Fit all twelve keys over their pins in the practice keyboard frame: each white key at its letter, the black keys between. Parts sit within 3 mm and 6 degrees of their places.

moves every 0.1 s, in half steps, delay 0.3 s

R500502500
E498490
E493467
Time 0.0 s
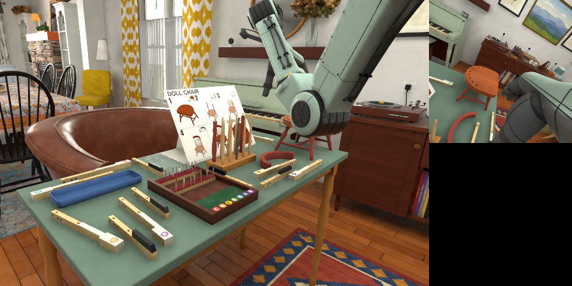C518 R557525490502599517584489552115t519487648i527625649m505626650r484626645e557530401

E488442
E486430
E488441
hold
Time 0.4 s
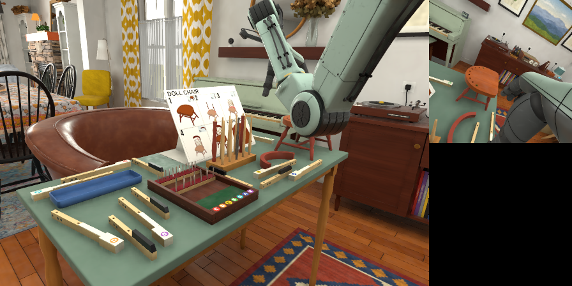C518 R557525490502599517584489552115t519487648i527625649m505626650r484626645e557530401

hold
hold
hold
hold
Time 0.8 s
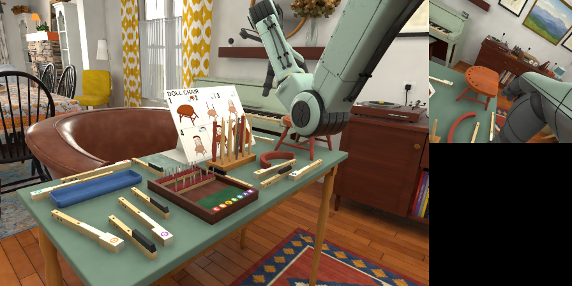C518 R557525490502599517584489552115t519487648i527625649m505626650r484626645e557530401

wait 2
Rm500499500
Ri497500500m500482499r500490501
Ri495500500m500452485r500456495
Ri493500499m502435458r502427464
Rm503448444r503436441
Rm503475456r503467446
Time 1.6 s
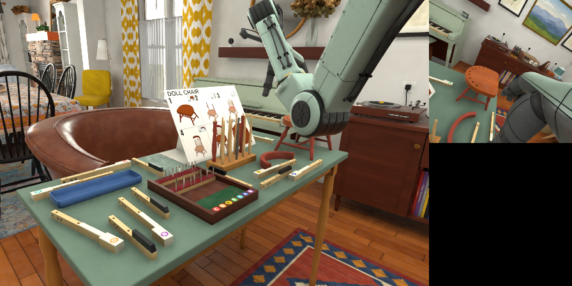C518 R557525490502599517584489552108t519487648i525625649m505605648r484611646e557530401

Rr501493470
Rm500498494r500498490
Rm500499498r500501494
R492504495502496501500t500503501i500497500r500501496
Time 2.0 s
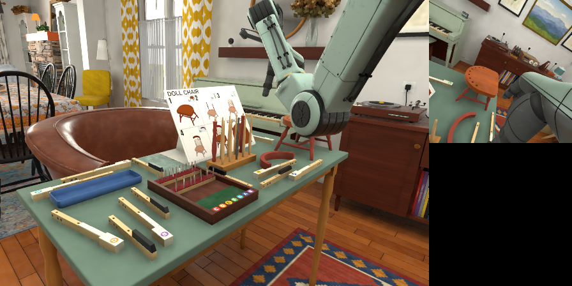C518 R557525490502599517584489552081t519487647i520621650m508553593r486548588e557530401

R477506483503490502500t500507501i500494500
R457514471504484505500t500510501i500492500
R441530458505476508500t500511500i500494499
R429538451506470509500t500510500i500493499
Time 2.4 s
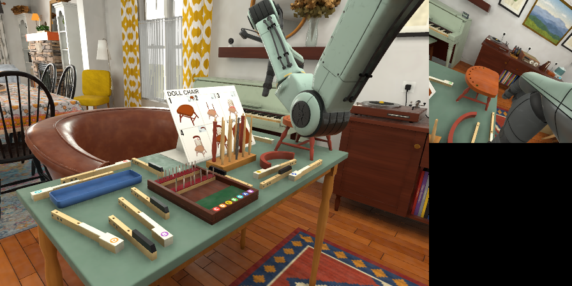C518 R555526489501598517583489554077t520488648i520617651m508552590r486548580e557531398

R423542447507468511500t500510500i500492500
R421544446505466515500t500511500i500490500
R421542446504466517500t500511500i500489500
R421542446504466517500t500511500i500489500
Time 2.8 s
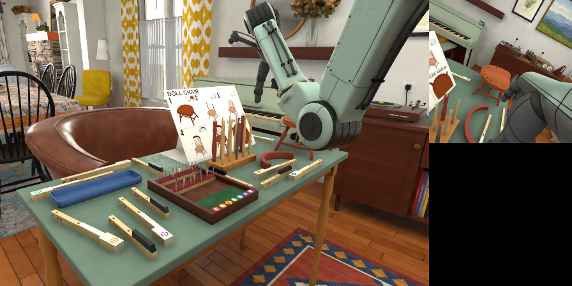C518 R539533478491597521570491571057t520503649i520607650m508552590r486548580e560536384

R421544448504466517500t500510500i500489500
R421546448503466518500t500510500i500489500
R420546447501466517500t500509500i500489500
R423544449500466514500t500510500i500489500
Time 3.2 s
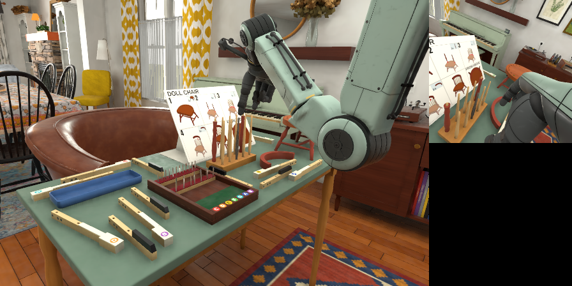C518 R523540467477595520553495585039t520515649i520595650m508552590r486548580e567539369

R425540453500468514500t500510500i500495500
R437534461501474513500t500510500i500494500
R454530471501480510500t500503499i501494499r500500499
R473522483499488506500t501513496i503481495m500500497r500500497
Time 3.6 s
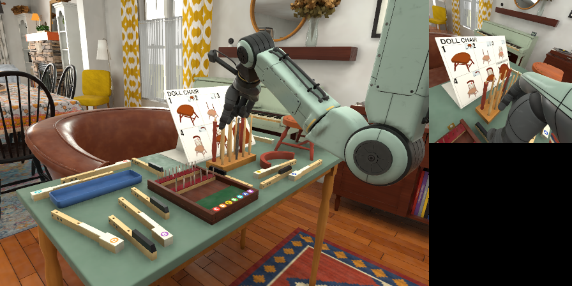C518 R506549455463592513531499595021t520526649i520582650m508552589r486548580e574540360

R490510494t500501500i500499500m500501500r501500500
Rt500501500i499500500r500500501
Rt501509498i501494498m500500499r500500499
Rt499499501i499504501m500500501r500500501
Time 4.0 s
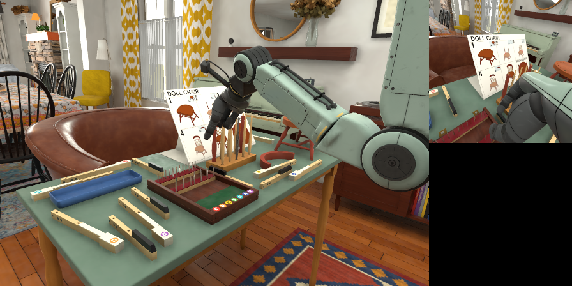C518 R497554449457590508519500598004t520537647i522569648m508552588r486548578e577539358

Rt499498501
hold
R499504502
hold
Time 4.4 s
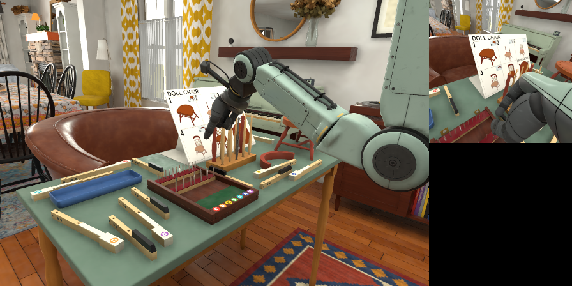C518 R497554449456590508519500598006t520538648i521574650m508553589r487548579e577539358

hold
hold
R516500508500494496500
R536500518499490490500
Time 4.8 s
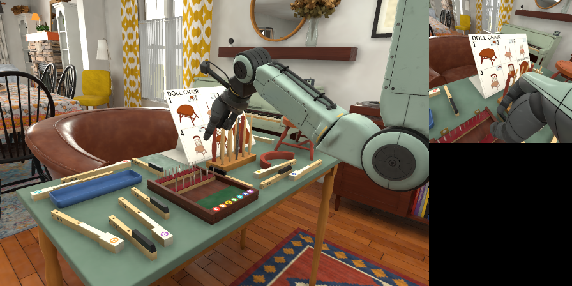C518 R497555449456590508519500598010t519535648i521576650m508553590r487548580e577539358

R556508528498486485500
R569516536498480480500
R579522540499478476500
R583524540498478473500
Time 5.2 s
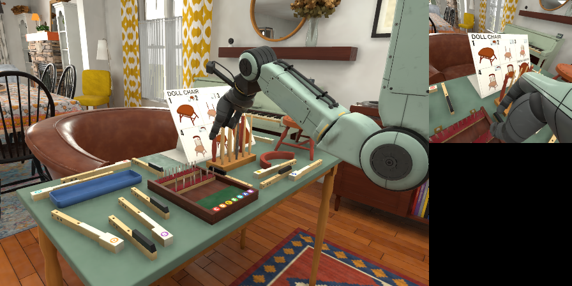C518 R504555453462592504512500599010t519535648i521577650m508553590r487548580e576539358

R582524539499478471500
R580522538502478471500
R576522536505478470500
R575522535505480470500
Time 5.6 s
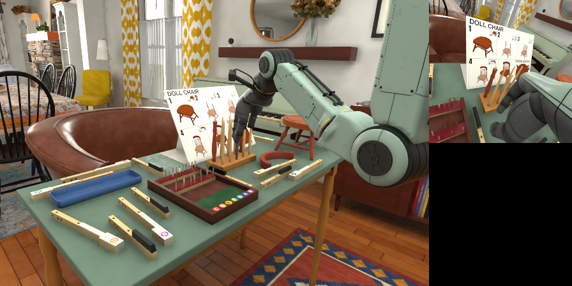C518 R525560463483598498492500600010t519535648i521577650m508553590r487548580e574540361

R575522535506480471500
R573522534506480471500
R571522533509480470500
R571522533509480470500
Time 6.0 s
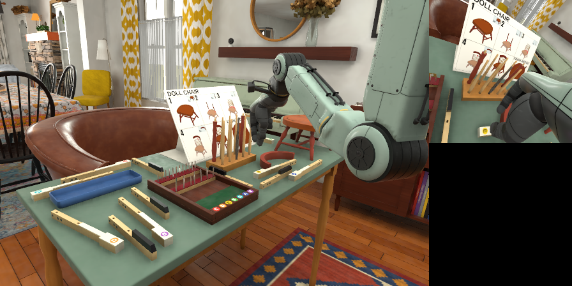C518 R540564470502600500477500597010t519535648i521577650m508553590r487548580e572539364

R574524532511480471500
R576526533513480472500
R579526533512478474500
R580526534513478475500
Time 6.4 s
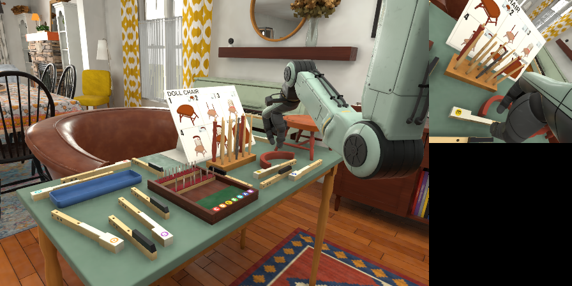C518 R557569478522597509462500593010t519535648i521577650m508553590r487548580e573539366

R582526535516478475500
R583528533515478476500
R580526534514478478500
R574524532514480481500
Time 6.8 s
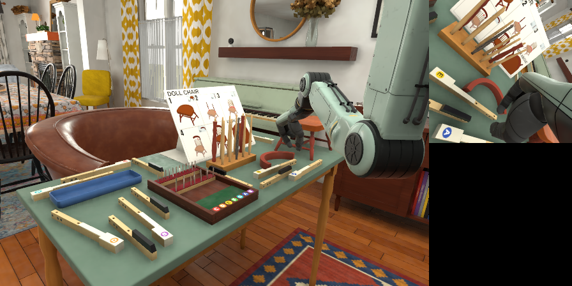C518 R576574487537590523447500585010t519535648i521577650m508553590r487548580e573539366

R558520525511484486500
R540518516508490491500
R520510506
R504504500501498498500
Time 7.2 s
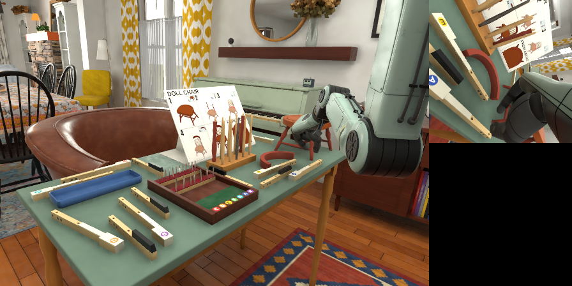C518 R592579494544582537435500576010t519535648i521577650m508553590r487548580e574539368

hold
hold
R502516504500498500500
R504528505500496500500
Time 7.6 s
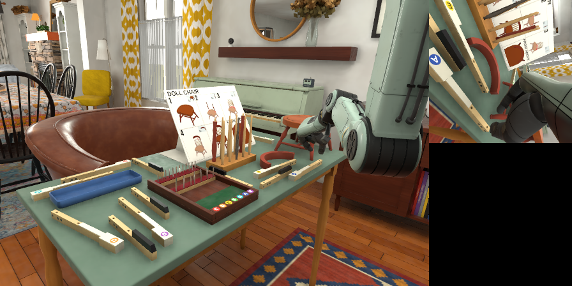C518 R594579495545580540433500574010t519535648i521577650m508553590r487548580e575539369

R507538507500492500500
R507542507500490500500
R506544506
R502540501
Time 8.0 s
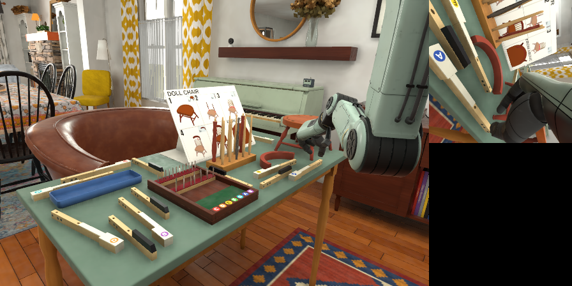C518 R595586497543580542430500571010t519535648i521577650m508553590r487548580e575539370

R500532500
R498522499
R498514499
R500506500
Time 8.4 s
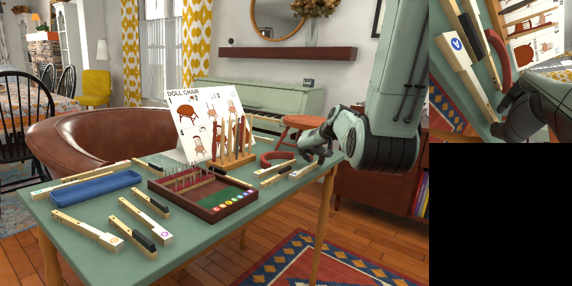C518 R596593497542580542429500570010t519535648i521577650m508553590r487548580e576539371

hold
hold
Rt500502500i500498500
Rt500505500i500495500
hold
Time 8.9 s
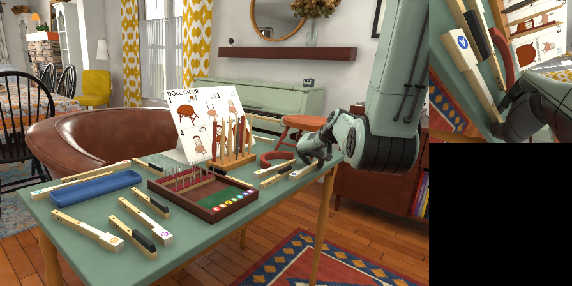C518 R596594497542580543429500570010t519535648i521577650m508553590r487548580e576539371

Rt500504500i501494500
Rt500504500i501494500
Rt500504500i501495500
Rt501500500i500498500
Rt501503499i501495498m500500499r500500499
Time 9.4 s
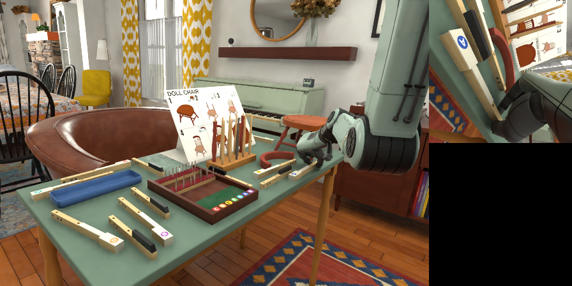C518 R596594497542580543429500570002t519540649i521571650m508553590r487548580e576539371

Rt501507498i501491497m500499496r500500496
Rt501510497i502490496
R500500500m500500496r500500496
R498482499500498500500t501511497i502490497m500500496r500500496
R492462495500496500500m500500496
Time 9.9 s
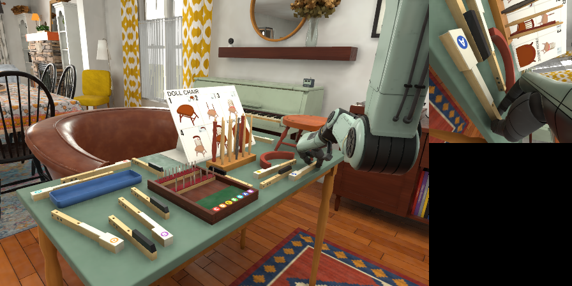C518 R596594497542580543429500570000t520541649i522568650m508552588r487548578e576539371

R470456481500486500500m500500496r500500497
R446462466500474500500m500500496r500501497
R428470460499466502500
R421478460499464502500m500500496r500501497
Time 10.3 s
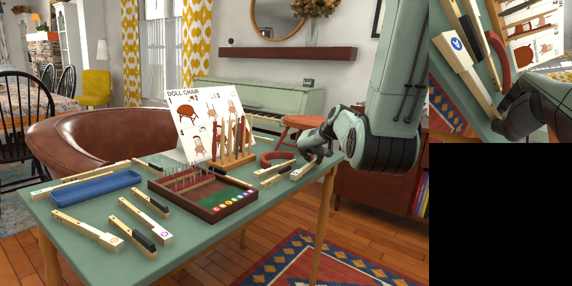C518 R593587495540580545425500566000t519542648i522568650m508552582r487548573e575539369

R417482462499462502500
R415484463499462502500m500501497r499501498
R416486464499462502500
R414488465499462502500
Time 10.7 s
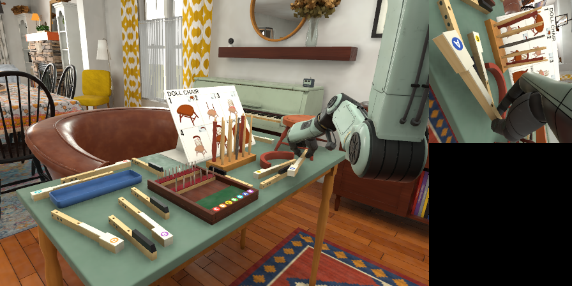C518 R578581487529580553412500548000t519542648i522568650m508553578r487549570e573540362

R414488465499462502500m500501499r500502499
R414492465499462502500
R414492465499462502500
R412494464496462502500
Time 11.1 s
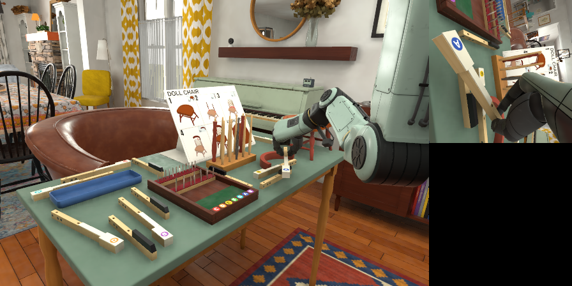C518 R559578479513580558402500521000t519542648i522568650m508554576r486550568e573539358

R414496465496462502500
R415496466499462502500
R414496467499462502500
R413496469499462502500
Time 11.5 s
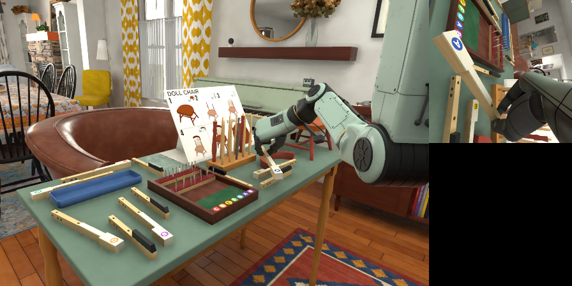C518 R539576471497581559400500494000t519542648i522568650m508554575r486552568e573539359

R411496472499462502500
R412498475497462501500
R411498480497462501500
R411498484498462503500
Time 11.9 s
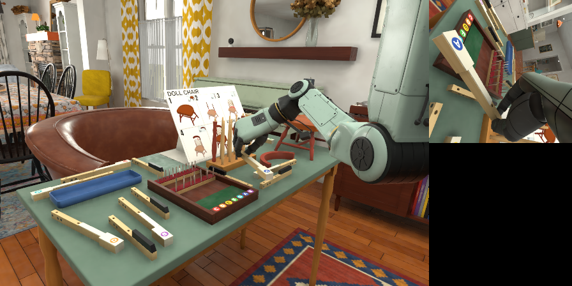C518 R520574463481581555406501466000t519542648i522568650m508554575r486552568e573540363

R414498491498464503500
R422502493499468502500
R444516498499478502500
R471528501499488502500
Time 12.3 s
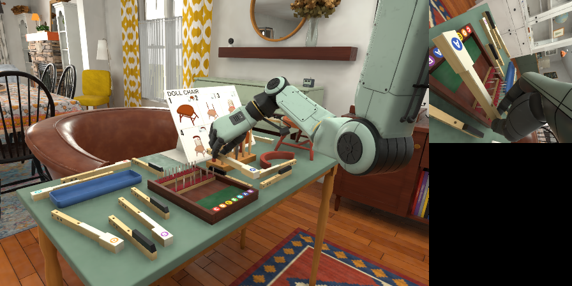C518 R500573458466581547419500442000t519542648i522568650m508554575r486552568e569539374

R490520501
R498508499500498500500
R500502500
Rt503510497
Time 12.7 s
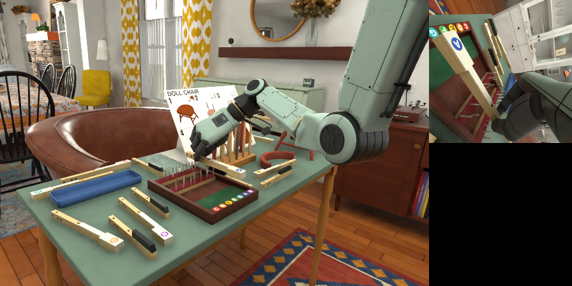C518 R490577457460581542428500431000t519542648i522568650m508554575r486552568e566538379

R500502500499500502500
R500506500494502506500
R502512501487504509500
R502512501490504508500
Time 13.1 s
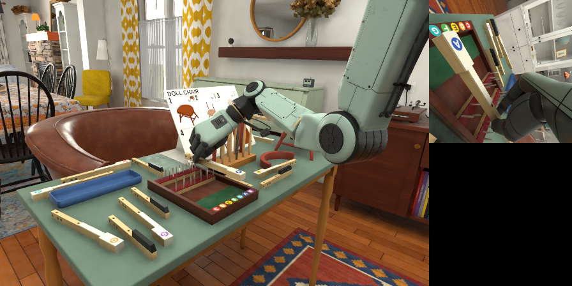C518 R489577457459581541428499430000t520542648i522568650m508554575r486552568e566538380

R500510500495502504500
R498508499
R499508502
R500510500
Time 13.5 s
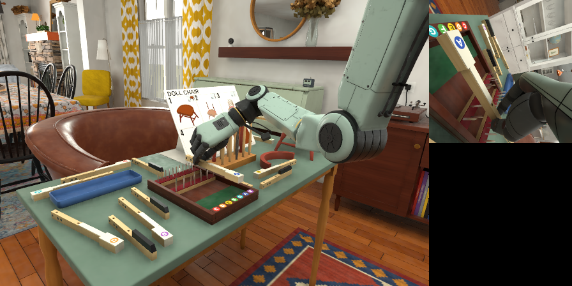C518 R490579457456582537427491432000t520542648i522568650m508554575r486552568e566538380

R500510500
R500510500
R500510500
R500508500
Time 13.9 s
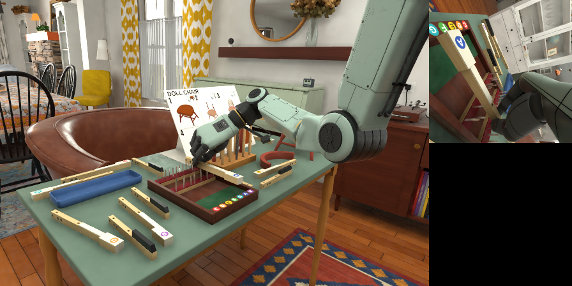C518 R489580457456582537427491432000t520542648i522568650m508554575r486552568e566537380

hold
hold
R500504500
R500508500
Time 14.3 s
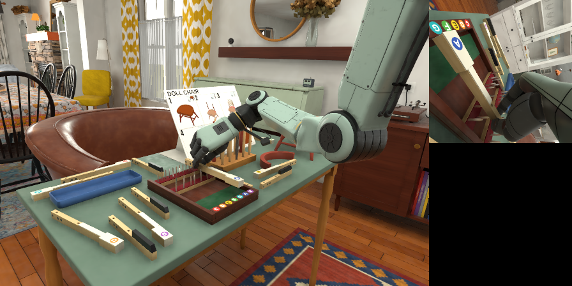C518 R489582457456582537427491432000t520542648i522568650m508554575r486552568e566537380

R500512500
R500514500
R500516500
R500516500
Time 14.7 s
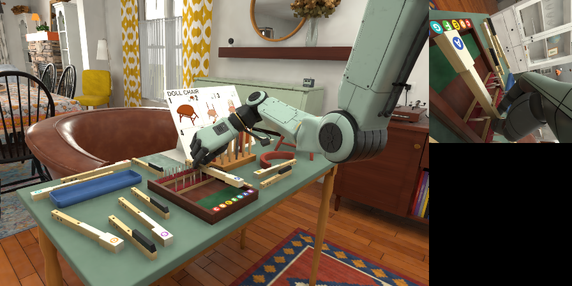C518 R489583457456582537427491432000t520542648i522568650m508554575r486552568e566537380

R500514500
R500510500
hold
hold
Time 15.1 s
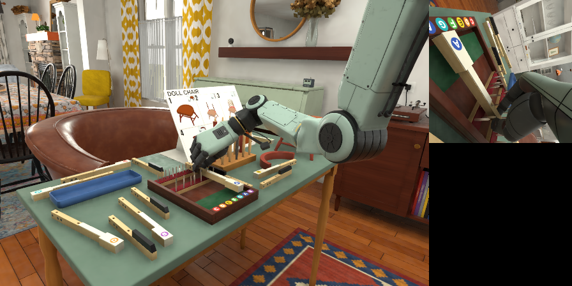C518 R489586457456582537427491432000t520542648i522568650m508554575r486552568e566537380

hold
Rt501505499i500495499
R500500500t501500500i500499500
Rt500499500i500501500
hold
Rt500499500i500501500
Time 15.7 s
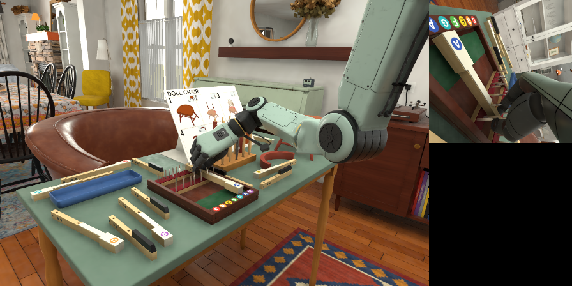C518 R489586457456582537427491432001t520541649i522569651m508554575r486552568e566537380

Ri500501500
Rt500495500i499505500m500500501r500500501
Rt500494500i499508499m500500502r500498505
Ri499506499m500498508r500499506
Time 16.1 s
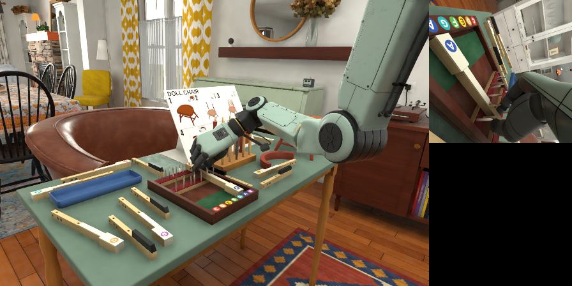C518 R489586457456582537427491432003t520540649i522570651m508554575r486552568e566537380

Rt500498500m500496508r500499506
Rt499501500i499501500m500499508r500499506
Rt500501500m500501505r500498505
Rm500502504r500498504
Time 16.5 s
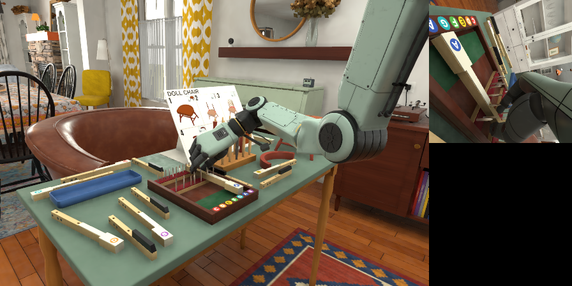C518 R489586457456582537427491432011t520534649i521577650m508552582r486551573e566537380

Rm500500503
R500490500m499500502r500500502
R500468500m499500502
R495458497498506499500
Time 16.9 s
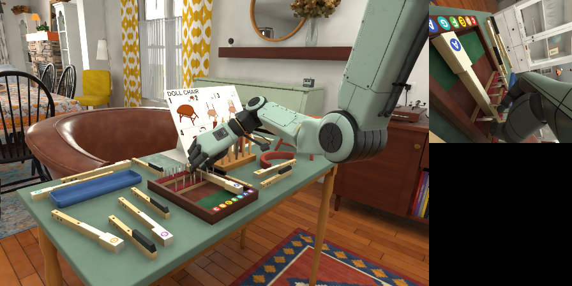C518 R489586457456582537427491432011t520535649i520578650m508553588r486548579e566537380

R485464493495518497500m500500501
R479474489493528496500
R475482487492534495500
R474488486492536495500
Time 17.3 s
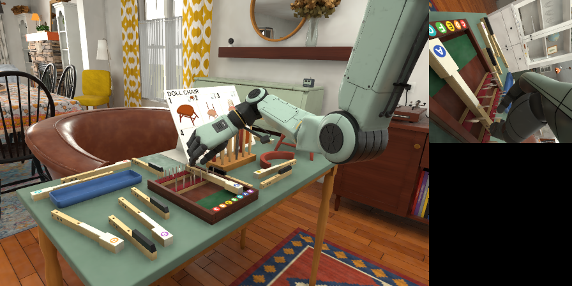C518 R488578457459583538423491437011t520535649i521578650m508552589r486549580e566538379

R475492484492536495500
R477494483490534496500
R477494483489534498500
R477496483489534498500
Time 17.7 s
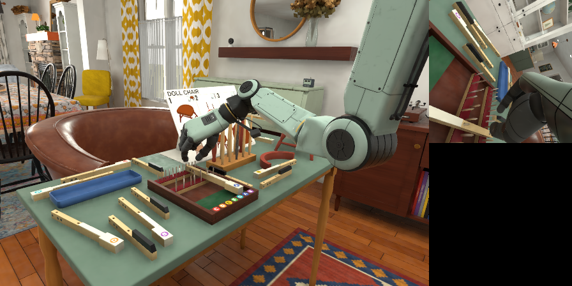C518 R483575454475587541408492461010t520535649i521578650m508552589r486549580e567539373

R477496483489534498500
R480498483488534500500
R480498483488536500500
R483500482487536501500
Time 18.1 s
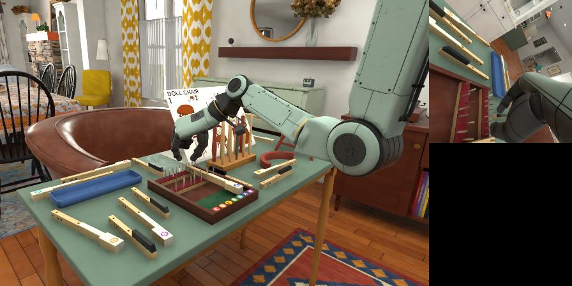C518 R479574450488591539401492487010t520535649i521578650m508552589r486549580e567539369

R483500482487534501500
R483500482487534501500
R482500484486534503500
R485502483486534503500
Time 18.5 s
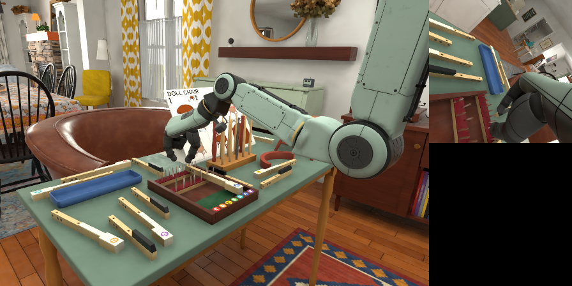C518 R476573446497595532401492515010t520535649i521578650m508552589r486549580e567539368

R486502482488534504500
R486502482487534506500
R485504483486532508500
R485504483486532508500
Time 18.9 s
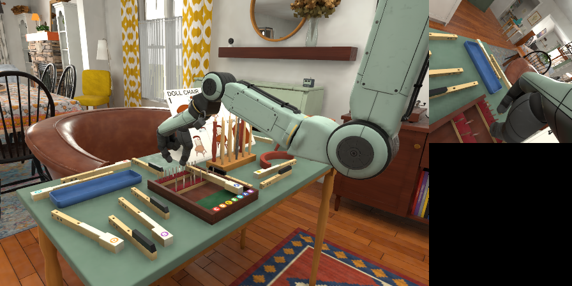C518 R472573441502598522409493541010t520535649i521578650m508552589r486549580e566539368

R486504482489534507500
R487504483487534509500
R487504483489534510500
R486504482489534510500
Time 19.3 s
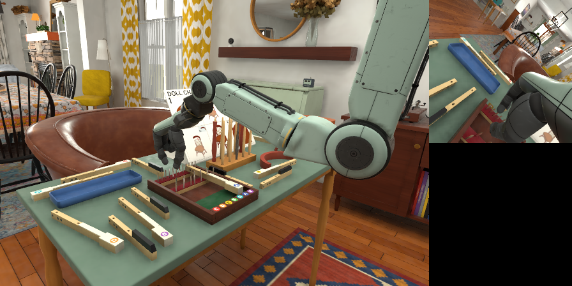C518 R469574437501599511423494564010t520535649i520578650m508552589r486549580e564539368

R486504482489532510500
R487506483490532512500
R487506483491534514500
R487506483493534512500
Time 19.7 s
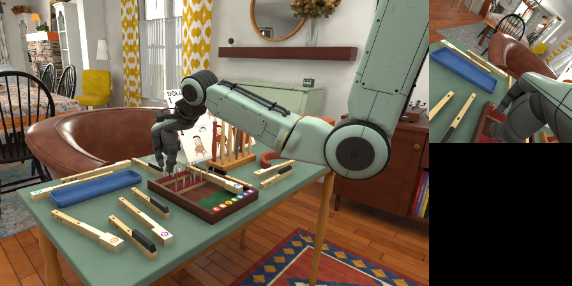C518 R466574432496600503442495582010t520535649i521578650m508552589r486549580e563539367

R486506482493534512500
R486506482494534513500
R486506482494534513500
R486506482496534514500
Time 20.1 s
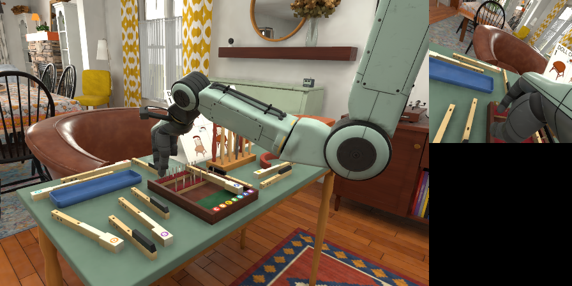C518 R463575428486599499466496594010t520535649i521578650m508552589r486549580e562539367

R487508480496534514500
R487508480497532512500
R485506479499534513500
R484506480500534514500
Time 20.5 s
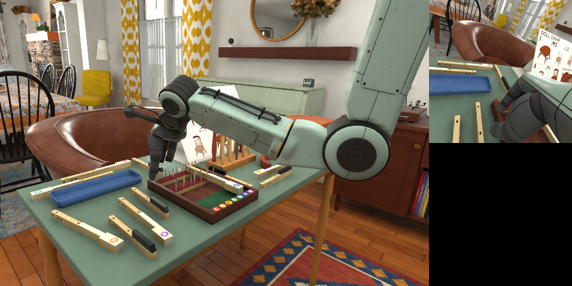C518 R459576424475597501492497600010t520535649i521578650m508552589r486549580e560539366

R484508480501534513500
R485508479500534512500
R484508476500534512500
R483508478503534511500
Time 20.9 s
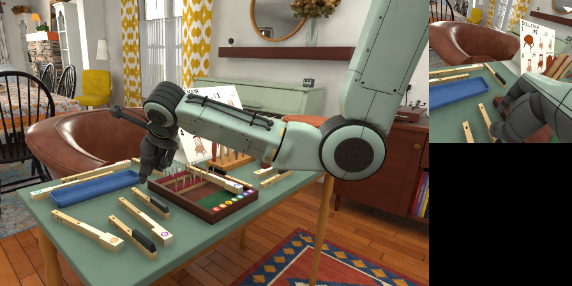C518 R456577420466594508519498598010t520535649i521578650m508552589r486549580e557538365

R483508478505536510500
R484508476505536510500
R484508476504534509500
R484510476504534509500
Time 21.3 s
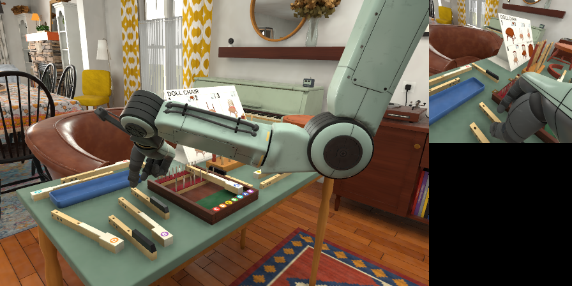C518 R452578415462590520544499590010t520535649i521578650m508552589r486549580e549537364

R486510477505532508500
R488510481504526505500
R491510485502520504500
R495508490501512503500
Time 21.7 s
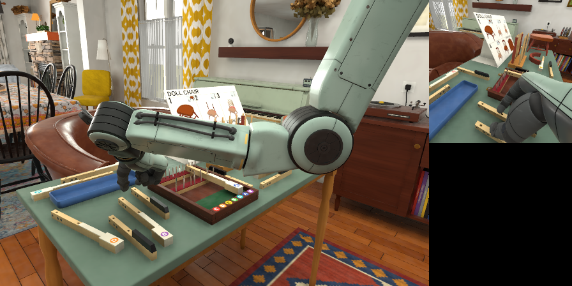C518 R449579410462586534566500575010t520535649i521578650m508552589r486549580e539534363

hold
hold
R499502502500500500500
hold
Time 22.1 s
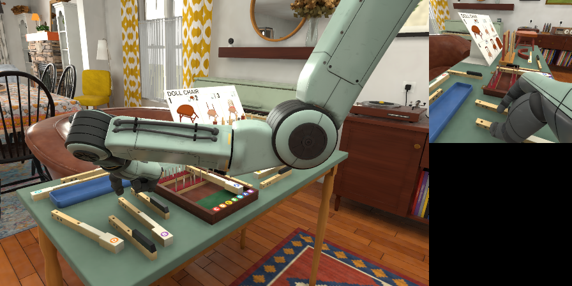C518 R448580408464585539573500568010t520535649i521578650m508552589r486549580e535532362

hold
R500512500502502497500
R502522501507504493500
R502528501509506489500
R503532499509506489500
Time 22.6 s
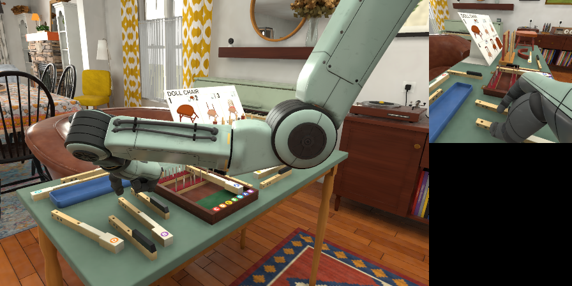C518 R448580409464585539574500568010t520535649i521578650m508552589r486549580e534532362

R502538501507504493500
R502544501505504496500
R500538500
R501528498
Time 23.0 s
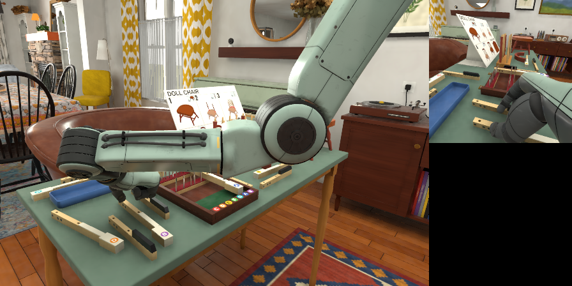C518 R449587409472584546576490564010t520535649i521578650m508552589r486549580e528529361

R500516500
R500506500
Rt499499500
hold
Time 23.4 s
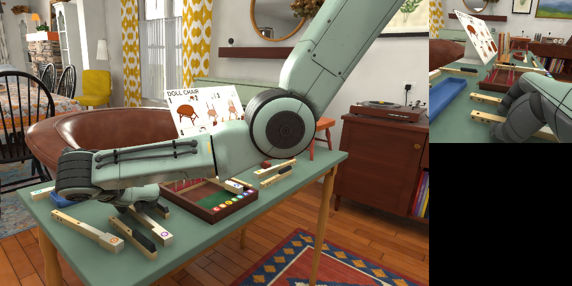C518 R449593409473583548577488563010t520536649i521578650m508552589r486549580e525528361

Rt499501500i500498500
Rt499504500i501495500
hold
Rt499504500i501495500
Rt499504500i500495500
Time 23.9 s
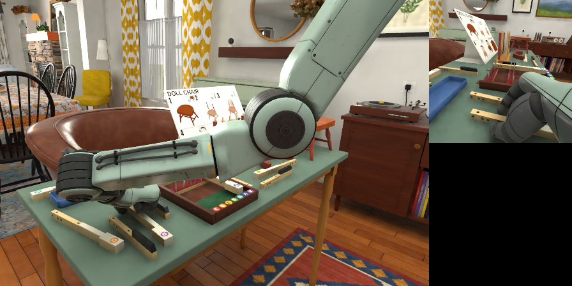C518 R449593409473584548577488563008t520536649i521576650m508552589r486549580e525528361

Rt499504500i500495500
Rt499504500i500495500
Rt499501500i500499500
Rt499505498i501495498m500500499r500500498
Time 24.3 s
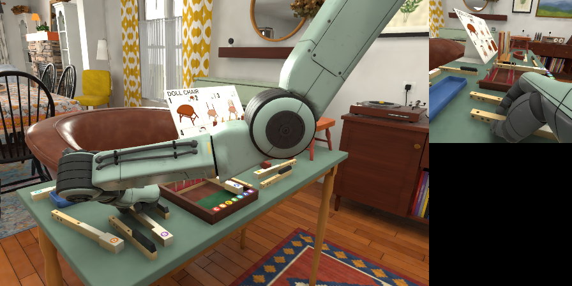C518 R449594409473584548577488563002t521540649i521571650m508552589r486549580e525528361

Rt500508497i502492497m500500496r500500496
R500500500t500509497
R499484502t499505499i500496499m500500496r500500496
R501464503t500503499i500497499m500500496r500500497
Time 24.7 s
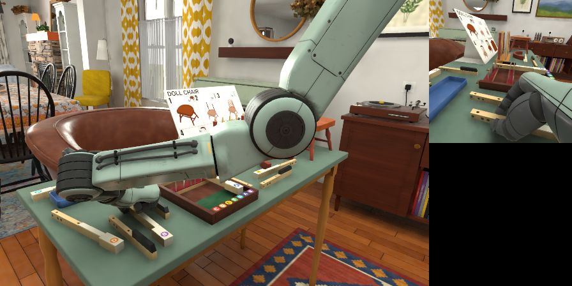C518 R449594409473584548577488563000t521541649i522569650m508552589r486549579e525528361

R511446516498500499500m500500496r500500497
R525440532t501504499i501496499m500500496r500501497
R541446552497500501500t501506498i501495498m500500497r500501497
R556456566496500502500t501507498i501494498m500500497r500501497
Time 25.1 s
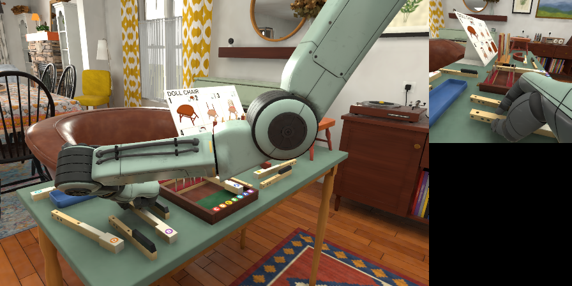C518 R450588410474584548577488563000t520541649i522569650m508553584r486549574e529529361

R563468573498500503500t501508498i501493498m500501497r500501497
R566478575498500503500t501508498i501492498m500501497
R567486573498498503500t501509497i501491497m500501497r500501498
R567490573498498503500r500501498
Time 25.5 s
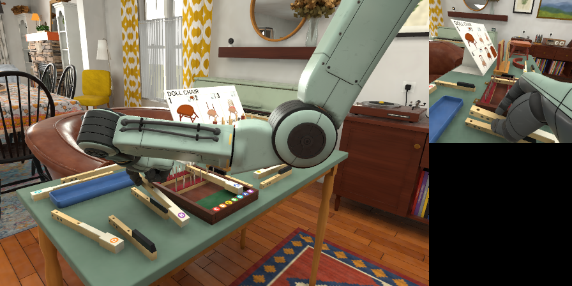C518 R459576422473585544576491564000t520542648i522569650m508553580r486550571e541534365

R568494576497498505500t501510497i501491497
R568498576497498505500t502510497
R568500576498498503500
R566502575499500502500
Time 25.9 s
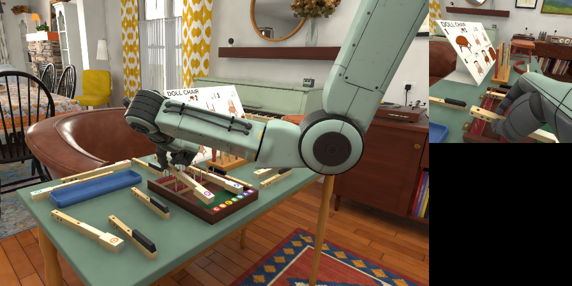C518 R473573438469586541575496565000t520542648i522568650m508554576r486551568e554537368

R563506568499500502500
R554512557499500502500
R535524538
R517532518
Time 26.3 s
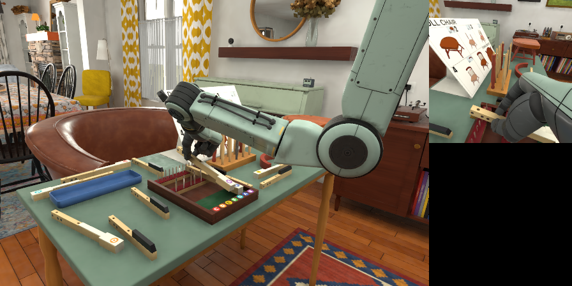C518 R488573455467586538575500567000t520542648i522568650m508554576r486552567e562539368

R504522505
R499508502t500508498i501492498
Ri501493498m500500499
Rt500504499i500496499m500500501r500500501
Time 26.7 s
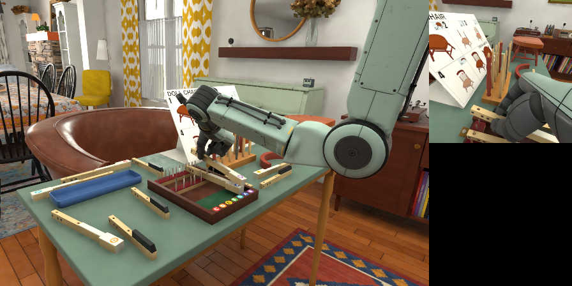C518 R495577462466587537574501567000t521542648i522568650m508554576r486552567e564539368

Rm500499502r500499502
R498502499499498494500m500499503r500499503
R498502499498498492500m500499503r500499503
R499502502497498489500
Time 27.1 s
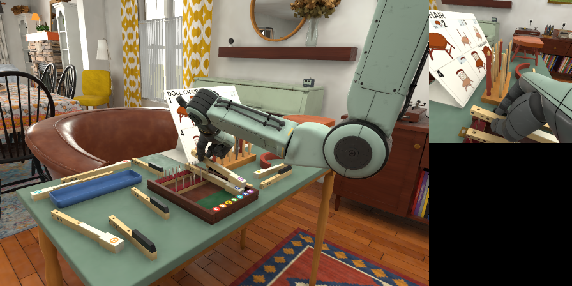C518 R494577462466586537575500567001t520541648i522569650m508554576r486552568e564539368

R499502502497496489500
R497500501497496489500
R497500501497498489500
R497502501497498489500
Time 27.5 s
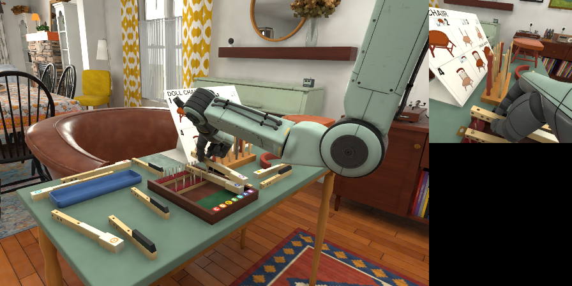C518 R494577462471589536573496568000t520541648i522569650m508553580r486550571e561539370

R497502501497498489500
R499502502497498493500
R500502500
hold
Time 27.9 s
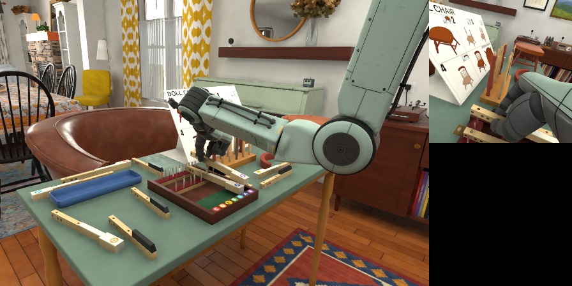C518 R494578462478592533571491570000t520541648i522569650m508553580r486550571e559538371

hold
R499500502496502495500
R498500503494502491500
R498502503491502487500t501505499i501495498m500500501
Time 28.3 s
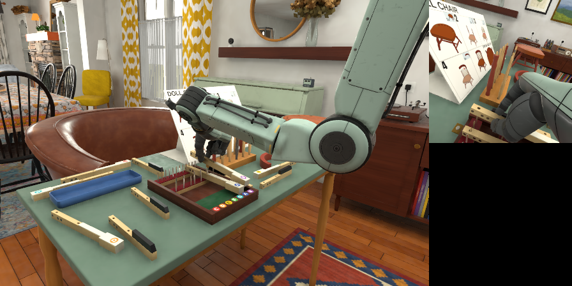C518 R494577462480592532571491570000t520541648i522569650m508553580r486550571e558538371

R499502502490502489500
R497500501494502494500
Rt501505499i500496499
R500502500
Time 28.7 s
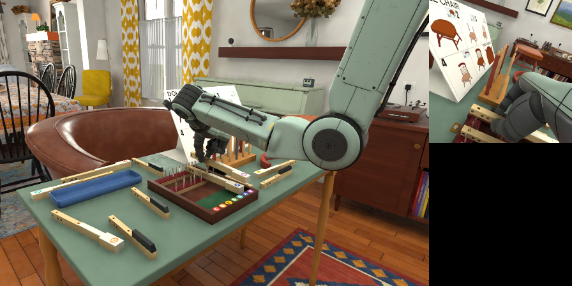C518 R494577462487595528571489570000t520541648i522568650m508553580r486550571e554537375

hold
hold
R499504502494498499500
R498504503489498498500
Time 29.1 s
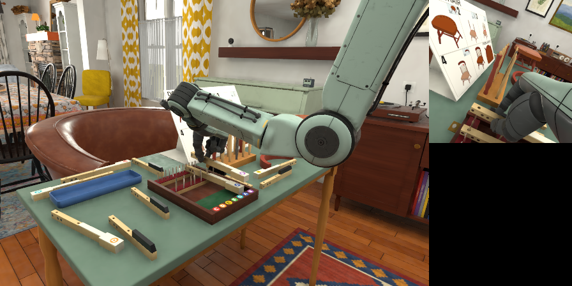C518 R494577462489596527571489569000t521541649i521569650m508553581r486550571e553537375

R499506502
R502508501
R502508501498500499500
R500510500
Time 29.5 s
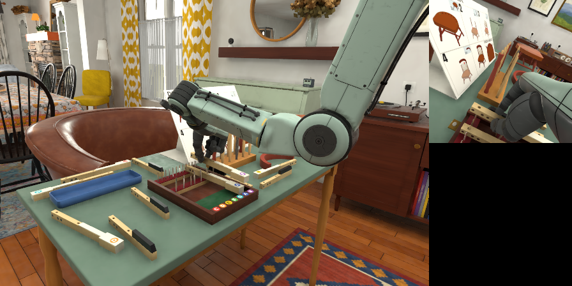C518 R494578462489597522571492570000t521541649i521569650m508553581r486550571e552536376

R500510500
R500510500
R500510500
R500512500
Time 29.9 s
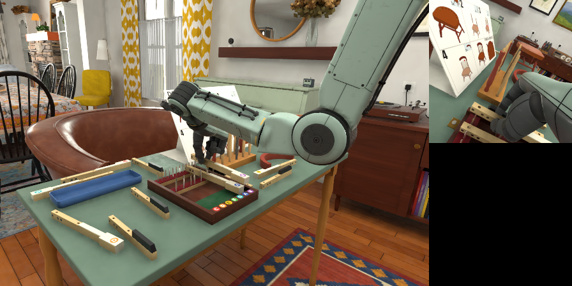C518 R494580462490597521571492570000t521542649i521569650m508553581r486550571e552536377

R500512500
R500510500
hold
hold
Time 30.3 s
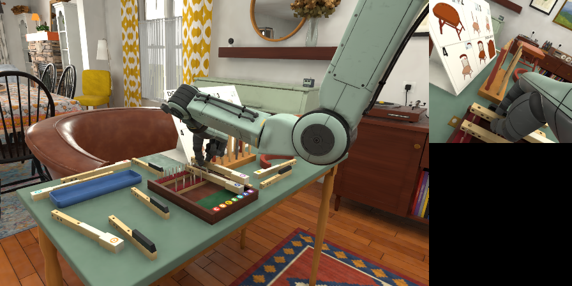C518 R494582462490597521571492570000t521542649i521569650m508553581r486550571e552536376

hold
Rt500502499i500498499
Rt500499500i500499500
Ri500501500
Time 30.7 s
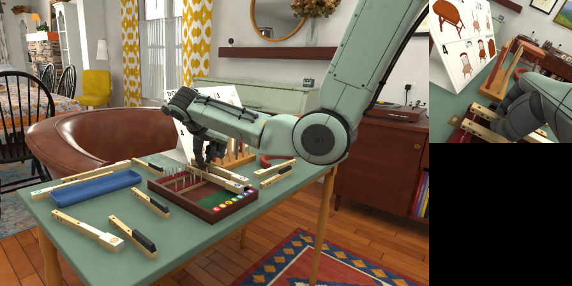C518 R494582462490597521571492570000t521542649i521569650m508553581r486550571e552536376

Ri500501500
Rt500499500i500501500
Ri500502500
Rt500495500i499506500m500499504r500499504
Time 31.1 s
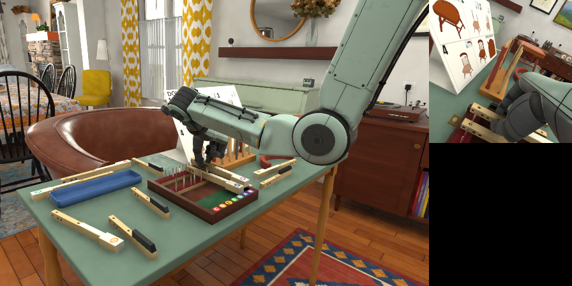C518 R494582462490597521571492570002t521540649i521570650m508553581r486550571e552536376

Rt499495500i499507500m500500506r500499506
Rm500500506r500499506
Rt499499500m500499504r500499505
Rm500500503
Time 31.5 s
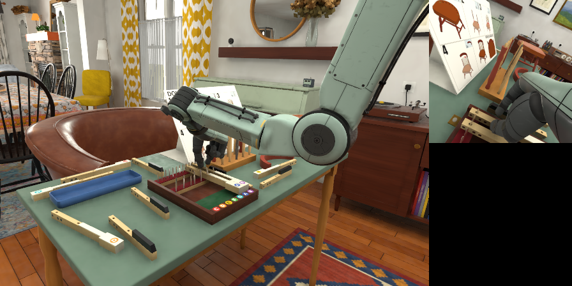C518 R494582462490597521571492570006t520538649i521573650m508552583r486550573e552536376

hold
hold
R500500500
R500488500
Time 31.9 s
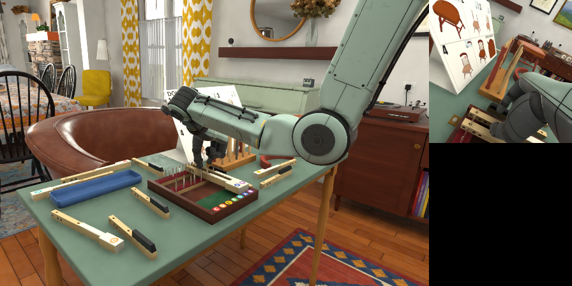C518 R494582462490597521571492570010t519535649i521577650m508552589r486548579e552536376

R500470500
R513462501498494499500
R536464506496484495500
R556476512493474493500
R565488517492468490500
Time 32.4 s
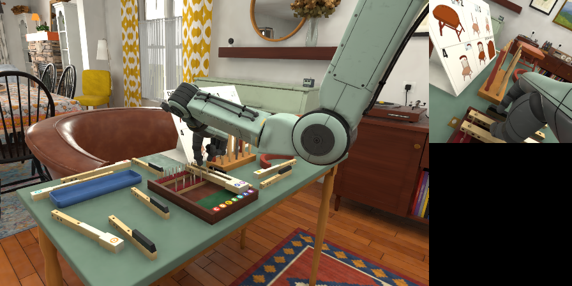C518 R494577462490597521570492571010t519535649i521577650m508552589r486548579e553536376

R565498520491468487500
R563502523491468487500
R560502526492468486500
R556502528493468484500
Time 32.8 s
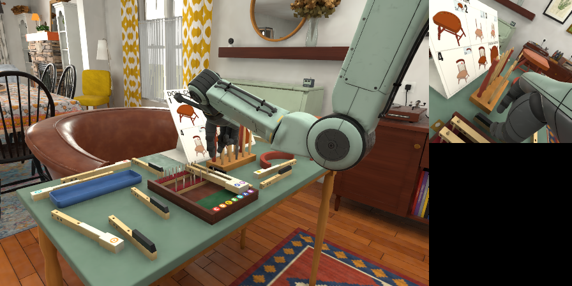C518 R507573465492599513554493584010t519535649i521577650m508552589r486548579e562538373

R555504530493468484500
R554504531495468482500
R550506529494468480500
R547506530496470481500
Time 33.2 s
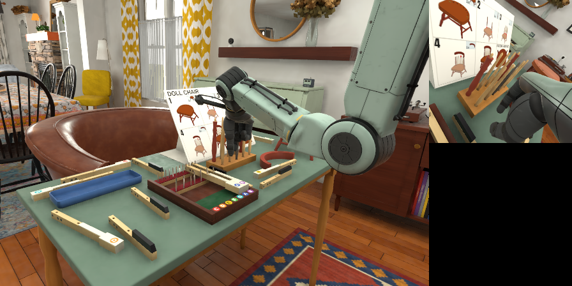C518 R520573471501600506530494595010t519535649i521577650m508552589r486548579e566539371

R547508530497470479500
R550510526498470477500
R549510524499470478500
R549510524501470479500
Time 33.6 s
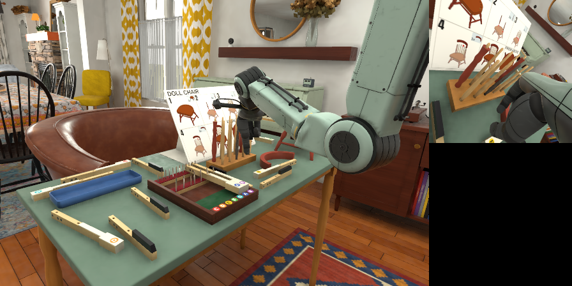C518 R531573478514599503506496600010t519535649i521577650m508552589r486548579e567539373

R550512522502472478500
R551512520502472478500
R551512520504470479500
R550512522506470480500
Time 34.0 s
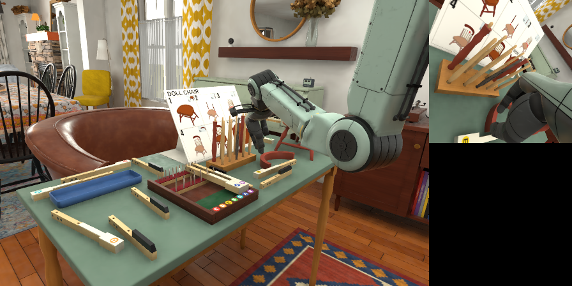C518 R545575484531595508480498598010t519535649i521577650m508552589r486548579e569539372

R551512520507470481500
R553512521509468482500
R553512521509470482500
R547512523510472485500
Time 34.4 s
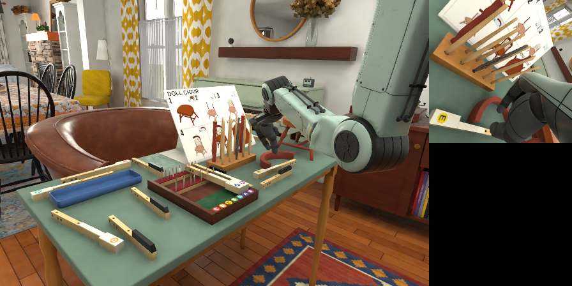C518 R555577489541589518460499592010t519535649i521577650m508552589r486548579e571539370

R539512520507476488500
R530512516506482490500
R517510511504488493500
R507506504
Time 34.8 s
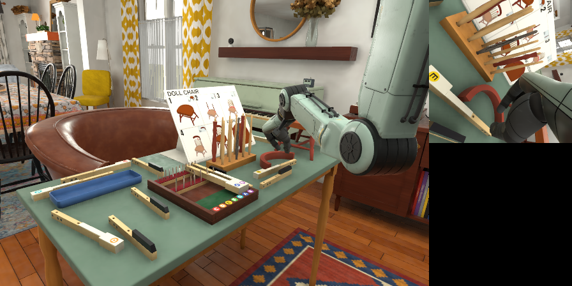C518 R566579495545582534441500580010t519535649i521577650m508552589r486548579e572539369

hold
hold
R501520498
R501538498
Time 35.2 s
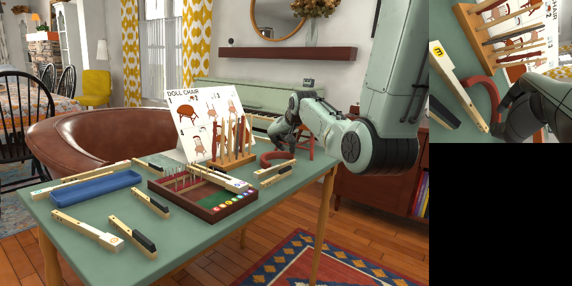C518 R569580497546580539435500576010t519535649i521577650m508552589r486548579e573539369

R501548498
R499552497
R499546497
R500532500
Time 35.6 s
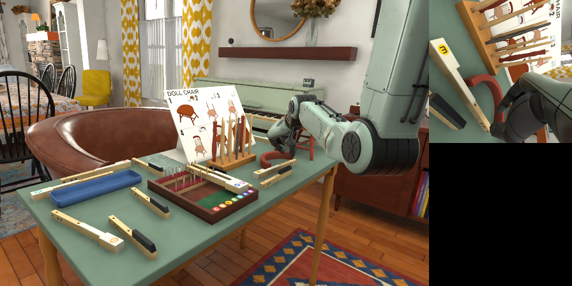C518 R569585497546580539435500576010t519535649i521577650m508552589r486548579e573539368

R500516500
hold
hold
R500502500
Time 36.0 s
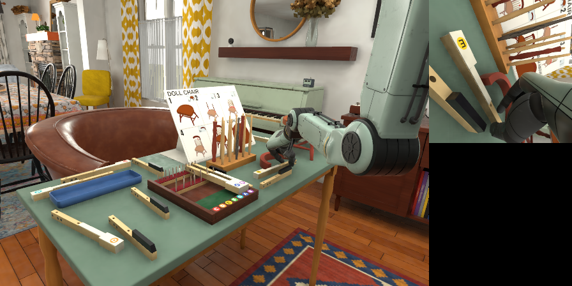C518 R569594496546580539435501576010t519535649i521577650m508552589r486548579e573539368

Rt500502500i500497500
Rt500505500i501494500
hold
Rt500505500i501494500
Rt500504500i500494500
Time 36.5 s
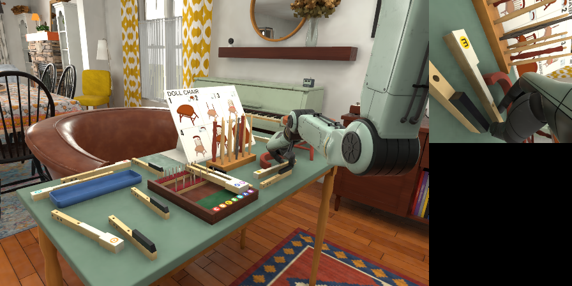C518 R569594496546580539435500576005t519538649i521574650m508552589r486548579e573539368

Rt500504500i500494500
Rt500501499i500497499
Rt501505498i501495498m500500499r500500499
Rt501509497i502491496m500500496r500500496
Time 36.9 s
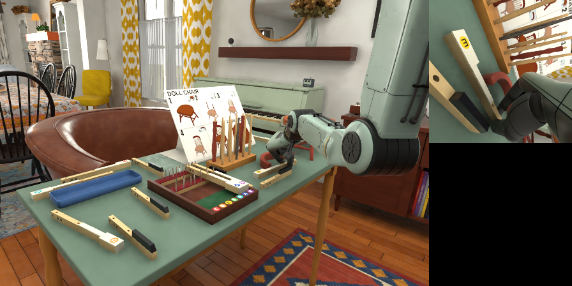C518 R569594496546580539435500576001t519541649i521569651m508552589r486548579e573539368

Rt501511497i502490497
R500498500m500500496r500500496
R500482500500498500500m500500496r500500497
R498464496500496500500m500500496r500500497
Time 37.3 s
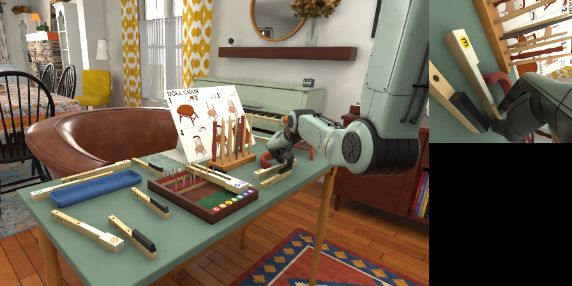C518 R569594496546580539435500576000t520542648i522568650m508553586r486548576e573539368

R491454480500486500500i501490496m500500496r500501497
R482452465499476502500m500500496r500501497
R471460456499468502500
R460472454499464502500m500500497r500501497
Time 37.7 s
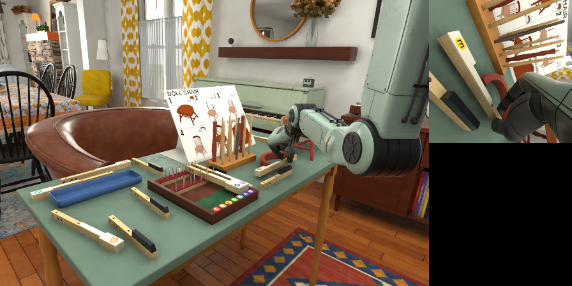C518 R568587495544580541431500572000t519542648i522568650m508553581r486549573e573539366

R451480455499464502500
R441484456499464502500m500501497r500501498
R433488456497464501500r500501498
R428490457497464501500
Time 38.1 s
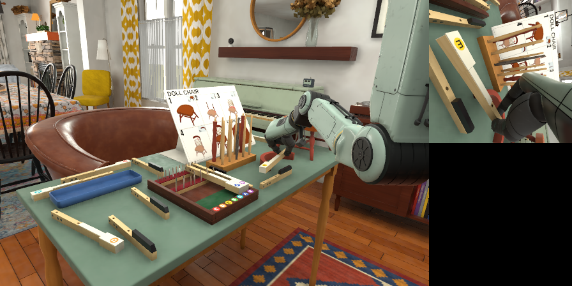C518 R560579485531580551415500553000t519542648i522568650m508553578r486550569e573539358

R421494457499464502500
R417498455499464502500
R416496457499464502500
R418498458497462501500
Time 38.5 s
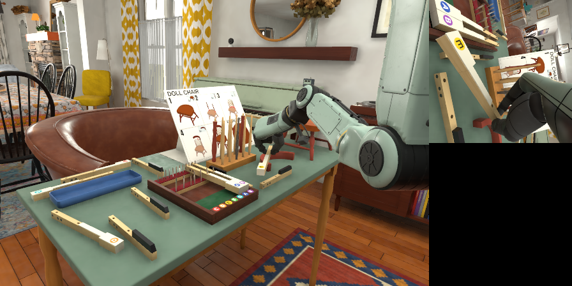C518 R543576475517581557404500528000t519542648i522568650m508554576r486551567e574539353

R422500458497462501500
R427500459499464502500
R430498458499464502500
R433496460497462501500
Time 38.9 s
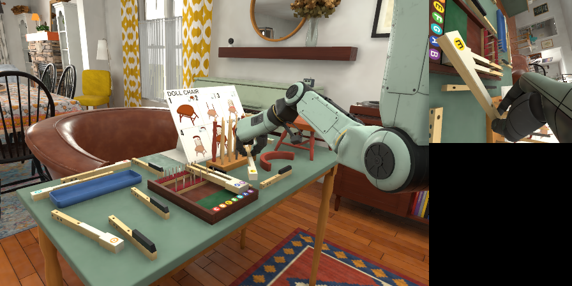C518 R525575465501581559400501501000t519542648i522568650m508554576r486551567e575539353

R435496464496462502500
R436498467498462503500
R435500468499462502500
R431498471497464501500
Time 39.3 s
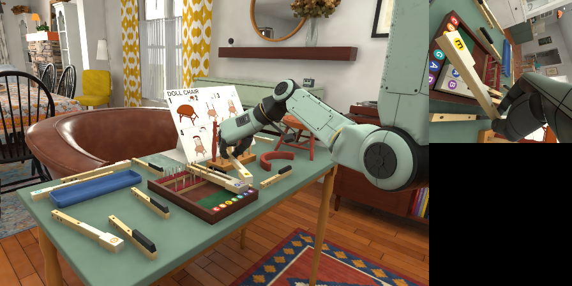C518 R510574456485581556403500474000t519542648i522568650m508554576r486551567e575539356

R427500473497464501500
R422502477499464502500
R422506482499466502500
R427510485500470500500
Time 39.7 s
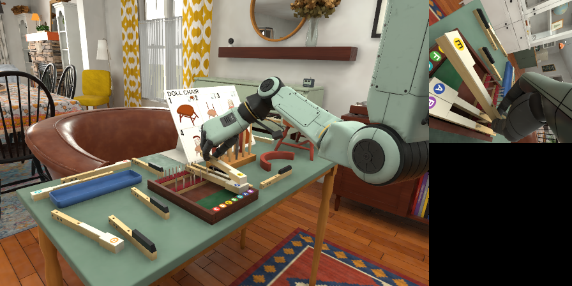C518 R492573448469581549416500446000t519542648i522568650m508554576r486551567e572539364

R449520491500480500500
R473528495497490501500
R489522498
R497508501499498502500
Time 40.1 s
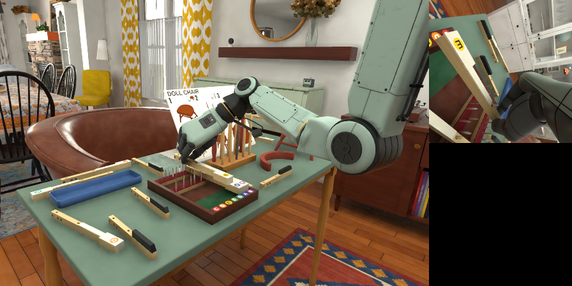C518 R480575445461581543427500432000t519542648i522568650m508554576r486551567e567539372

hold
hold
R500504500
R502506501498504503500
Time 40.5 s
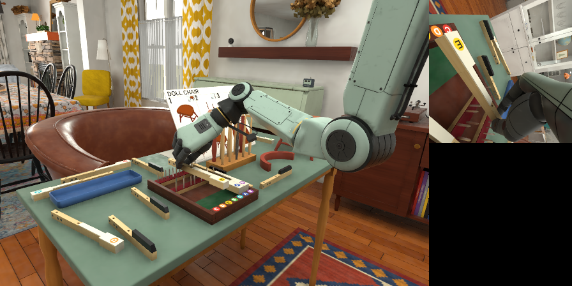C518 R478577445459582541428499430000t519542648i522568650m508554576r486551567e566539373

R502508501494506506500
R500508500495504504500
R500508500
R498510499
R500512500
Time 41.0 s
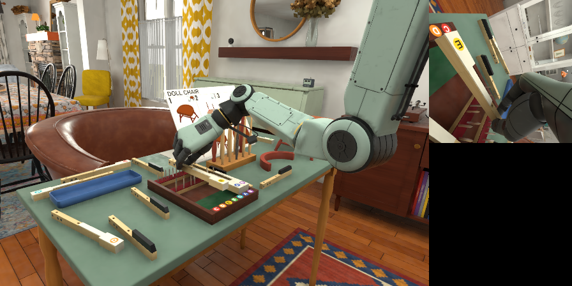C518 R478578445458582540426495432000t519542648i522568650m508554576r486551567e566539373

R500512500
R500512500
R500512500
R500510500
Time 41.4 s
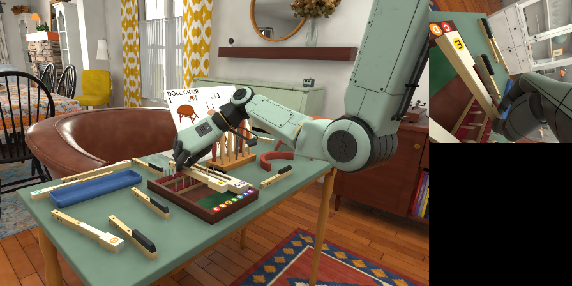C518 R478580445458582540426495432000t519542648i522568650m508554576r486551567e566539373

R500510500
R500512500
R500512500
R500512500t503510497r500501500
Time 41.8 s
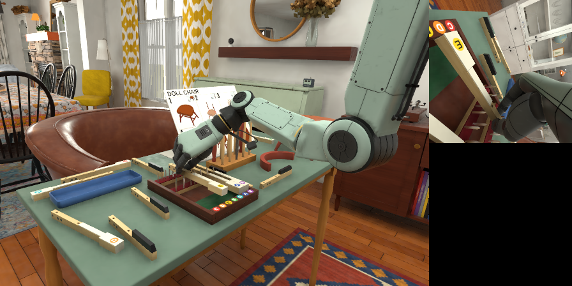C518 R478582445458582540426495433000t519542648i522568650m508554576r486551567e566539373

R500512500
R500510500
hold
hold
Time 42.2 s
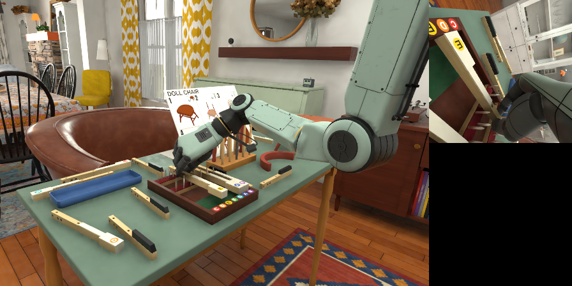C518 R478584445458582540426495432000t519542648i522568650m508554576r486552567e566539373

hold
Rt501505499i501495499
Rt500499500i500499500
Ri500501500
Rt500499500
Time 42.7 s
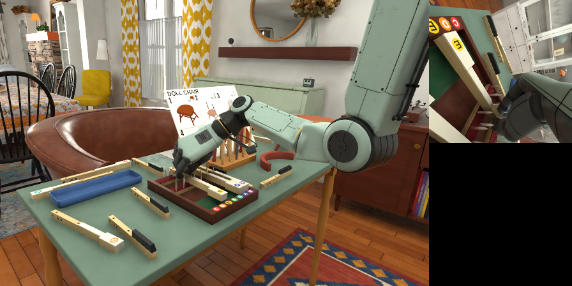C518 R478585445458582540426495432000t520542648i522569650m508554576r486552567e566539373

Ri500501500
Rt500499500i500501500
Rt500495500i499505500m500500501r500500501
Ri499507500m500500502r500498505
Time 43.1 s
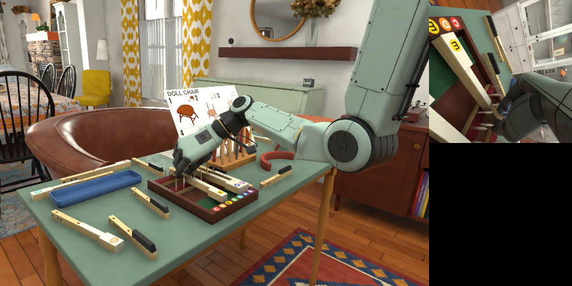C518 R478585445458582540426495433002t520540649i522570650m508554576r486552567e566539373

Rm500499509r500499506
Rm500499506r500499506
Rm500499509r500499506
Rm500500506r500499505
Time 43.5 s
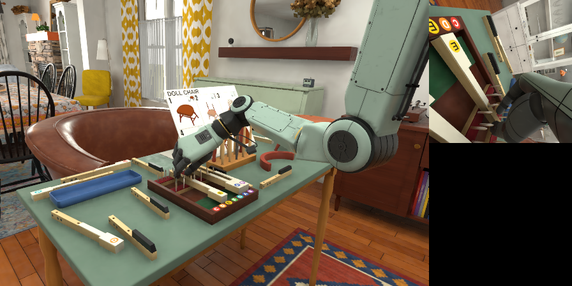C518 R478585445458582540426495433010t519536649i521577650m508553581r486551572e566539373

Rm500500506r500498505
R500500500
R500488500
R500468500
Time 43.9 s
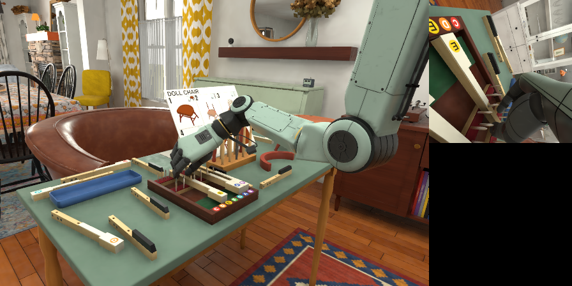C518 R478585445458582540426495433010t519535649i521578650m508552588r486549578e566539373

R496460500498508499500
R490466496495520497500
R487478494493528496500
R483488494493534496500
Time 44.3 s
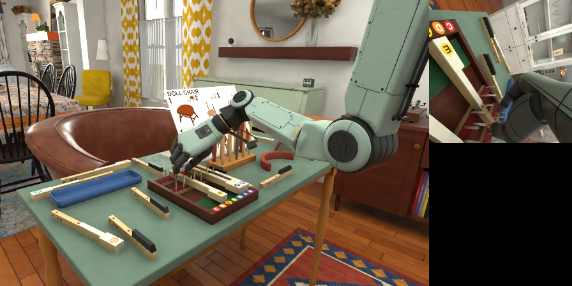C518 R478578445461582541423495436010t519535649i521578650m508552589r486548579e566539372

R483492494492536495500
R484494495490536496500
R484496495490536496500
R485498493490536496500
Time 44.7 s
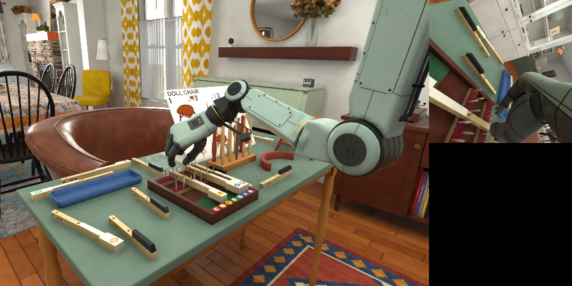C518 R475575444474586544411495455010t519535649i521578650m508552589r486548579e567539369

R485498493489536498500
R485498493488536500500
R485498493488536500500
R485498493490534501500
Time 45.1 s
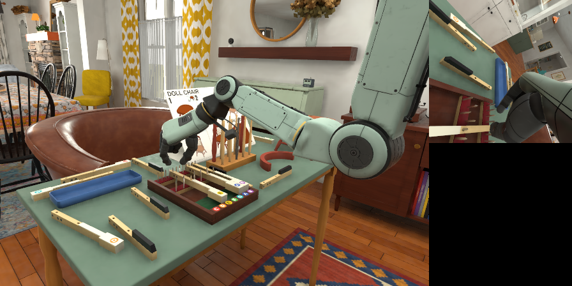C518 R472574442488590542402496482010t519535649i521578650m508552589r486548579e567539368

R486498496490534501500
R489500495487536501500
R487500494487536501500
R487500494488534504500
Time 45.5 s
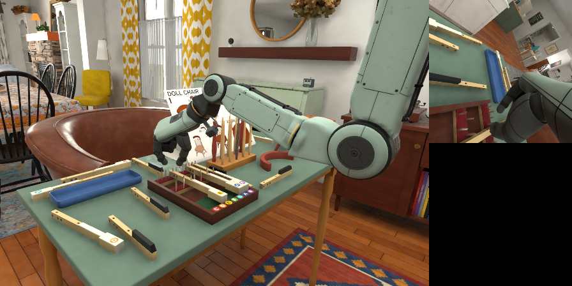C518 R470574441499593536401496509010t519535649i521578650m508552589r486548579e565539368

R489500495488534504500
R492502495488536504500
R490502494487536506500
R490502494487534506500
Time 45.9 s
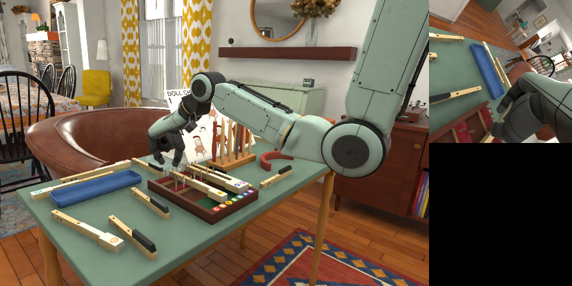C518 R467573439506597524408496540010t519535649i521578650m508552589r486548579e563539369

R490502496489534507500
R490502496490534508500
R492504495489534510500
R493504493489534510500
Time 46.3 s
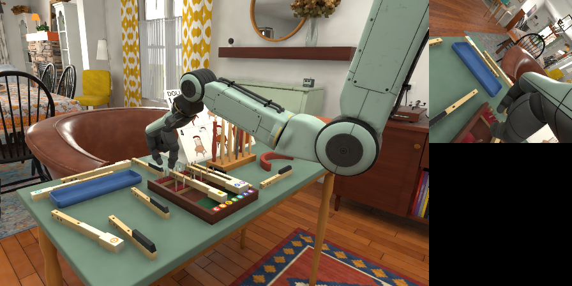C518 R466574437506599514420496560010t519535649i521578650m508552589r486548579e560538370

R493504493489536510500
R492504495491536511500
R492504495493534512500
R493504493493534512500
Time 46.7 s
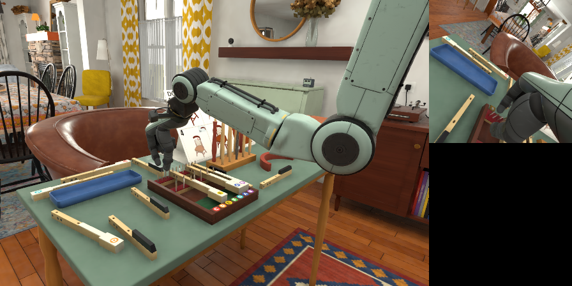C518 R463574435501600504443497582010t519535649i521578650m508552589r486548579e558538370

R493506493493534512500
R493506493495534511500
R491506492497534512500
R491506492496534514500
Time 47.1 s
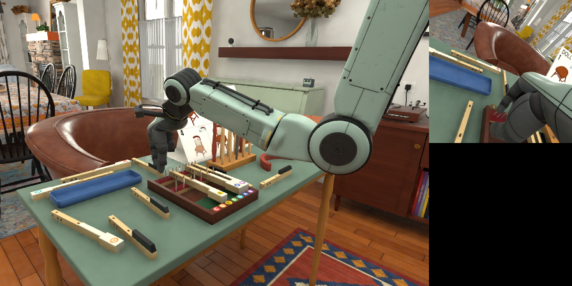C518 R462574434493600499463498593010t519535649i521578650m508552589r486548579e556538370

R493506493497536512500
R493506493497536512500
R491506492499534513500
R489508491500534512500
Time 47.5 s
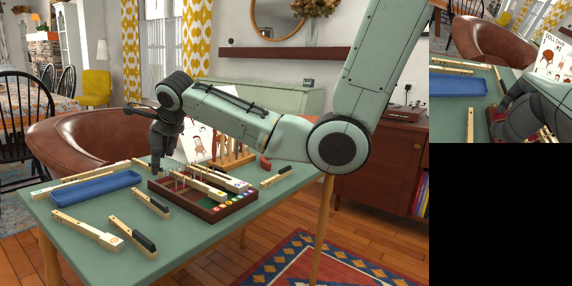C518 R459575432483599500490498599010t519535649i521578650m508552589r486548579e555537369

R490508489501536510500
R492506490503536511500
R492508490503536511500
R490508489503536511500
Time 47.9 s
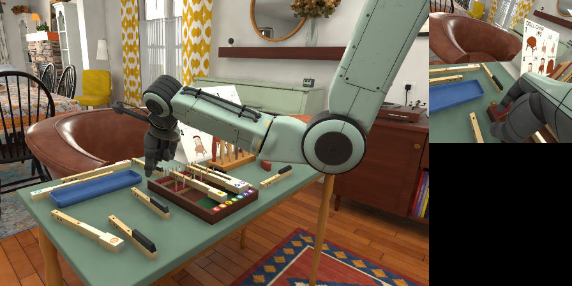C518 R457576431474596505517499599010t519535649i521578650m508552589r486548579e551537369

R490508489503536511500
R489508491505534510500
R489506491506534509500
R489508488505536508500
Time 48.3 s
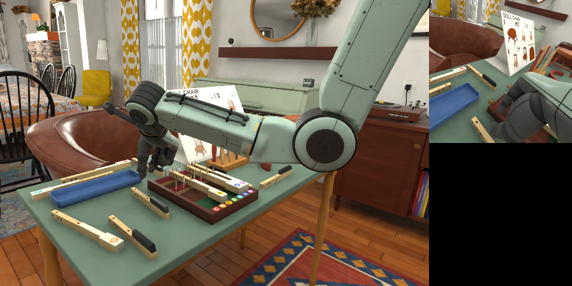C518 R455577429468594516544500590010t519535649i521578650m508552589r486548579e546536369

R489508488505536508500
R490508489506534506500
R494508491504528505500
R495508492502520504500
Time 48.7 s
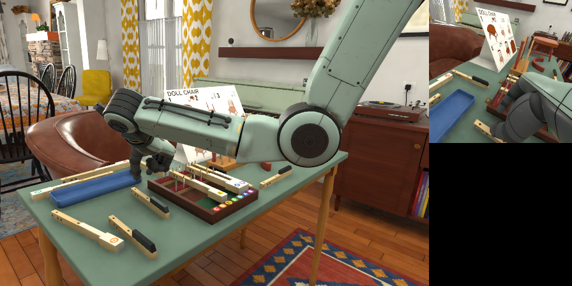C518 R453578427468590529566500575010t519535649i521578650m508552589r486548579e538533368

R496506495503512502500
hold
hold
R499502502
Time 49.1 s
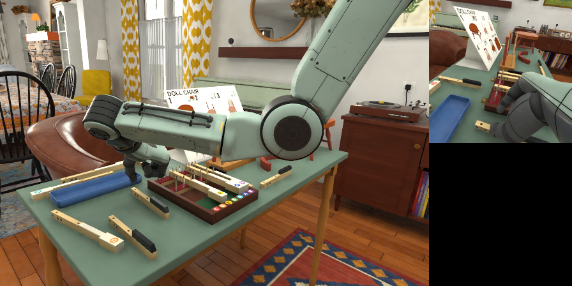C518 R452579426470588537578500563010t519535649i521578650m508552589r486548579e532531368

hold
R500512500
R503530499
R503546499
R503554499
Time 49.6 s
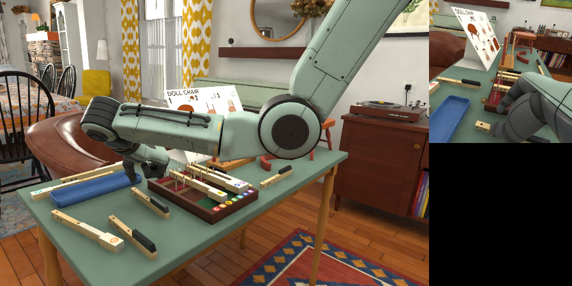C518 R451580426471588537578500563010t519535649i521578650m508552589r486548579e531530368

R501550498
R501540498497500501500
R500526500
hold
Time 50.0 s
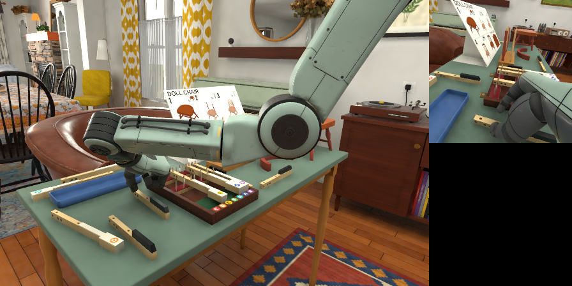C518 R452589426471588537578499563010t519535649i521578650m508552589r486548579e531530368

R500506500500500500500
hold
hold
Rt500503500i500495500
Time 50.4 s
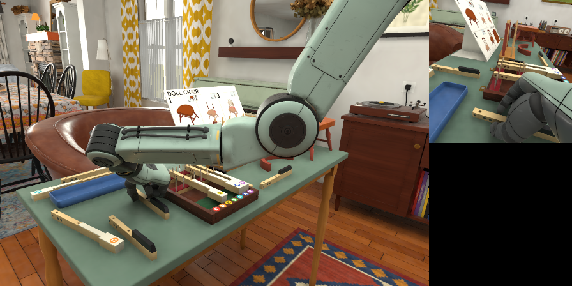C518 R452593425471589536578500563010t519535649i521578650m508552589r486548579e530530368

Rt500504500i501494500
Rt500504500i501494500
Rt500504500i501494500
Rt500504500i501494500
Rt500504500i501494500
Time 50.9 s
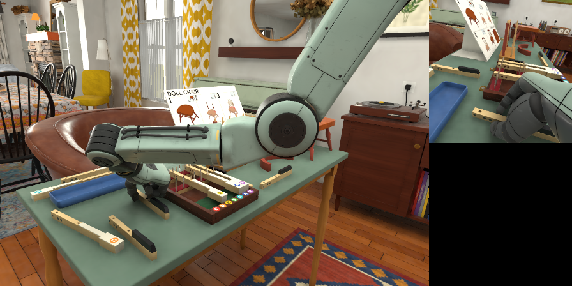C518 R452593425471589536578500563004t520539649i521572651m508552589r486548579e530530369

Rt500504500i500499499
Rt500503499i500494498
Rt500506498i501490497m500500497r500500498
Rt501509497i502487496m500499496r500500497
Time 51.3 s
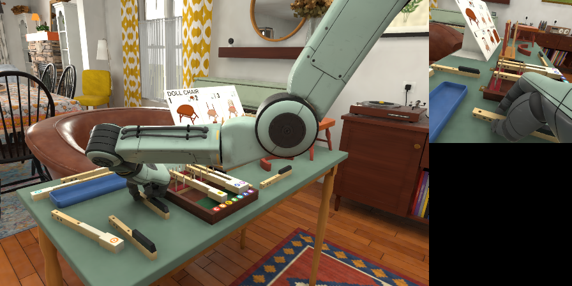C518 R452593425471589536578500563000t520541649i522569651m508552589r486548579e530530369

R500494500r500500496
R502472501t501511497i502488496m500500496r500500497
R514448509t501508498i501492498m500500496r500500497
R534432521500498500500t501505499i501495499m500500496r500501497
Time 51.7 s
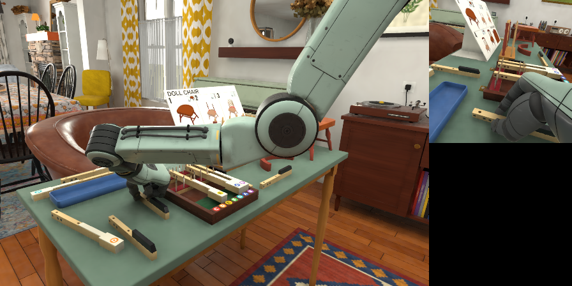C518 R452593425471589536578500563000t520541649i522568651m508552586r486548577e531530368

R553430536498496499500t501507498i501493498m500500496r500501497
R566438549498496499500t501508498i501492497r500501497
R573458557498496499500t501509497i501491497m500501497r500501497
R573480560499496497500t501510497i502490497m500501497
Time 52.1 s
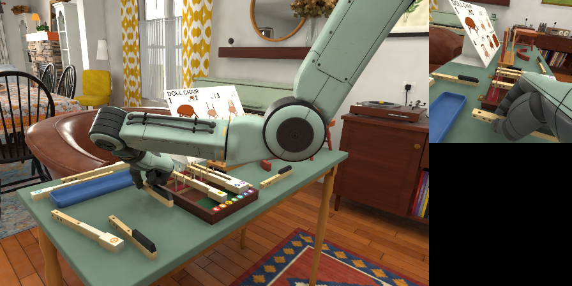C518 R457581428470589536577500564000t519541649i522568651m508552582r486549573e539533369

R559506549499496497500t501511497i502489497r500501498
R532528527i502488496m500501498r500501498
R514530511r500501498
R502516504t502511497m500501499r500501499
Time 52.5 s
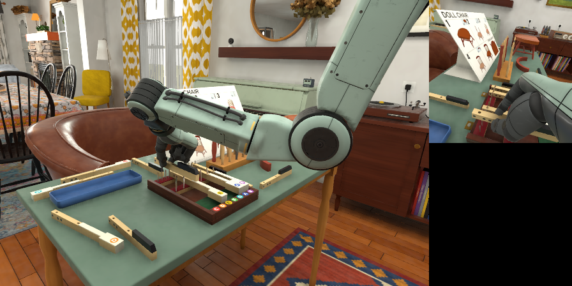C518 R473574442470590532574501567000t519542649i522568651m508553577r486550569e550536370

R500506500t502509497i502491497
Rt501506498i501494498
Rt501505499i500495499m500499502r500499502
R500502500502502501500t501506499m500499503r500499503
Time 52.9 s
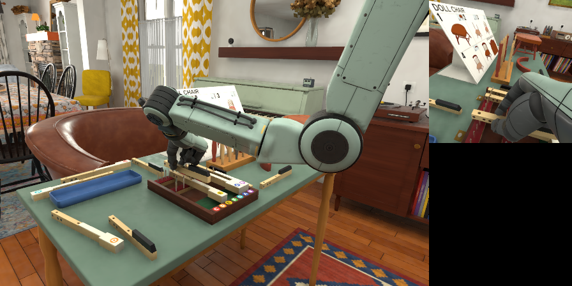C518 R475577443470590532575501567000t519541649i522567651m508554576r486551567e551537370

R500504500503506502500i501494498m500499503
R501508498m500500502r500499502
R500508500
R500510500
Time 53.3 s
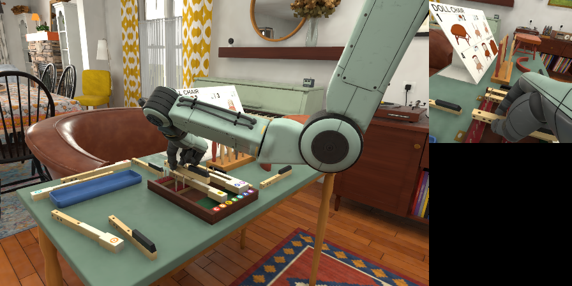C518 R475577443470589534575500566001t519541649i521568651m508553578r486551570e551537370

R500510500
R500512500
R500512500
R500512500
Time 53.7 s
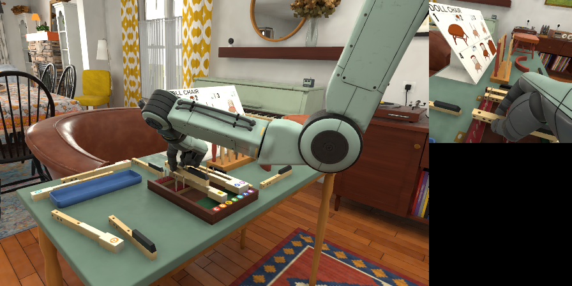C518 R475579443470589535576500565001t519541649i522568651m508553580r486550571e551537370

R500512500
R500512500
R500512500
R500510500
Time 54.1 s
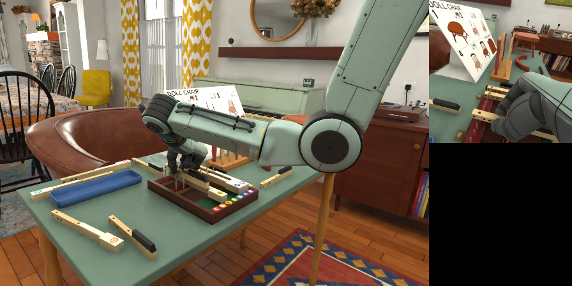C518 R475581443470589535576500565001t519541649i522568651m508553580r486550571e551537370

hold
hold
hold
Rt501503499i500497499
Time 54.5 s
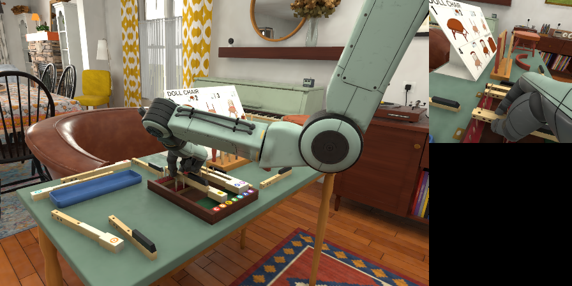C518 R475583443470589535576500565001t519541649i522568651m508553580r486550571e551537370

Rt499500500i500499500
R500500500t500499500i500501500
Rt500499500
R500502500i500501500
Rt501499500i500501500
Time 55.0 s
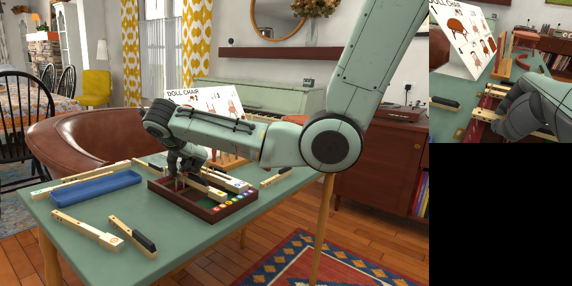C518 R475583443470589535576500565001t519540649i522569651m508553580r486550571e551537370

Rt500496500i499506500m500500502r500499503
Rt500494500i499508499r500499506
Rt500496499m500500502r500499506
Rt500499500m500498505r500500505
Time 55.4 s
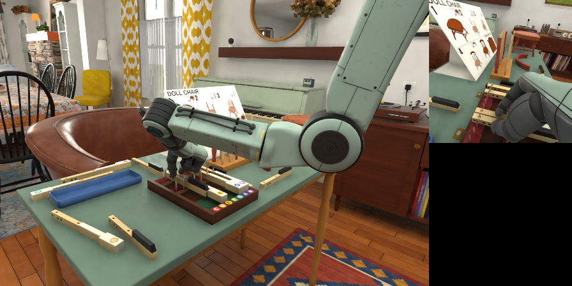C518 R475583443470589535576500565003t519539649i522570651m508553580r486550571e551537370

Rm500498505r500500503
Rm499500506
Rm499500503
Rm500500503r500500501
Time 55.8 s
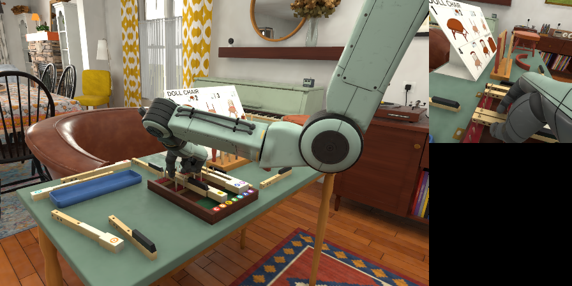C518 R475583443470589535576500565010t519535649i521577650m509552584r486549578e552537370

R500490500m500500502
R500468500
R498462496499494497500
R496470491498482496500
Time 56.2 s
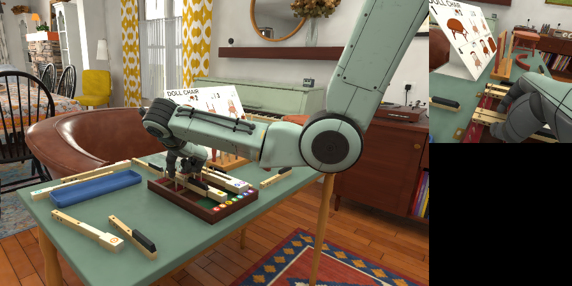C518 R475582443470589535576500565010t519535649i521578650m508552589r486549580e552537370

R492484486494472494500
R491494485493468493500
R491500485494466491500
R489502484495464492500
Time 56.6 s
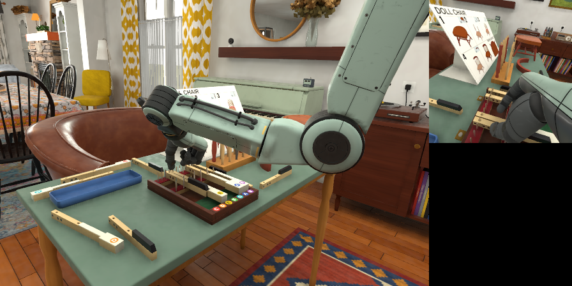C518 R474575442469590530570500571010t519535649i521578650m508552590r486549580e554537369

R490504482495464492500
R490502482495466492500
R490504482495466490500
R490504482496466491500
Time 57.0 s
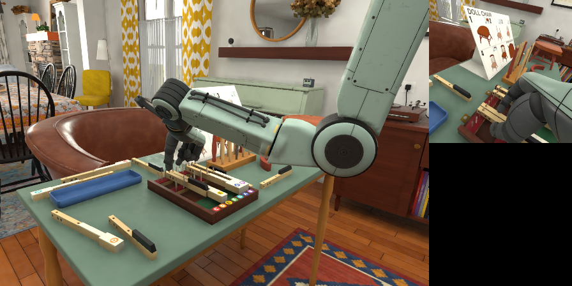C518 R472575437469593518549500587010t519535649i521578650m508552590r486549580e558538367

R487502483496466491500
R487502483497464489500
R488504481497464489500
R488504481499466487500
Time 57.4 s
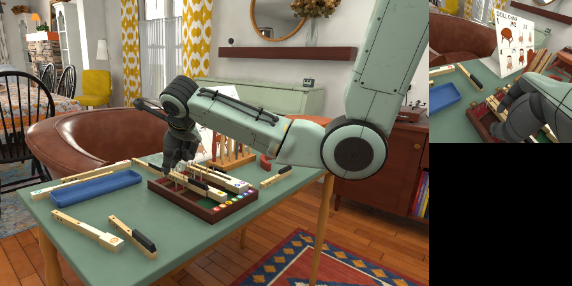C518 R470575433473596507524500597010t519535649i521578650m508552590r486549580e561539366

R490502482500466488500
R488502481500466488500
R488504481500466488500
R487504480502466489500
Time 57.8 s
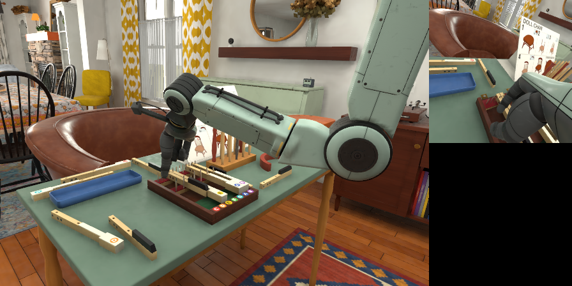C518 R468575428482598500497500600010t519535649i521578650m508552590r486549580e562539366

R488504481503466488500
R489504479505466489500
R488502478505466489500
R488504478506466487500
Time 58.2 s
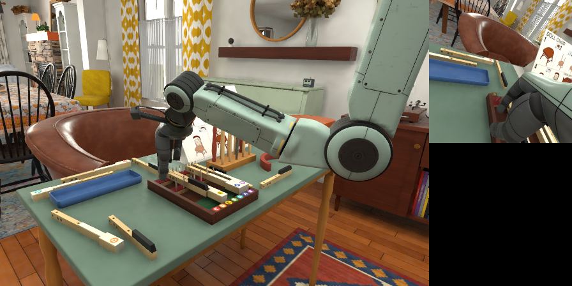C518 R466576424491600498471500596010t519535649i521578650m508552590r486549580e562539366

R487504480507466488500
R489504479506468490500
R491504478506468490500
R489504476509466489500
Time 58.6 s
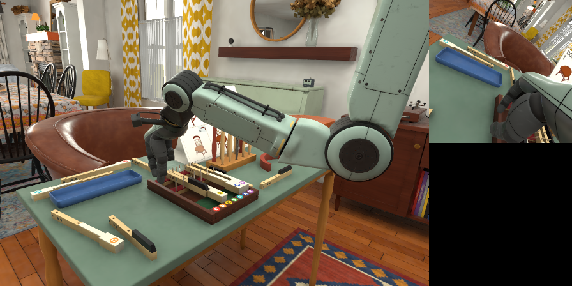C518 R464576419501600501447500585010t519535649i521578650m508552590r486549580e562539366

R489504476509466489500
R489504479510466492500
R489506479510466492500
R491506478510466492500
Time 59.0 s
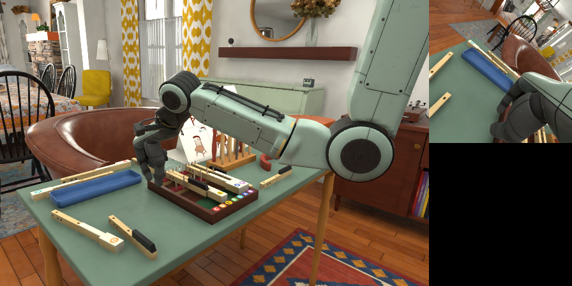C518 R461576414508599509427500569010t519535649i521578650m508552590r486549580e562539365

R491504478510466495500
R491504478512466496500
R492506476512466496500
R492506476512466496500
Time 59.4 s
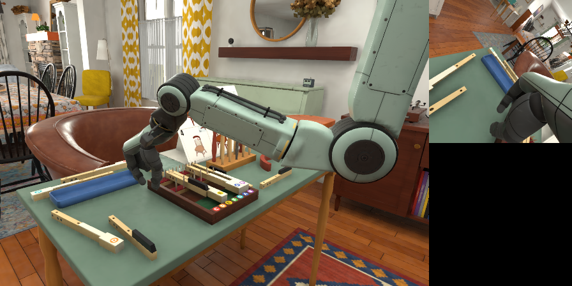C518 R460577410511597520412500547010t519535649i521578650m508552590r486549580e563539364

R493506477511466497500
R492506479511466497500
R492506479511466497500
R493506477510466499500
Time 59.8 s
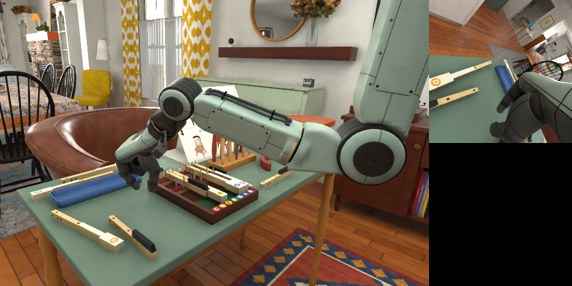C518 R457578405507594532403500522010t519535649i521578650m508552590r486549580e566539363

R493506477511466502500
R493504477511466502500
R493504477511466502500
R494506480511466502500
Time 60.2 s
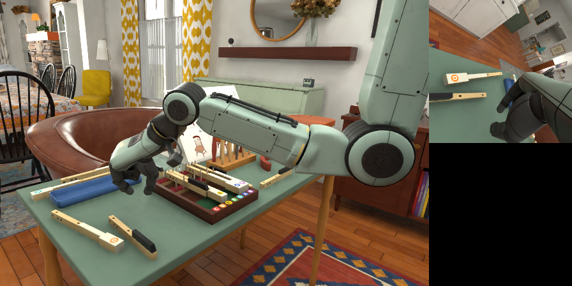C518 R455578400497591542400500493010t519535649i521578650m508552590r486549580e569539362

R494508480510464504500
R494506480510464504500
R494506480510466504500
R494506480508466505500
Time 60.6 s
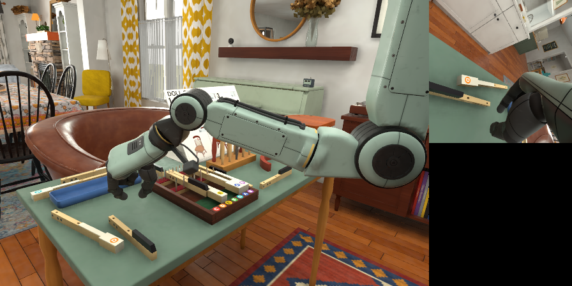C518 R454579396486587547405500470010t519535649i521578650m508552590r486549580e573540362

R496506481508466505500
R495504482507468504500
R495506485504472505500
R496508491502480504500
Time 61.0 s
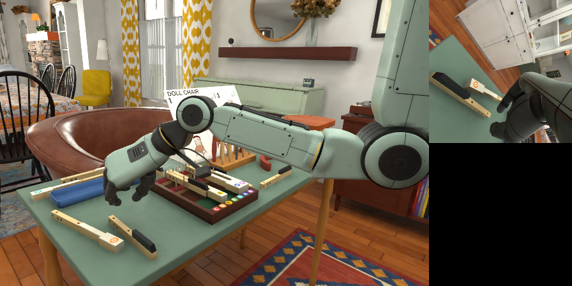C518 R452579391470583547416500446010t519535649i521578650m508552590r486549580e575540361

R497506493502488504500
R498504496502494501500
R500504500
hold
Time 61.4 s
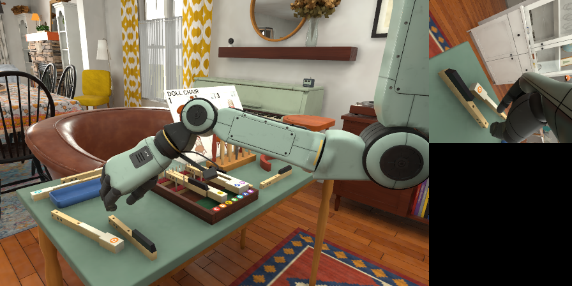C518 R450580388459580544427500431010t519535649i521578650m508552590r486549580e575540361

hold
R498514503
R493526507
R488534511
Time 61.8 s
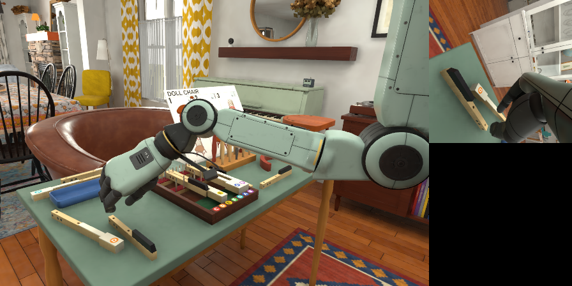C518 R450580388458580543428500430010t519535649i521578650m508552590r486549580e575540361

R485540512
R490542508
R498538503
R500530500
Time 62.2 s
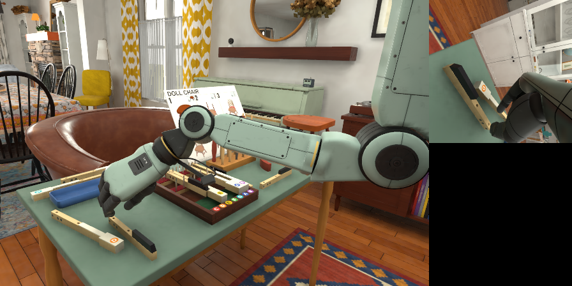C518 R448586390458580543428500430010t519535649i521578650m508552590r486549580e572540362

R501522498
R501512498
hold
hold
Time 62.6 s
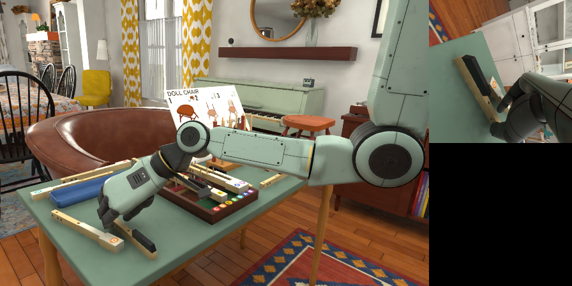C518 R447593390458580543428500430010t519535649i521578650m508552590r486549580e571540362

Rt501503500i500499500
Rt500506500i500496500
Rt500506500
Rt500506500i500495500
Rt500505500i500495500
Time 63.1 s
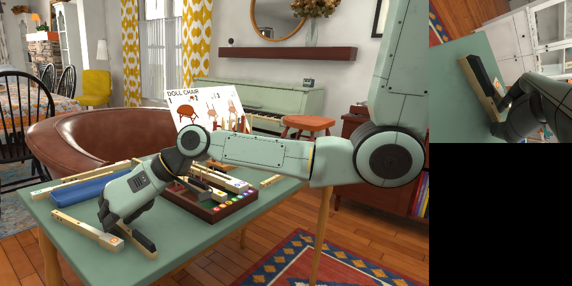C518 R447594390458580543428500430007t519538649i521577650m508552590r486549580e572540362

Rt500505499
Rt500501499
Rt501504499i501496499m500500499r500500499
Rt501508498i501492498m500500497r500500497
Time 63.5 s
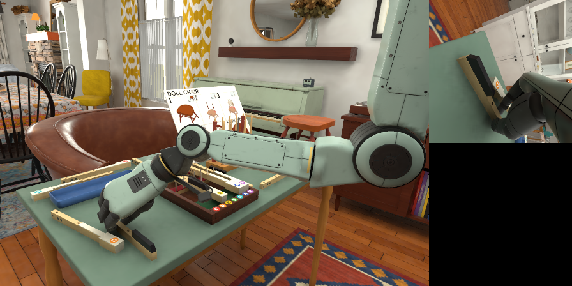C518 R448593390458580543428500430000t519543649i521572650m508552590r486549580e572540362

Rt501511497i501490497m500499496r500500496
R499500502i501491497m500500496
R501484503t501511497i502490497m500500496r500500497
R502464508m500500496r500500497
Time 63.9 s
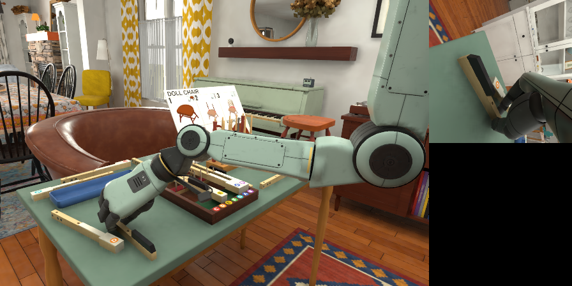C518 R447593390458580543428500430000t519544649i521571650m508552587r486549577e572540362

R514460535m500500496r500500497
R526466564498502499500m500500496r500501497
R534472585m500500496r500501497
R536472593498500499500
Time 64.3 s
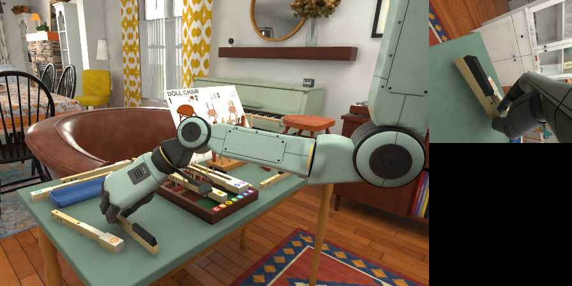C518 R449587394458580543428500430000t519545649i522571650m508552582r486549574e572540362

R536468593m500500497r500501497
R536468593499500497500
R537472594m500501498r500501497
R537476594499502497500
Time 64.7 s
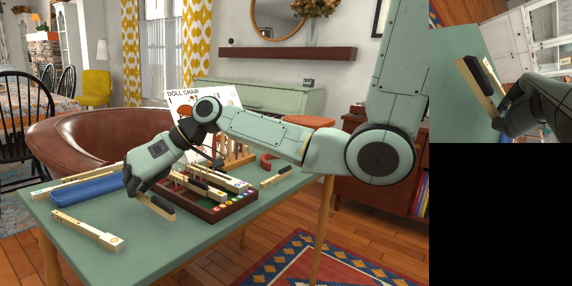C518 R457579415458580542429499430000t519545649i522571650m508552578r486550570e569539364

R536486589
R533496580499500497500
R523512554
R512526526
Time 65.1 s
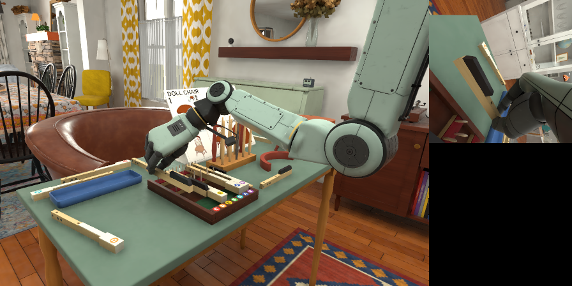C518 R464574433458581541428499430000t519545649i522571650m508553577r486551567e564539371

R505522508
R499508502
hold
hold
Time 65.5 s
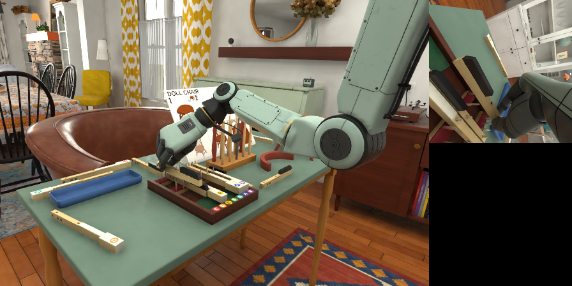C518 R467577441459581541429499430000t519545649i522571650m508553577r486551567e563538375

hold
R503504502492502505500
R505508503487504509500
R503508502491502506500t502510497i501489496m500501499r500501500
R502508501
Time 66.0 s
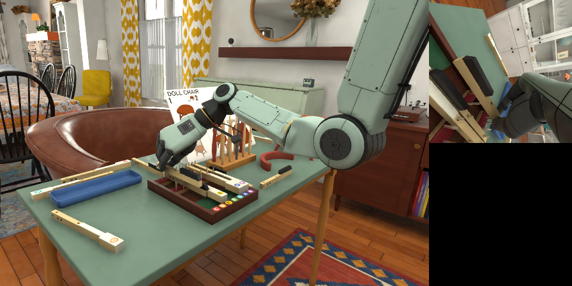C518 R467578441459582541428499430000t519545649i522571650m508553577r486551567e563538375

R500508500
R498510499
R498512499
R500510500
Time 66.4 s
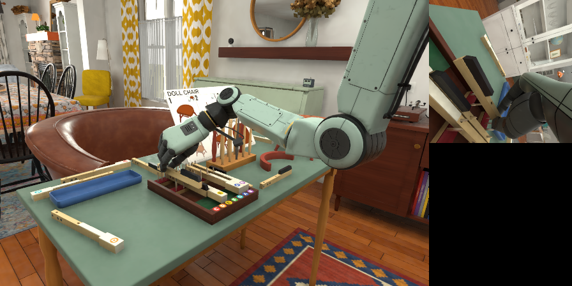C518 R468579441456582537428492432000t519545649i521571650m508554576r486552567e563538375

R500510500
R500512500
R500512500
R500510500
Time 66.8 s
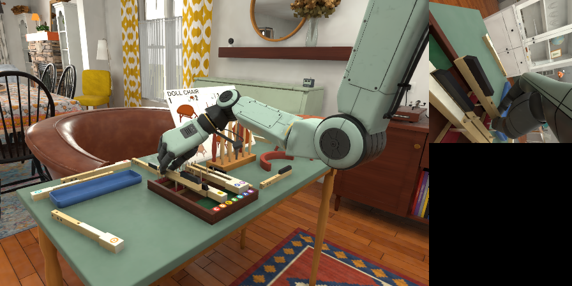C518 R468581441456582537428492431000t519545649i521571650m508554576r486552567e563538375

hold
hold
hold
Rt501505499i501495499
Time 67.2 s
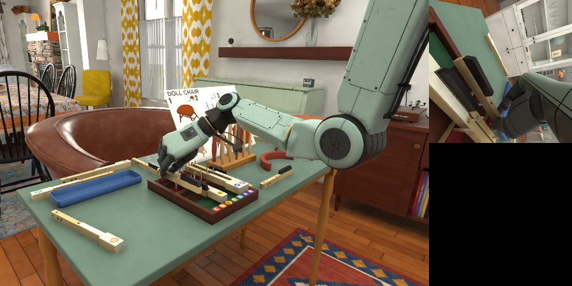C518 R468583441456582537428492432000t519545649i521571650m508554576r486552567e563538375

Rt501500500i500499500
Rt500499500i500501500
R500500500
Rt500500499i500501500
Rt500499500i500501500
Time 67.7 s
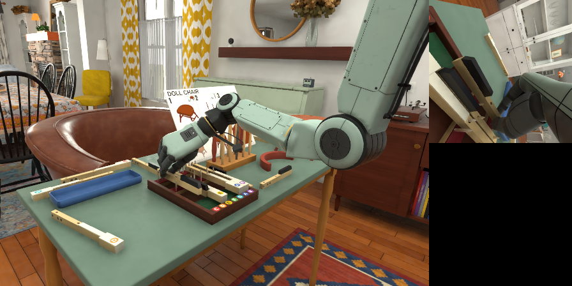C518 R468583441456582537428492432000t520543649i521572651m508554576r486552567e563538375

Rt500495500i499505500m500500501r500500501
Rt500492500i499506500m500500502r500498505
Ri499504500m500498508r500497508
Ri500501500m500499505r500497508
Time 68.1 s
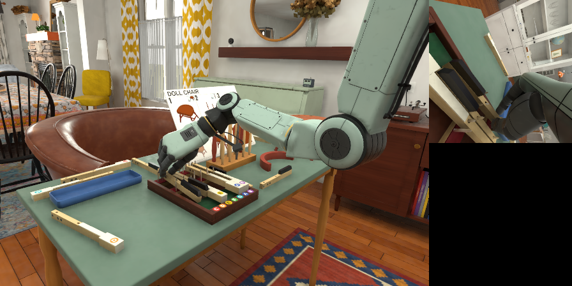C518 R468583441456582537428492432003t519542649i521574650m508554576r486552568e563538375

Rt500499500m500499508r500499506
Rm500500506r500500504
Rm500500506r500500503
hold
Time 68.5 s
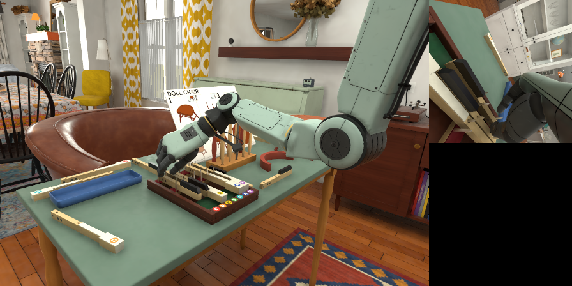C518 R468583441456582537428492432011t519535649i521578650m508553582r486548576e563538375

R500490500m500500502
R500470500
R510460504498506499500
R529466506493516496500
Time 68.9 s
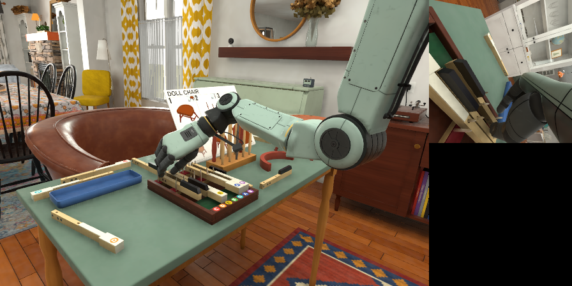C518 R468582441457582537428492432011t519535649i521578650m508552588r486548579e563538375

R544478509490526494500
R549490512486530491500
R553496514485532490500
R553500514485532490500
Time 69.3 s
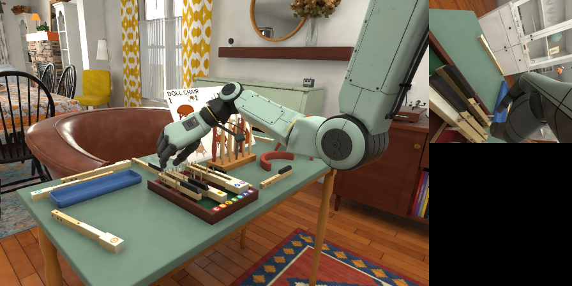C518 R472574442461584538422492438010t519535649i521578650m508552589r486548579e565539373

R553502514485532490500
R554502512482530491500
R552504511482530491500
R551504516481530493500
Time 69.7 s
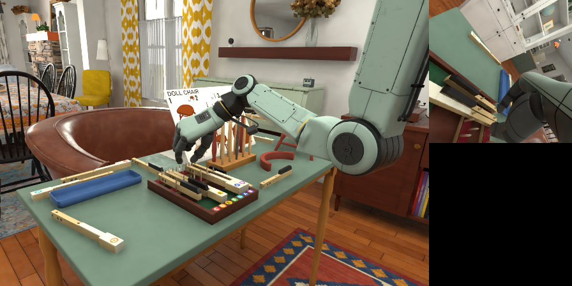C518 R484573445476591535409492460010t519535649i521577650m508552589r486548579e568539369

R550504515480530494500
R551504516480530494500
R553506514480528494500
R551506516479528496500
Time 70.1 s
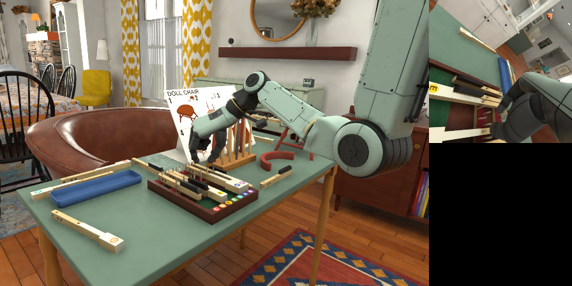C518 R496574448488596525402492483010t519535649i521577650m508552589r486548579e570539368

R551506516478528498500
R553508514477530500500
R553508514478530501500
R554508515478528501500
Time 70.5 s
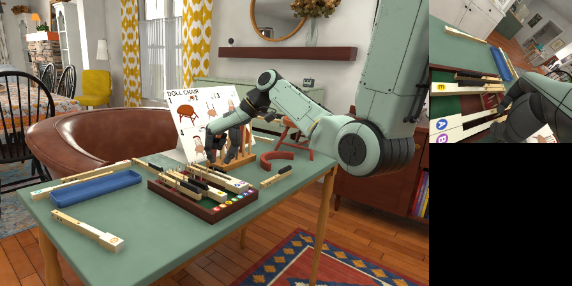C518 R508575450495599511400494506010t519535649i521577650m508552589r486548579e571539369

R554508515480528502500
R556510516479528503500
R557510515481530504500
R560508514482530505500
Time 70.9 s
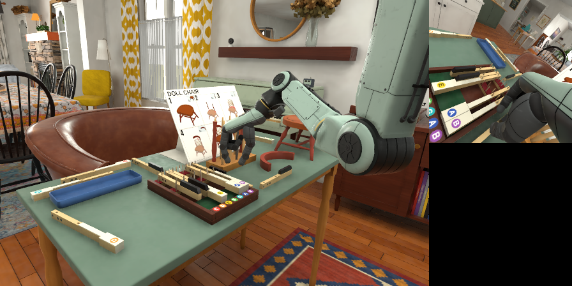C518 R522576453494600493405496531010t519535649i521577650m508552589r486548579e572539370

R561510512482530505500
R561510515484530507500
R560510514486530508500
R556510512486528508500
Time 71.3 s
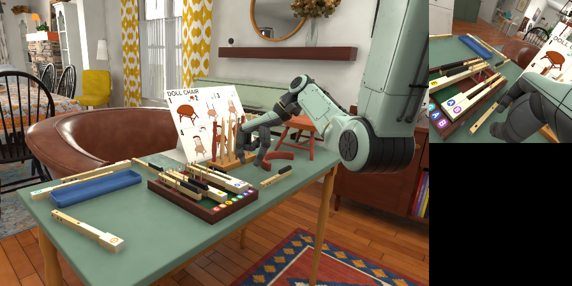C518 R533577456487598482414498550010t519535649i521577650m508552589r486548579e573539371

R549510509489524507500
R538512507492518505500
R521510504496512502500
R508506503
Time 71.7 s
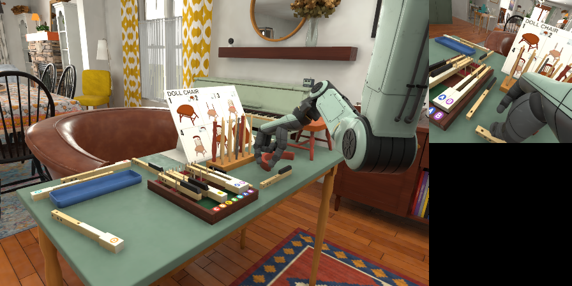C518 R546579459475593475428499570010t519535649i521577650m508552589r486548579e575539371

hold
hold
hold
R498518499
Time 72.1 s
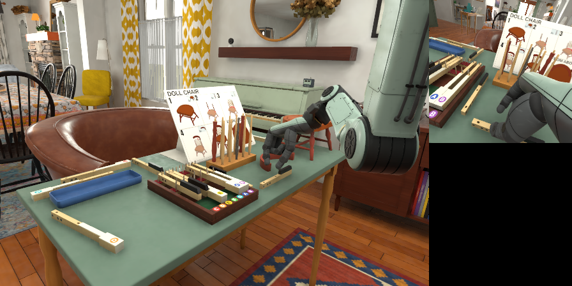C518 R549580460472593474432500574010t519535649i521577650m508552589r486548579e575539371

R498538499
R498550499
R497552501
R500546500
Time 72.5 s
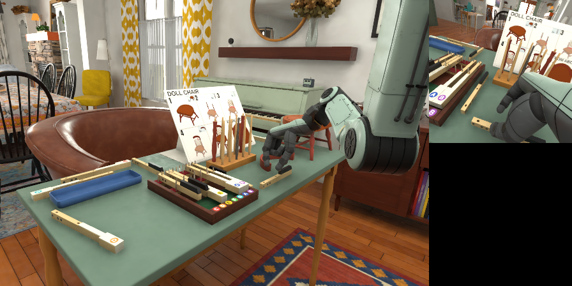C518 R549585459472593474432500573010t519535649i521577650m508552589r486548579e575539370

R500534500
R500518500
hold
hold
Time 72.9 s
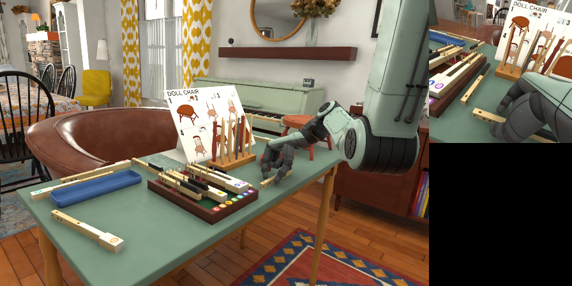C518 R549593459472593474432500573010t519535649i521577650m508552589r486548579e575539370

Rt500502500i500497500
Rt500505500i500494500
Rt500505500
Rt500505500i501494500
Rt500505500i501494500
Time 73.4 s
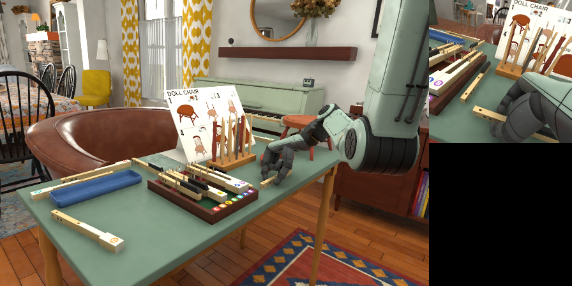C518 R549594459472593474432500573009t520536649i521576650m508552589r486548579e575539370

Rt500505500i501494500
Rt500501499i500497499
Rt500505498i501494498m500500499r500500499
Rt501509497i502491496m500500496r500500497
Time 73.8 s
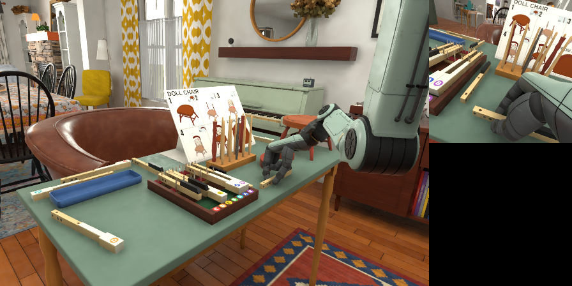C518 R549594459472593475432500573001t520541649i522570651m508552589r486548579e575539370

Rt501511497i502490497r500500496
R500498500i501490497m500500496
R499480502500502500500t501511497i501490497m500500496r500500497
R494462501500506500500m500500496r500500497
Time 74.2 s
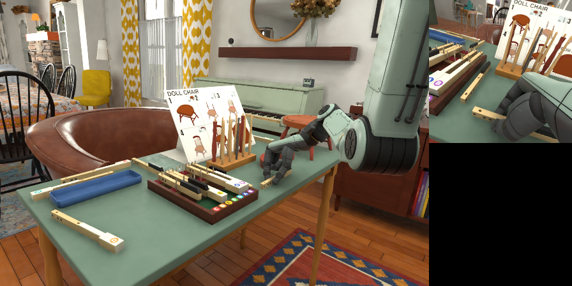C518 R549594459472593475432500573000t519542649i522568650m508552587r486548577e575539370

R479460503500516500500m500500496r500501497
R462466504500526500500m500500496r500501497
R455474505501534498500r500501497
R452480505501536498500m500500497r500501497
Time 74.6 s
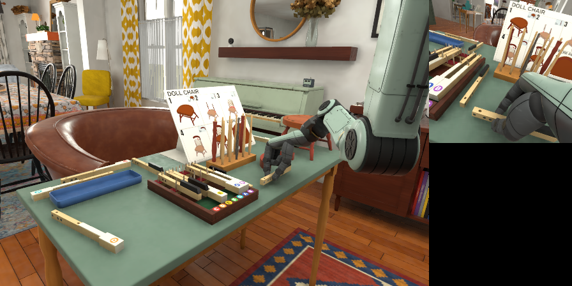C518 R548588460472593476435500576000t519542649i522568650m508552582r486548573e574539368

R450484504502538501500
R452484505502538501500t502510497m500501498r500501498
R452484505500538500500
R451486502501538498500m500501499r500501498
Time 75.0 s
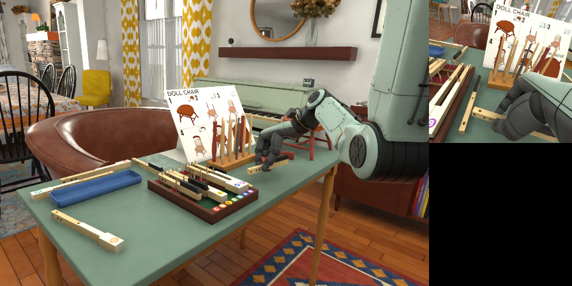C518 R536582461467593485460501592000t519542649i522568650m508553578r486550569e573539358

R452488501501536498500
R452488501502536501500
R452490501502538501500
R453492499500538500500
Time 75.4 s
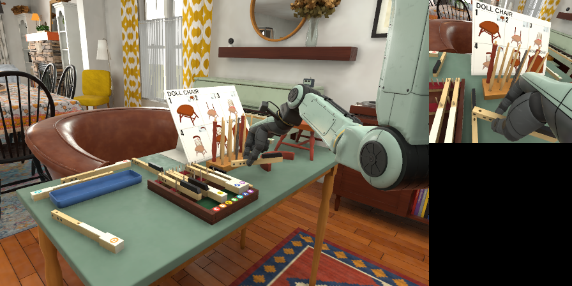C518 R526578462466594494484501599000t519542649i522568650m508554576r486551568e575539353

R453492499500538500500
R453494499500536500500
R454494497499536502500
R453496496499538502500
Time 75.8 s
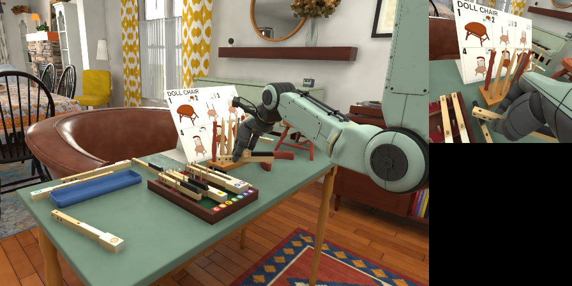C518 R516576462465594504513500599000t519542649i522568650m508554576r486551567e577539355

R453498496500538500500
R453498496500536500500
R453498496497536501500
R454500495497536501500
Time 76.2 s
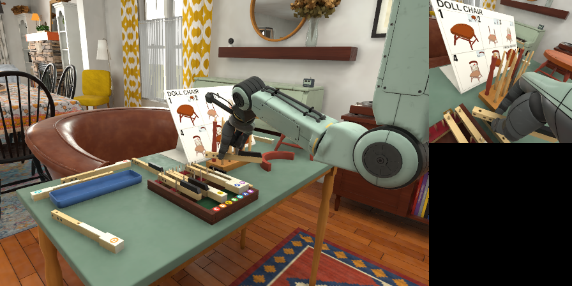C518 R506574462468594514540500592000t520542649i522568650m508554576r486551567e572540363

R455504496498536499500
R460508496498532499500
R472518496498520499500
R487528499499510502500
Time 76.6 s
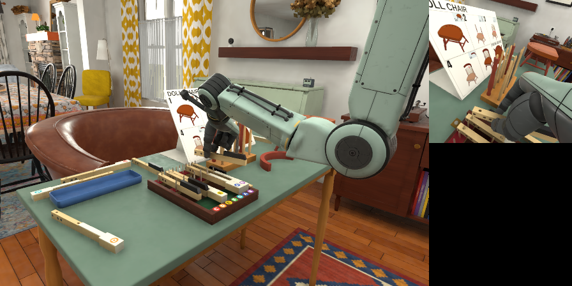C518 R496574461473593523564500577000t520542649i522568650m508554576r486551567e560538371

R496520500499504502500
R500508500
hold
hold
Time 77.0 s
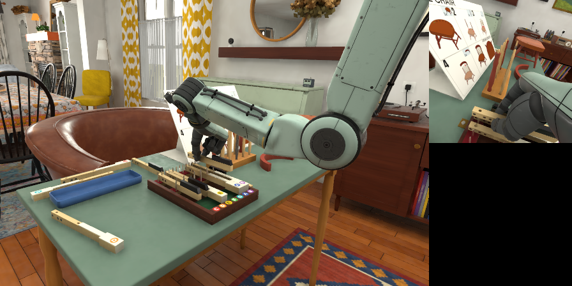C518 R491578461476594526575500567000t520542649i522568650m508554576r486551567e555537374

hold
R501504498503502499500
R501508498504502500500
R501508498504502500500
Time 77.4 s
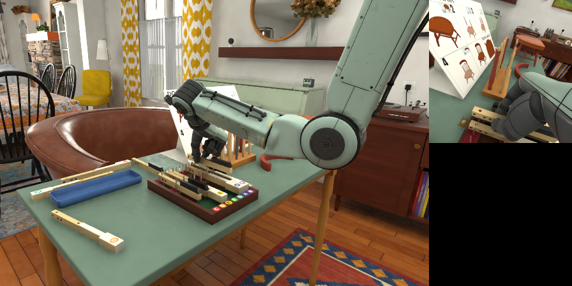C518 R491578461476594526574501567000t520542649i522568650m508554576r486551567e555537374

R498508499
R498508499
R500510500
R500510500
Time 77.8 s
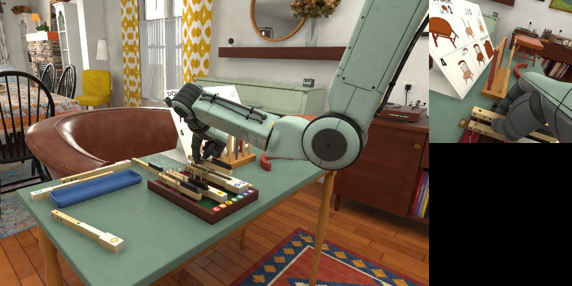C518 R491579460476593529575499566000t520542649i522568650m508554576r486551567e555537373

R500510500
R500510500
R500510500
R500510500
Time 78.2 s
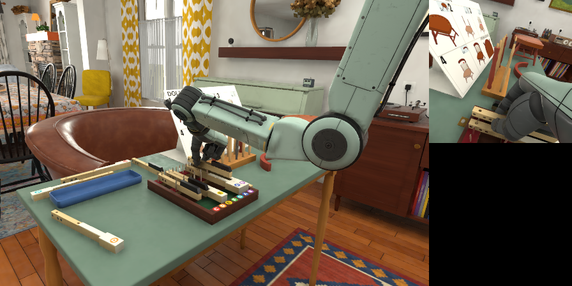C518 R491581460476593529575499566000t520542649i522568650m508554576r486551567e555537373

R500510500
hold
hold
R500502500
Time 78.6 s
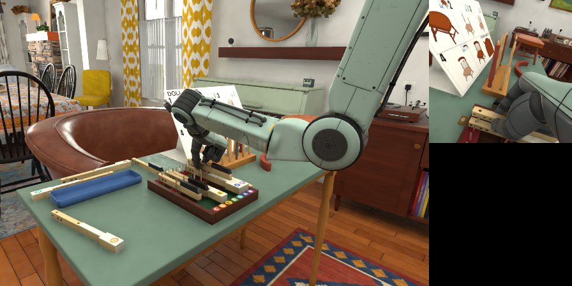C518 R491583460476593529575499566000t520542649i522568650m508554576r486551567e556537373

hold
Rt502508498i501492498
Rt500503499i500497499
Rt500499500i500501500
hold
Rt500499500i500501500
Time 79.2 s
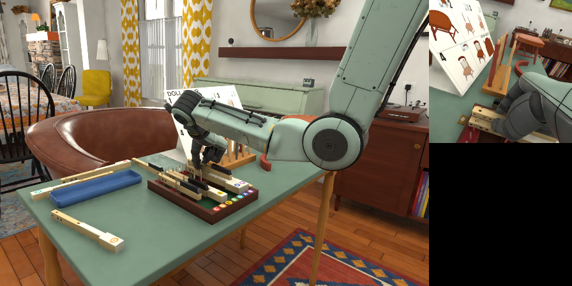C518 R491583460476593529575499566000t520542649i521569651m508554576r486551567e556537373

Rt500499500
Rt500497500i499503500
Rt500496500
hold
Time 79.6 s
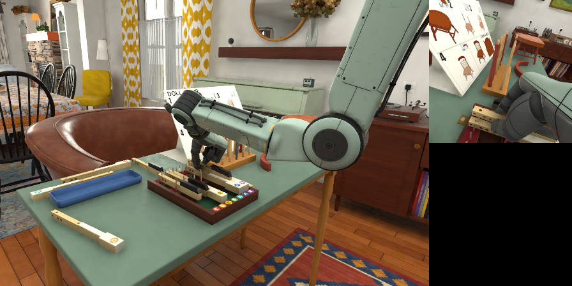C518 R491583460476593529575499566002t519541649i521571651m508554576r486551567e556537373

Rt500499500i500502500m500500502r500499503
Rt500501500m500501505r500499506
Ri500501499m500499505r500499506
Rm499499508r500499507
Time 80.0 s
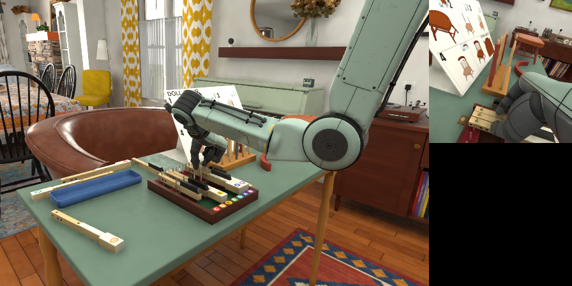C518 R491583460476593529575499566007t519537649i521573651m508554577r486551568e556537373

R500500500m499499505r500499506
R500496500m500501504r500499505
R500484500m500500503r500499503
R503468499498500499500m500500503
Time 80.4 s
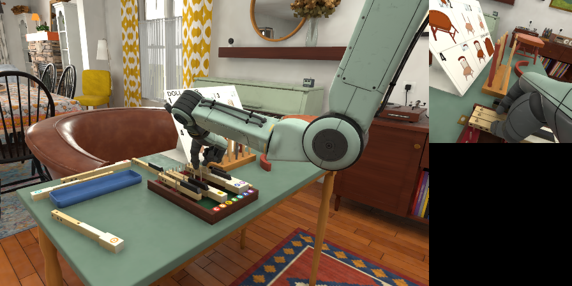C518 R491583460476593529575499566006t519538649i521574650m508553584r486549575e556537373

R518460497493498496500
R536462495487496494500m500500502r500500501
R553478491479494492500
R563494490472494487500
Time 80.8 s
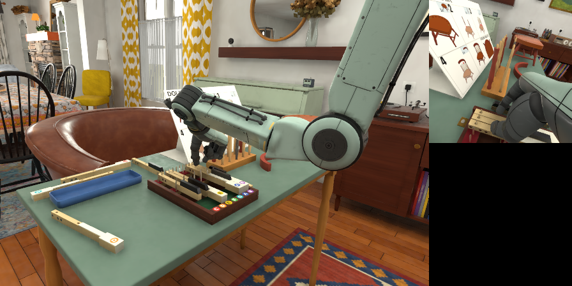C518 R492577460477593527575499566006t519538649i521574650m508553588r486548579e556537373

R565508491471494486500
R562516492472494485500
R560520491474496486500
R556522490477496488500
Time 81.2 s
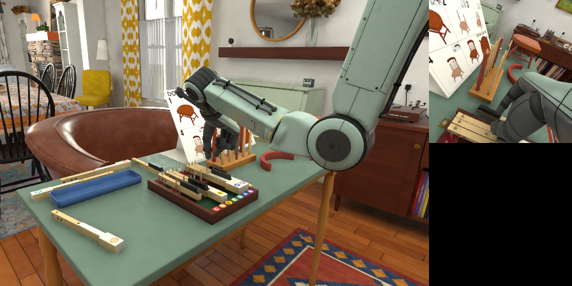C518 R504573458483598510572505569006t519538649i521574650m508553589r486548580e559538374

R545522493483496489500
R531522496488498493500
R515514498
hold
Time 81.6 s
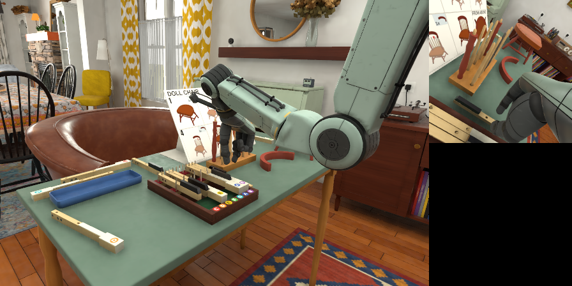C518 R517577455493599491570511570006t519538649i521574650m508553589r486548580e561538375

hold
hold
R500520500
R499538502
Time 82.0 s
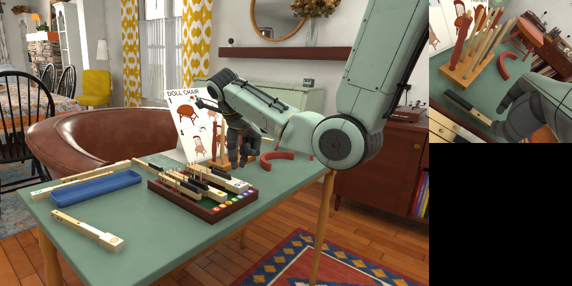C518 R521579454495599488570512570006t519538649i521574650m508553589r486548580e561538374

R499550502
R500552500
R500546500500502500500
R500534500
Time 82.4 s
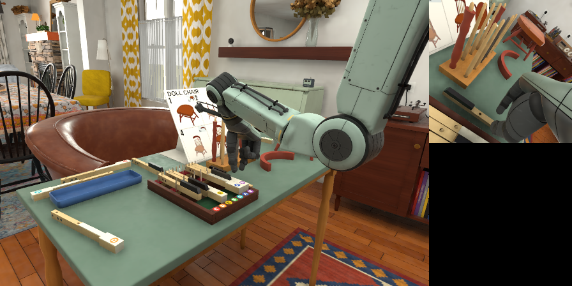C518 R520585454495599488570512570006t519538649i521574650m508553589r486548580e562538374

hold
R499508497t500496501
hold
Rt500495501
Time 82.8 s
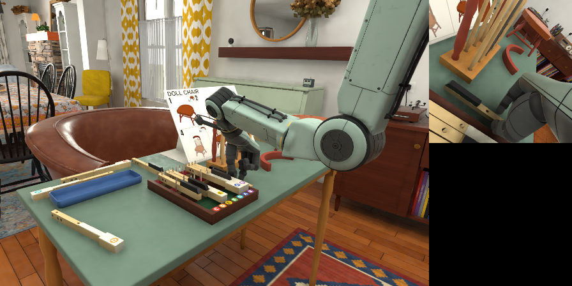C518 R521593455495599488571512569003t519541648i521574650m508553589r486548580e562538374

Rt500498501
Rt500503501i500496501
Ri500496500
Rt500504500i500495500
Rt500502499
Rt500505498i501493498m500500499r500500499
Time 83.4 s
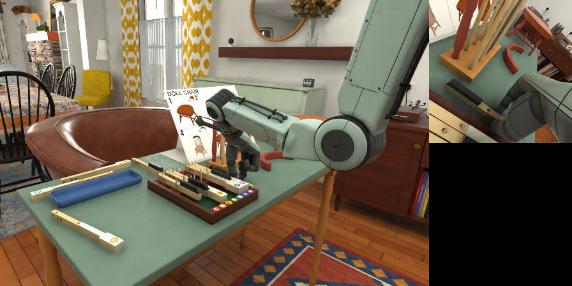C518 R521593455495599487571512569001t519542649i521573651m508553589r486548580e562538374

Rt501509497i502490497m500500496r500500496
Rt501511497i502489496
R500500500m500500496r500500496
R502482501500498500500m500500496r500500497
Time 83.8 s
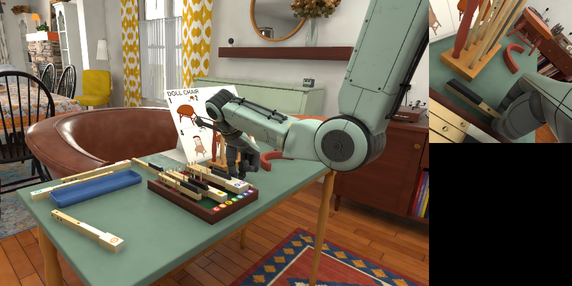C518 R520593454495599488571512569000t519543649i521571651m508553589r486548579e562538373

R502460504500496500500m500500496r500500497
R504450512502486501500m500500496r500501497
R504450519502472501500m500500496r500501497
R503460518502466501500
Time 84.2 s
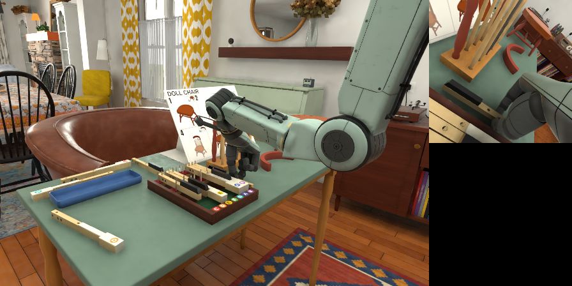C518 R521590455495599488570512570000t519544649i522571650m508553583r486548574e562538373

R499470516502464501500m500500497r500501497
R497476512503464499500m500500497r500501497
R494480510503464499500
R490486505502462501500t502510497m500501498r500501498
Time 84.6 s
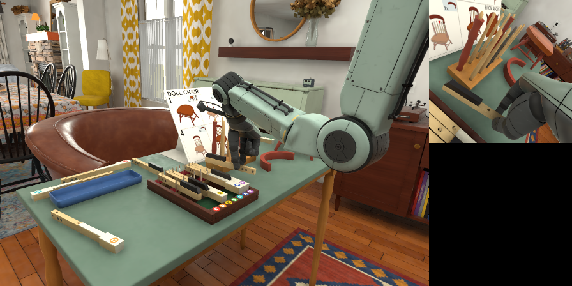C518 R521579458497599488551512585000t519544649i522571650m508553579r486550571e564539372

R489488503502462501500
R487490501502464501500
R484492499502464501500
R482494498503464502500
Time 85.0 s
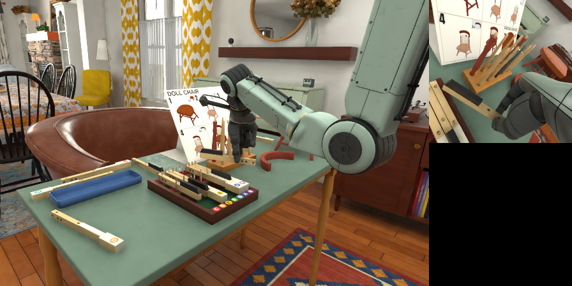C518 R520575460500599488528511595000t519544649i522571650m508554576r486551568e566539370

R482496498503464502500
R482498496502464501500
R482498496502464501500
R480500494502464501500
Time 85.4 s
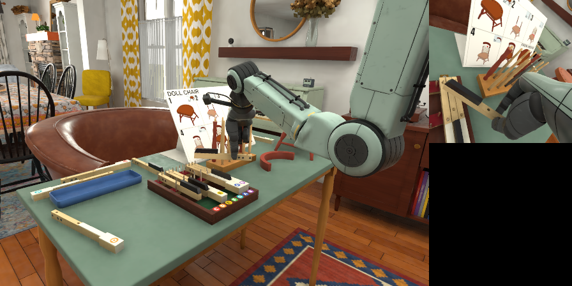C518 R516573460503600491500509600000t520544649i522571650m508554576r486551568e568539368

R479500496502464501500
R480502494502464501500
R480502494502462501500
R480502494502462501500
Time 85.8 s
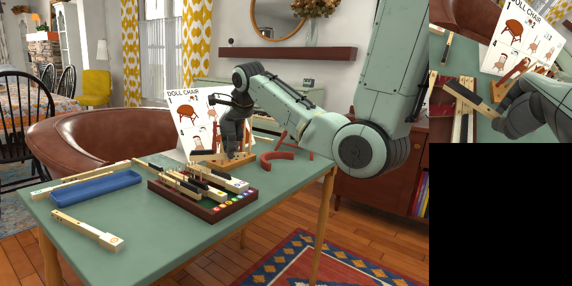C518 R512573459505600493472508596000t520544649i522571650m508554576r486551568e569539368

R482502496502464501500
R482502496501464503500
R482502496501464503500
R483502497502464501500
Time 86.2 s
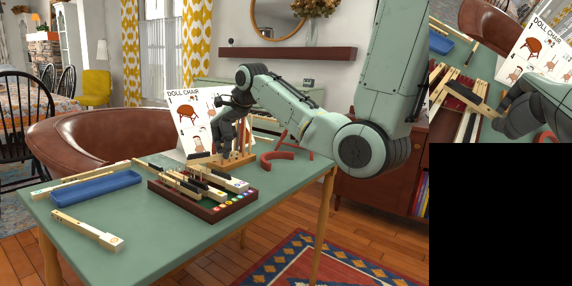C518 R507573458507600496446507584000t520544649i522571650m508554576r486551568e569539368

R484502499502464501500
R484500499501464503500
R486500500501464503500
R487500501501464503500
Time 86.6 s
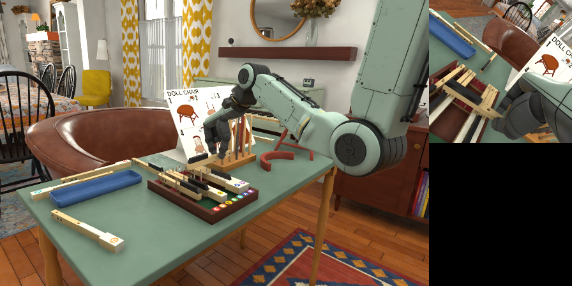C518 R504573457507600499425505566000t520544649i522571650m508554576r486551568e568539371

R488500500499464502500
R489500503499464502500
R488500504499462502500
R488498504499462502500
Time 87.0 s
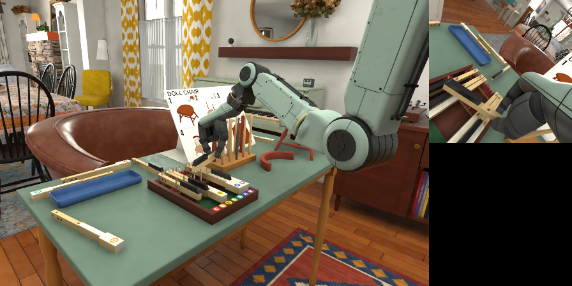C518 R500572457505600502409504542000t520544649i522571650m508554576r486551568e566538376

R491498504499464502500
R491500504498464503500
R489500503498464503500
R488500504499464502500
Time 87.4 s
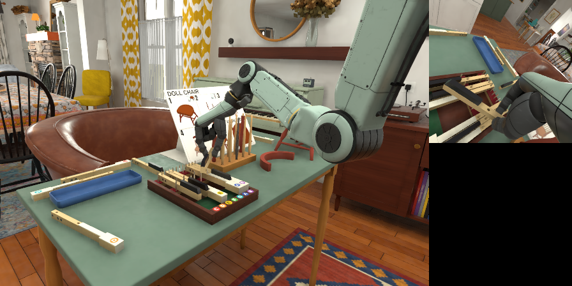C518 R498572458503600503401503515000t520544649i522571650m508554576r486551568e563537383

R486500503500464500500
R486500503499464502500
R486500500499464502500
R486502500499464502500
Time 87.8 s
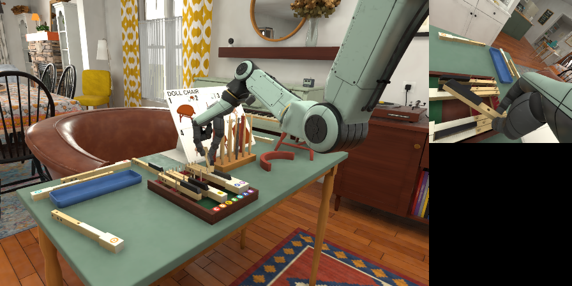C518 R495571458501600503401501487000t520544649i522571650m508554576r486551568e559534391

R484504499499464502500
R482506496498464499500
R480508494500464500500
R480510494499466502500
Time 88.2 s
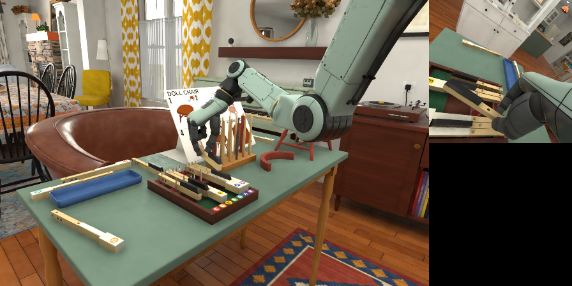C518 R492571458499600502409500459000t520544649i522571650m508554576r486551568e555530399

R481514493499468502500
R487522494500478500500
R492530497500490500500
R496520500500496500500
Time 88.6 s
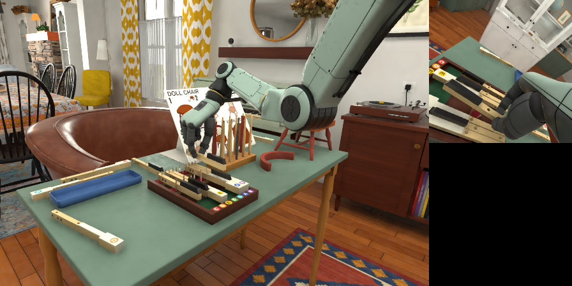C518 R487573457498600501423499436000t520544649i522571650m508554576r486551568e549526405

hold
hold
hold
R500504500
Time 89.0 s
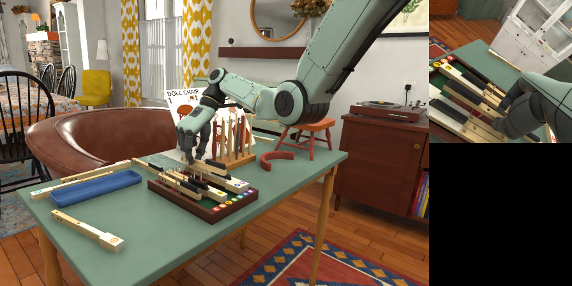C518 R486577456498600501428499430000t520544649i522571650m508554576r486551568e548526406

R500508500505502496500
R501510498509504494500
R499508497508504495500
R500506500
R500510500
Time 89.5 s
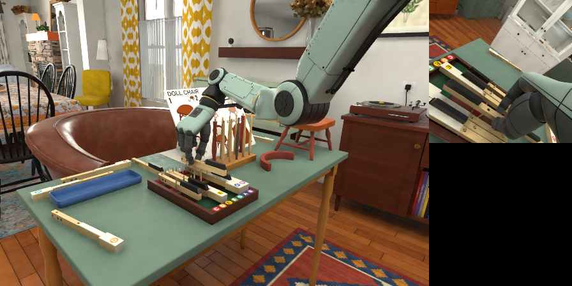C518 R486578456500600503428502431000t520544649i522571650m508554576r486551568e548526405

R500512500
R500512500
R500512500
R500512500
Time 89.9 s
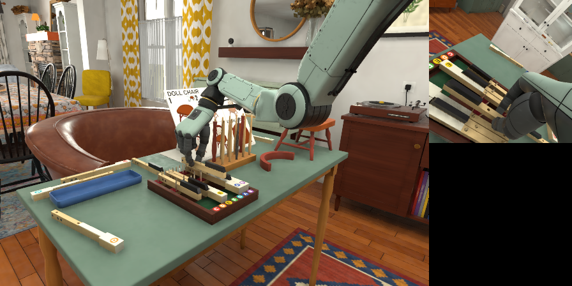C518 R486579456501600506427505432000t520544649i522571650m508554576r486551568e548527404

R500512500t503510497i501490497r500501500
R500512500
R500510500
R500506500
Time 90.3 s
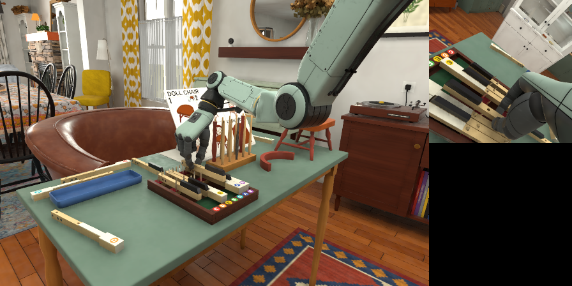C518 R486582456501600506427505432000t520544649i522571650m508554576r486551568e548527404

hold
hold
Rt501505499i501495499
Rt499500500i500499500
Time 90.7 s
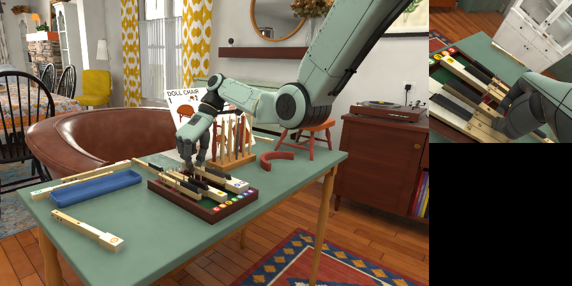C518 R486583456501600506427505432000t520544649i521571650m508554576r486552568e548527404

Rt500499500i500501500
hold
Rt501499500i500501500
hold
Rt500494500i499505500m500500501r500500501
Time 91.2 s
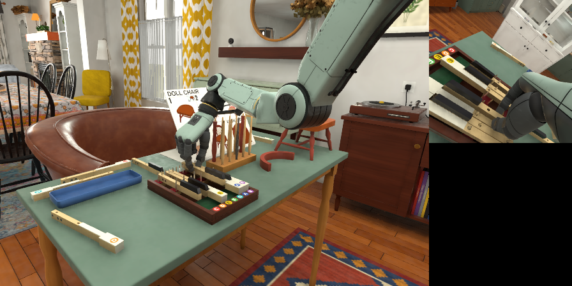C518 R486583456501600506427505432001t519543649i521572651m508554576r486552568e548527404

Rt500491500m500501504r500498505
Rt499493500m500500506r500499506
Rt500497500m500498509r500499506
Rm500499505r500499506
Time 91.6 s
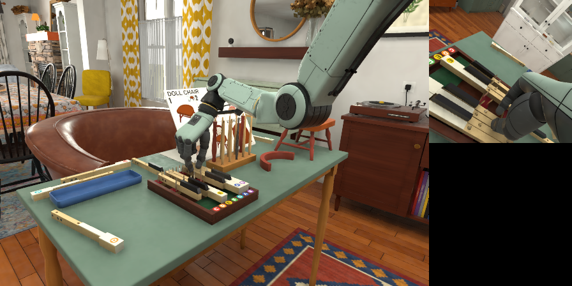C518 R486583456501600506427505432005t520540649i521575651m508554576r486552568e548527404

Rm500500503r500498505
Rm500500503r500498504
R499500502m500500503r500499503
R500490500
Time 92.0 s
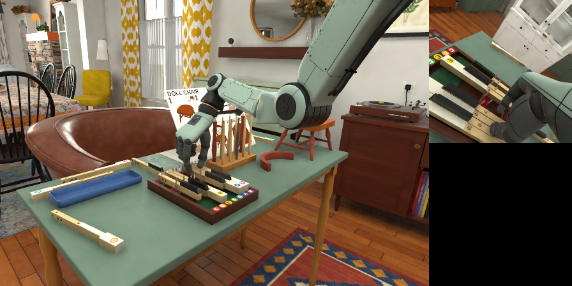C518 R486583456501600506427505432011t520535649i520578651m508553584r486550576e548527404

R500470500m499500502
R494462494498506499500
R482464484497518498500m500500502
R472476473495526497500m500500502
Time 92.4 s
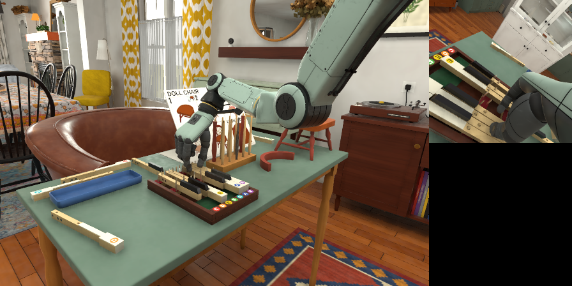C518 R486581456501600506427505432011t520535649i520578651m508553587r486548580e548527404

R464486470495532497500
R461494468494534499500
R462496467494534499500
R464494468494536499500
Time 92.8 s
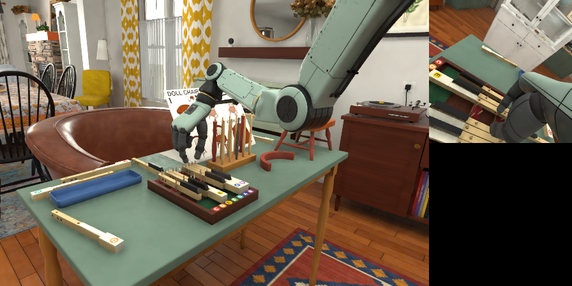C518 R481573451504600503416505446011t520535649i520578651m508553590r486548580e548529400

R464494468493536500500
R464494468493534500500
R465494466491534499500
R464492468492534502500
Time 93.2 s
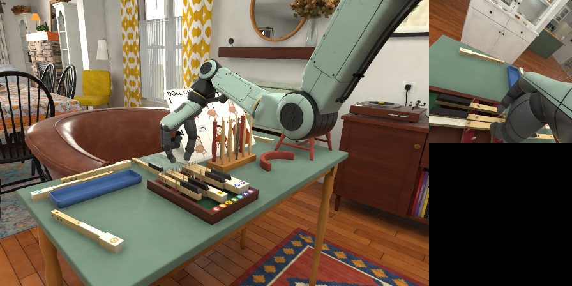C518 R473572444506600497405504468011t520535649i520578651m508553590r486548580e549531393

R464494468492534502500
R465496466492536502500
R466496467492536502500
R466496467493534503500
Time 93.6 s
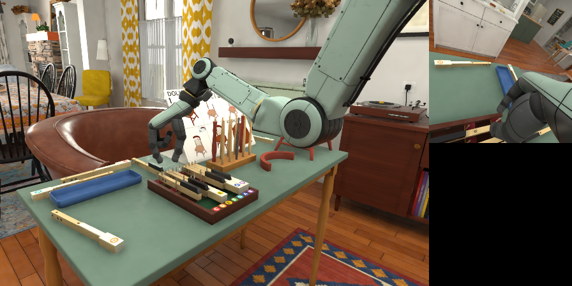C518 R466570437504599489400504493011t520535649i520578651m508553590r486548580e549533387

R464494468493534503500
R466494467493534503500
R467494470496532502500
R474496474496526502500
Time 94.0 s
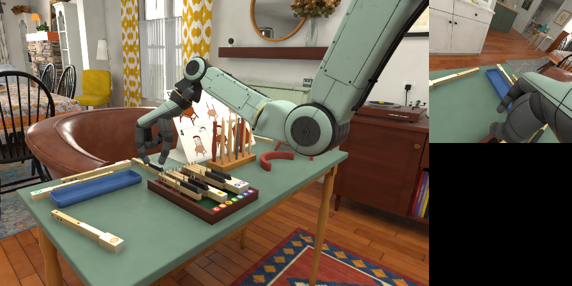C518 R458568429500599483402503520011t520535649i520578651m508553590r486548580e551535381

R481496481496518502500
R489498488499512502500
hold
hold
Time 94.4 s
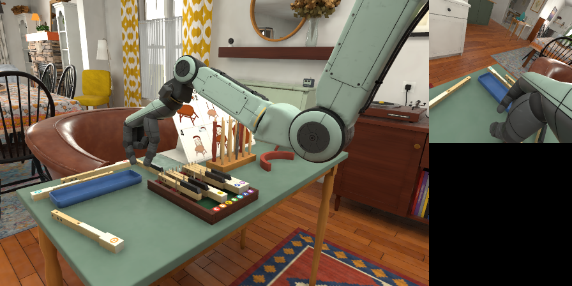C518 R451567422494598480409503541011t520535649i520578651m508553590r486548580e551536377

hold
B502500504
B509500515
B517500530
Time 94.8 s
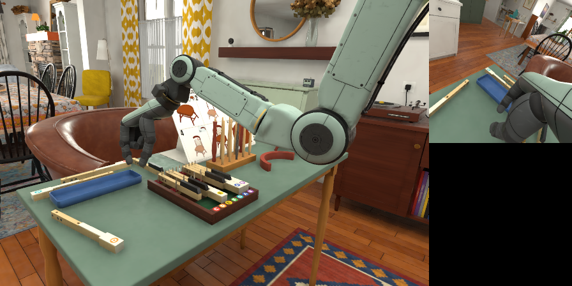C518 R450566421493598480410503544011t520535649i520578651m508553590r486548580e551536377

R494504501 B524501542
B527501548
B526501546
B522501539
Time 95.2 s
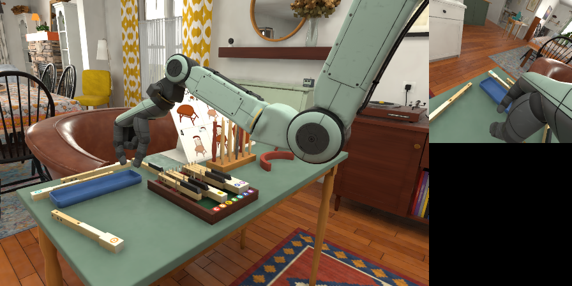C518 R443566417494598480408502539011t520535649i520578651m508553590r486548580e545536379

B515501526
R503500500
hold
R504500501
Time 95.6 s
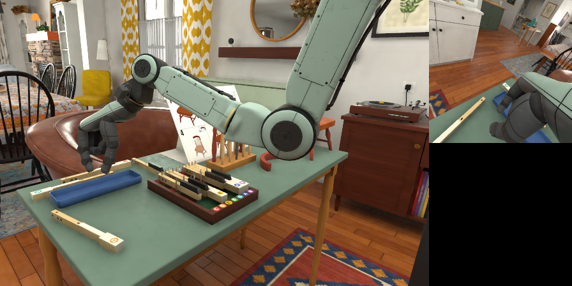C518 R428566407497598479404503526011t520535649i520578651m508553590r486548580e535536382

hold
hold
hold
hold
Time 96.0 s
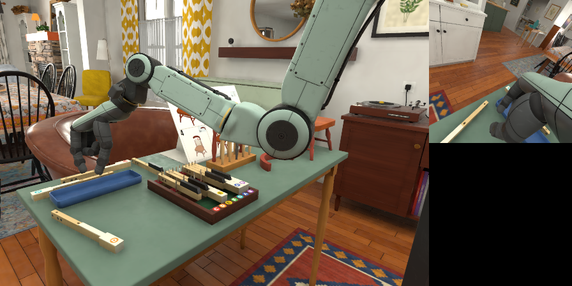C518 R428566406497598479403503526011t520535649i520578651m508553590r486548580e535536382

hold
R500504500
R500514500e499510501
R500530500e499528501
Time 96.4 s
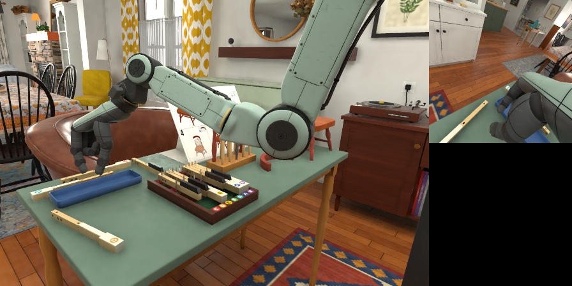C518 R427566406497598479403503526011t520535649i520578651m508553590r486548580e535536382

R500544500e499540501
R500548500e499542501
R500544500e499540501
R500534500e496538502
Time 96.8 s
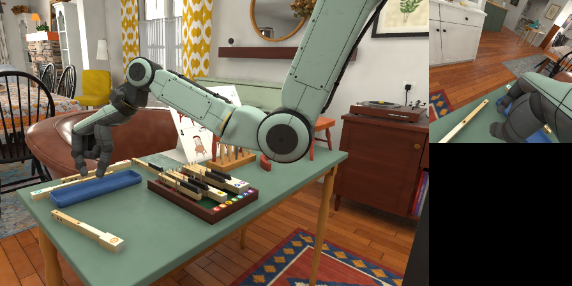C518 R427571406497598479403503526011t520535649i520578651m508553590r486548580e535541382

hold
hold
hold
hold
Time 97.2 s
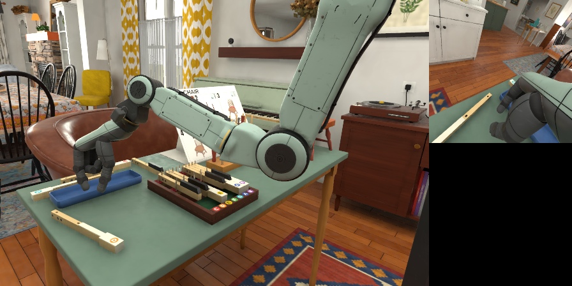C518 R427579406497598479403503526011t520535649i520578651m508553590r486548580e535549382

hold
R491498516497504500500
R481494534494510503500
R470496555490516504500
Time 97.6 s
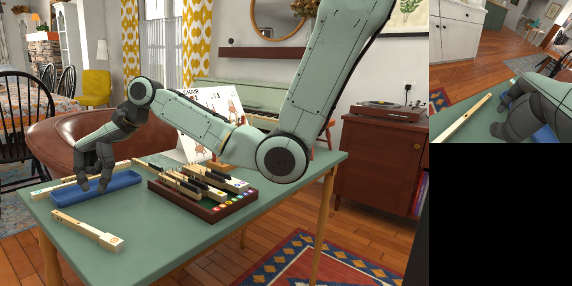C518 R427579407497598479403503526011t520535649i520578651m508553590r486548580e535548382

R462504572487520505500
R454506583485524507500
R451508589485526510500
R453506590485528513500
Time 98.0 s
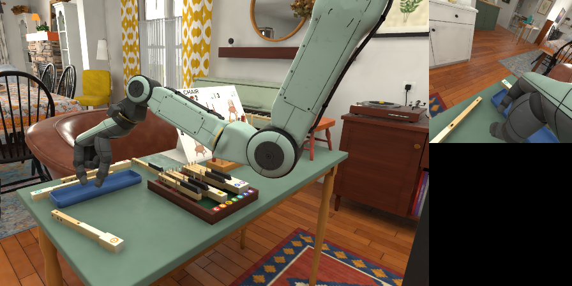C518 R421578417492596473407503536011t520535649i520578651m508553590r486548580e529546388

R453504590485528513500
R453506590485528513500
R451508589486528515500
R454508583489528514500
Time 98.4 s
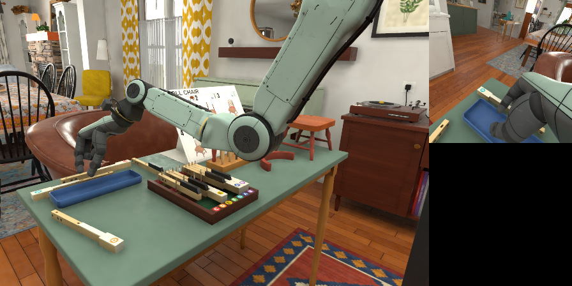C518 R409578436479590463415502553011t520535649i520578651m508553590r486548580e521540398

R460506575492524512500
R470508557495520509500
R480508539496514507500
R489506520499508504500
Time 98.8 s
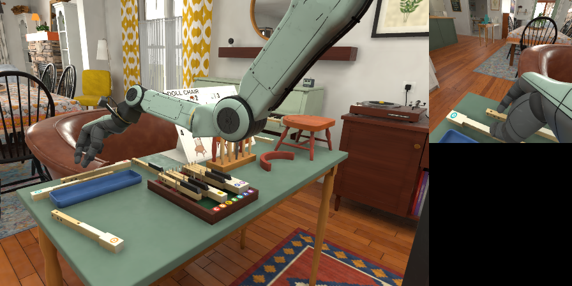C518 R399579454464584459427501568011t520535649i520578651m508553590r486548580e513533408

hold
hold
hold
R500522497
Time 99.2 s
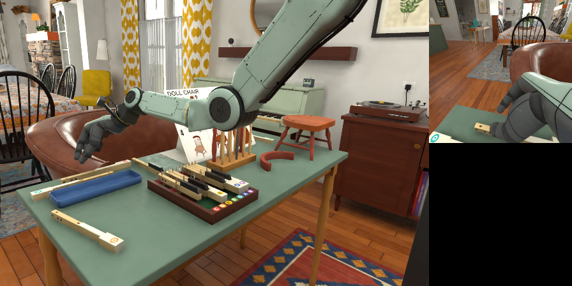C518 R395580460458582460431501573011t520535649i520578651m508553590r486548580e510530410

R501540499
R501552499
R500554500
R500546500
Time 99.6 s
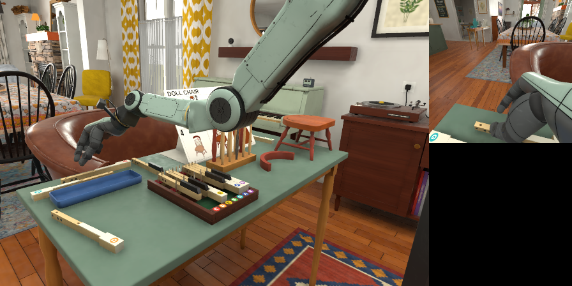C518 R396584459458582460432501573011t520535649i520578651m508553590r486548580e510530410

R500532500
R500518500
hold
hold
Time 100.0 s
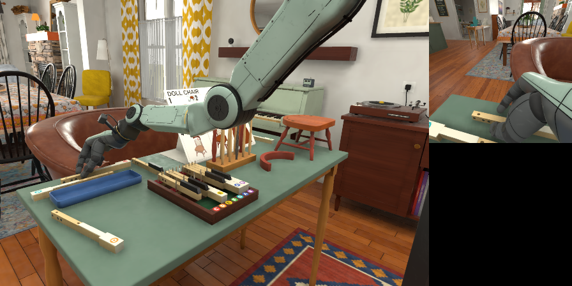C518 R396593459458582460431501573011t520535649i520578651m508553590r486548580e509529411

Rt500502500i501496500
Rt500505500i501493500
Ri501493500
Rt500505500i501493500
Rt500505500i501493500
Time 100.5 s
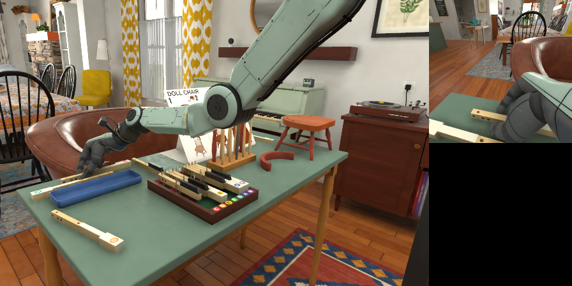C518 R396594459458582460432500573007t520537649i521575651m508553590r486548580e509529411

Ri501493500
Rt500502499i500496498
Rt500506498i501493497m500500498r500500498
Rt501510496i502490495m500499496r500500496
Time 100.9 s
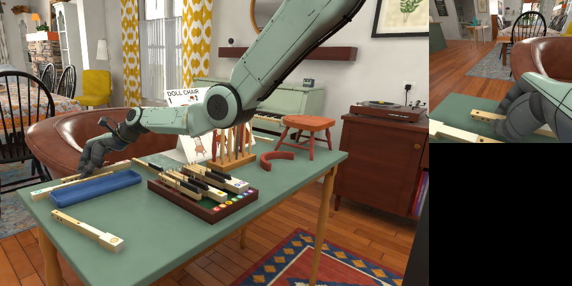C518 R396594459458582461432500573001t520541649i522569652m508553590r486548580e509529411

Rt501511496i502489496
R499498501t501511497m500500496r500500496
R501480501500502500500m500500496r500500497
R504462498500504500500m500500496r500500497
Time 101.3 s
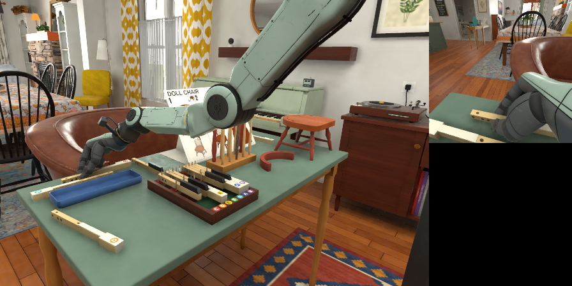C518 R396594459458582460432500573000t520541648i522568650m508552587r486548577e509529411

R515460493501512499500m500500496r500501497
R528466485503518497500
R536468482503524497500m500500496r500501497
R545470479503530497500
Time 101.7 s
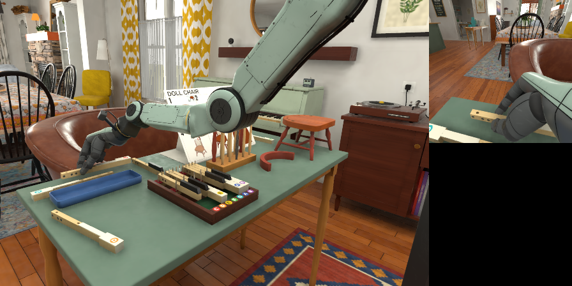C518 R397587459457582463435500576000t519542648i522568650m508552582r486549573e513533408

R553476476501534496500m500500497r500501497
R556480473500538497500m500501497
R557482474500538497500
R559484476500536497500t502510497m500501498r500501498
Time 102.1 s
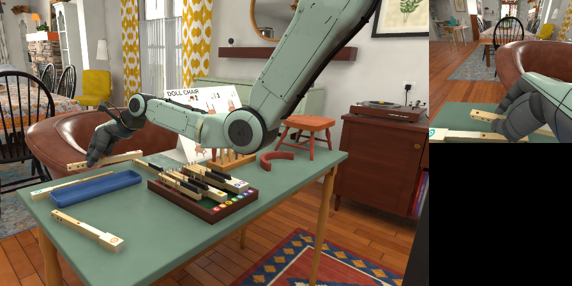C518 R407580455452584475454500589000t519542648i522568650m508553578r486550570e523542396

R559486476500536497500
R562490476500538497500
R562492476499538499500
R560494474499538499500
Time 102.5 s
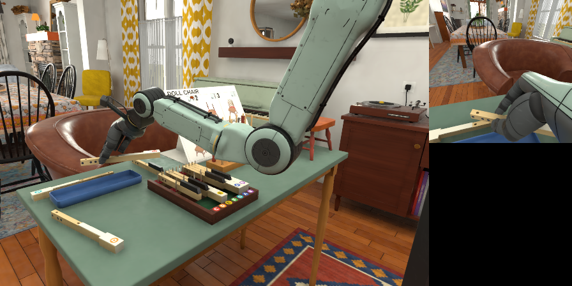C518 R420576450448585490481500598000t520542648i522568650m508554576r486551567e534547386

R560496474499538499500
R560498474500538500500
R560500474500536500500
R560502474499536499500
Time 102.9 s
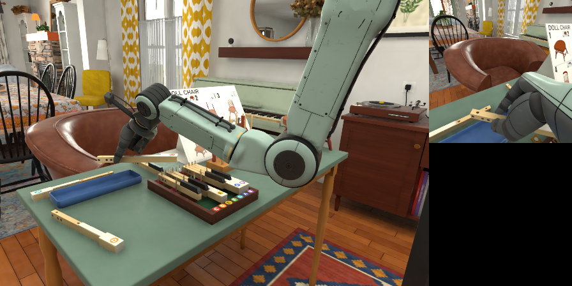C518 R436573445447584507514501599000t520542648i522568650m508554575r486551567e542550380

R559502473499538499500
R557504474500538497500
R557504477500538497500
R557506477500538500500
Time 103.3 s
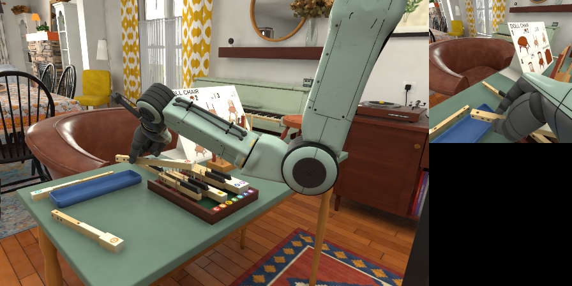C518 R448572441450584520538501593000t520542648i522568650m508554575r486551567e547551376

R556506476500536500500
R553508479500534500500
R545516482500530500500
R529530487499520499500
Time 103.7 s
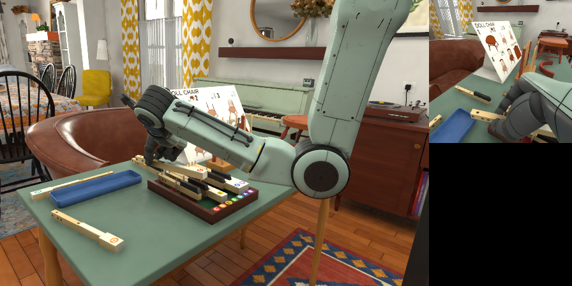C518 R463572436458583535565501576000t520542648i522568650m508554575r486551567e550551374

R514534494499512499500
R504522498
hold
hold
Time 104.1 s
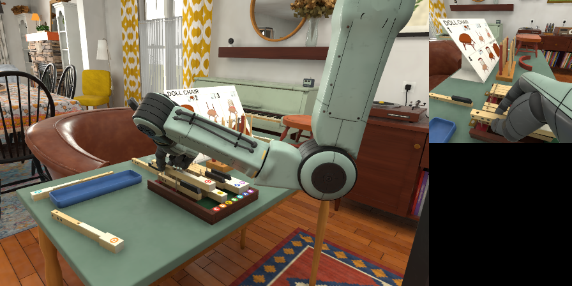C518 R468577435462583541574501567000t520542648i522568650m508554575r486551567e552552373

hold
R500504500497500500500
R501506501494500503500
R501506501
R500508500
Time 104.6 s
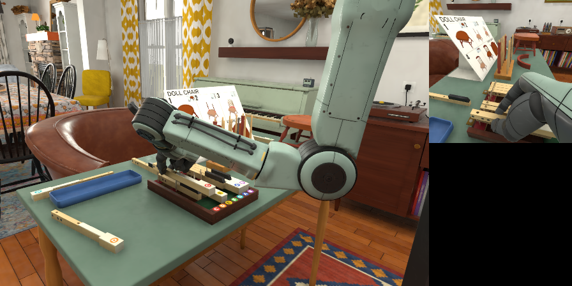C518 R469578434463584539575502567000t520542648i522568650m508554575r486551567e552552373

R500510500
R500510500
R500510500
R500512500
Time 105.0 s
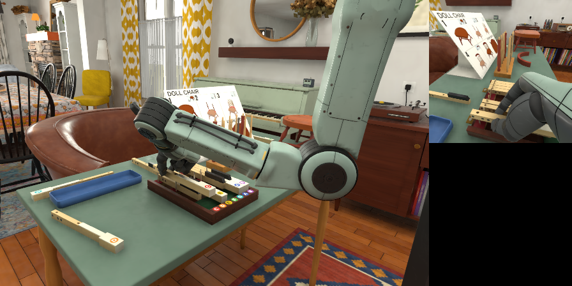C518 R469579435462584538575503567000t520542648i522568650m508554575r486551567e553552373

R500512500
R500510500
R501510499
R501512499
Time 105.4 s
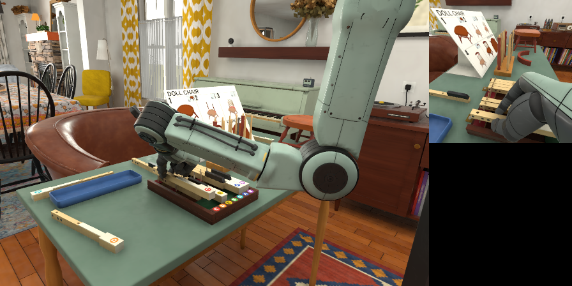C518 R469581435462584539575503567000t520542648i522568650m508554575r486551567e553552373

R500510500
hold
hold
Rt502509497i501490497
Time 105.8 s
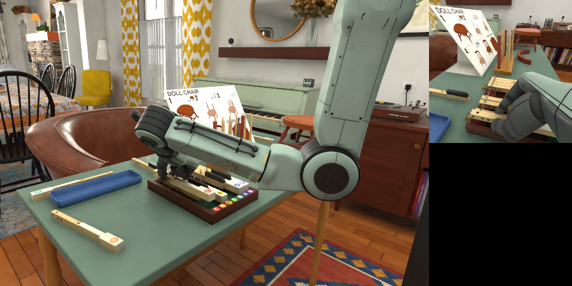C518 R469583435462584539575503567000t520542648i522568650m508554575r486551567e553552373

Rt501504499i501496499
R500500500t500499500i501500500
Ri500501500
Rt500499500
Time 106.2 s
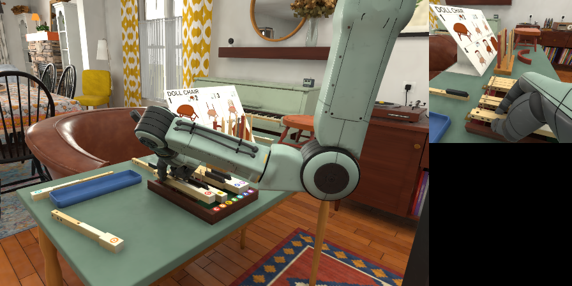C518 R469583435462584539575503567001t520542648i522569651m508554575r486551567e553552373

Rt500499500i499501500
Rt500498500i500502500
Rt500495500i499506499m500500502r500499502
Rt500495500i499507499r500499506
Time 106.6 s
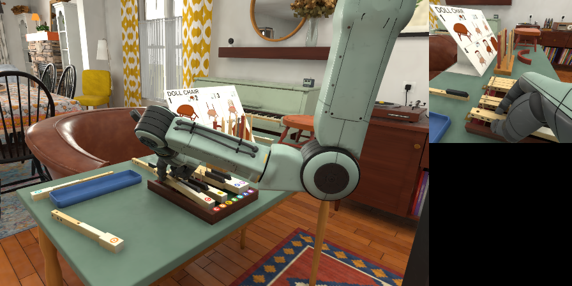C518 R469583435462584538575503567002t520540649i522570651m508554575r486551567e553552373

Rt500497500m500499508r500498509
Rm500499505r500497508
Rm500499509r500499506
Rm500500506r500500504
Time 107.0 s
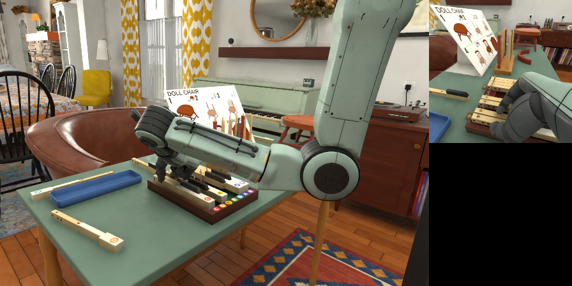C518 R469583435462584539575503567010t520535649i521576650m508553578r486550572e553552373

Rm500500506
R500500500
R500486500m500500502
R499468499
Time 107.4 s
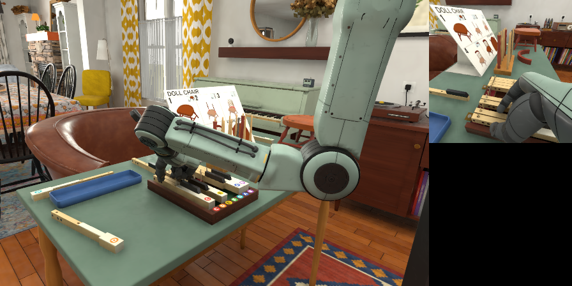C518 R469583435462584538575503567010t520535649i521577650m508552588r486549579e553552373

R483466486500496500500
R460476470501494501500
R438490455501492501500
R425504445501490499500
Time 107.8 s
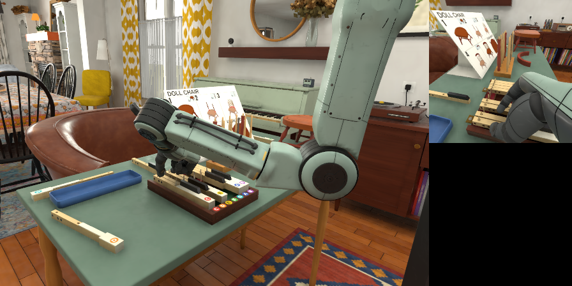C518 R467577433461584538574504567010t520535649i521577650m508552589r486549579e552552373

R421510441501490499500
R419510440501490501500
R421508438501490501500
R421508438501490501500
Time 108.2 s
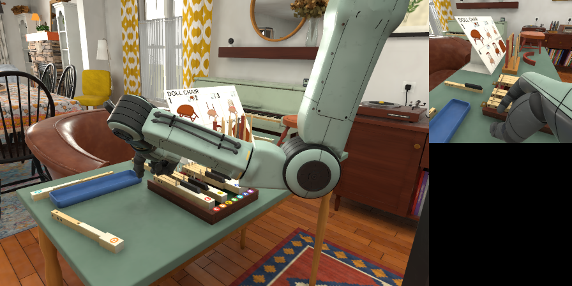C518 R452576422459583537569502572010t520535649i521577650m508552589r486549579e541550372

R419510440500490500500
R421510441500488500500
R425510443501488501500
R432508447501490501500
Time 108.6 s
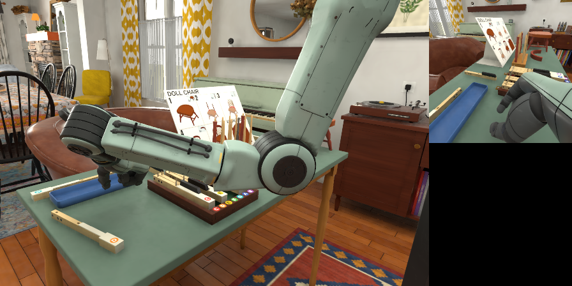C518 R432578406456583536563501577010t520535649i521577650m508552589r486549579e527546369

R445506459500492500500
R460508470499494501500
R477508484
hold
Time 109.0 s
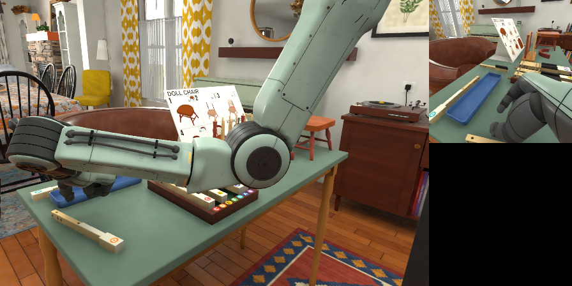C518 R420579396454582534559499581010t520535649i521577650m508552589r486549579e515541364

R500502500
hold
hold
R500514500
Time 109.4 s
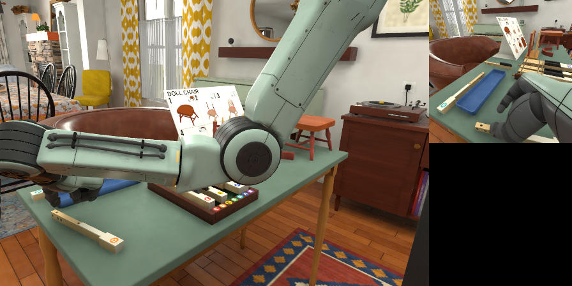C518 R417580394453582533558500582010t520535649i521577650m508552589r486549579e513540363

R501532501
R501546501
R501552501
R500548500
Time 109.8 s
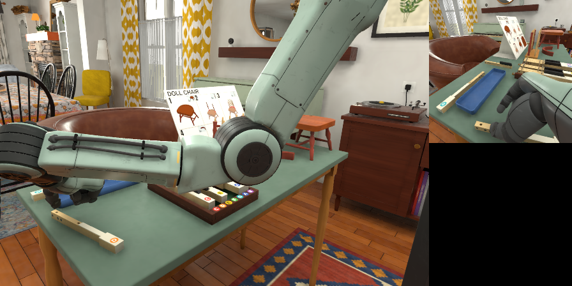C518 R417584394453582533558500582010t520535649i521577650m508552589r486549579e514540363

R500538500
R500522500
hold
hold
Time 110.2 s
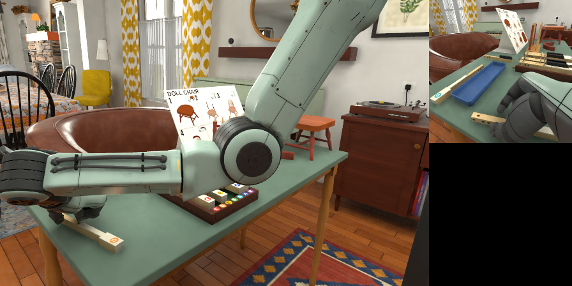C518 R417593394453582533558500582010t520535649i521577650m508552589r486549579e513540363

Ri500501500
Rt500504500i500497500
Rt500505500i500496500
hold
Rt500504500i501496500
Rt500504500i501496500
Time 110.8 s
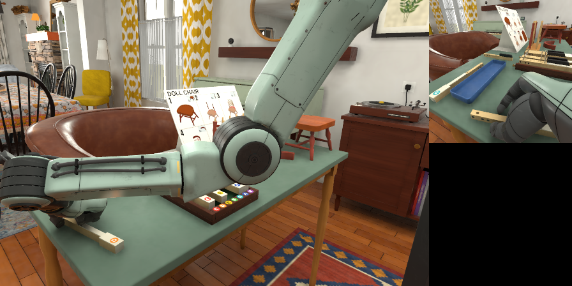C518 R417594394453582533558500582008t520537649i521577650m508552589r486549579e513540363

Rt500504500
Rt500504500i500496500
Rt500501500i499500500
Rt500504499i500496499m500500499r500500499
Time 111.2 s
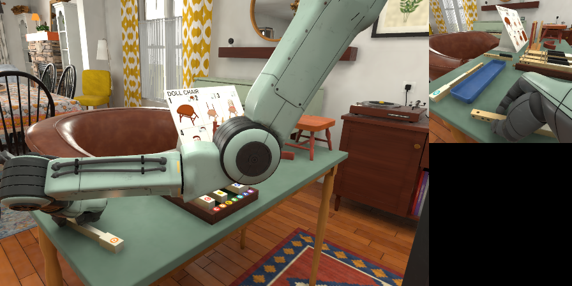C518 R417594394453582533558500582001t520542649i522572650m508552589r486549579e513540363

Rt500508497i501492497m500500496r500500496
Rt501510497i502490497
Rm500500496r500500496
R500488500t501510497m500500496r500500497
R501470501i501491497m500500496r500500497
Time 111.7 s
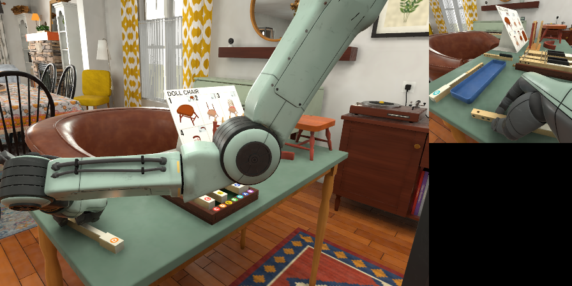C518 R417594394453582533558500582000t520543649i522570650m508553586r486549576e513540363

R519462515m500500496r500501497
R543464533499504499500
R562470548499508499500m500500496r500501497
R571474556501508499500
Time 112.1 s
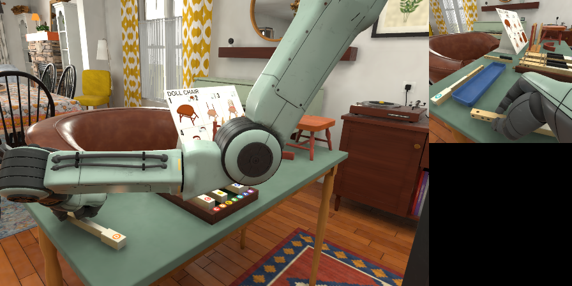C518 R420587396453582533558501582000t520544648i521570650m508553581r486549572e515541364

R575478560501508499500m500500497r500501497
R575478560501510499500m500501498
R575480560500510500500
R575480560500510500500
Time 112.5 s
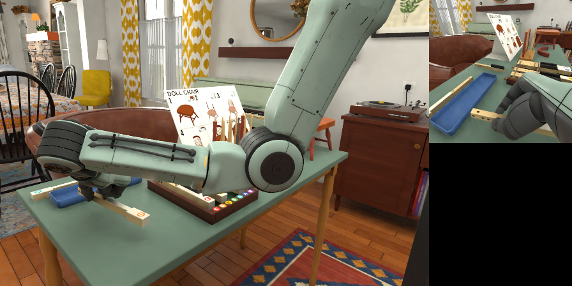C518 R435581409456583535562501578000t520544648i521570650m508553577r486551569e528547369

R575482560500510497500
R577484559500510497500
R577488559501510499500
R577490562501510499500
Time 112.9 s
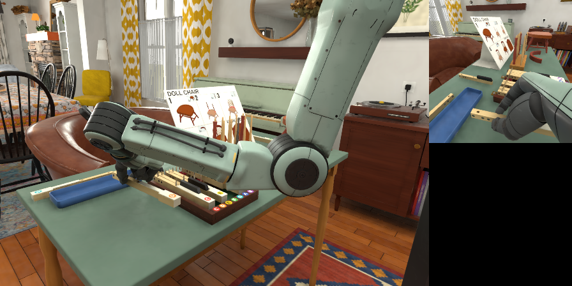C518 R450576421458583536567501574000t519544648i521570650m508554577r486551568e540550372

R572496558501510499500
R566500552501510499500
R546514536503508500500
R522528518
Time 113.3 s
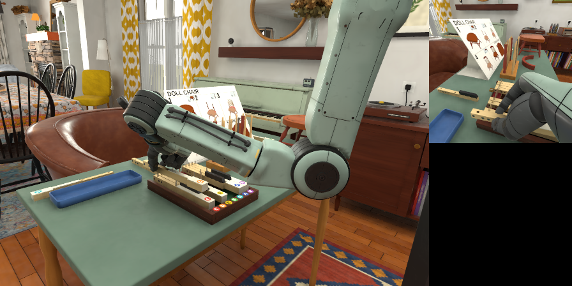C518 R469574436462584539572501569000t519544648i521570650m508554576r486551568e551552373

R507526507501502499500
R501512501
hold
hold
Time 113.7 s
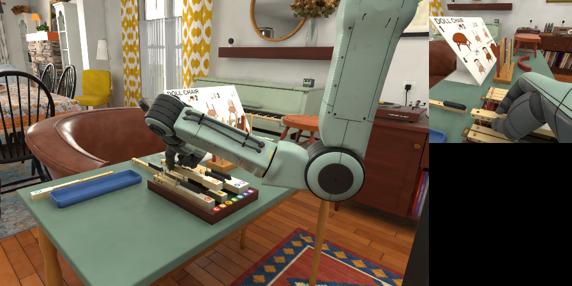C518 R474578440463584540574501567000t519544648i521570650m508554576r486551568e556552373

hold
R499504499
R499506499500500503500
R499508499
R500508500
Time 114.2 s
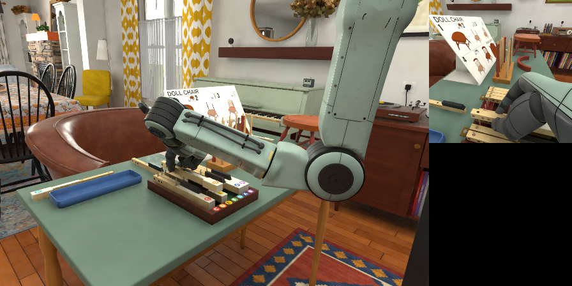C518 R473578440463584541574500567000t519544648i521570650m508554576r486551568e556552373

R500510500
R500510500
R500510500
R500512500
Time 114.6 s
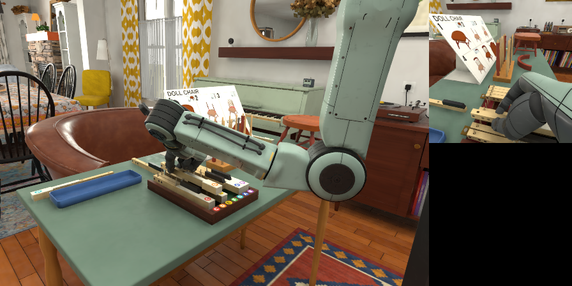C518 R473579439462583541574501567000t519544648i521570650m508554576r486551568e556552373

R501512499
R500510500
R500510500
R500510500
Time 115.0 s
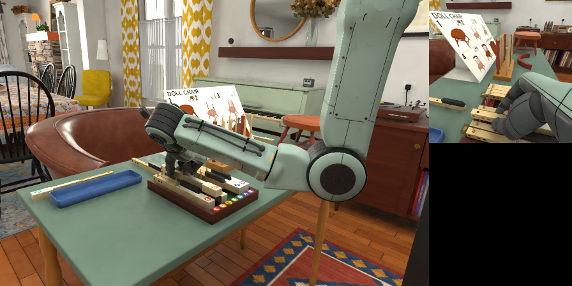C518 R473581439462583541574501567000t519544648i521570650m508554576r486551568e557552372

R500508500
R500506500
hold
hold
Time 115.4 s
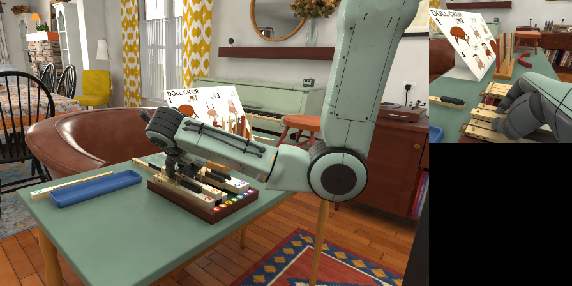C518 R473583439462583541574501567000t519544648i521570650m508554576r486551568e557552372

Rt501509497m500500499r500501499
Rt500504499i500496499
R500500500t500499500i500501500m500500501r500499500
Rm500500501r500499501
Rt500499500i500501500
Rt500499500
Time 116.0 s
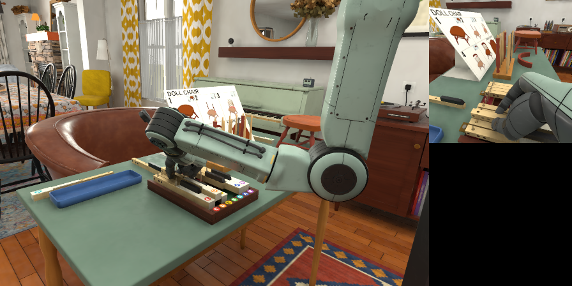C518 R473583439462583541574501567000t519543648i521570650m508554576r486552567e557552372

Rt501498500i500502500
Rt500494500i499505500m500499503r500499504
Rt500494500m500498505r500499506
Rm500497506r500498508
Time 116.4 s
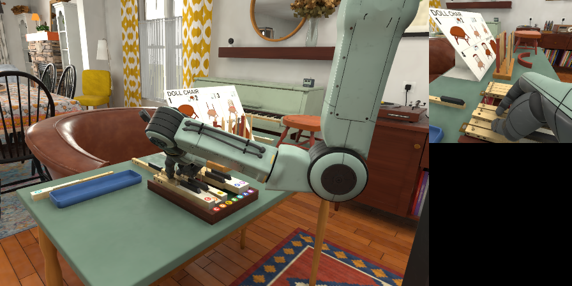C518 R473583439462583541574501567002t519542649i521572650m508554577r486551568e557552372

Rm500500508r500499506
Ri500501500r500499505
hold
Rm499500503r500500502
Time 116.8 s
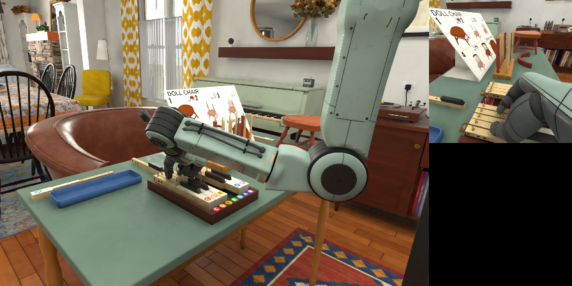C518 R473583439462583541574501567009t519536649i521577650m508551582r486549575e557552372

hold
R500486500
R500464500
R485458522
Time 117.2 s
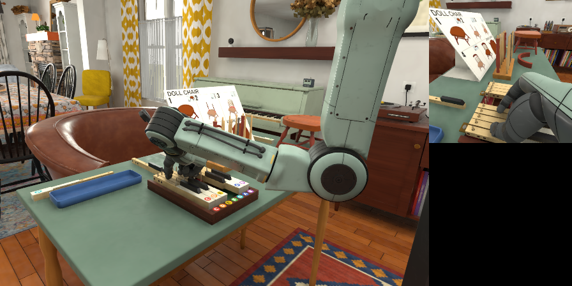C518 R473582439462583540574501567010t519535649i521577650m508552589r486549579e557552372

R463468550499500499500
R444484574497500497500
R436498585496500496500
R434506589497500494500
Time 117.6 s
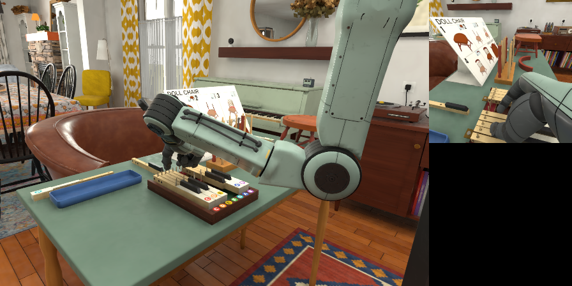C518 R470575444462584540574501567010t519535649i521577650m508552589r486549579e550551375

R436510588498500496500
R434512589497498497500
R434514589497498497500
R436514585497500497500
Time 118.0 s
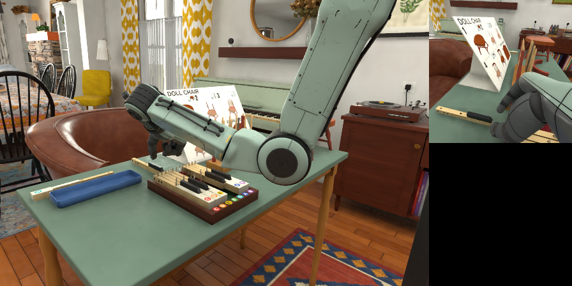C518 R455575463466586537574501567010t519535649i521577650m508552589r486549579e532547384

R440514578497500497500
R451512564499498499500
R466512545
R482508525
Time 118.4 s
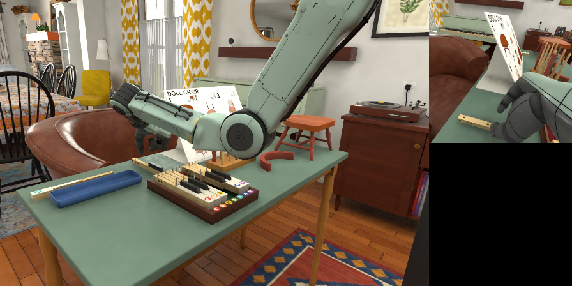C518 R441578482468588535574500567010t519535649i521577650m508552589r486549579e514538397

R493504507500500500500
hold
hold
R500522500
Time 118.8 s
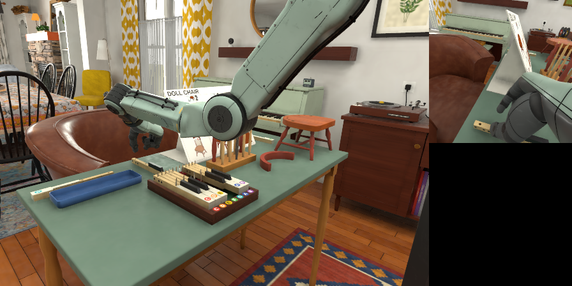C518 R436580488468588534574500568010t519535649i521577650m508552589r486549579e509533402

R501540501
R501552501
R500554500
R500546500
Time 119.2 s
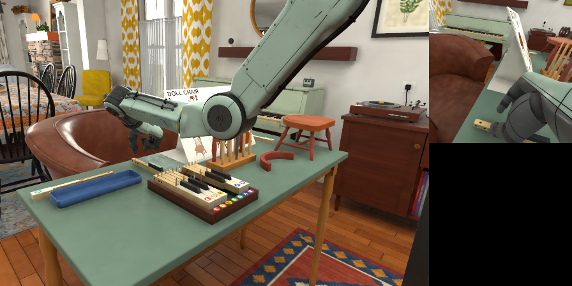C518 R436584488468588534574500568010t519535649i521577650m508552589r486549579e509533402

R500532500
R500518500
hold
hold
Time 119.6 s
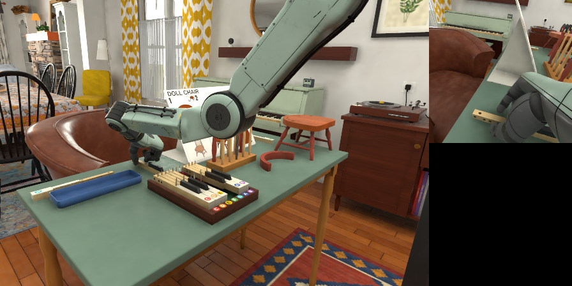C518 R436593488468588534574500568010t519535649i521577650m508552589r486549579e508532402

Rt500502500i500498500
Rt500505500i500495500
hold
Rt500505500i500495500
Rt500504500i501495500
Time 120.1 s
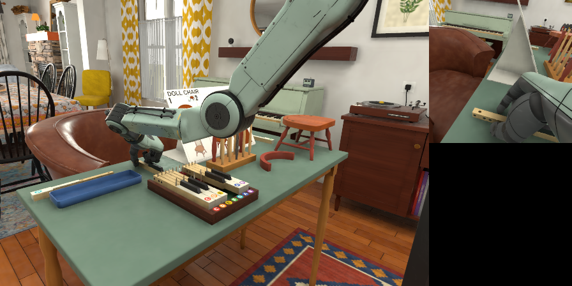C518 R436593488468589534574500568007t519537649i521576650m508552589r486549579e508532402

Rt500504500i501495500
Rt500499500i501494500
Rt500502499i500497499
Rt501507498i501494498m500500498r500500499
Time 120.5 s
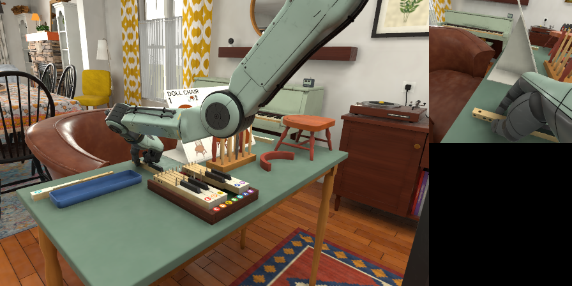C518 R436593488468589534573500568001t519542649i522570651m508552589r486549579e508532402

Rt501512496i501491496m501500496r500500496
R500502500
R500484500t501512497i501491497m500500496r500500497
R503462497t501507498i501493498m500500496r500500497
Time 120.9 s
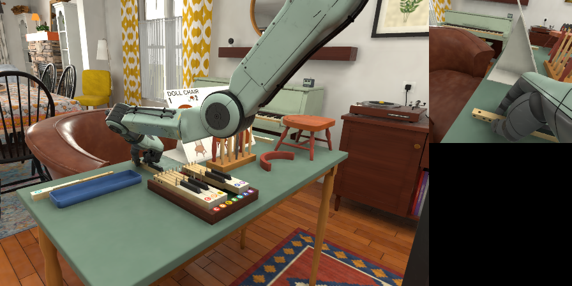C518 R436593488468589534573500568000t519542649i522568650m508552587r486549578e508532402

R515444487499500499500t501504500i501495499m500500496r500501497
R532436475496500496500t501504499m500500496r500501497
R547440462496500496500t501506499i501493498r500501497
R560452452496500496500t501508497i501492497m500501497
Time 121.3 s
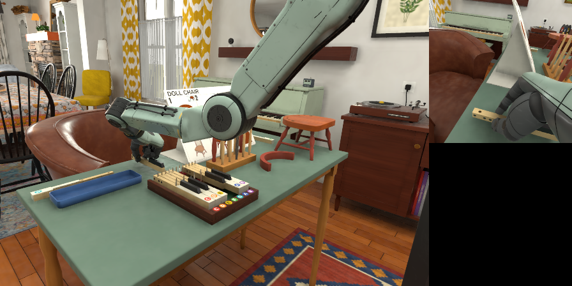C518 R438586487469589534573500568000t519543648i521570650m508552582r486549573e510534401

R568468443t501509497i501491497m500501497r500501497
R572480439499502499500t502510497i502490497
R576494434m500501498r500501498
R577502433t502510497m500501498
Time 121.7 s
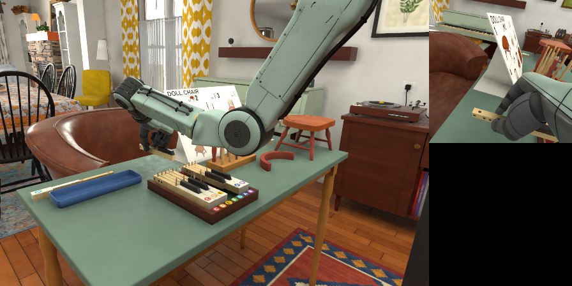C518 R450574477470590531573501568000t519542648i522569650m508553579r486550570e521542394

R577504433500502500500r500501499
R576504434
R572506439503500500500
R565508446503500500500
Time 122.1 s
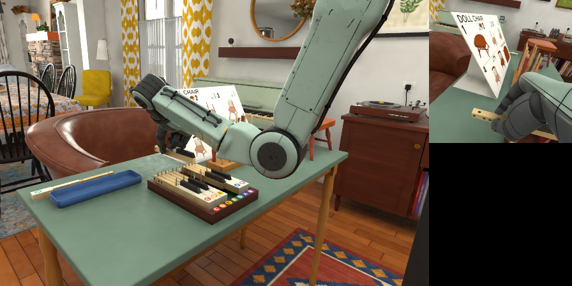C518 R470573461470590532574501567000t520543648i522569650m508554576r486551568e538549383

R544518462
R521530481
R506526494t502508498i501491497
Rt501505499i500495498
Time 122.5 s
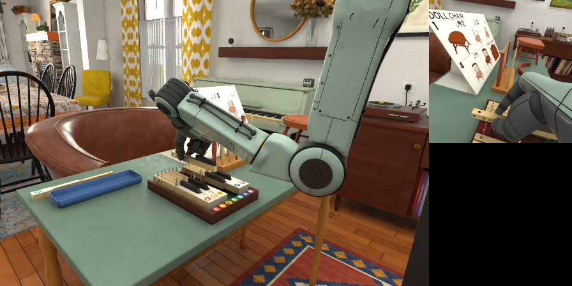C518 R481574451470589533574500567000t520543648i522569650m508554576r486552568e553552375

Rt501504499m500499501r500499501
Rt501505499i500496499m500499503r500499502
Rr500499503
R500504500499500501500m500499503
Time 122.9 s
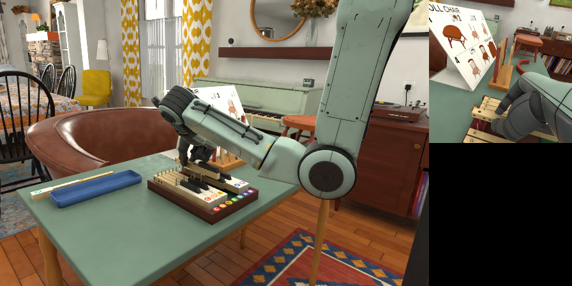C518 R482577451470590533574500567001t520542649i522569650m508554576r486552568e554552374

R501508499497500503500
R501508499
R500508500
R500510500
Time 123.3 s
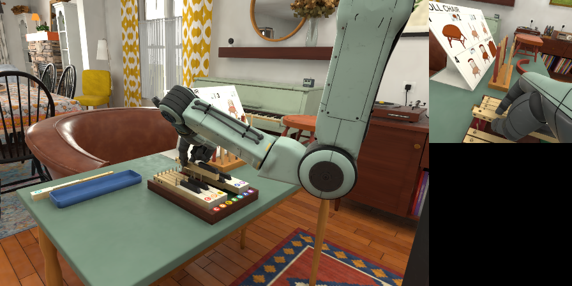C518 R482578451469590532574502567000t520542649i521570651m508553580r486551571e555552374

R500510500
R500510500
R500512500
R500512500
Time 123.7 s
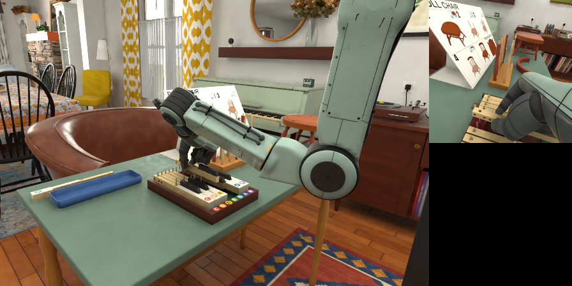C518 R482580450469590532574502567000t520542649i521570651m508553580r486551571e555552374

R500512500
R500512500
R500510500
R500506500
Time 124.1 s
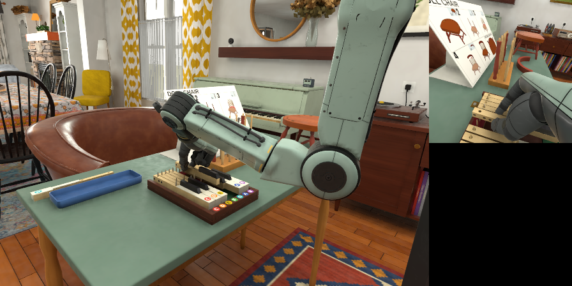C518 R482582450469590532574502567000t520542649i521570651m508553580r486551571e556552374

R500504500
hold
hold
Rt501503499m500500501r500499501
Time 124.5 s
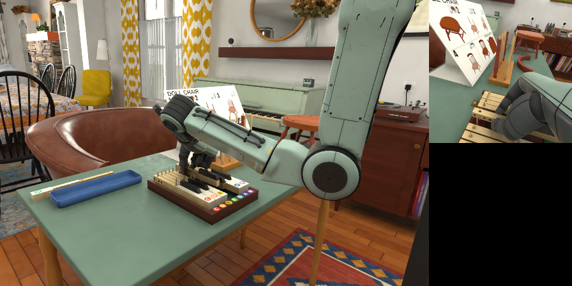C518 R482583451469590532574502567000t520542649i521570651m508553580r486551571e556552374

Rt500501500i500498500r500500501
Rt500499500i500501500m500500499r500501500
Rm500500499r500501499
Rt500499500i500501500
Ri500501500
Rt500497500i499504500m500500503r500499503
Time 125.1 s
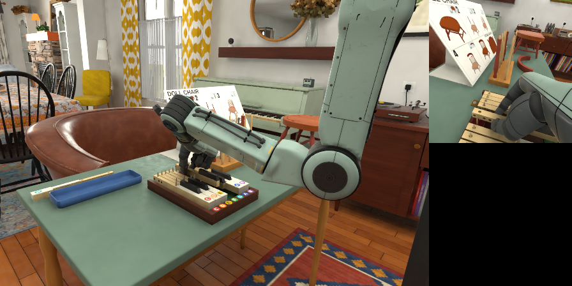C518 R482583451469590532574502567001t519541649i521570651m508553580r486551571e556552374

Rr500498505
Rr500499506
Rm500500503r500499506
Rr500499504
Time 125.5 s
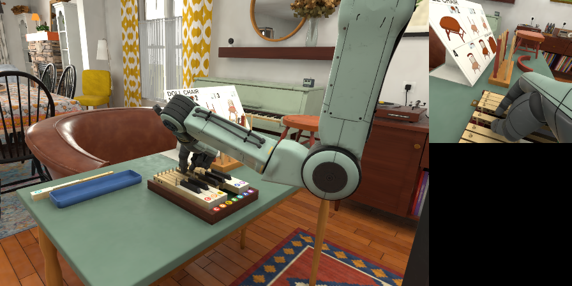C518 R482583451469590532574502567004t519540649i521573651m508553581r486550572e556552374

R500500500m500500503
R500498500m500500503r500500501
R500482500r500500501
R497462500m499500503
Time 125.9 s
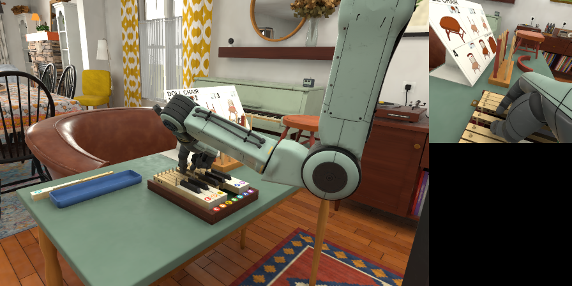C518 R482583451469590532574502567006t519538649i521575651m508552584r486549579e556552374

R483460503497490497500m499500503
R465470505493478493500
R453484505491470489500m500500501
R446494507490468488500
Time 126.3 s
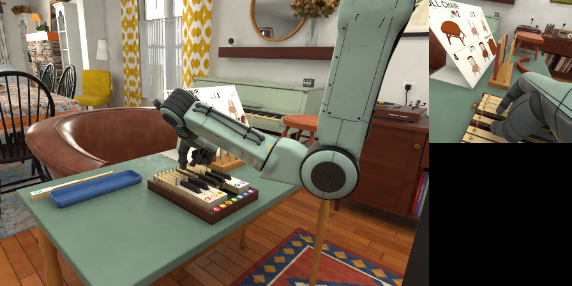C518 R481577450469590531574502568006t519538649i521575651m508552588r486548580e554552375

R446500507488466486500
R446500507490466485500
R448502506493468485500
R445502506493468485500
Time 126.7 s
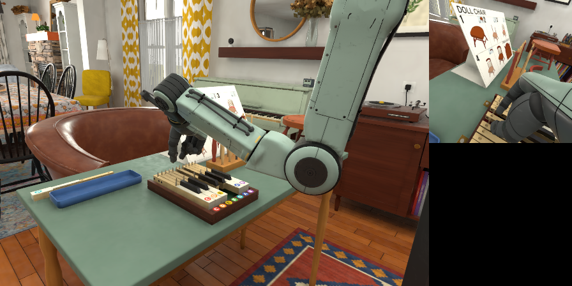C518 R471574451472594517557502582006t519538649i521575651m508552589r486548580e545551379

R445502506494468483500
R446502504495468482500
R446502504495468482500
R446504504495468482500
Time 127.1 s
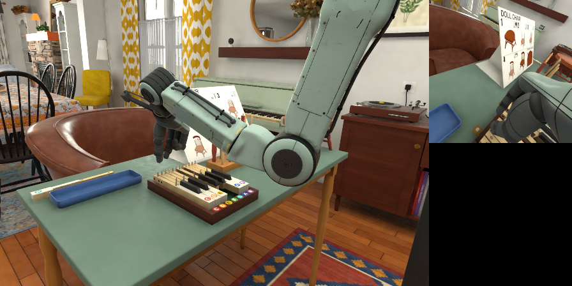C518 R458574452483598504532501595006t519538649i521575651m508552589r486548580e535548384

R448506503497470480500
R448506503499470480500
R448504503499470480500
R446506501502470480500
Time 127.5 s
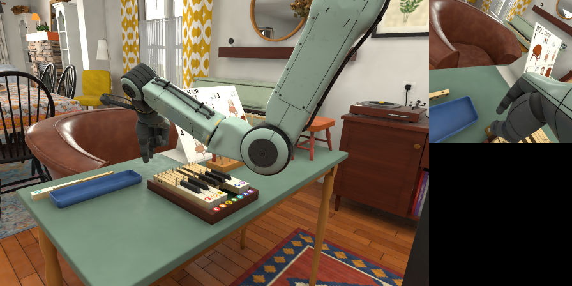C518 R448575452496600499511502599006t519538649i521575651m508552589r486548580e524544388

R446508501504468482500
R446508501504468482500
R446508501504468482500
R446508501505468483500
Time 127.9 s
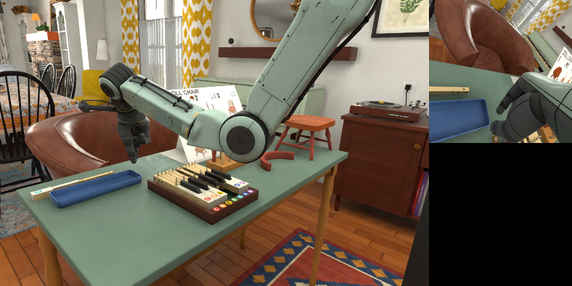C518 R437576453513599501488501599006t519538649i521575651m508552589r486548580e514539391

R448508500507468484500
R446508499508468486500
R445510500510468487500
R446510501510466487500
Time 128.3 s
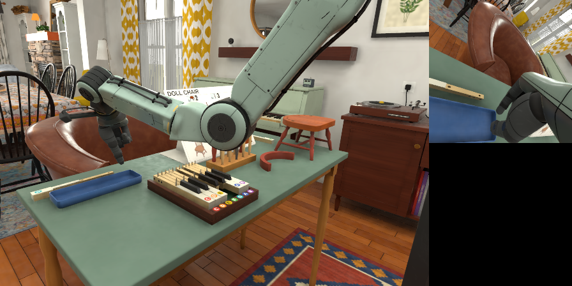C518 R426577453527596509464501593006t519538649i521575651m508552589r486548580e504533392

R449510498510468490500
R453508500508470491500
R462510500507476493500
R473510499506484497500
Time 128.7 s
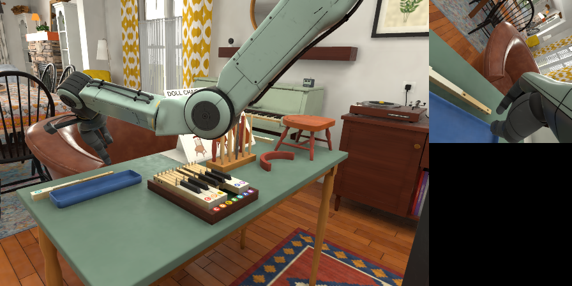C518 R414578453534591523442501581006t519538649i521575651m508552589r486548580e497528392

R487508499503490500500
hold
R500502500
hold
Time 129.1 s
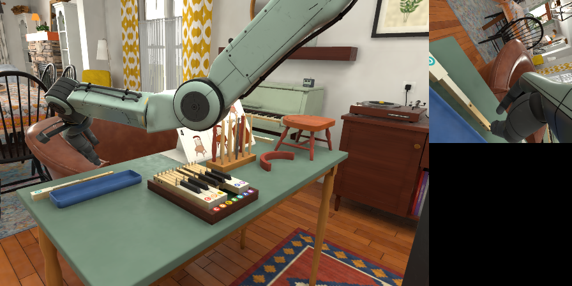C518 R407580453534588533429501571006t519538649i521575651m508552589r486548580e494525391

R499504501
R499518501
R500536503
R501548501
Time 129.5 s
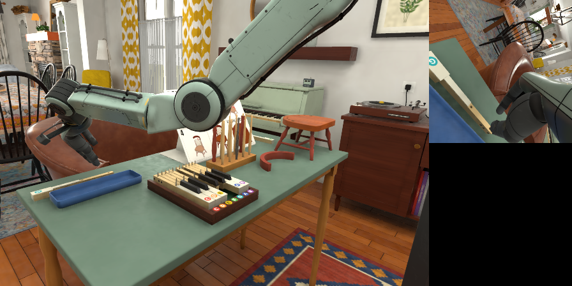C518 R407580453533588533429500571006t519538649i521575651m508552589r486548580e494526391

R500552500
R500546500
R500536500
R500520500
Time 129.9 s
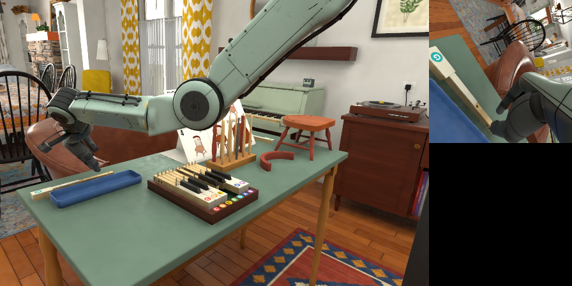C518 R407587454534588533429501571006t519538649i521575651m508552589r486548580e493525392

R500508500
hold
hold
Rt500503500i501494500
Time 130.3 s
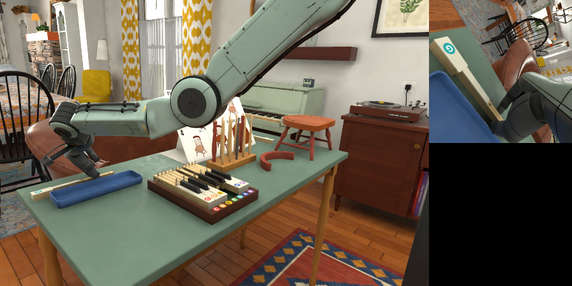C518 R407593454533588533429500571006t519538649i521575651m508552589r486548580e493524392

Rt500505500i501493500
Rt500505500i501492499
Rt500505500i501494500
Rt500503499i501494498
Rt501507497i502491496m500500497r500500497
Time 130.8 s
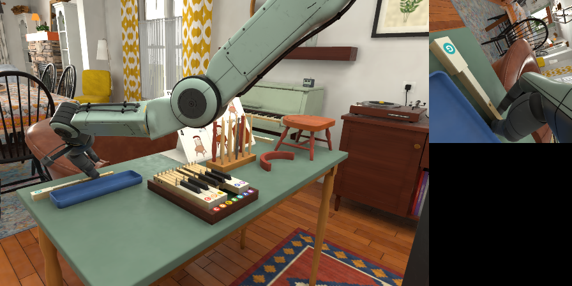C518 R407593454533588533429500571001t519541649i521570651m508552589r486548580e493524392

Rt501511496i502488495m500500496r500500496
hold
R500492500m500500496r500500496
R500472500m500500496
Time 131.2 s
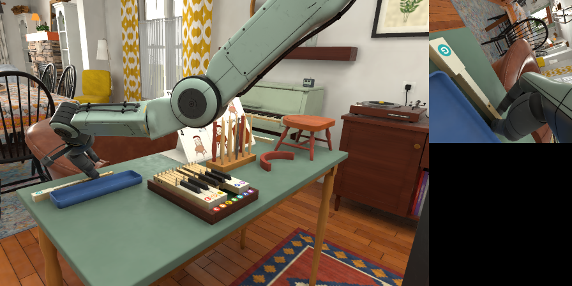C518 R407594454533588533429500571000t519542649i522568650m508552586r486548577e493524392

R504458504499496501500r500500497
R517456508499488501500t502511497m500500496r500501497
R529458511499482501500
R537466510499476501500m500500496r500501497
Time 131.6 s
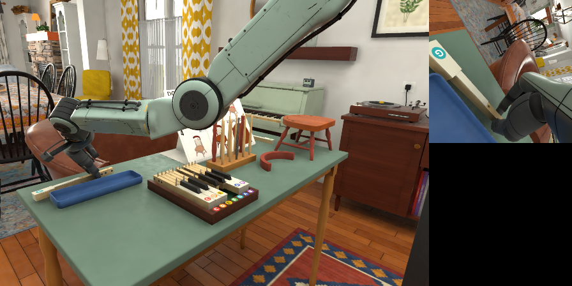C518 R407588454532589533428500570000t519542649i522568650m508553582r486549573e495526392

R547472509499470501500
R558480506497466500500m500501497r500501497
R565486501499466499500
R569490497500464500500
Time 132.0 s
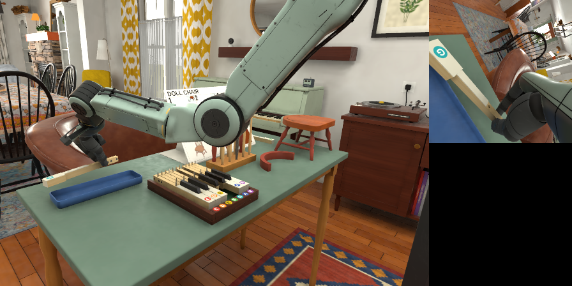C518 R416579456523590538415500553000t519542649i522568650m508553578r486550570e509536391

R569492494500464500500m500501499r500501499
R571496492500464500500
R571498493499464499500
R571498493500462497500
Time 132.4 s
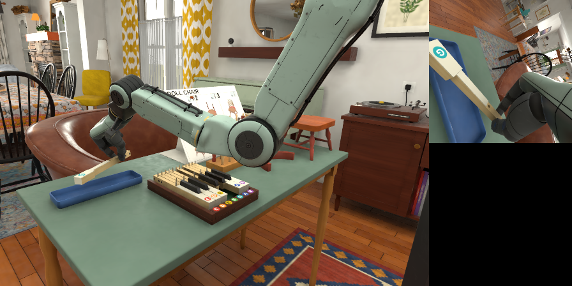C518 R429576456513590543405499530000t519542649i522568650m508554577r486551568e526545389

R571498495500462500500
R571498495499464499500
R569496497499464499500
R568496498499464499500
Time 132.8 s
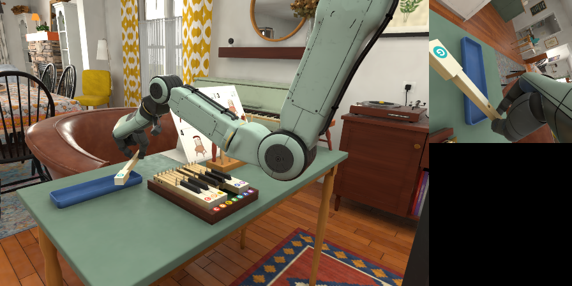C518 R444575454500589545400499502000t519542649i522568650m508555576r486551567e541549385

R568498501499464499500
R567496503497464497500
R567498503497462497500
R567500503497462497500
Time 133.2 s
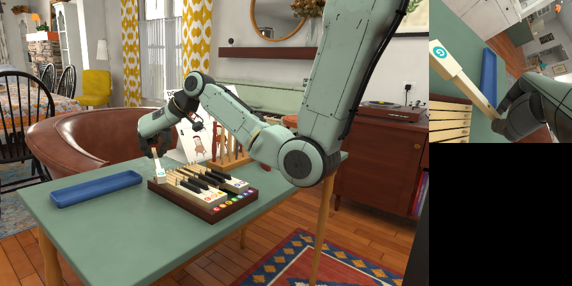C518 R459573454487589544403499474000t519542649i522568650m508555576r486551567e550551383

R568502501497464497500
R566506500499466499500
R564512497499466499500
R554518496499472499500
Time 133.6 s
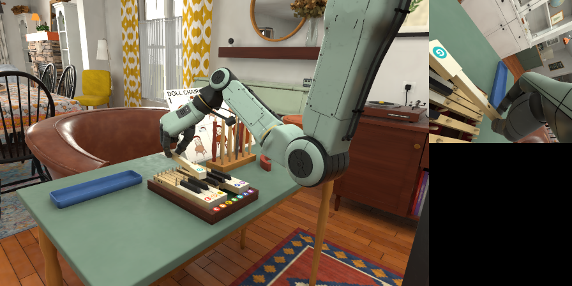C518 R473572454476589538415499448000t519542649i522568650m508555576r486551567e553551384

R535530498499482499500
R518534498498492496500
Rt503511497i501490497
R500506500499500499500
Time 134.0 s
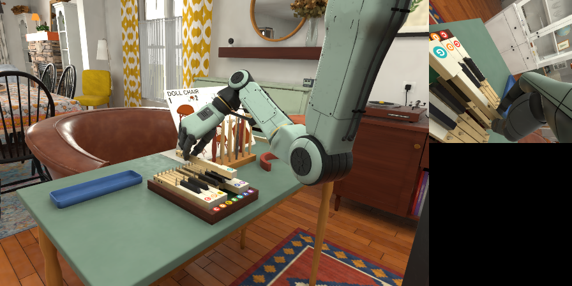C518 R484575453468589532427499431000t519542649i522568650m508555576r486551567e554551384

R500502500
hold
R501504501
R500506503497500500500
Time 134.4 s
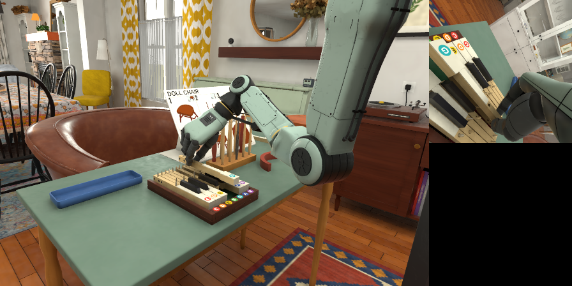C518 R485577452469590531428499431000t520542649i522568651m508555576r486551567e555551384

R499508501494500500500
R500508500
R500508500500500500500
R500510500
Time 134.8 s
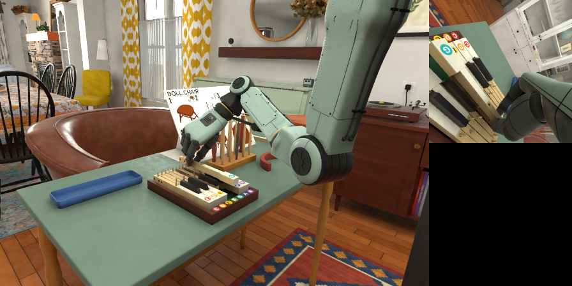C518 R485578453469590529428498431000t520542649i522568651m508554576r486551567e554551385

R500512500
R500510500
R500510500
R500512500
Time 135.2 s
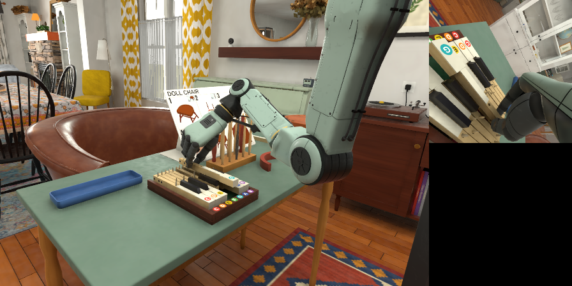C518 R485580453469590529428498431000t520542649i522568651m508554576r486551567e554551384

R500512500
R500512500
R500510500
hold
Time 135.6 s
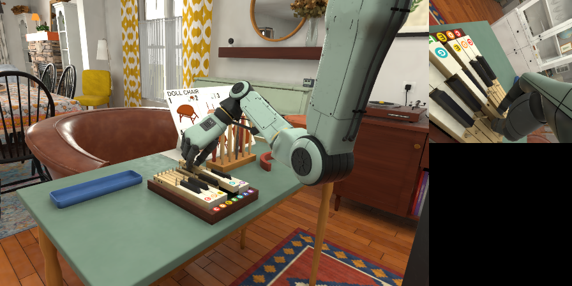C518 R485582453469590529428498431000t520542649i521569651m508554576r486551567e555551384

hold
Rt501506498i501493498
Rt500501500i500499500
Rt500499500i500501500
hold
Rt500499500i500501500
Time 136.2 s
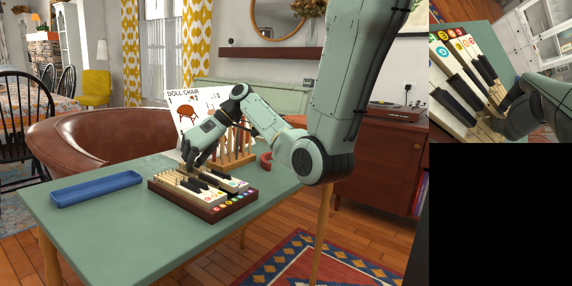C518 R485583453468590530428498431000t520542649i521569651m508554576r486551567e555551384

Ri500501500
Rt500496500i499505500
Rt500492500i499510499m500501504r500498505
Rt500494500i499510499m500498508r500499506
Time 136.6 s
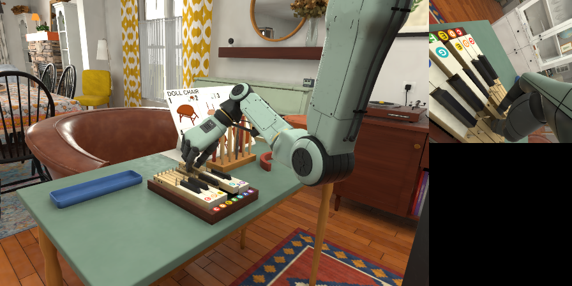C518 R485583453469590529428498431003t520540649i521570651m508555576r486551567e555551384

Rm500496507r500499506
Ri500501500m500498507r500499507
Ri500498500m500501504r500499506
Rm500502504r500499505
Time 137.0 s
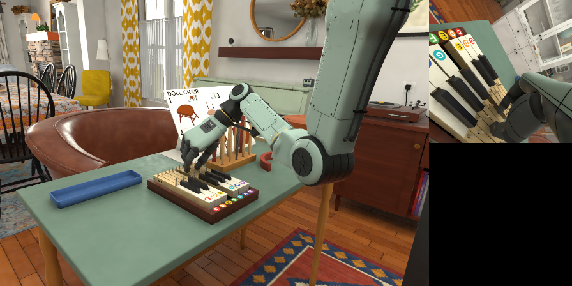C518 R485583453469590529428498431013t519534649i521579650m508553582r486550572e555551384

R500500500t500501500i500498500m500500503
R500492500m500500502
R500476500m500500502
R494462497500498500500t500501500m500500501
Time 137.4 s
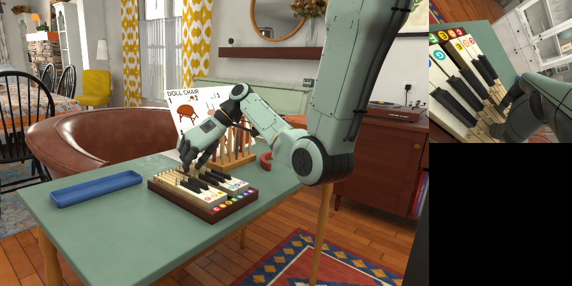C518 R485583453469590529428498431013t519533649i521578650m508553587r486549579e555551384

R480450486500496500500
R464444474501494501500
R447446463501490501500
R438450455501488501500
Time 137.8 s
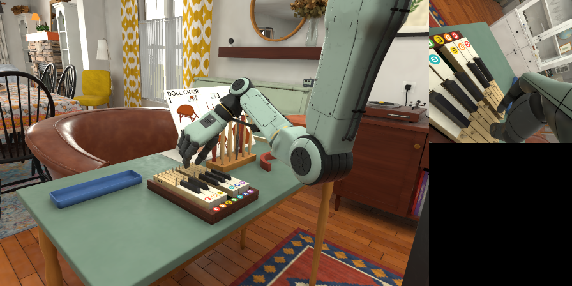C518 R484576452468590529429498430011t520535649i521578650m508553589r486549580e554551386

R435450452500486503500
R437448454500486503500
R435448455502488504500
R435450455502488504500
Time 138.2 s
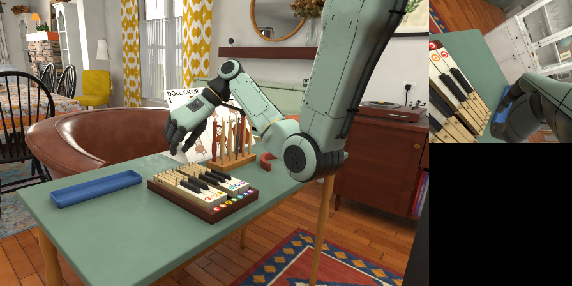C518 R472564443466590528434499425011t520535649i521578650m508552589r486549580e549550388

R441454458500488503500
R451462464500490503500
R465470475500492503500
R478478485
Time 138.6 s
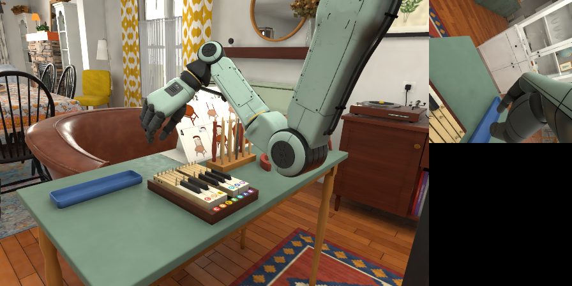C518 R458552433462588526441499419011t520535649i521578650m508552589r486549580e541548392

R490490493499498501500
hold
hold
hold
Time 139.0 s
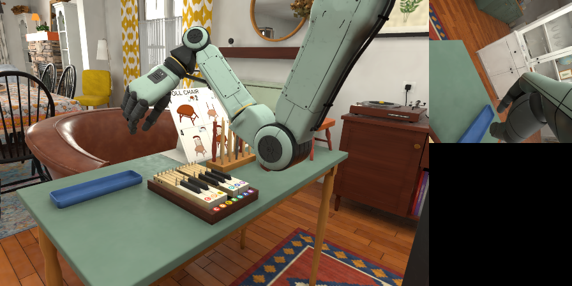C518 R451545427460588525445499416011t520535649i521578650m508552589r486549580e536547394

B499500498
B498500493
B496500486
B494500480
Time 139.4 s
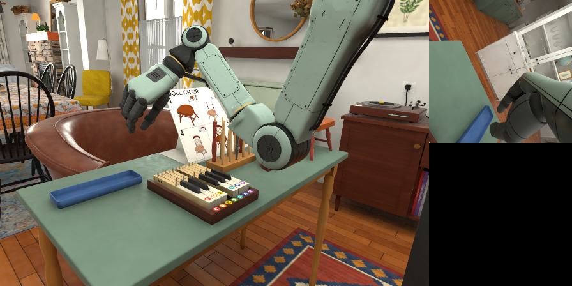C518 R451546428459588525445498416011t520535649i521578650m508552589r486549580e537547394

B492500476
B490500471
B488500466
R502502501 B487500461
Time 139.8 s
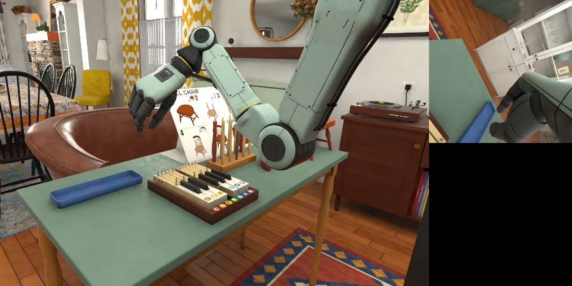C518 R459546434461588527439498421011t520535649i521578650m508552589r486549580e541547395

B486500456
B484501450
B483501446
B482501444
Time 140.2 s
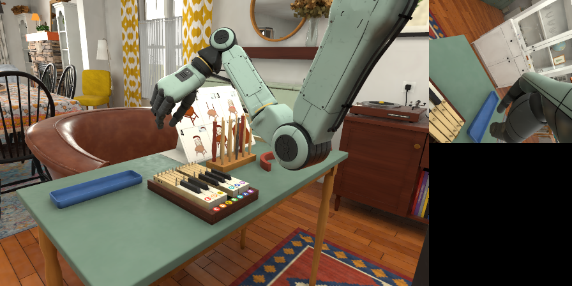C518 R472546443465588532431498428011t520535649i521578650m508552589r486549580e550547394

B481501441
R500502500 B480501437
B480501436
B479501434
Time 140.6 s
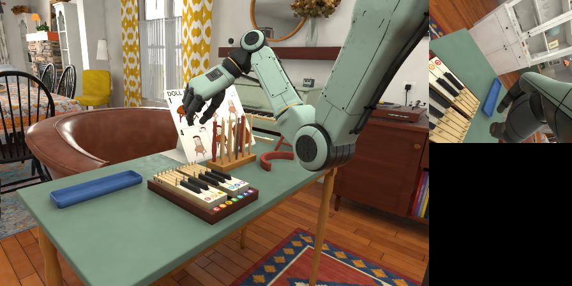C518 R494546453471588537419498441011t520535649i521578650m508552589r486549580e562547392

B479501433
B479501432
R500502500 B479502432
B479502433
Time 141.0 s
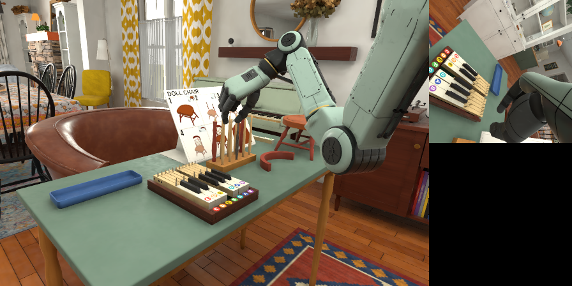C518 R521546460479588542409498459011t520535649i521578650m508552589r486549580e575547386

B480502436
B481502438
B481502440
B482501443
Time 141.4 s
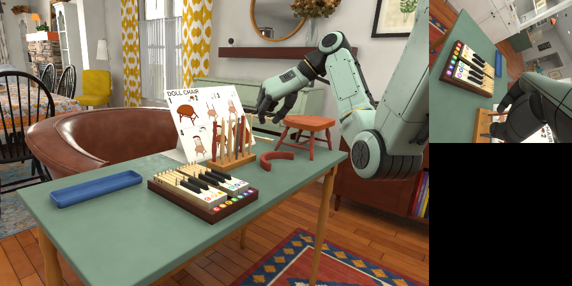C518 R550546462488588546402498479011t520535649i521578650m508552589r486549580e587547378

B483501447
B484501449
B486501453
R498502500 B488501458
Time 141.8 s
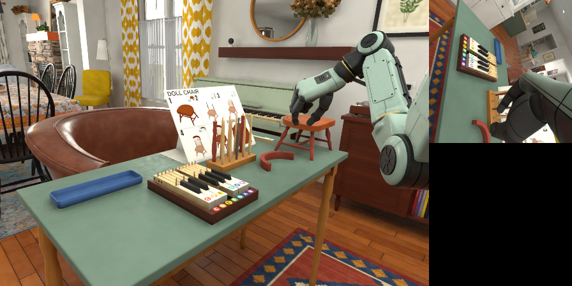C518 R574545458497588547400498497011t520535649i521578650m508552589r486549580e595547369

B489501462
B490501468
B492501473
B494501479
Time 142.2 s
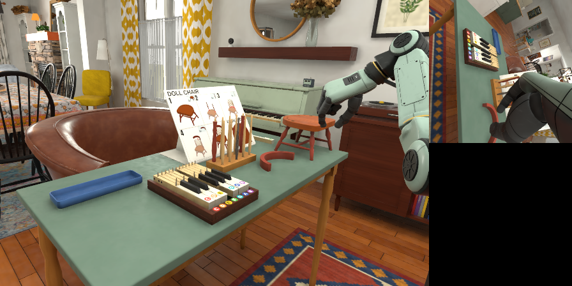C518 R591546453503588547401498510011t520535649i521578650m508552589r486549580e601547361

B496501485
R498504501 B498501491
hold
R498502501 B505501499
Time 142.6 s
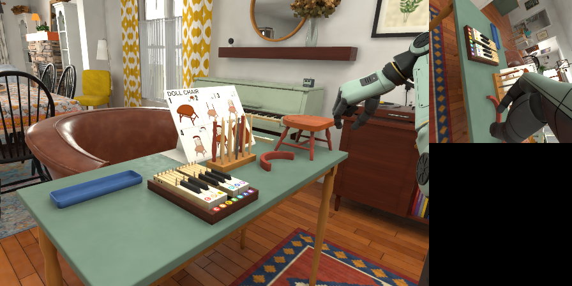C518 R599545449506588547401498516011t520535649i521578650m508552589r486549580e603547358

B512501502
B519501501
B526501501
B532500501
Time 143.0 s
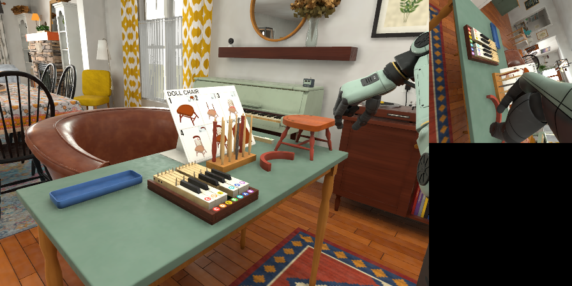C518 R598545451506588547401498515011t520535649i521578650m508552589r486549580e603547360

B538500502
B543500506
B548500508
B552500510
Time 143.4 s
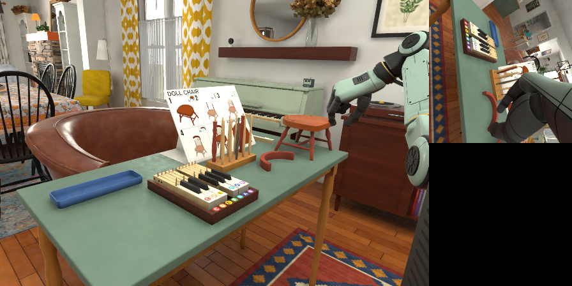C518 R598545464504588547401498512011t520535649i521578650m508552589r486549580e606547373

B556500512
B559500514
B561499515
B563499517
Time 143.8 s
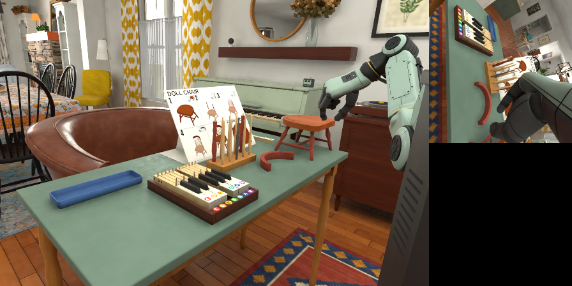C518 R598545486502588548400498507011t520535649i521578650m508552589r486549580e611547395

B563500520
B563500522
B563500520
B561500520
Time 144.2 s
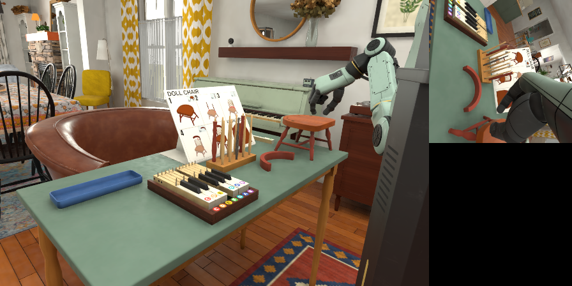C518 R598546516499588547400498501011t520535649i521578650m508552589r486549580e615547423

B558500521
B555500520
B552500519
B548500518
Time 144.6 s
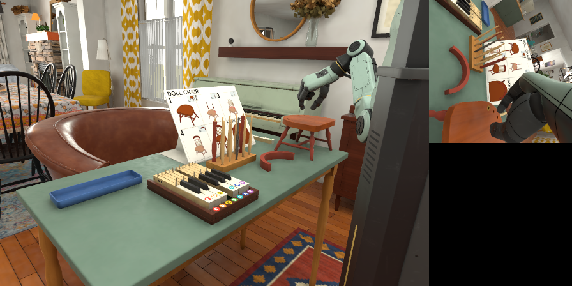C518 R595546539496588547400498496011t520535649i521578650m508552589r486549580e618547450

B543500516
B537500514
B531500512
B524500509
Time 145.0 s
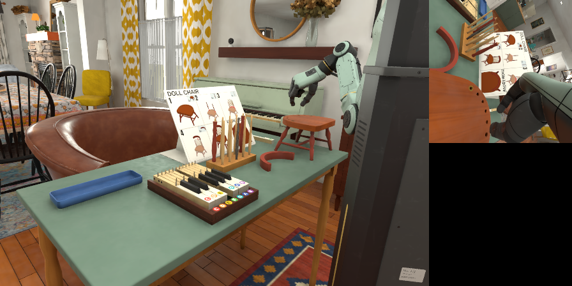C518 R591546559494588547400498491011t520535649i521578650m508552589r486549580e618547471

B518500507
B511499504
B505499502
hold
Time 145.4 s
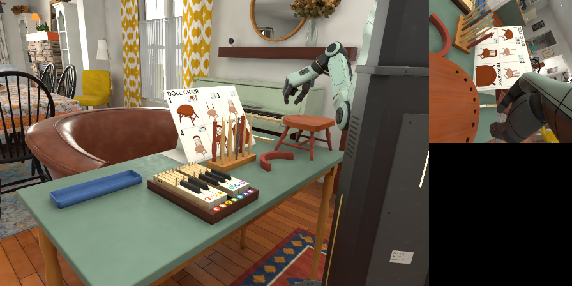C518 R589546570493588547401498488011t520535649i521578650m508552589r486549580e618547483

hold
hold
hold
B500500500 E502501
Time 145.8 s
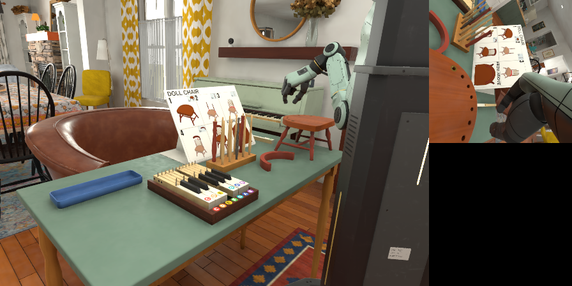C518 R588545570492588547401498488011t520535649i521578650m508552589r486549580e618547484

E517501
E546503
E580504
E609506
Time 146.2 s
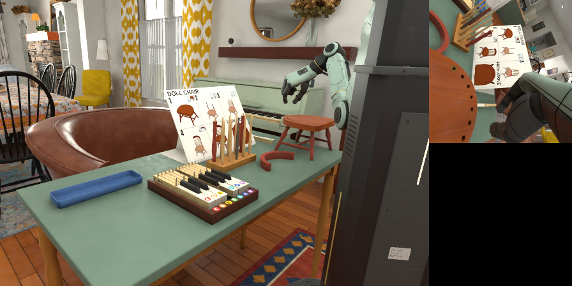C518 R588546571492588547401498488011t520535649i521578650m508552589r486549580e618547484

E628507
E633507
E622506
E597505
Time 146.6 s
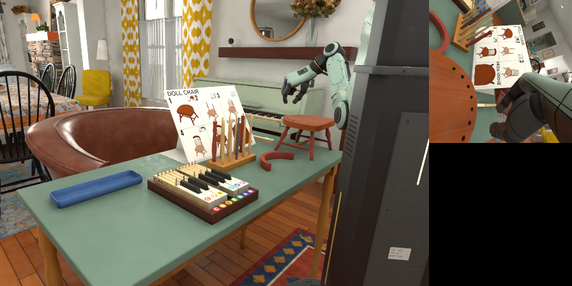C518 R588546571492588547401498488011t520535649i521578650m508552589r486549580e618547484

E562503
hold
hold
hold
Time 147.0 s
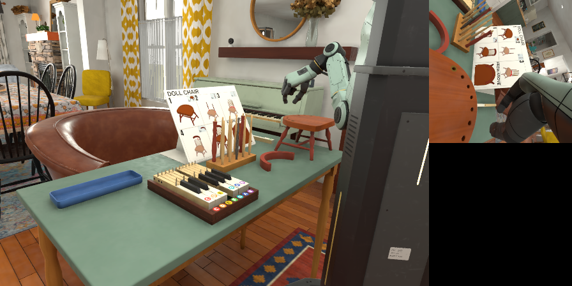C518 R588546570492588547401498488011t520535649i521578650m508552589r486549580e618547484

hold
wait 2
R488508514500494500500
R472516529503488500500
R455534539503480500500
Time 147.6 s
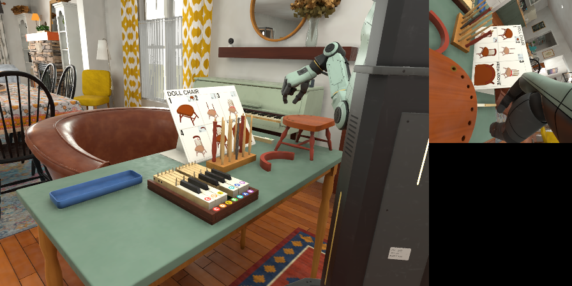C518 R588546570492588547401498488011t520535649i521578650m508552589r486549580e618547484

R442550546504474502500
R430556548507470502500
R426558547508468500500
R429558550510468502500
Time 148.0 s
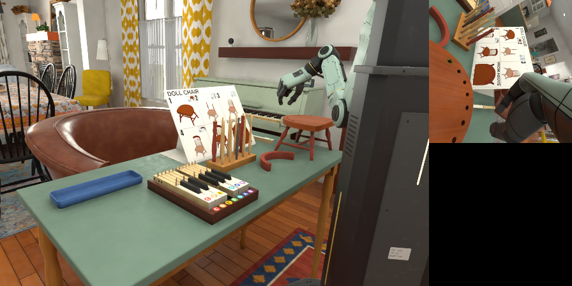C518 R578552578485587547404498473011t520535649i521578650m508552589r486549580e616544490

R434556556508470503500
R440552553506474503500
R444548549506476503500
R447546543506476503500
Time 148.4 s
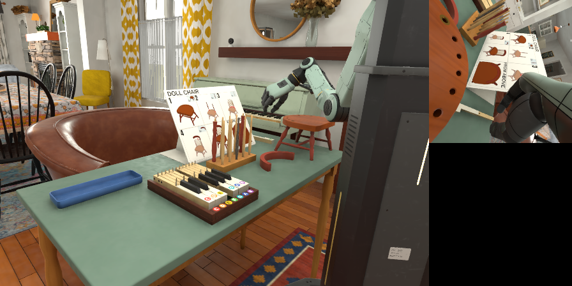C518 R564563588475585547411499454011t520535649i521578650m508552589r486549580e611540500

R446544536506476503500
R444540528507476505500
R448534515507480505500
R460526504506484503500
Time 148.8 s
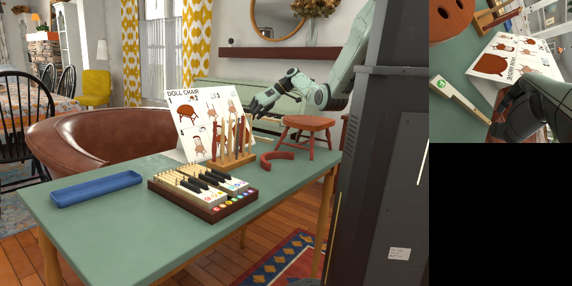C518 R551573598464583544422499437011t520535649i521578650m508552589r486549580e606531512

R477514499503490500500
hold
hold
hold
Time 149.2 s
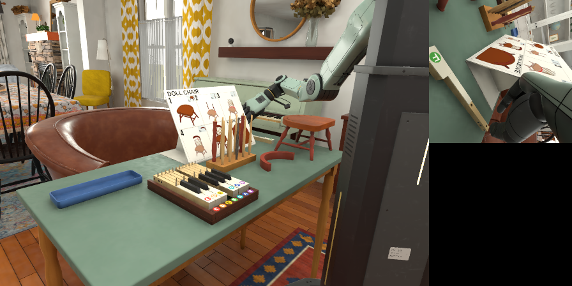C518 R540580600456580541432500427011t520535649i521578650m508552589r486549580e601525519

R501520501
R501538501500502500500
R501550501
R501552501500502500500
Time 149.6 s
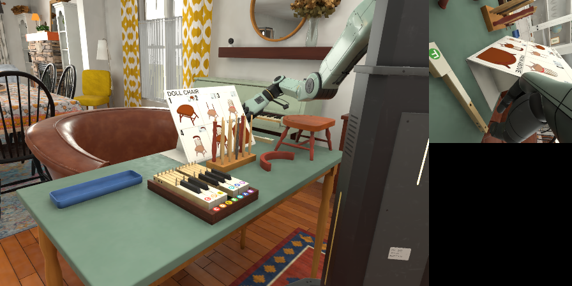C518 R540581600456580541432500427011t520535649i521578650m508552589r486549580e601525519

R500544500
R500534500
R500518500
hold
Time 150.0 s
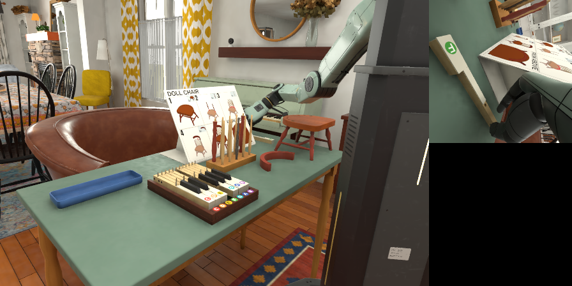C518 R540591600456580541431500427011t520535649i521578650m508552589r486549580e601524520

hold
hold
Rt500504500i500497500
Rt500505500i500496500
Rt500505500i500496500
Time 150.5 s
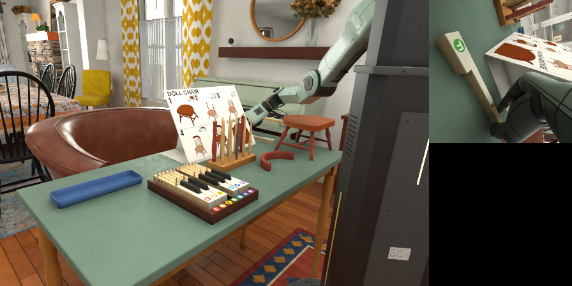C518 R540593600457580541431500427011t520535649i521578650m508552589r486549580e601523521

Rt500505500i501495500
Rt500505500i501496500
Rt500505500i501495500
Rt499500500i500495500
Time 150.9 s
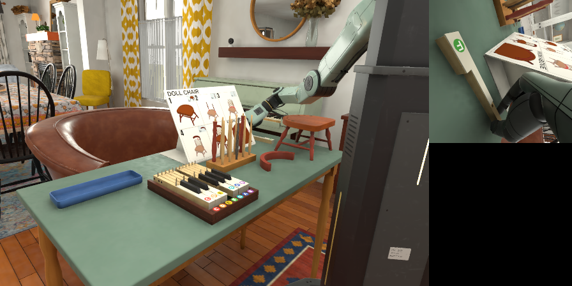C518 R540593600457580541431500427003t520540649i521573650m508552589r486549580e601523521

Rt500503499i500497499
Rt501507497i501494497m500500497r500500497
Rt501512496i501492496m500500496r500500496
R500492503
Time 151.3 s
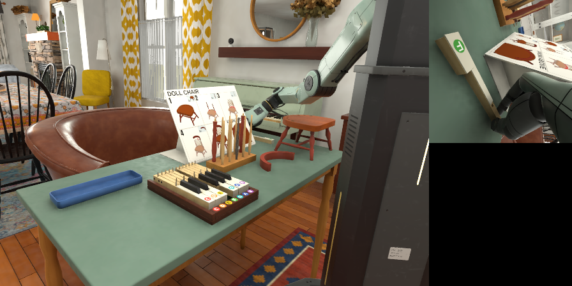C518 R540593600457580541431500427001t519541649i521570651m508552589r486549580e601523521

R501472504t501509497m500500496r500500497
R507446507i501491498m500500496r500500497
R514426512501500501500m500500496r500500497
R519412515m500500496r500501497
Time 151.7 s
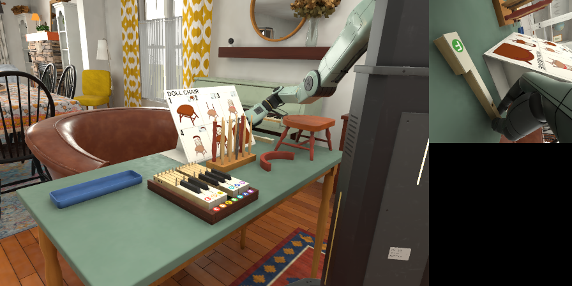C518 R540590601457580541431500427000t519544648i521570650m508553585r486549575e601524520

R525404512m500500496r500501497
R527400502499502501500
R526402487500502503500m500500497r500501497
R524410467501502501500
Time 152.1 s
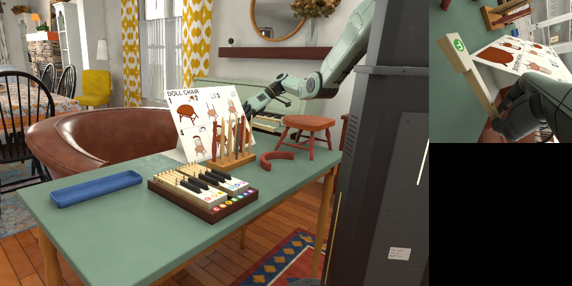C518 R545571603456579542431501428000t519544648i521570650m508553580r486549572e603525520

R519424450m500501497r500501498
R512438437499502501500
R504450422499502501500r500501499
R498462409500502503500
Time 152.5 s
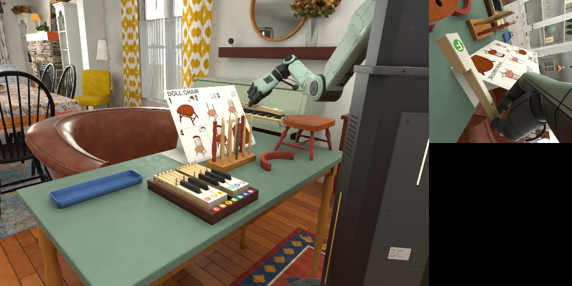C518 R550551597457579544430501429000t519544648i521570650m508553577r486551569e606529515

R491472399
R486480396499500501500
R480488396
R474494396497500500500
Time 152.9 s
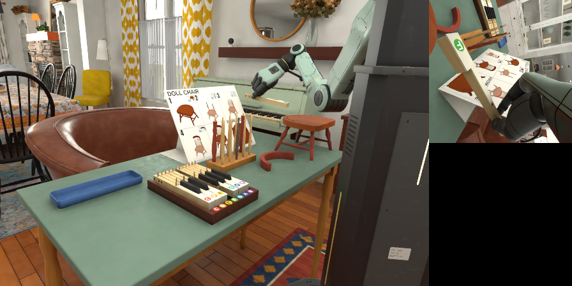C518 R550541578457578545428500431000t519544648i521570650m508554576r486551568e607538503

R471498396497502500500
R466500395
R460500398
R457500401
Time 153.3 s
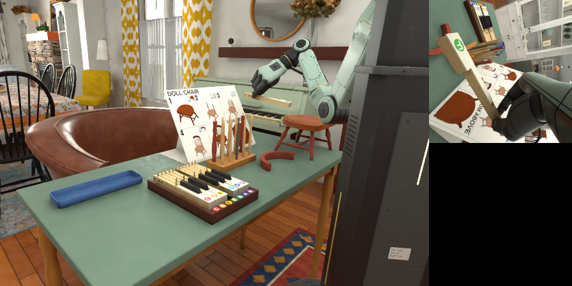C518 R546538555458578546427500432000t519544648i521570650m508554576r486551568e607545487

R453502402
R450500405497500500500
R444500407
R440500411497498500500t501508498i502490497
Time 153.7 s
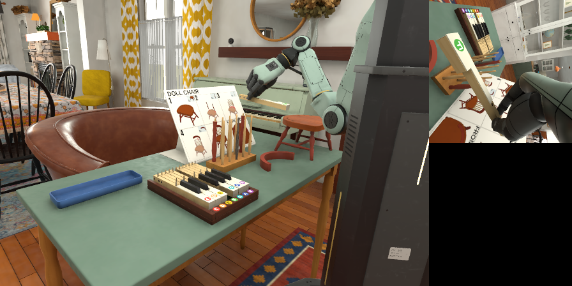C518 R537538533458578546427500432000t519544648i521570650m508554576r486551568e606549473

R435502413
R432502415497498500500
R431504417
R428506419496496501500
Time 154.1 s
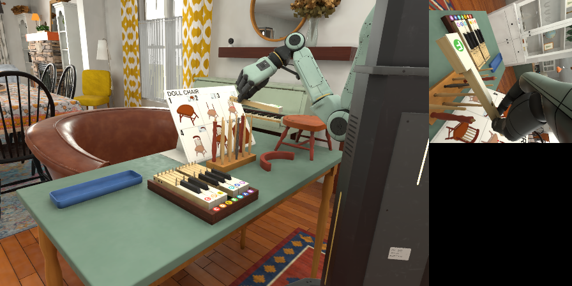C518 R524537512459579545427501432000t519543648i522570650m508554576r486551568e606551464

R427514421
R428520422
R431530422497498500500
R434538422
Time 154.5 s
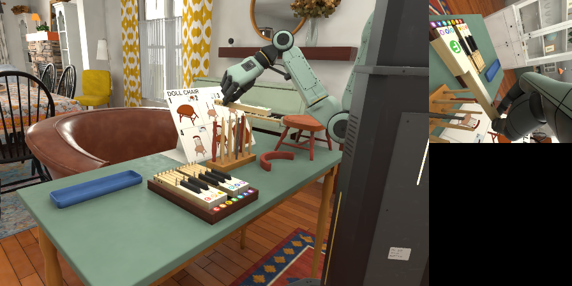C518 R509539494460581543427500431000t519543648i522569650m508554576r486551568e603551460

R439546423
R446554422499496501500
R452560422
R456566423
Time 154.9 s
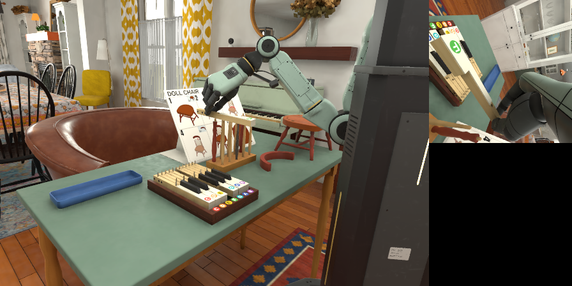C518 R495546477460581543427500431000t519543648i522569650m508554576r486551568e601551456

R462570426
R466574428
R473574432
R480570443499500501500
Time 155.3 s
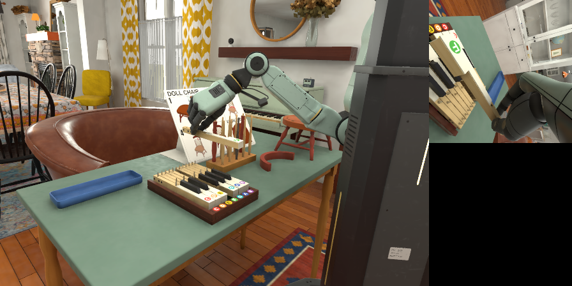C518 R485560460460581542428500431000t519543648i522569650m508554575r486551568e603551453

R489560464
R494548484t503509498
R497528494
hold
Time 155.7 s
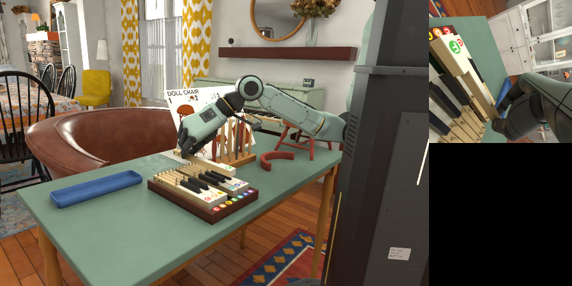C518 R481574448460581542428500431000t519543648i522569650m508554575r486551568e605551451

hold
hold
R501504501497498503500
R500508503493494504500
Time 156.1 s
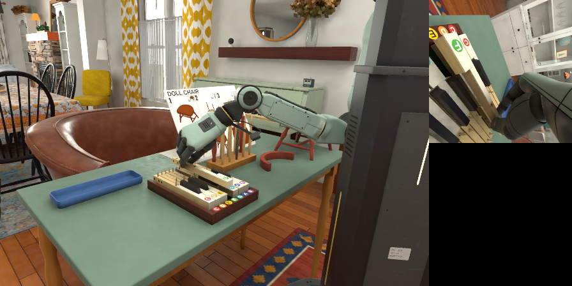C518 R481577447459581542428500431000t521543649i522569650m508554575r486551568e606551451

R500508503
R500508503
R500510500499500501500
R500510500
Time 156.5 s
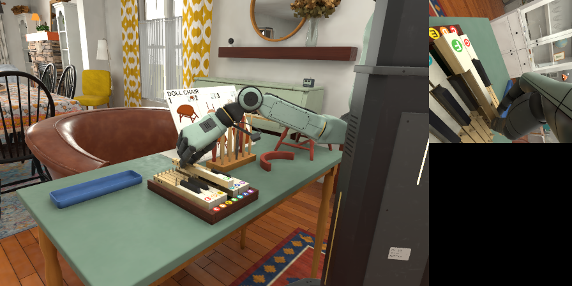C518 R481578447457582538430496429000t521543649i522569650m508554576r486551568e607552451

R500510500
R500512500
R500512500
R500512500
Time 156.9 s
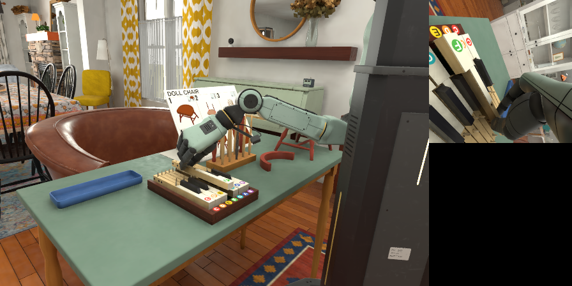C518 R481580447457582537430495429000t521543649i522569650m508554576r486551568e608552451

R500512500
R500512500
R500510500
hold
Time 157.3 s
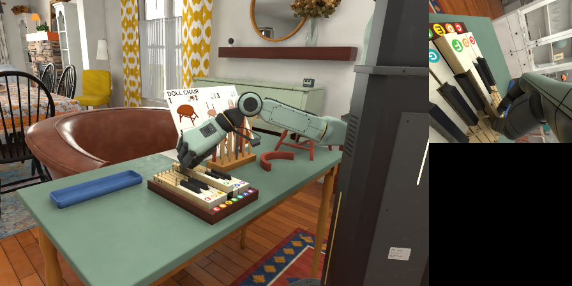C518 R481582447457582537430495429000t521543649i522569650m508554576r486551568e608552451

Rt501509497
hold
Ri501491497
Rt500504499i500496499
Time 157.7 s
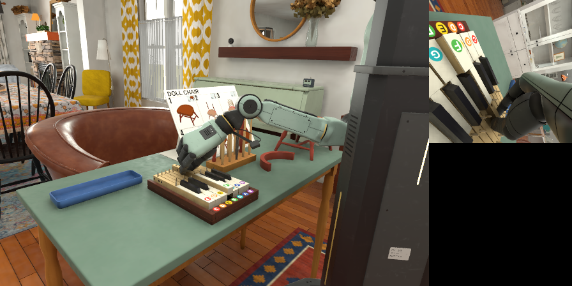C518 R481583447457582537430495429000t520543649i522569650m508554576r486551568e609552451

Rt500500501i500501500
R500500500t500499500
Ri500501500
Rt500499500
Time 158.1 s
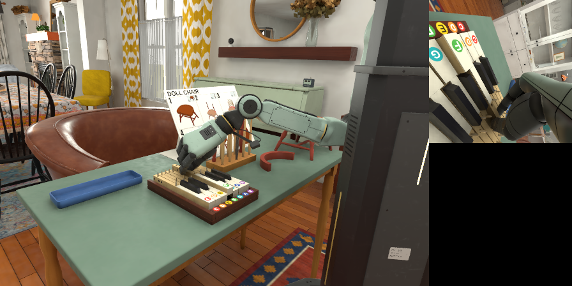C518 R481583447457582537430495429001t520542649i522570650m508554576r486551568e609552451

Rt500498500i500501500
Rt500494500i499505500m500500502r500499502
Rt500492500i499509500m500499506r500498506
Rt499490500i498511500m500497507r500497508
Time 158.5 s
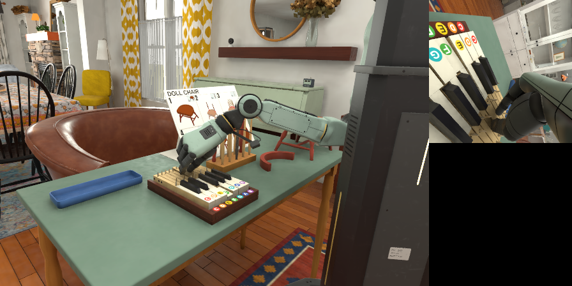C518 R481583447457582537430495429002t520541649i522571650m508554576r486551568e609552451

Rt499489500i498511500m500499508r500498508
Rt500489500i499511500r500499506
Ri499507500m500501505
Rr500500502
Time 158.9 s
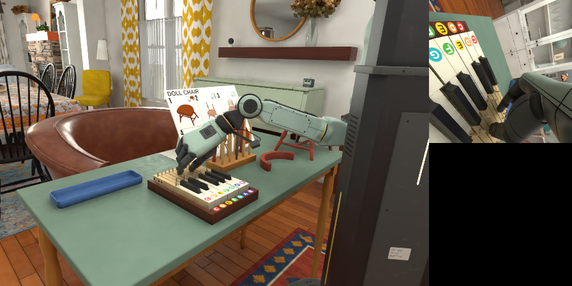C518 R481583447457582537430495429017t519531649i520583650m508552583r486548576e609552451

Rm499500504
hold
hold
hold
hold
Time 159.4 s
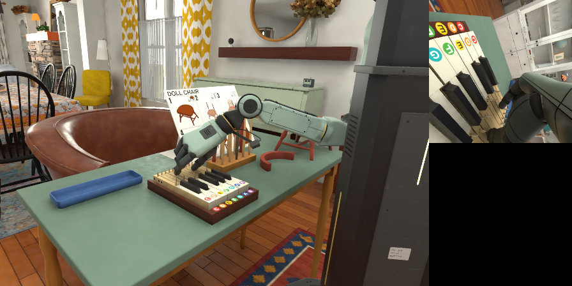C518 R481583447457582537430495429029t520523649i519590650m508552589r486548579e609552451

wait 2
R500490500
R500474500
R507456499503500500500
R520442498503498500500
R533434497504498502500
R545430496507498502500
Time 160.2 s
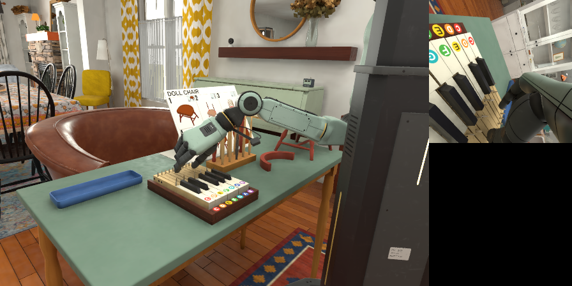C518 R481578447456582537430495429029t520523649i519590650m508552589r486548579e608552451

R550434495510498502500
R547440495508498500500
R537452496506498500500
R527466500506498500500
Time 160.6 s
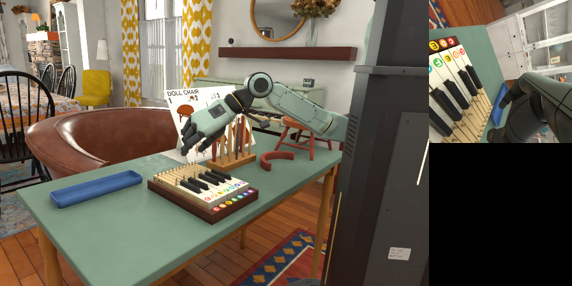C518 R489563447454579540431497427029t520523649i519590650m508552589r486548579e612552451

R516482499
R507494499
hold
hold
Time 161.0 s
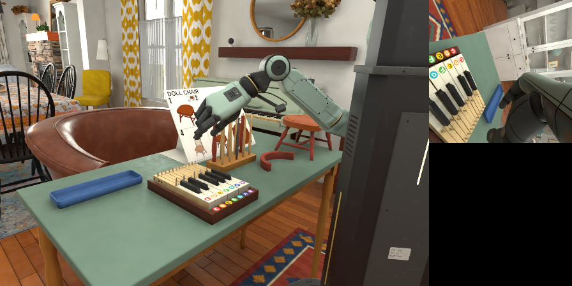C518 R496553446453577543433500426029t520523649i519590650m508552589r486548579e614552451

hold
hold
hold
hold
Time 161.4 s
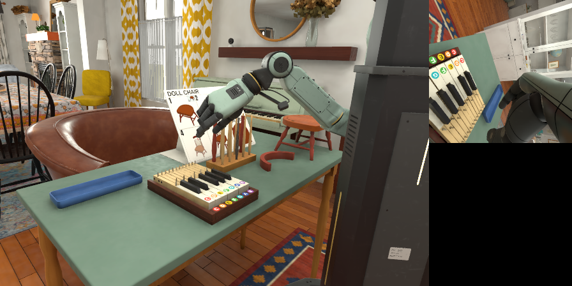C518 R497552446453577543433500426029t520523649i519590650m508552589r486548579e614552451

hold
hold
hold
hold
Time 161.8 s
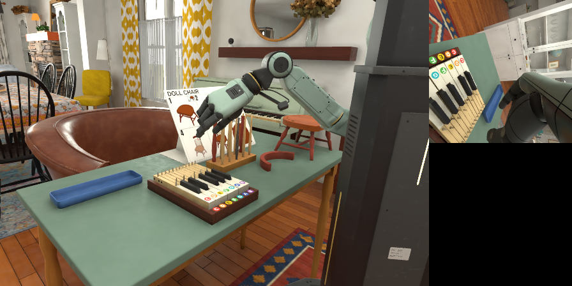C518 R497552446453577543433500426029t520523649i519590650m508552589r486548579e614552451

hold
hold
hold
hold
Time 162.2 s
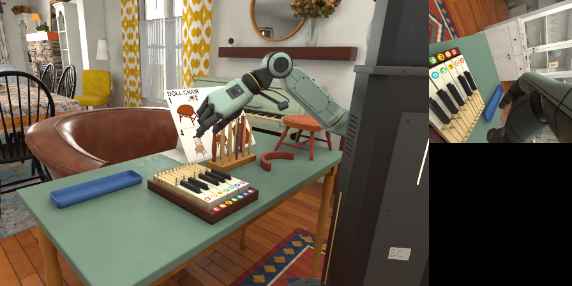C518 R497552446453577543433500426029t520523649i519590650m508552589r486548579e614552451

done
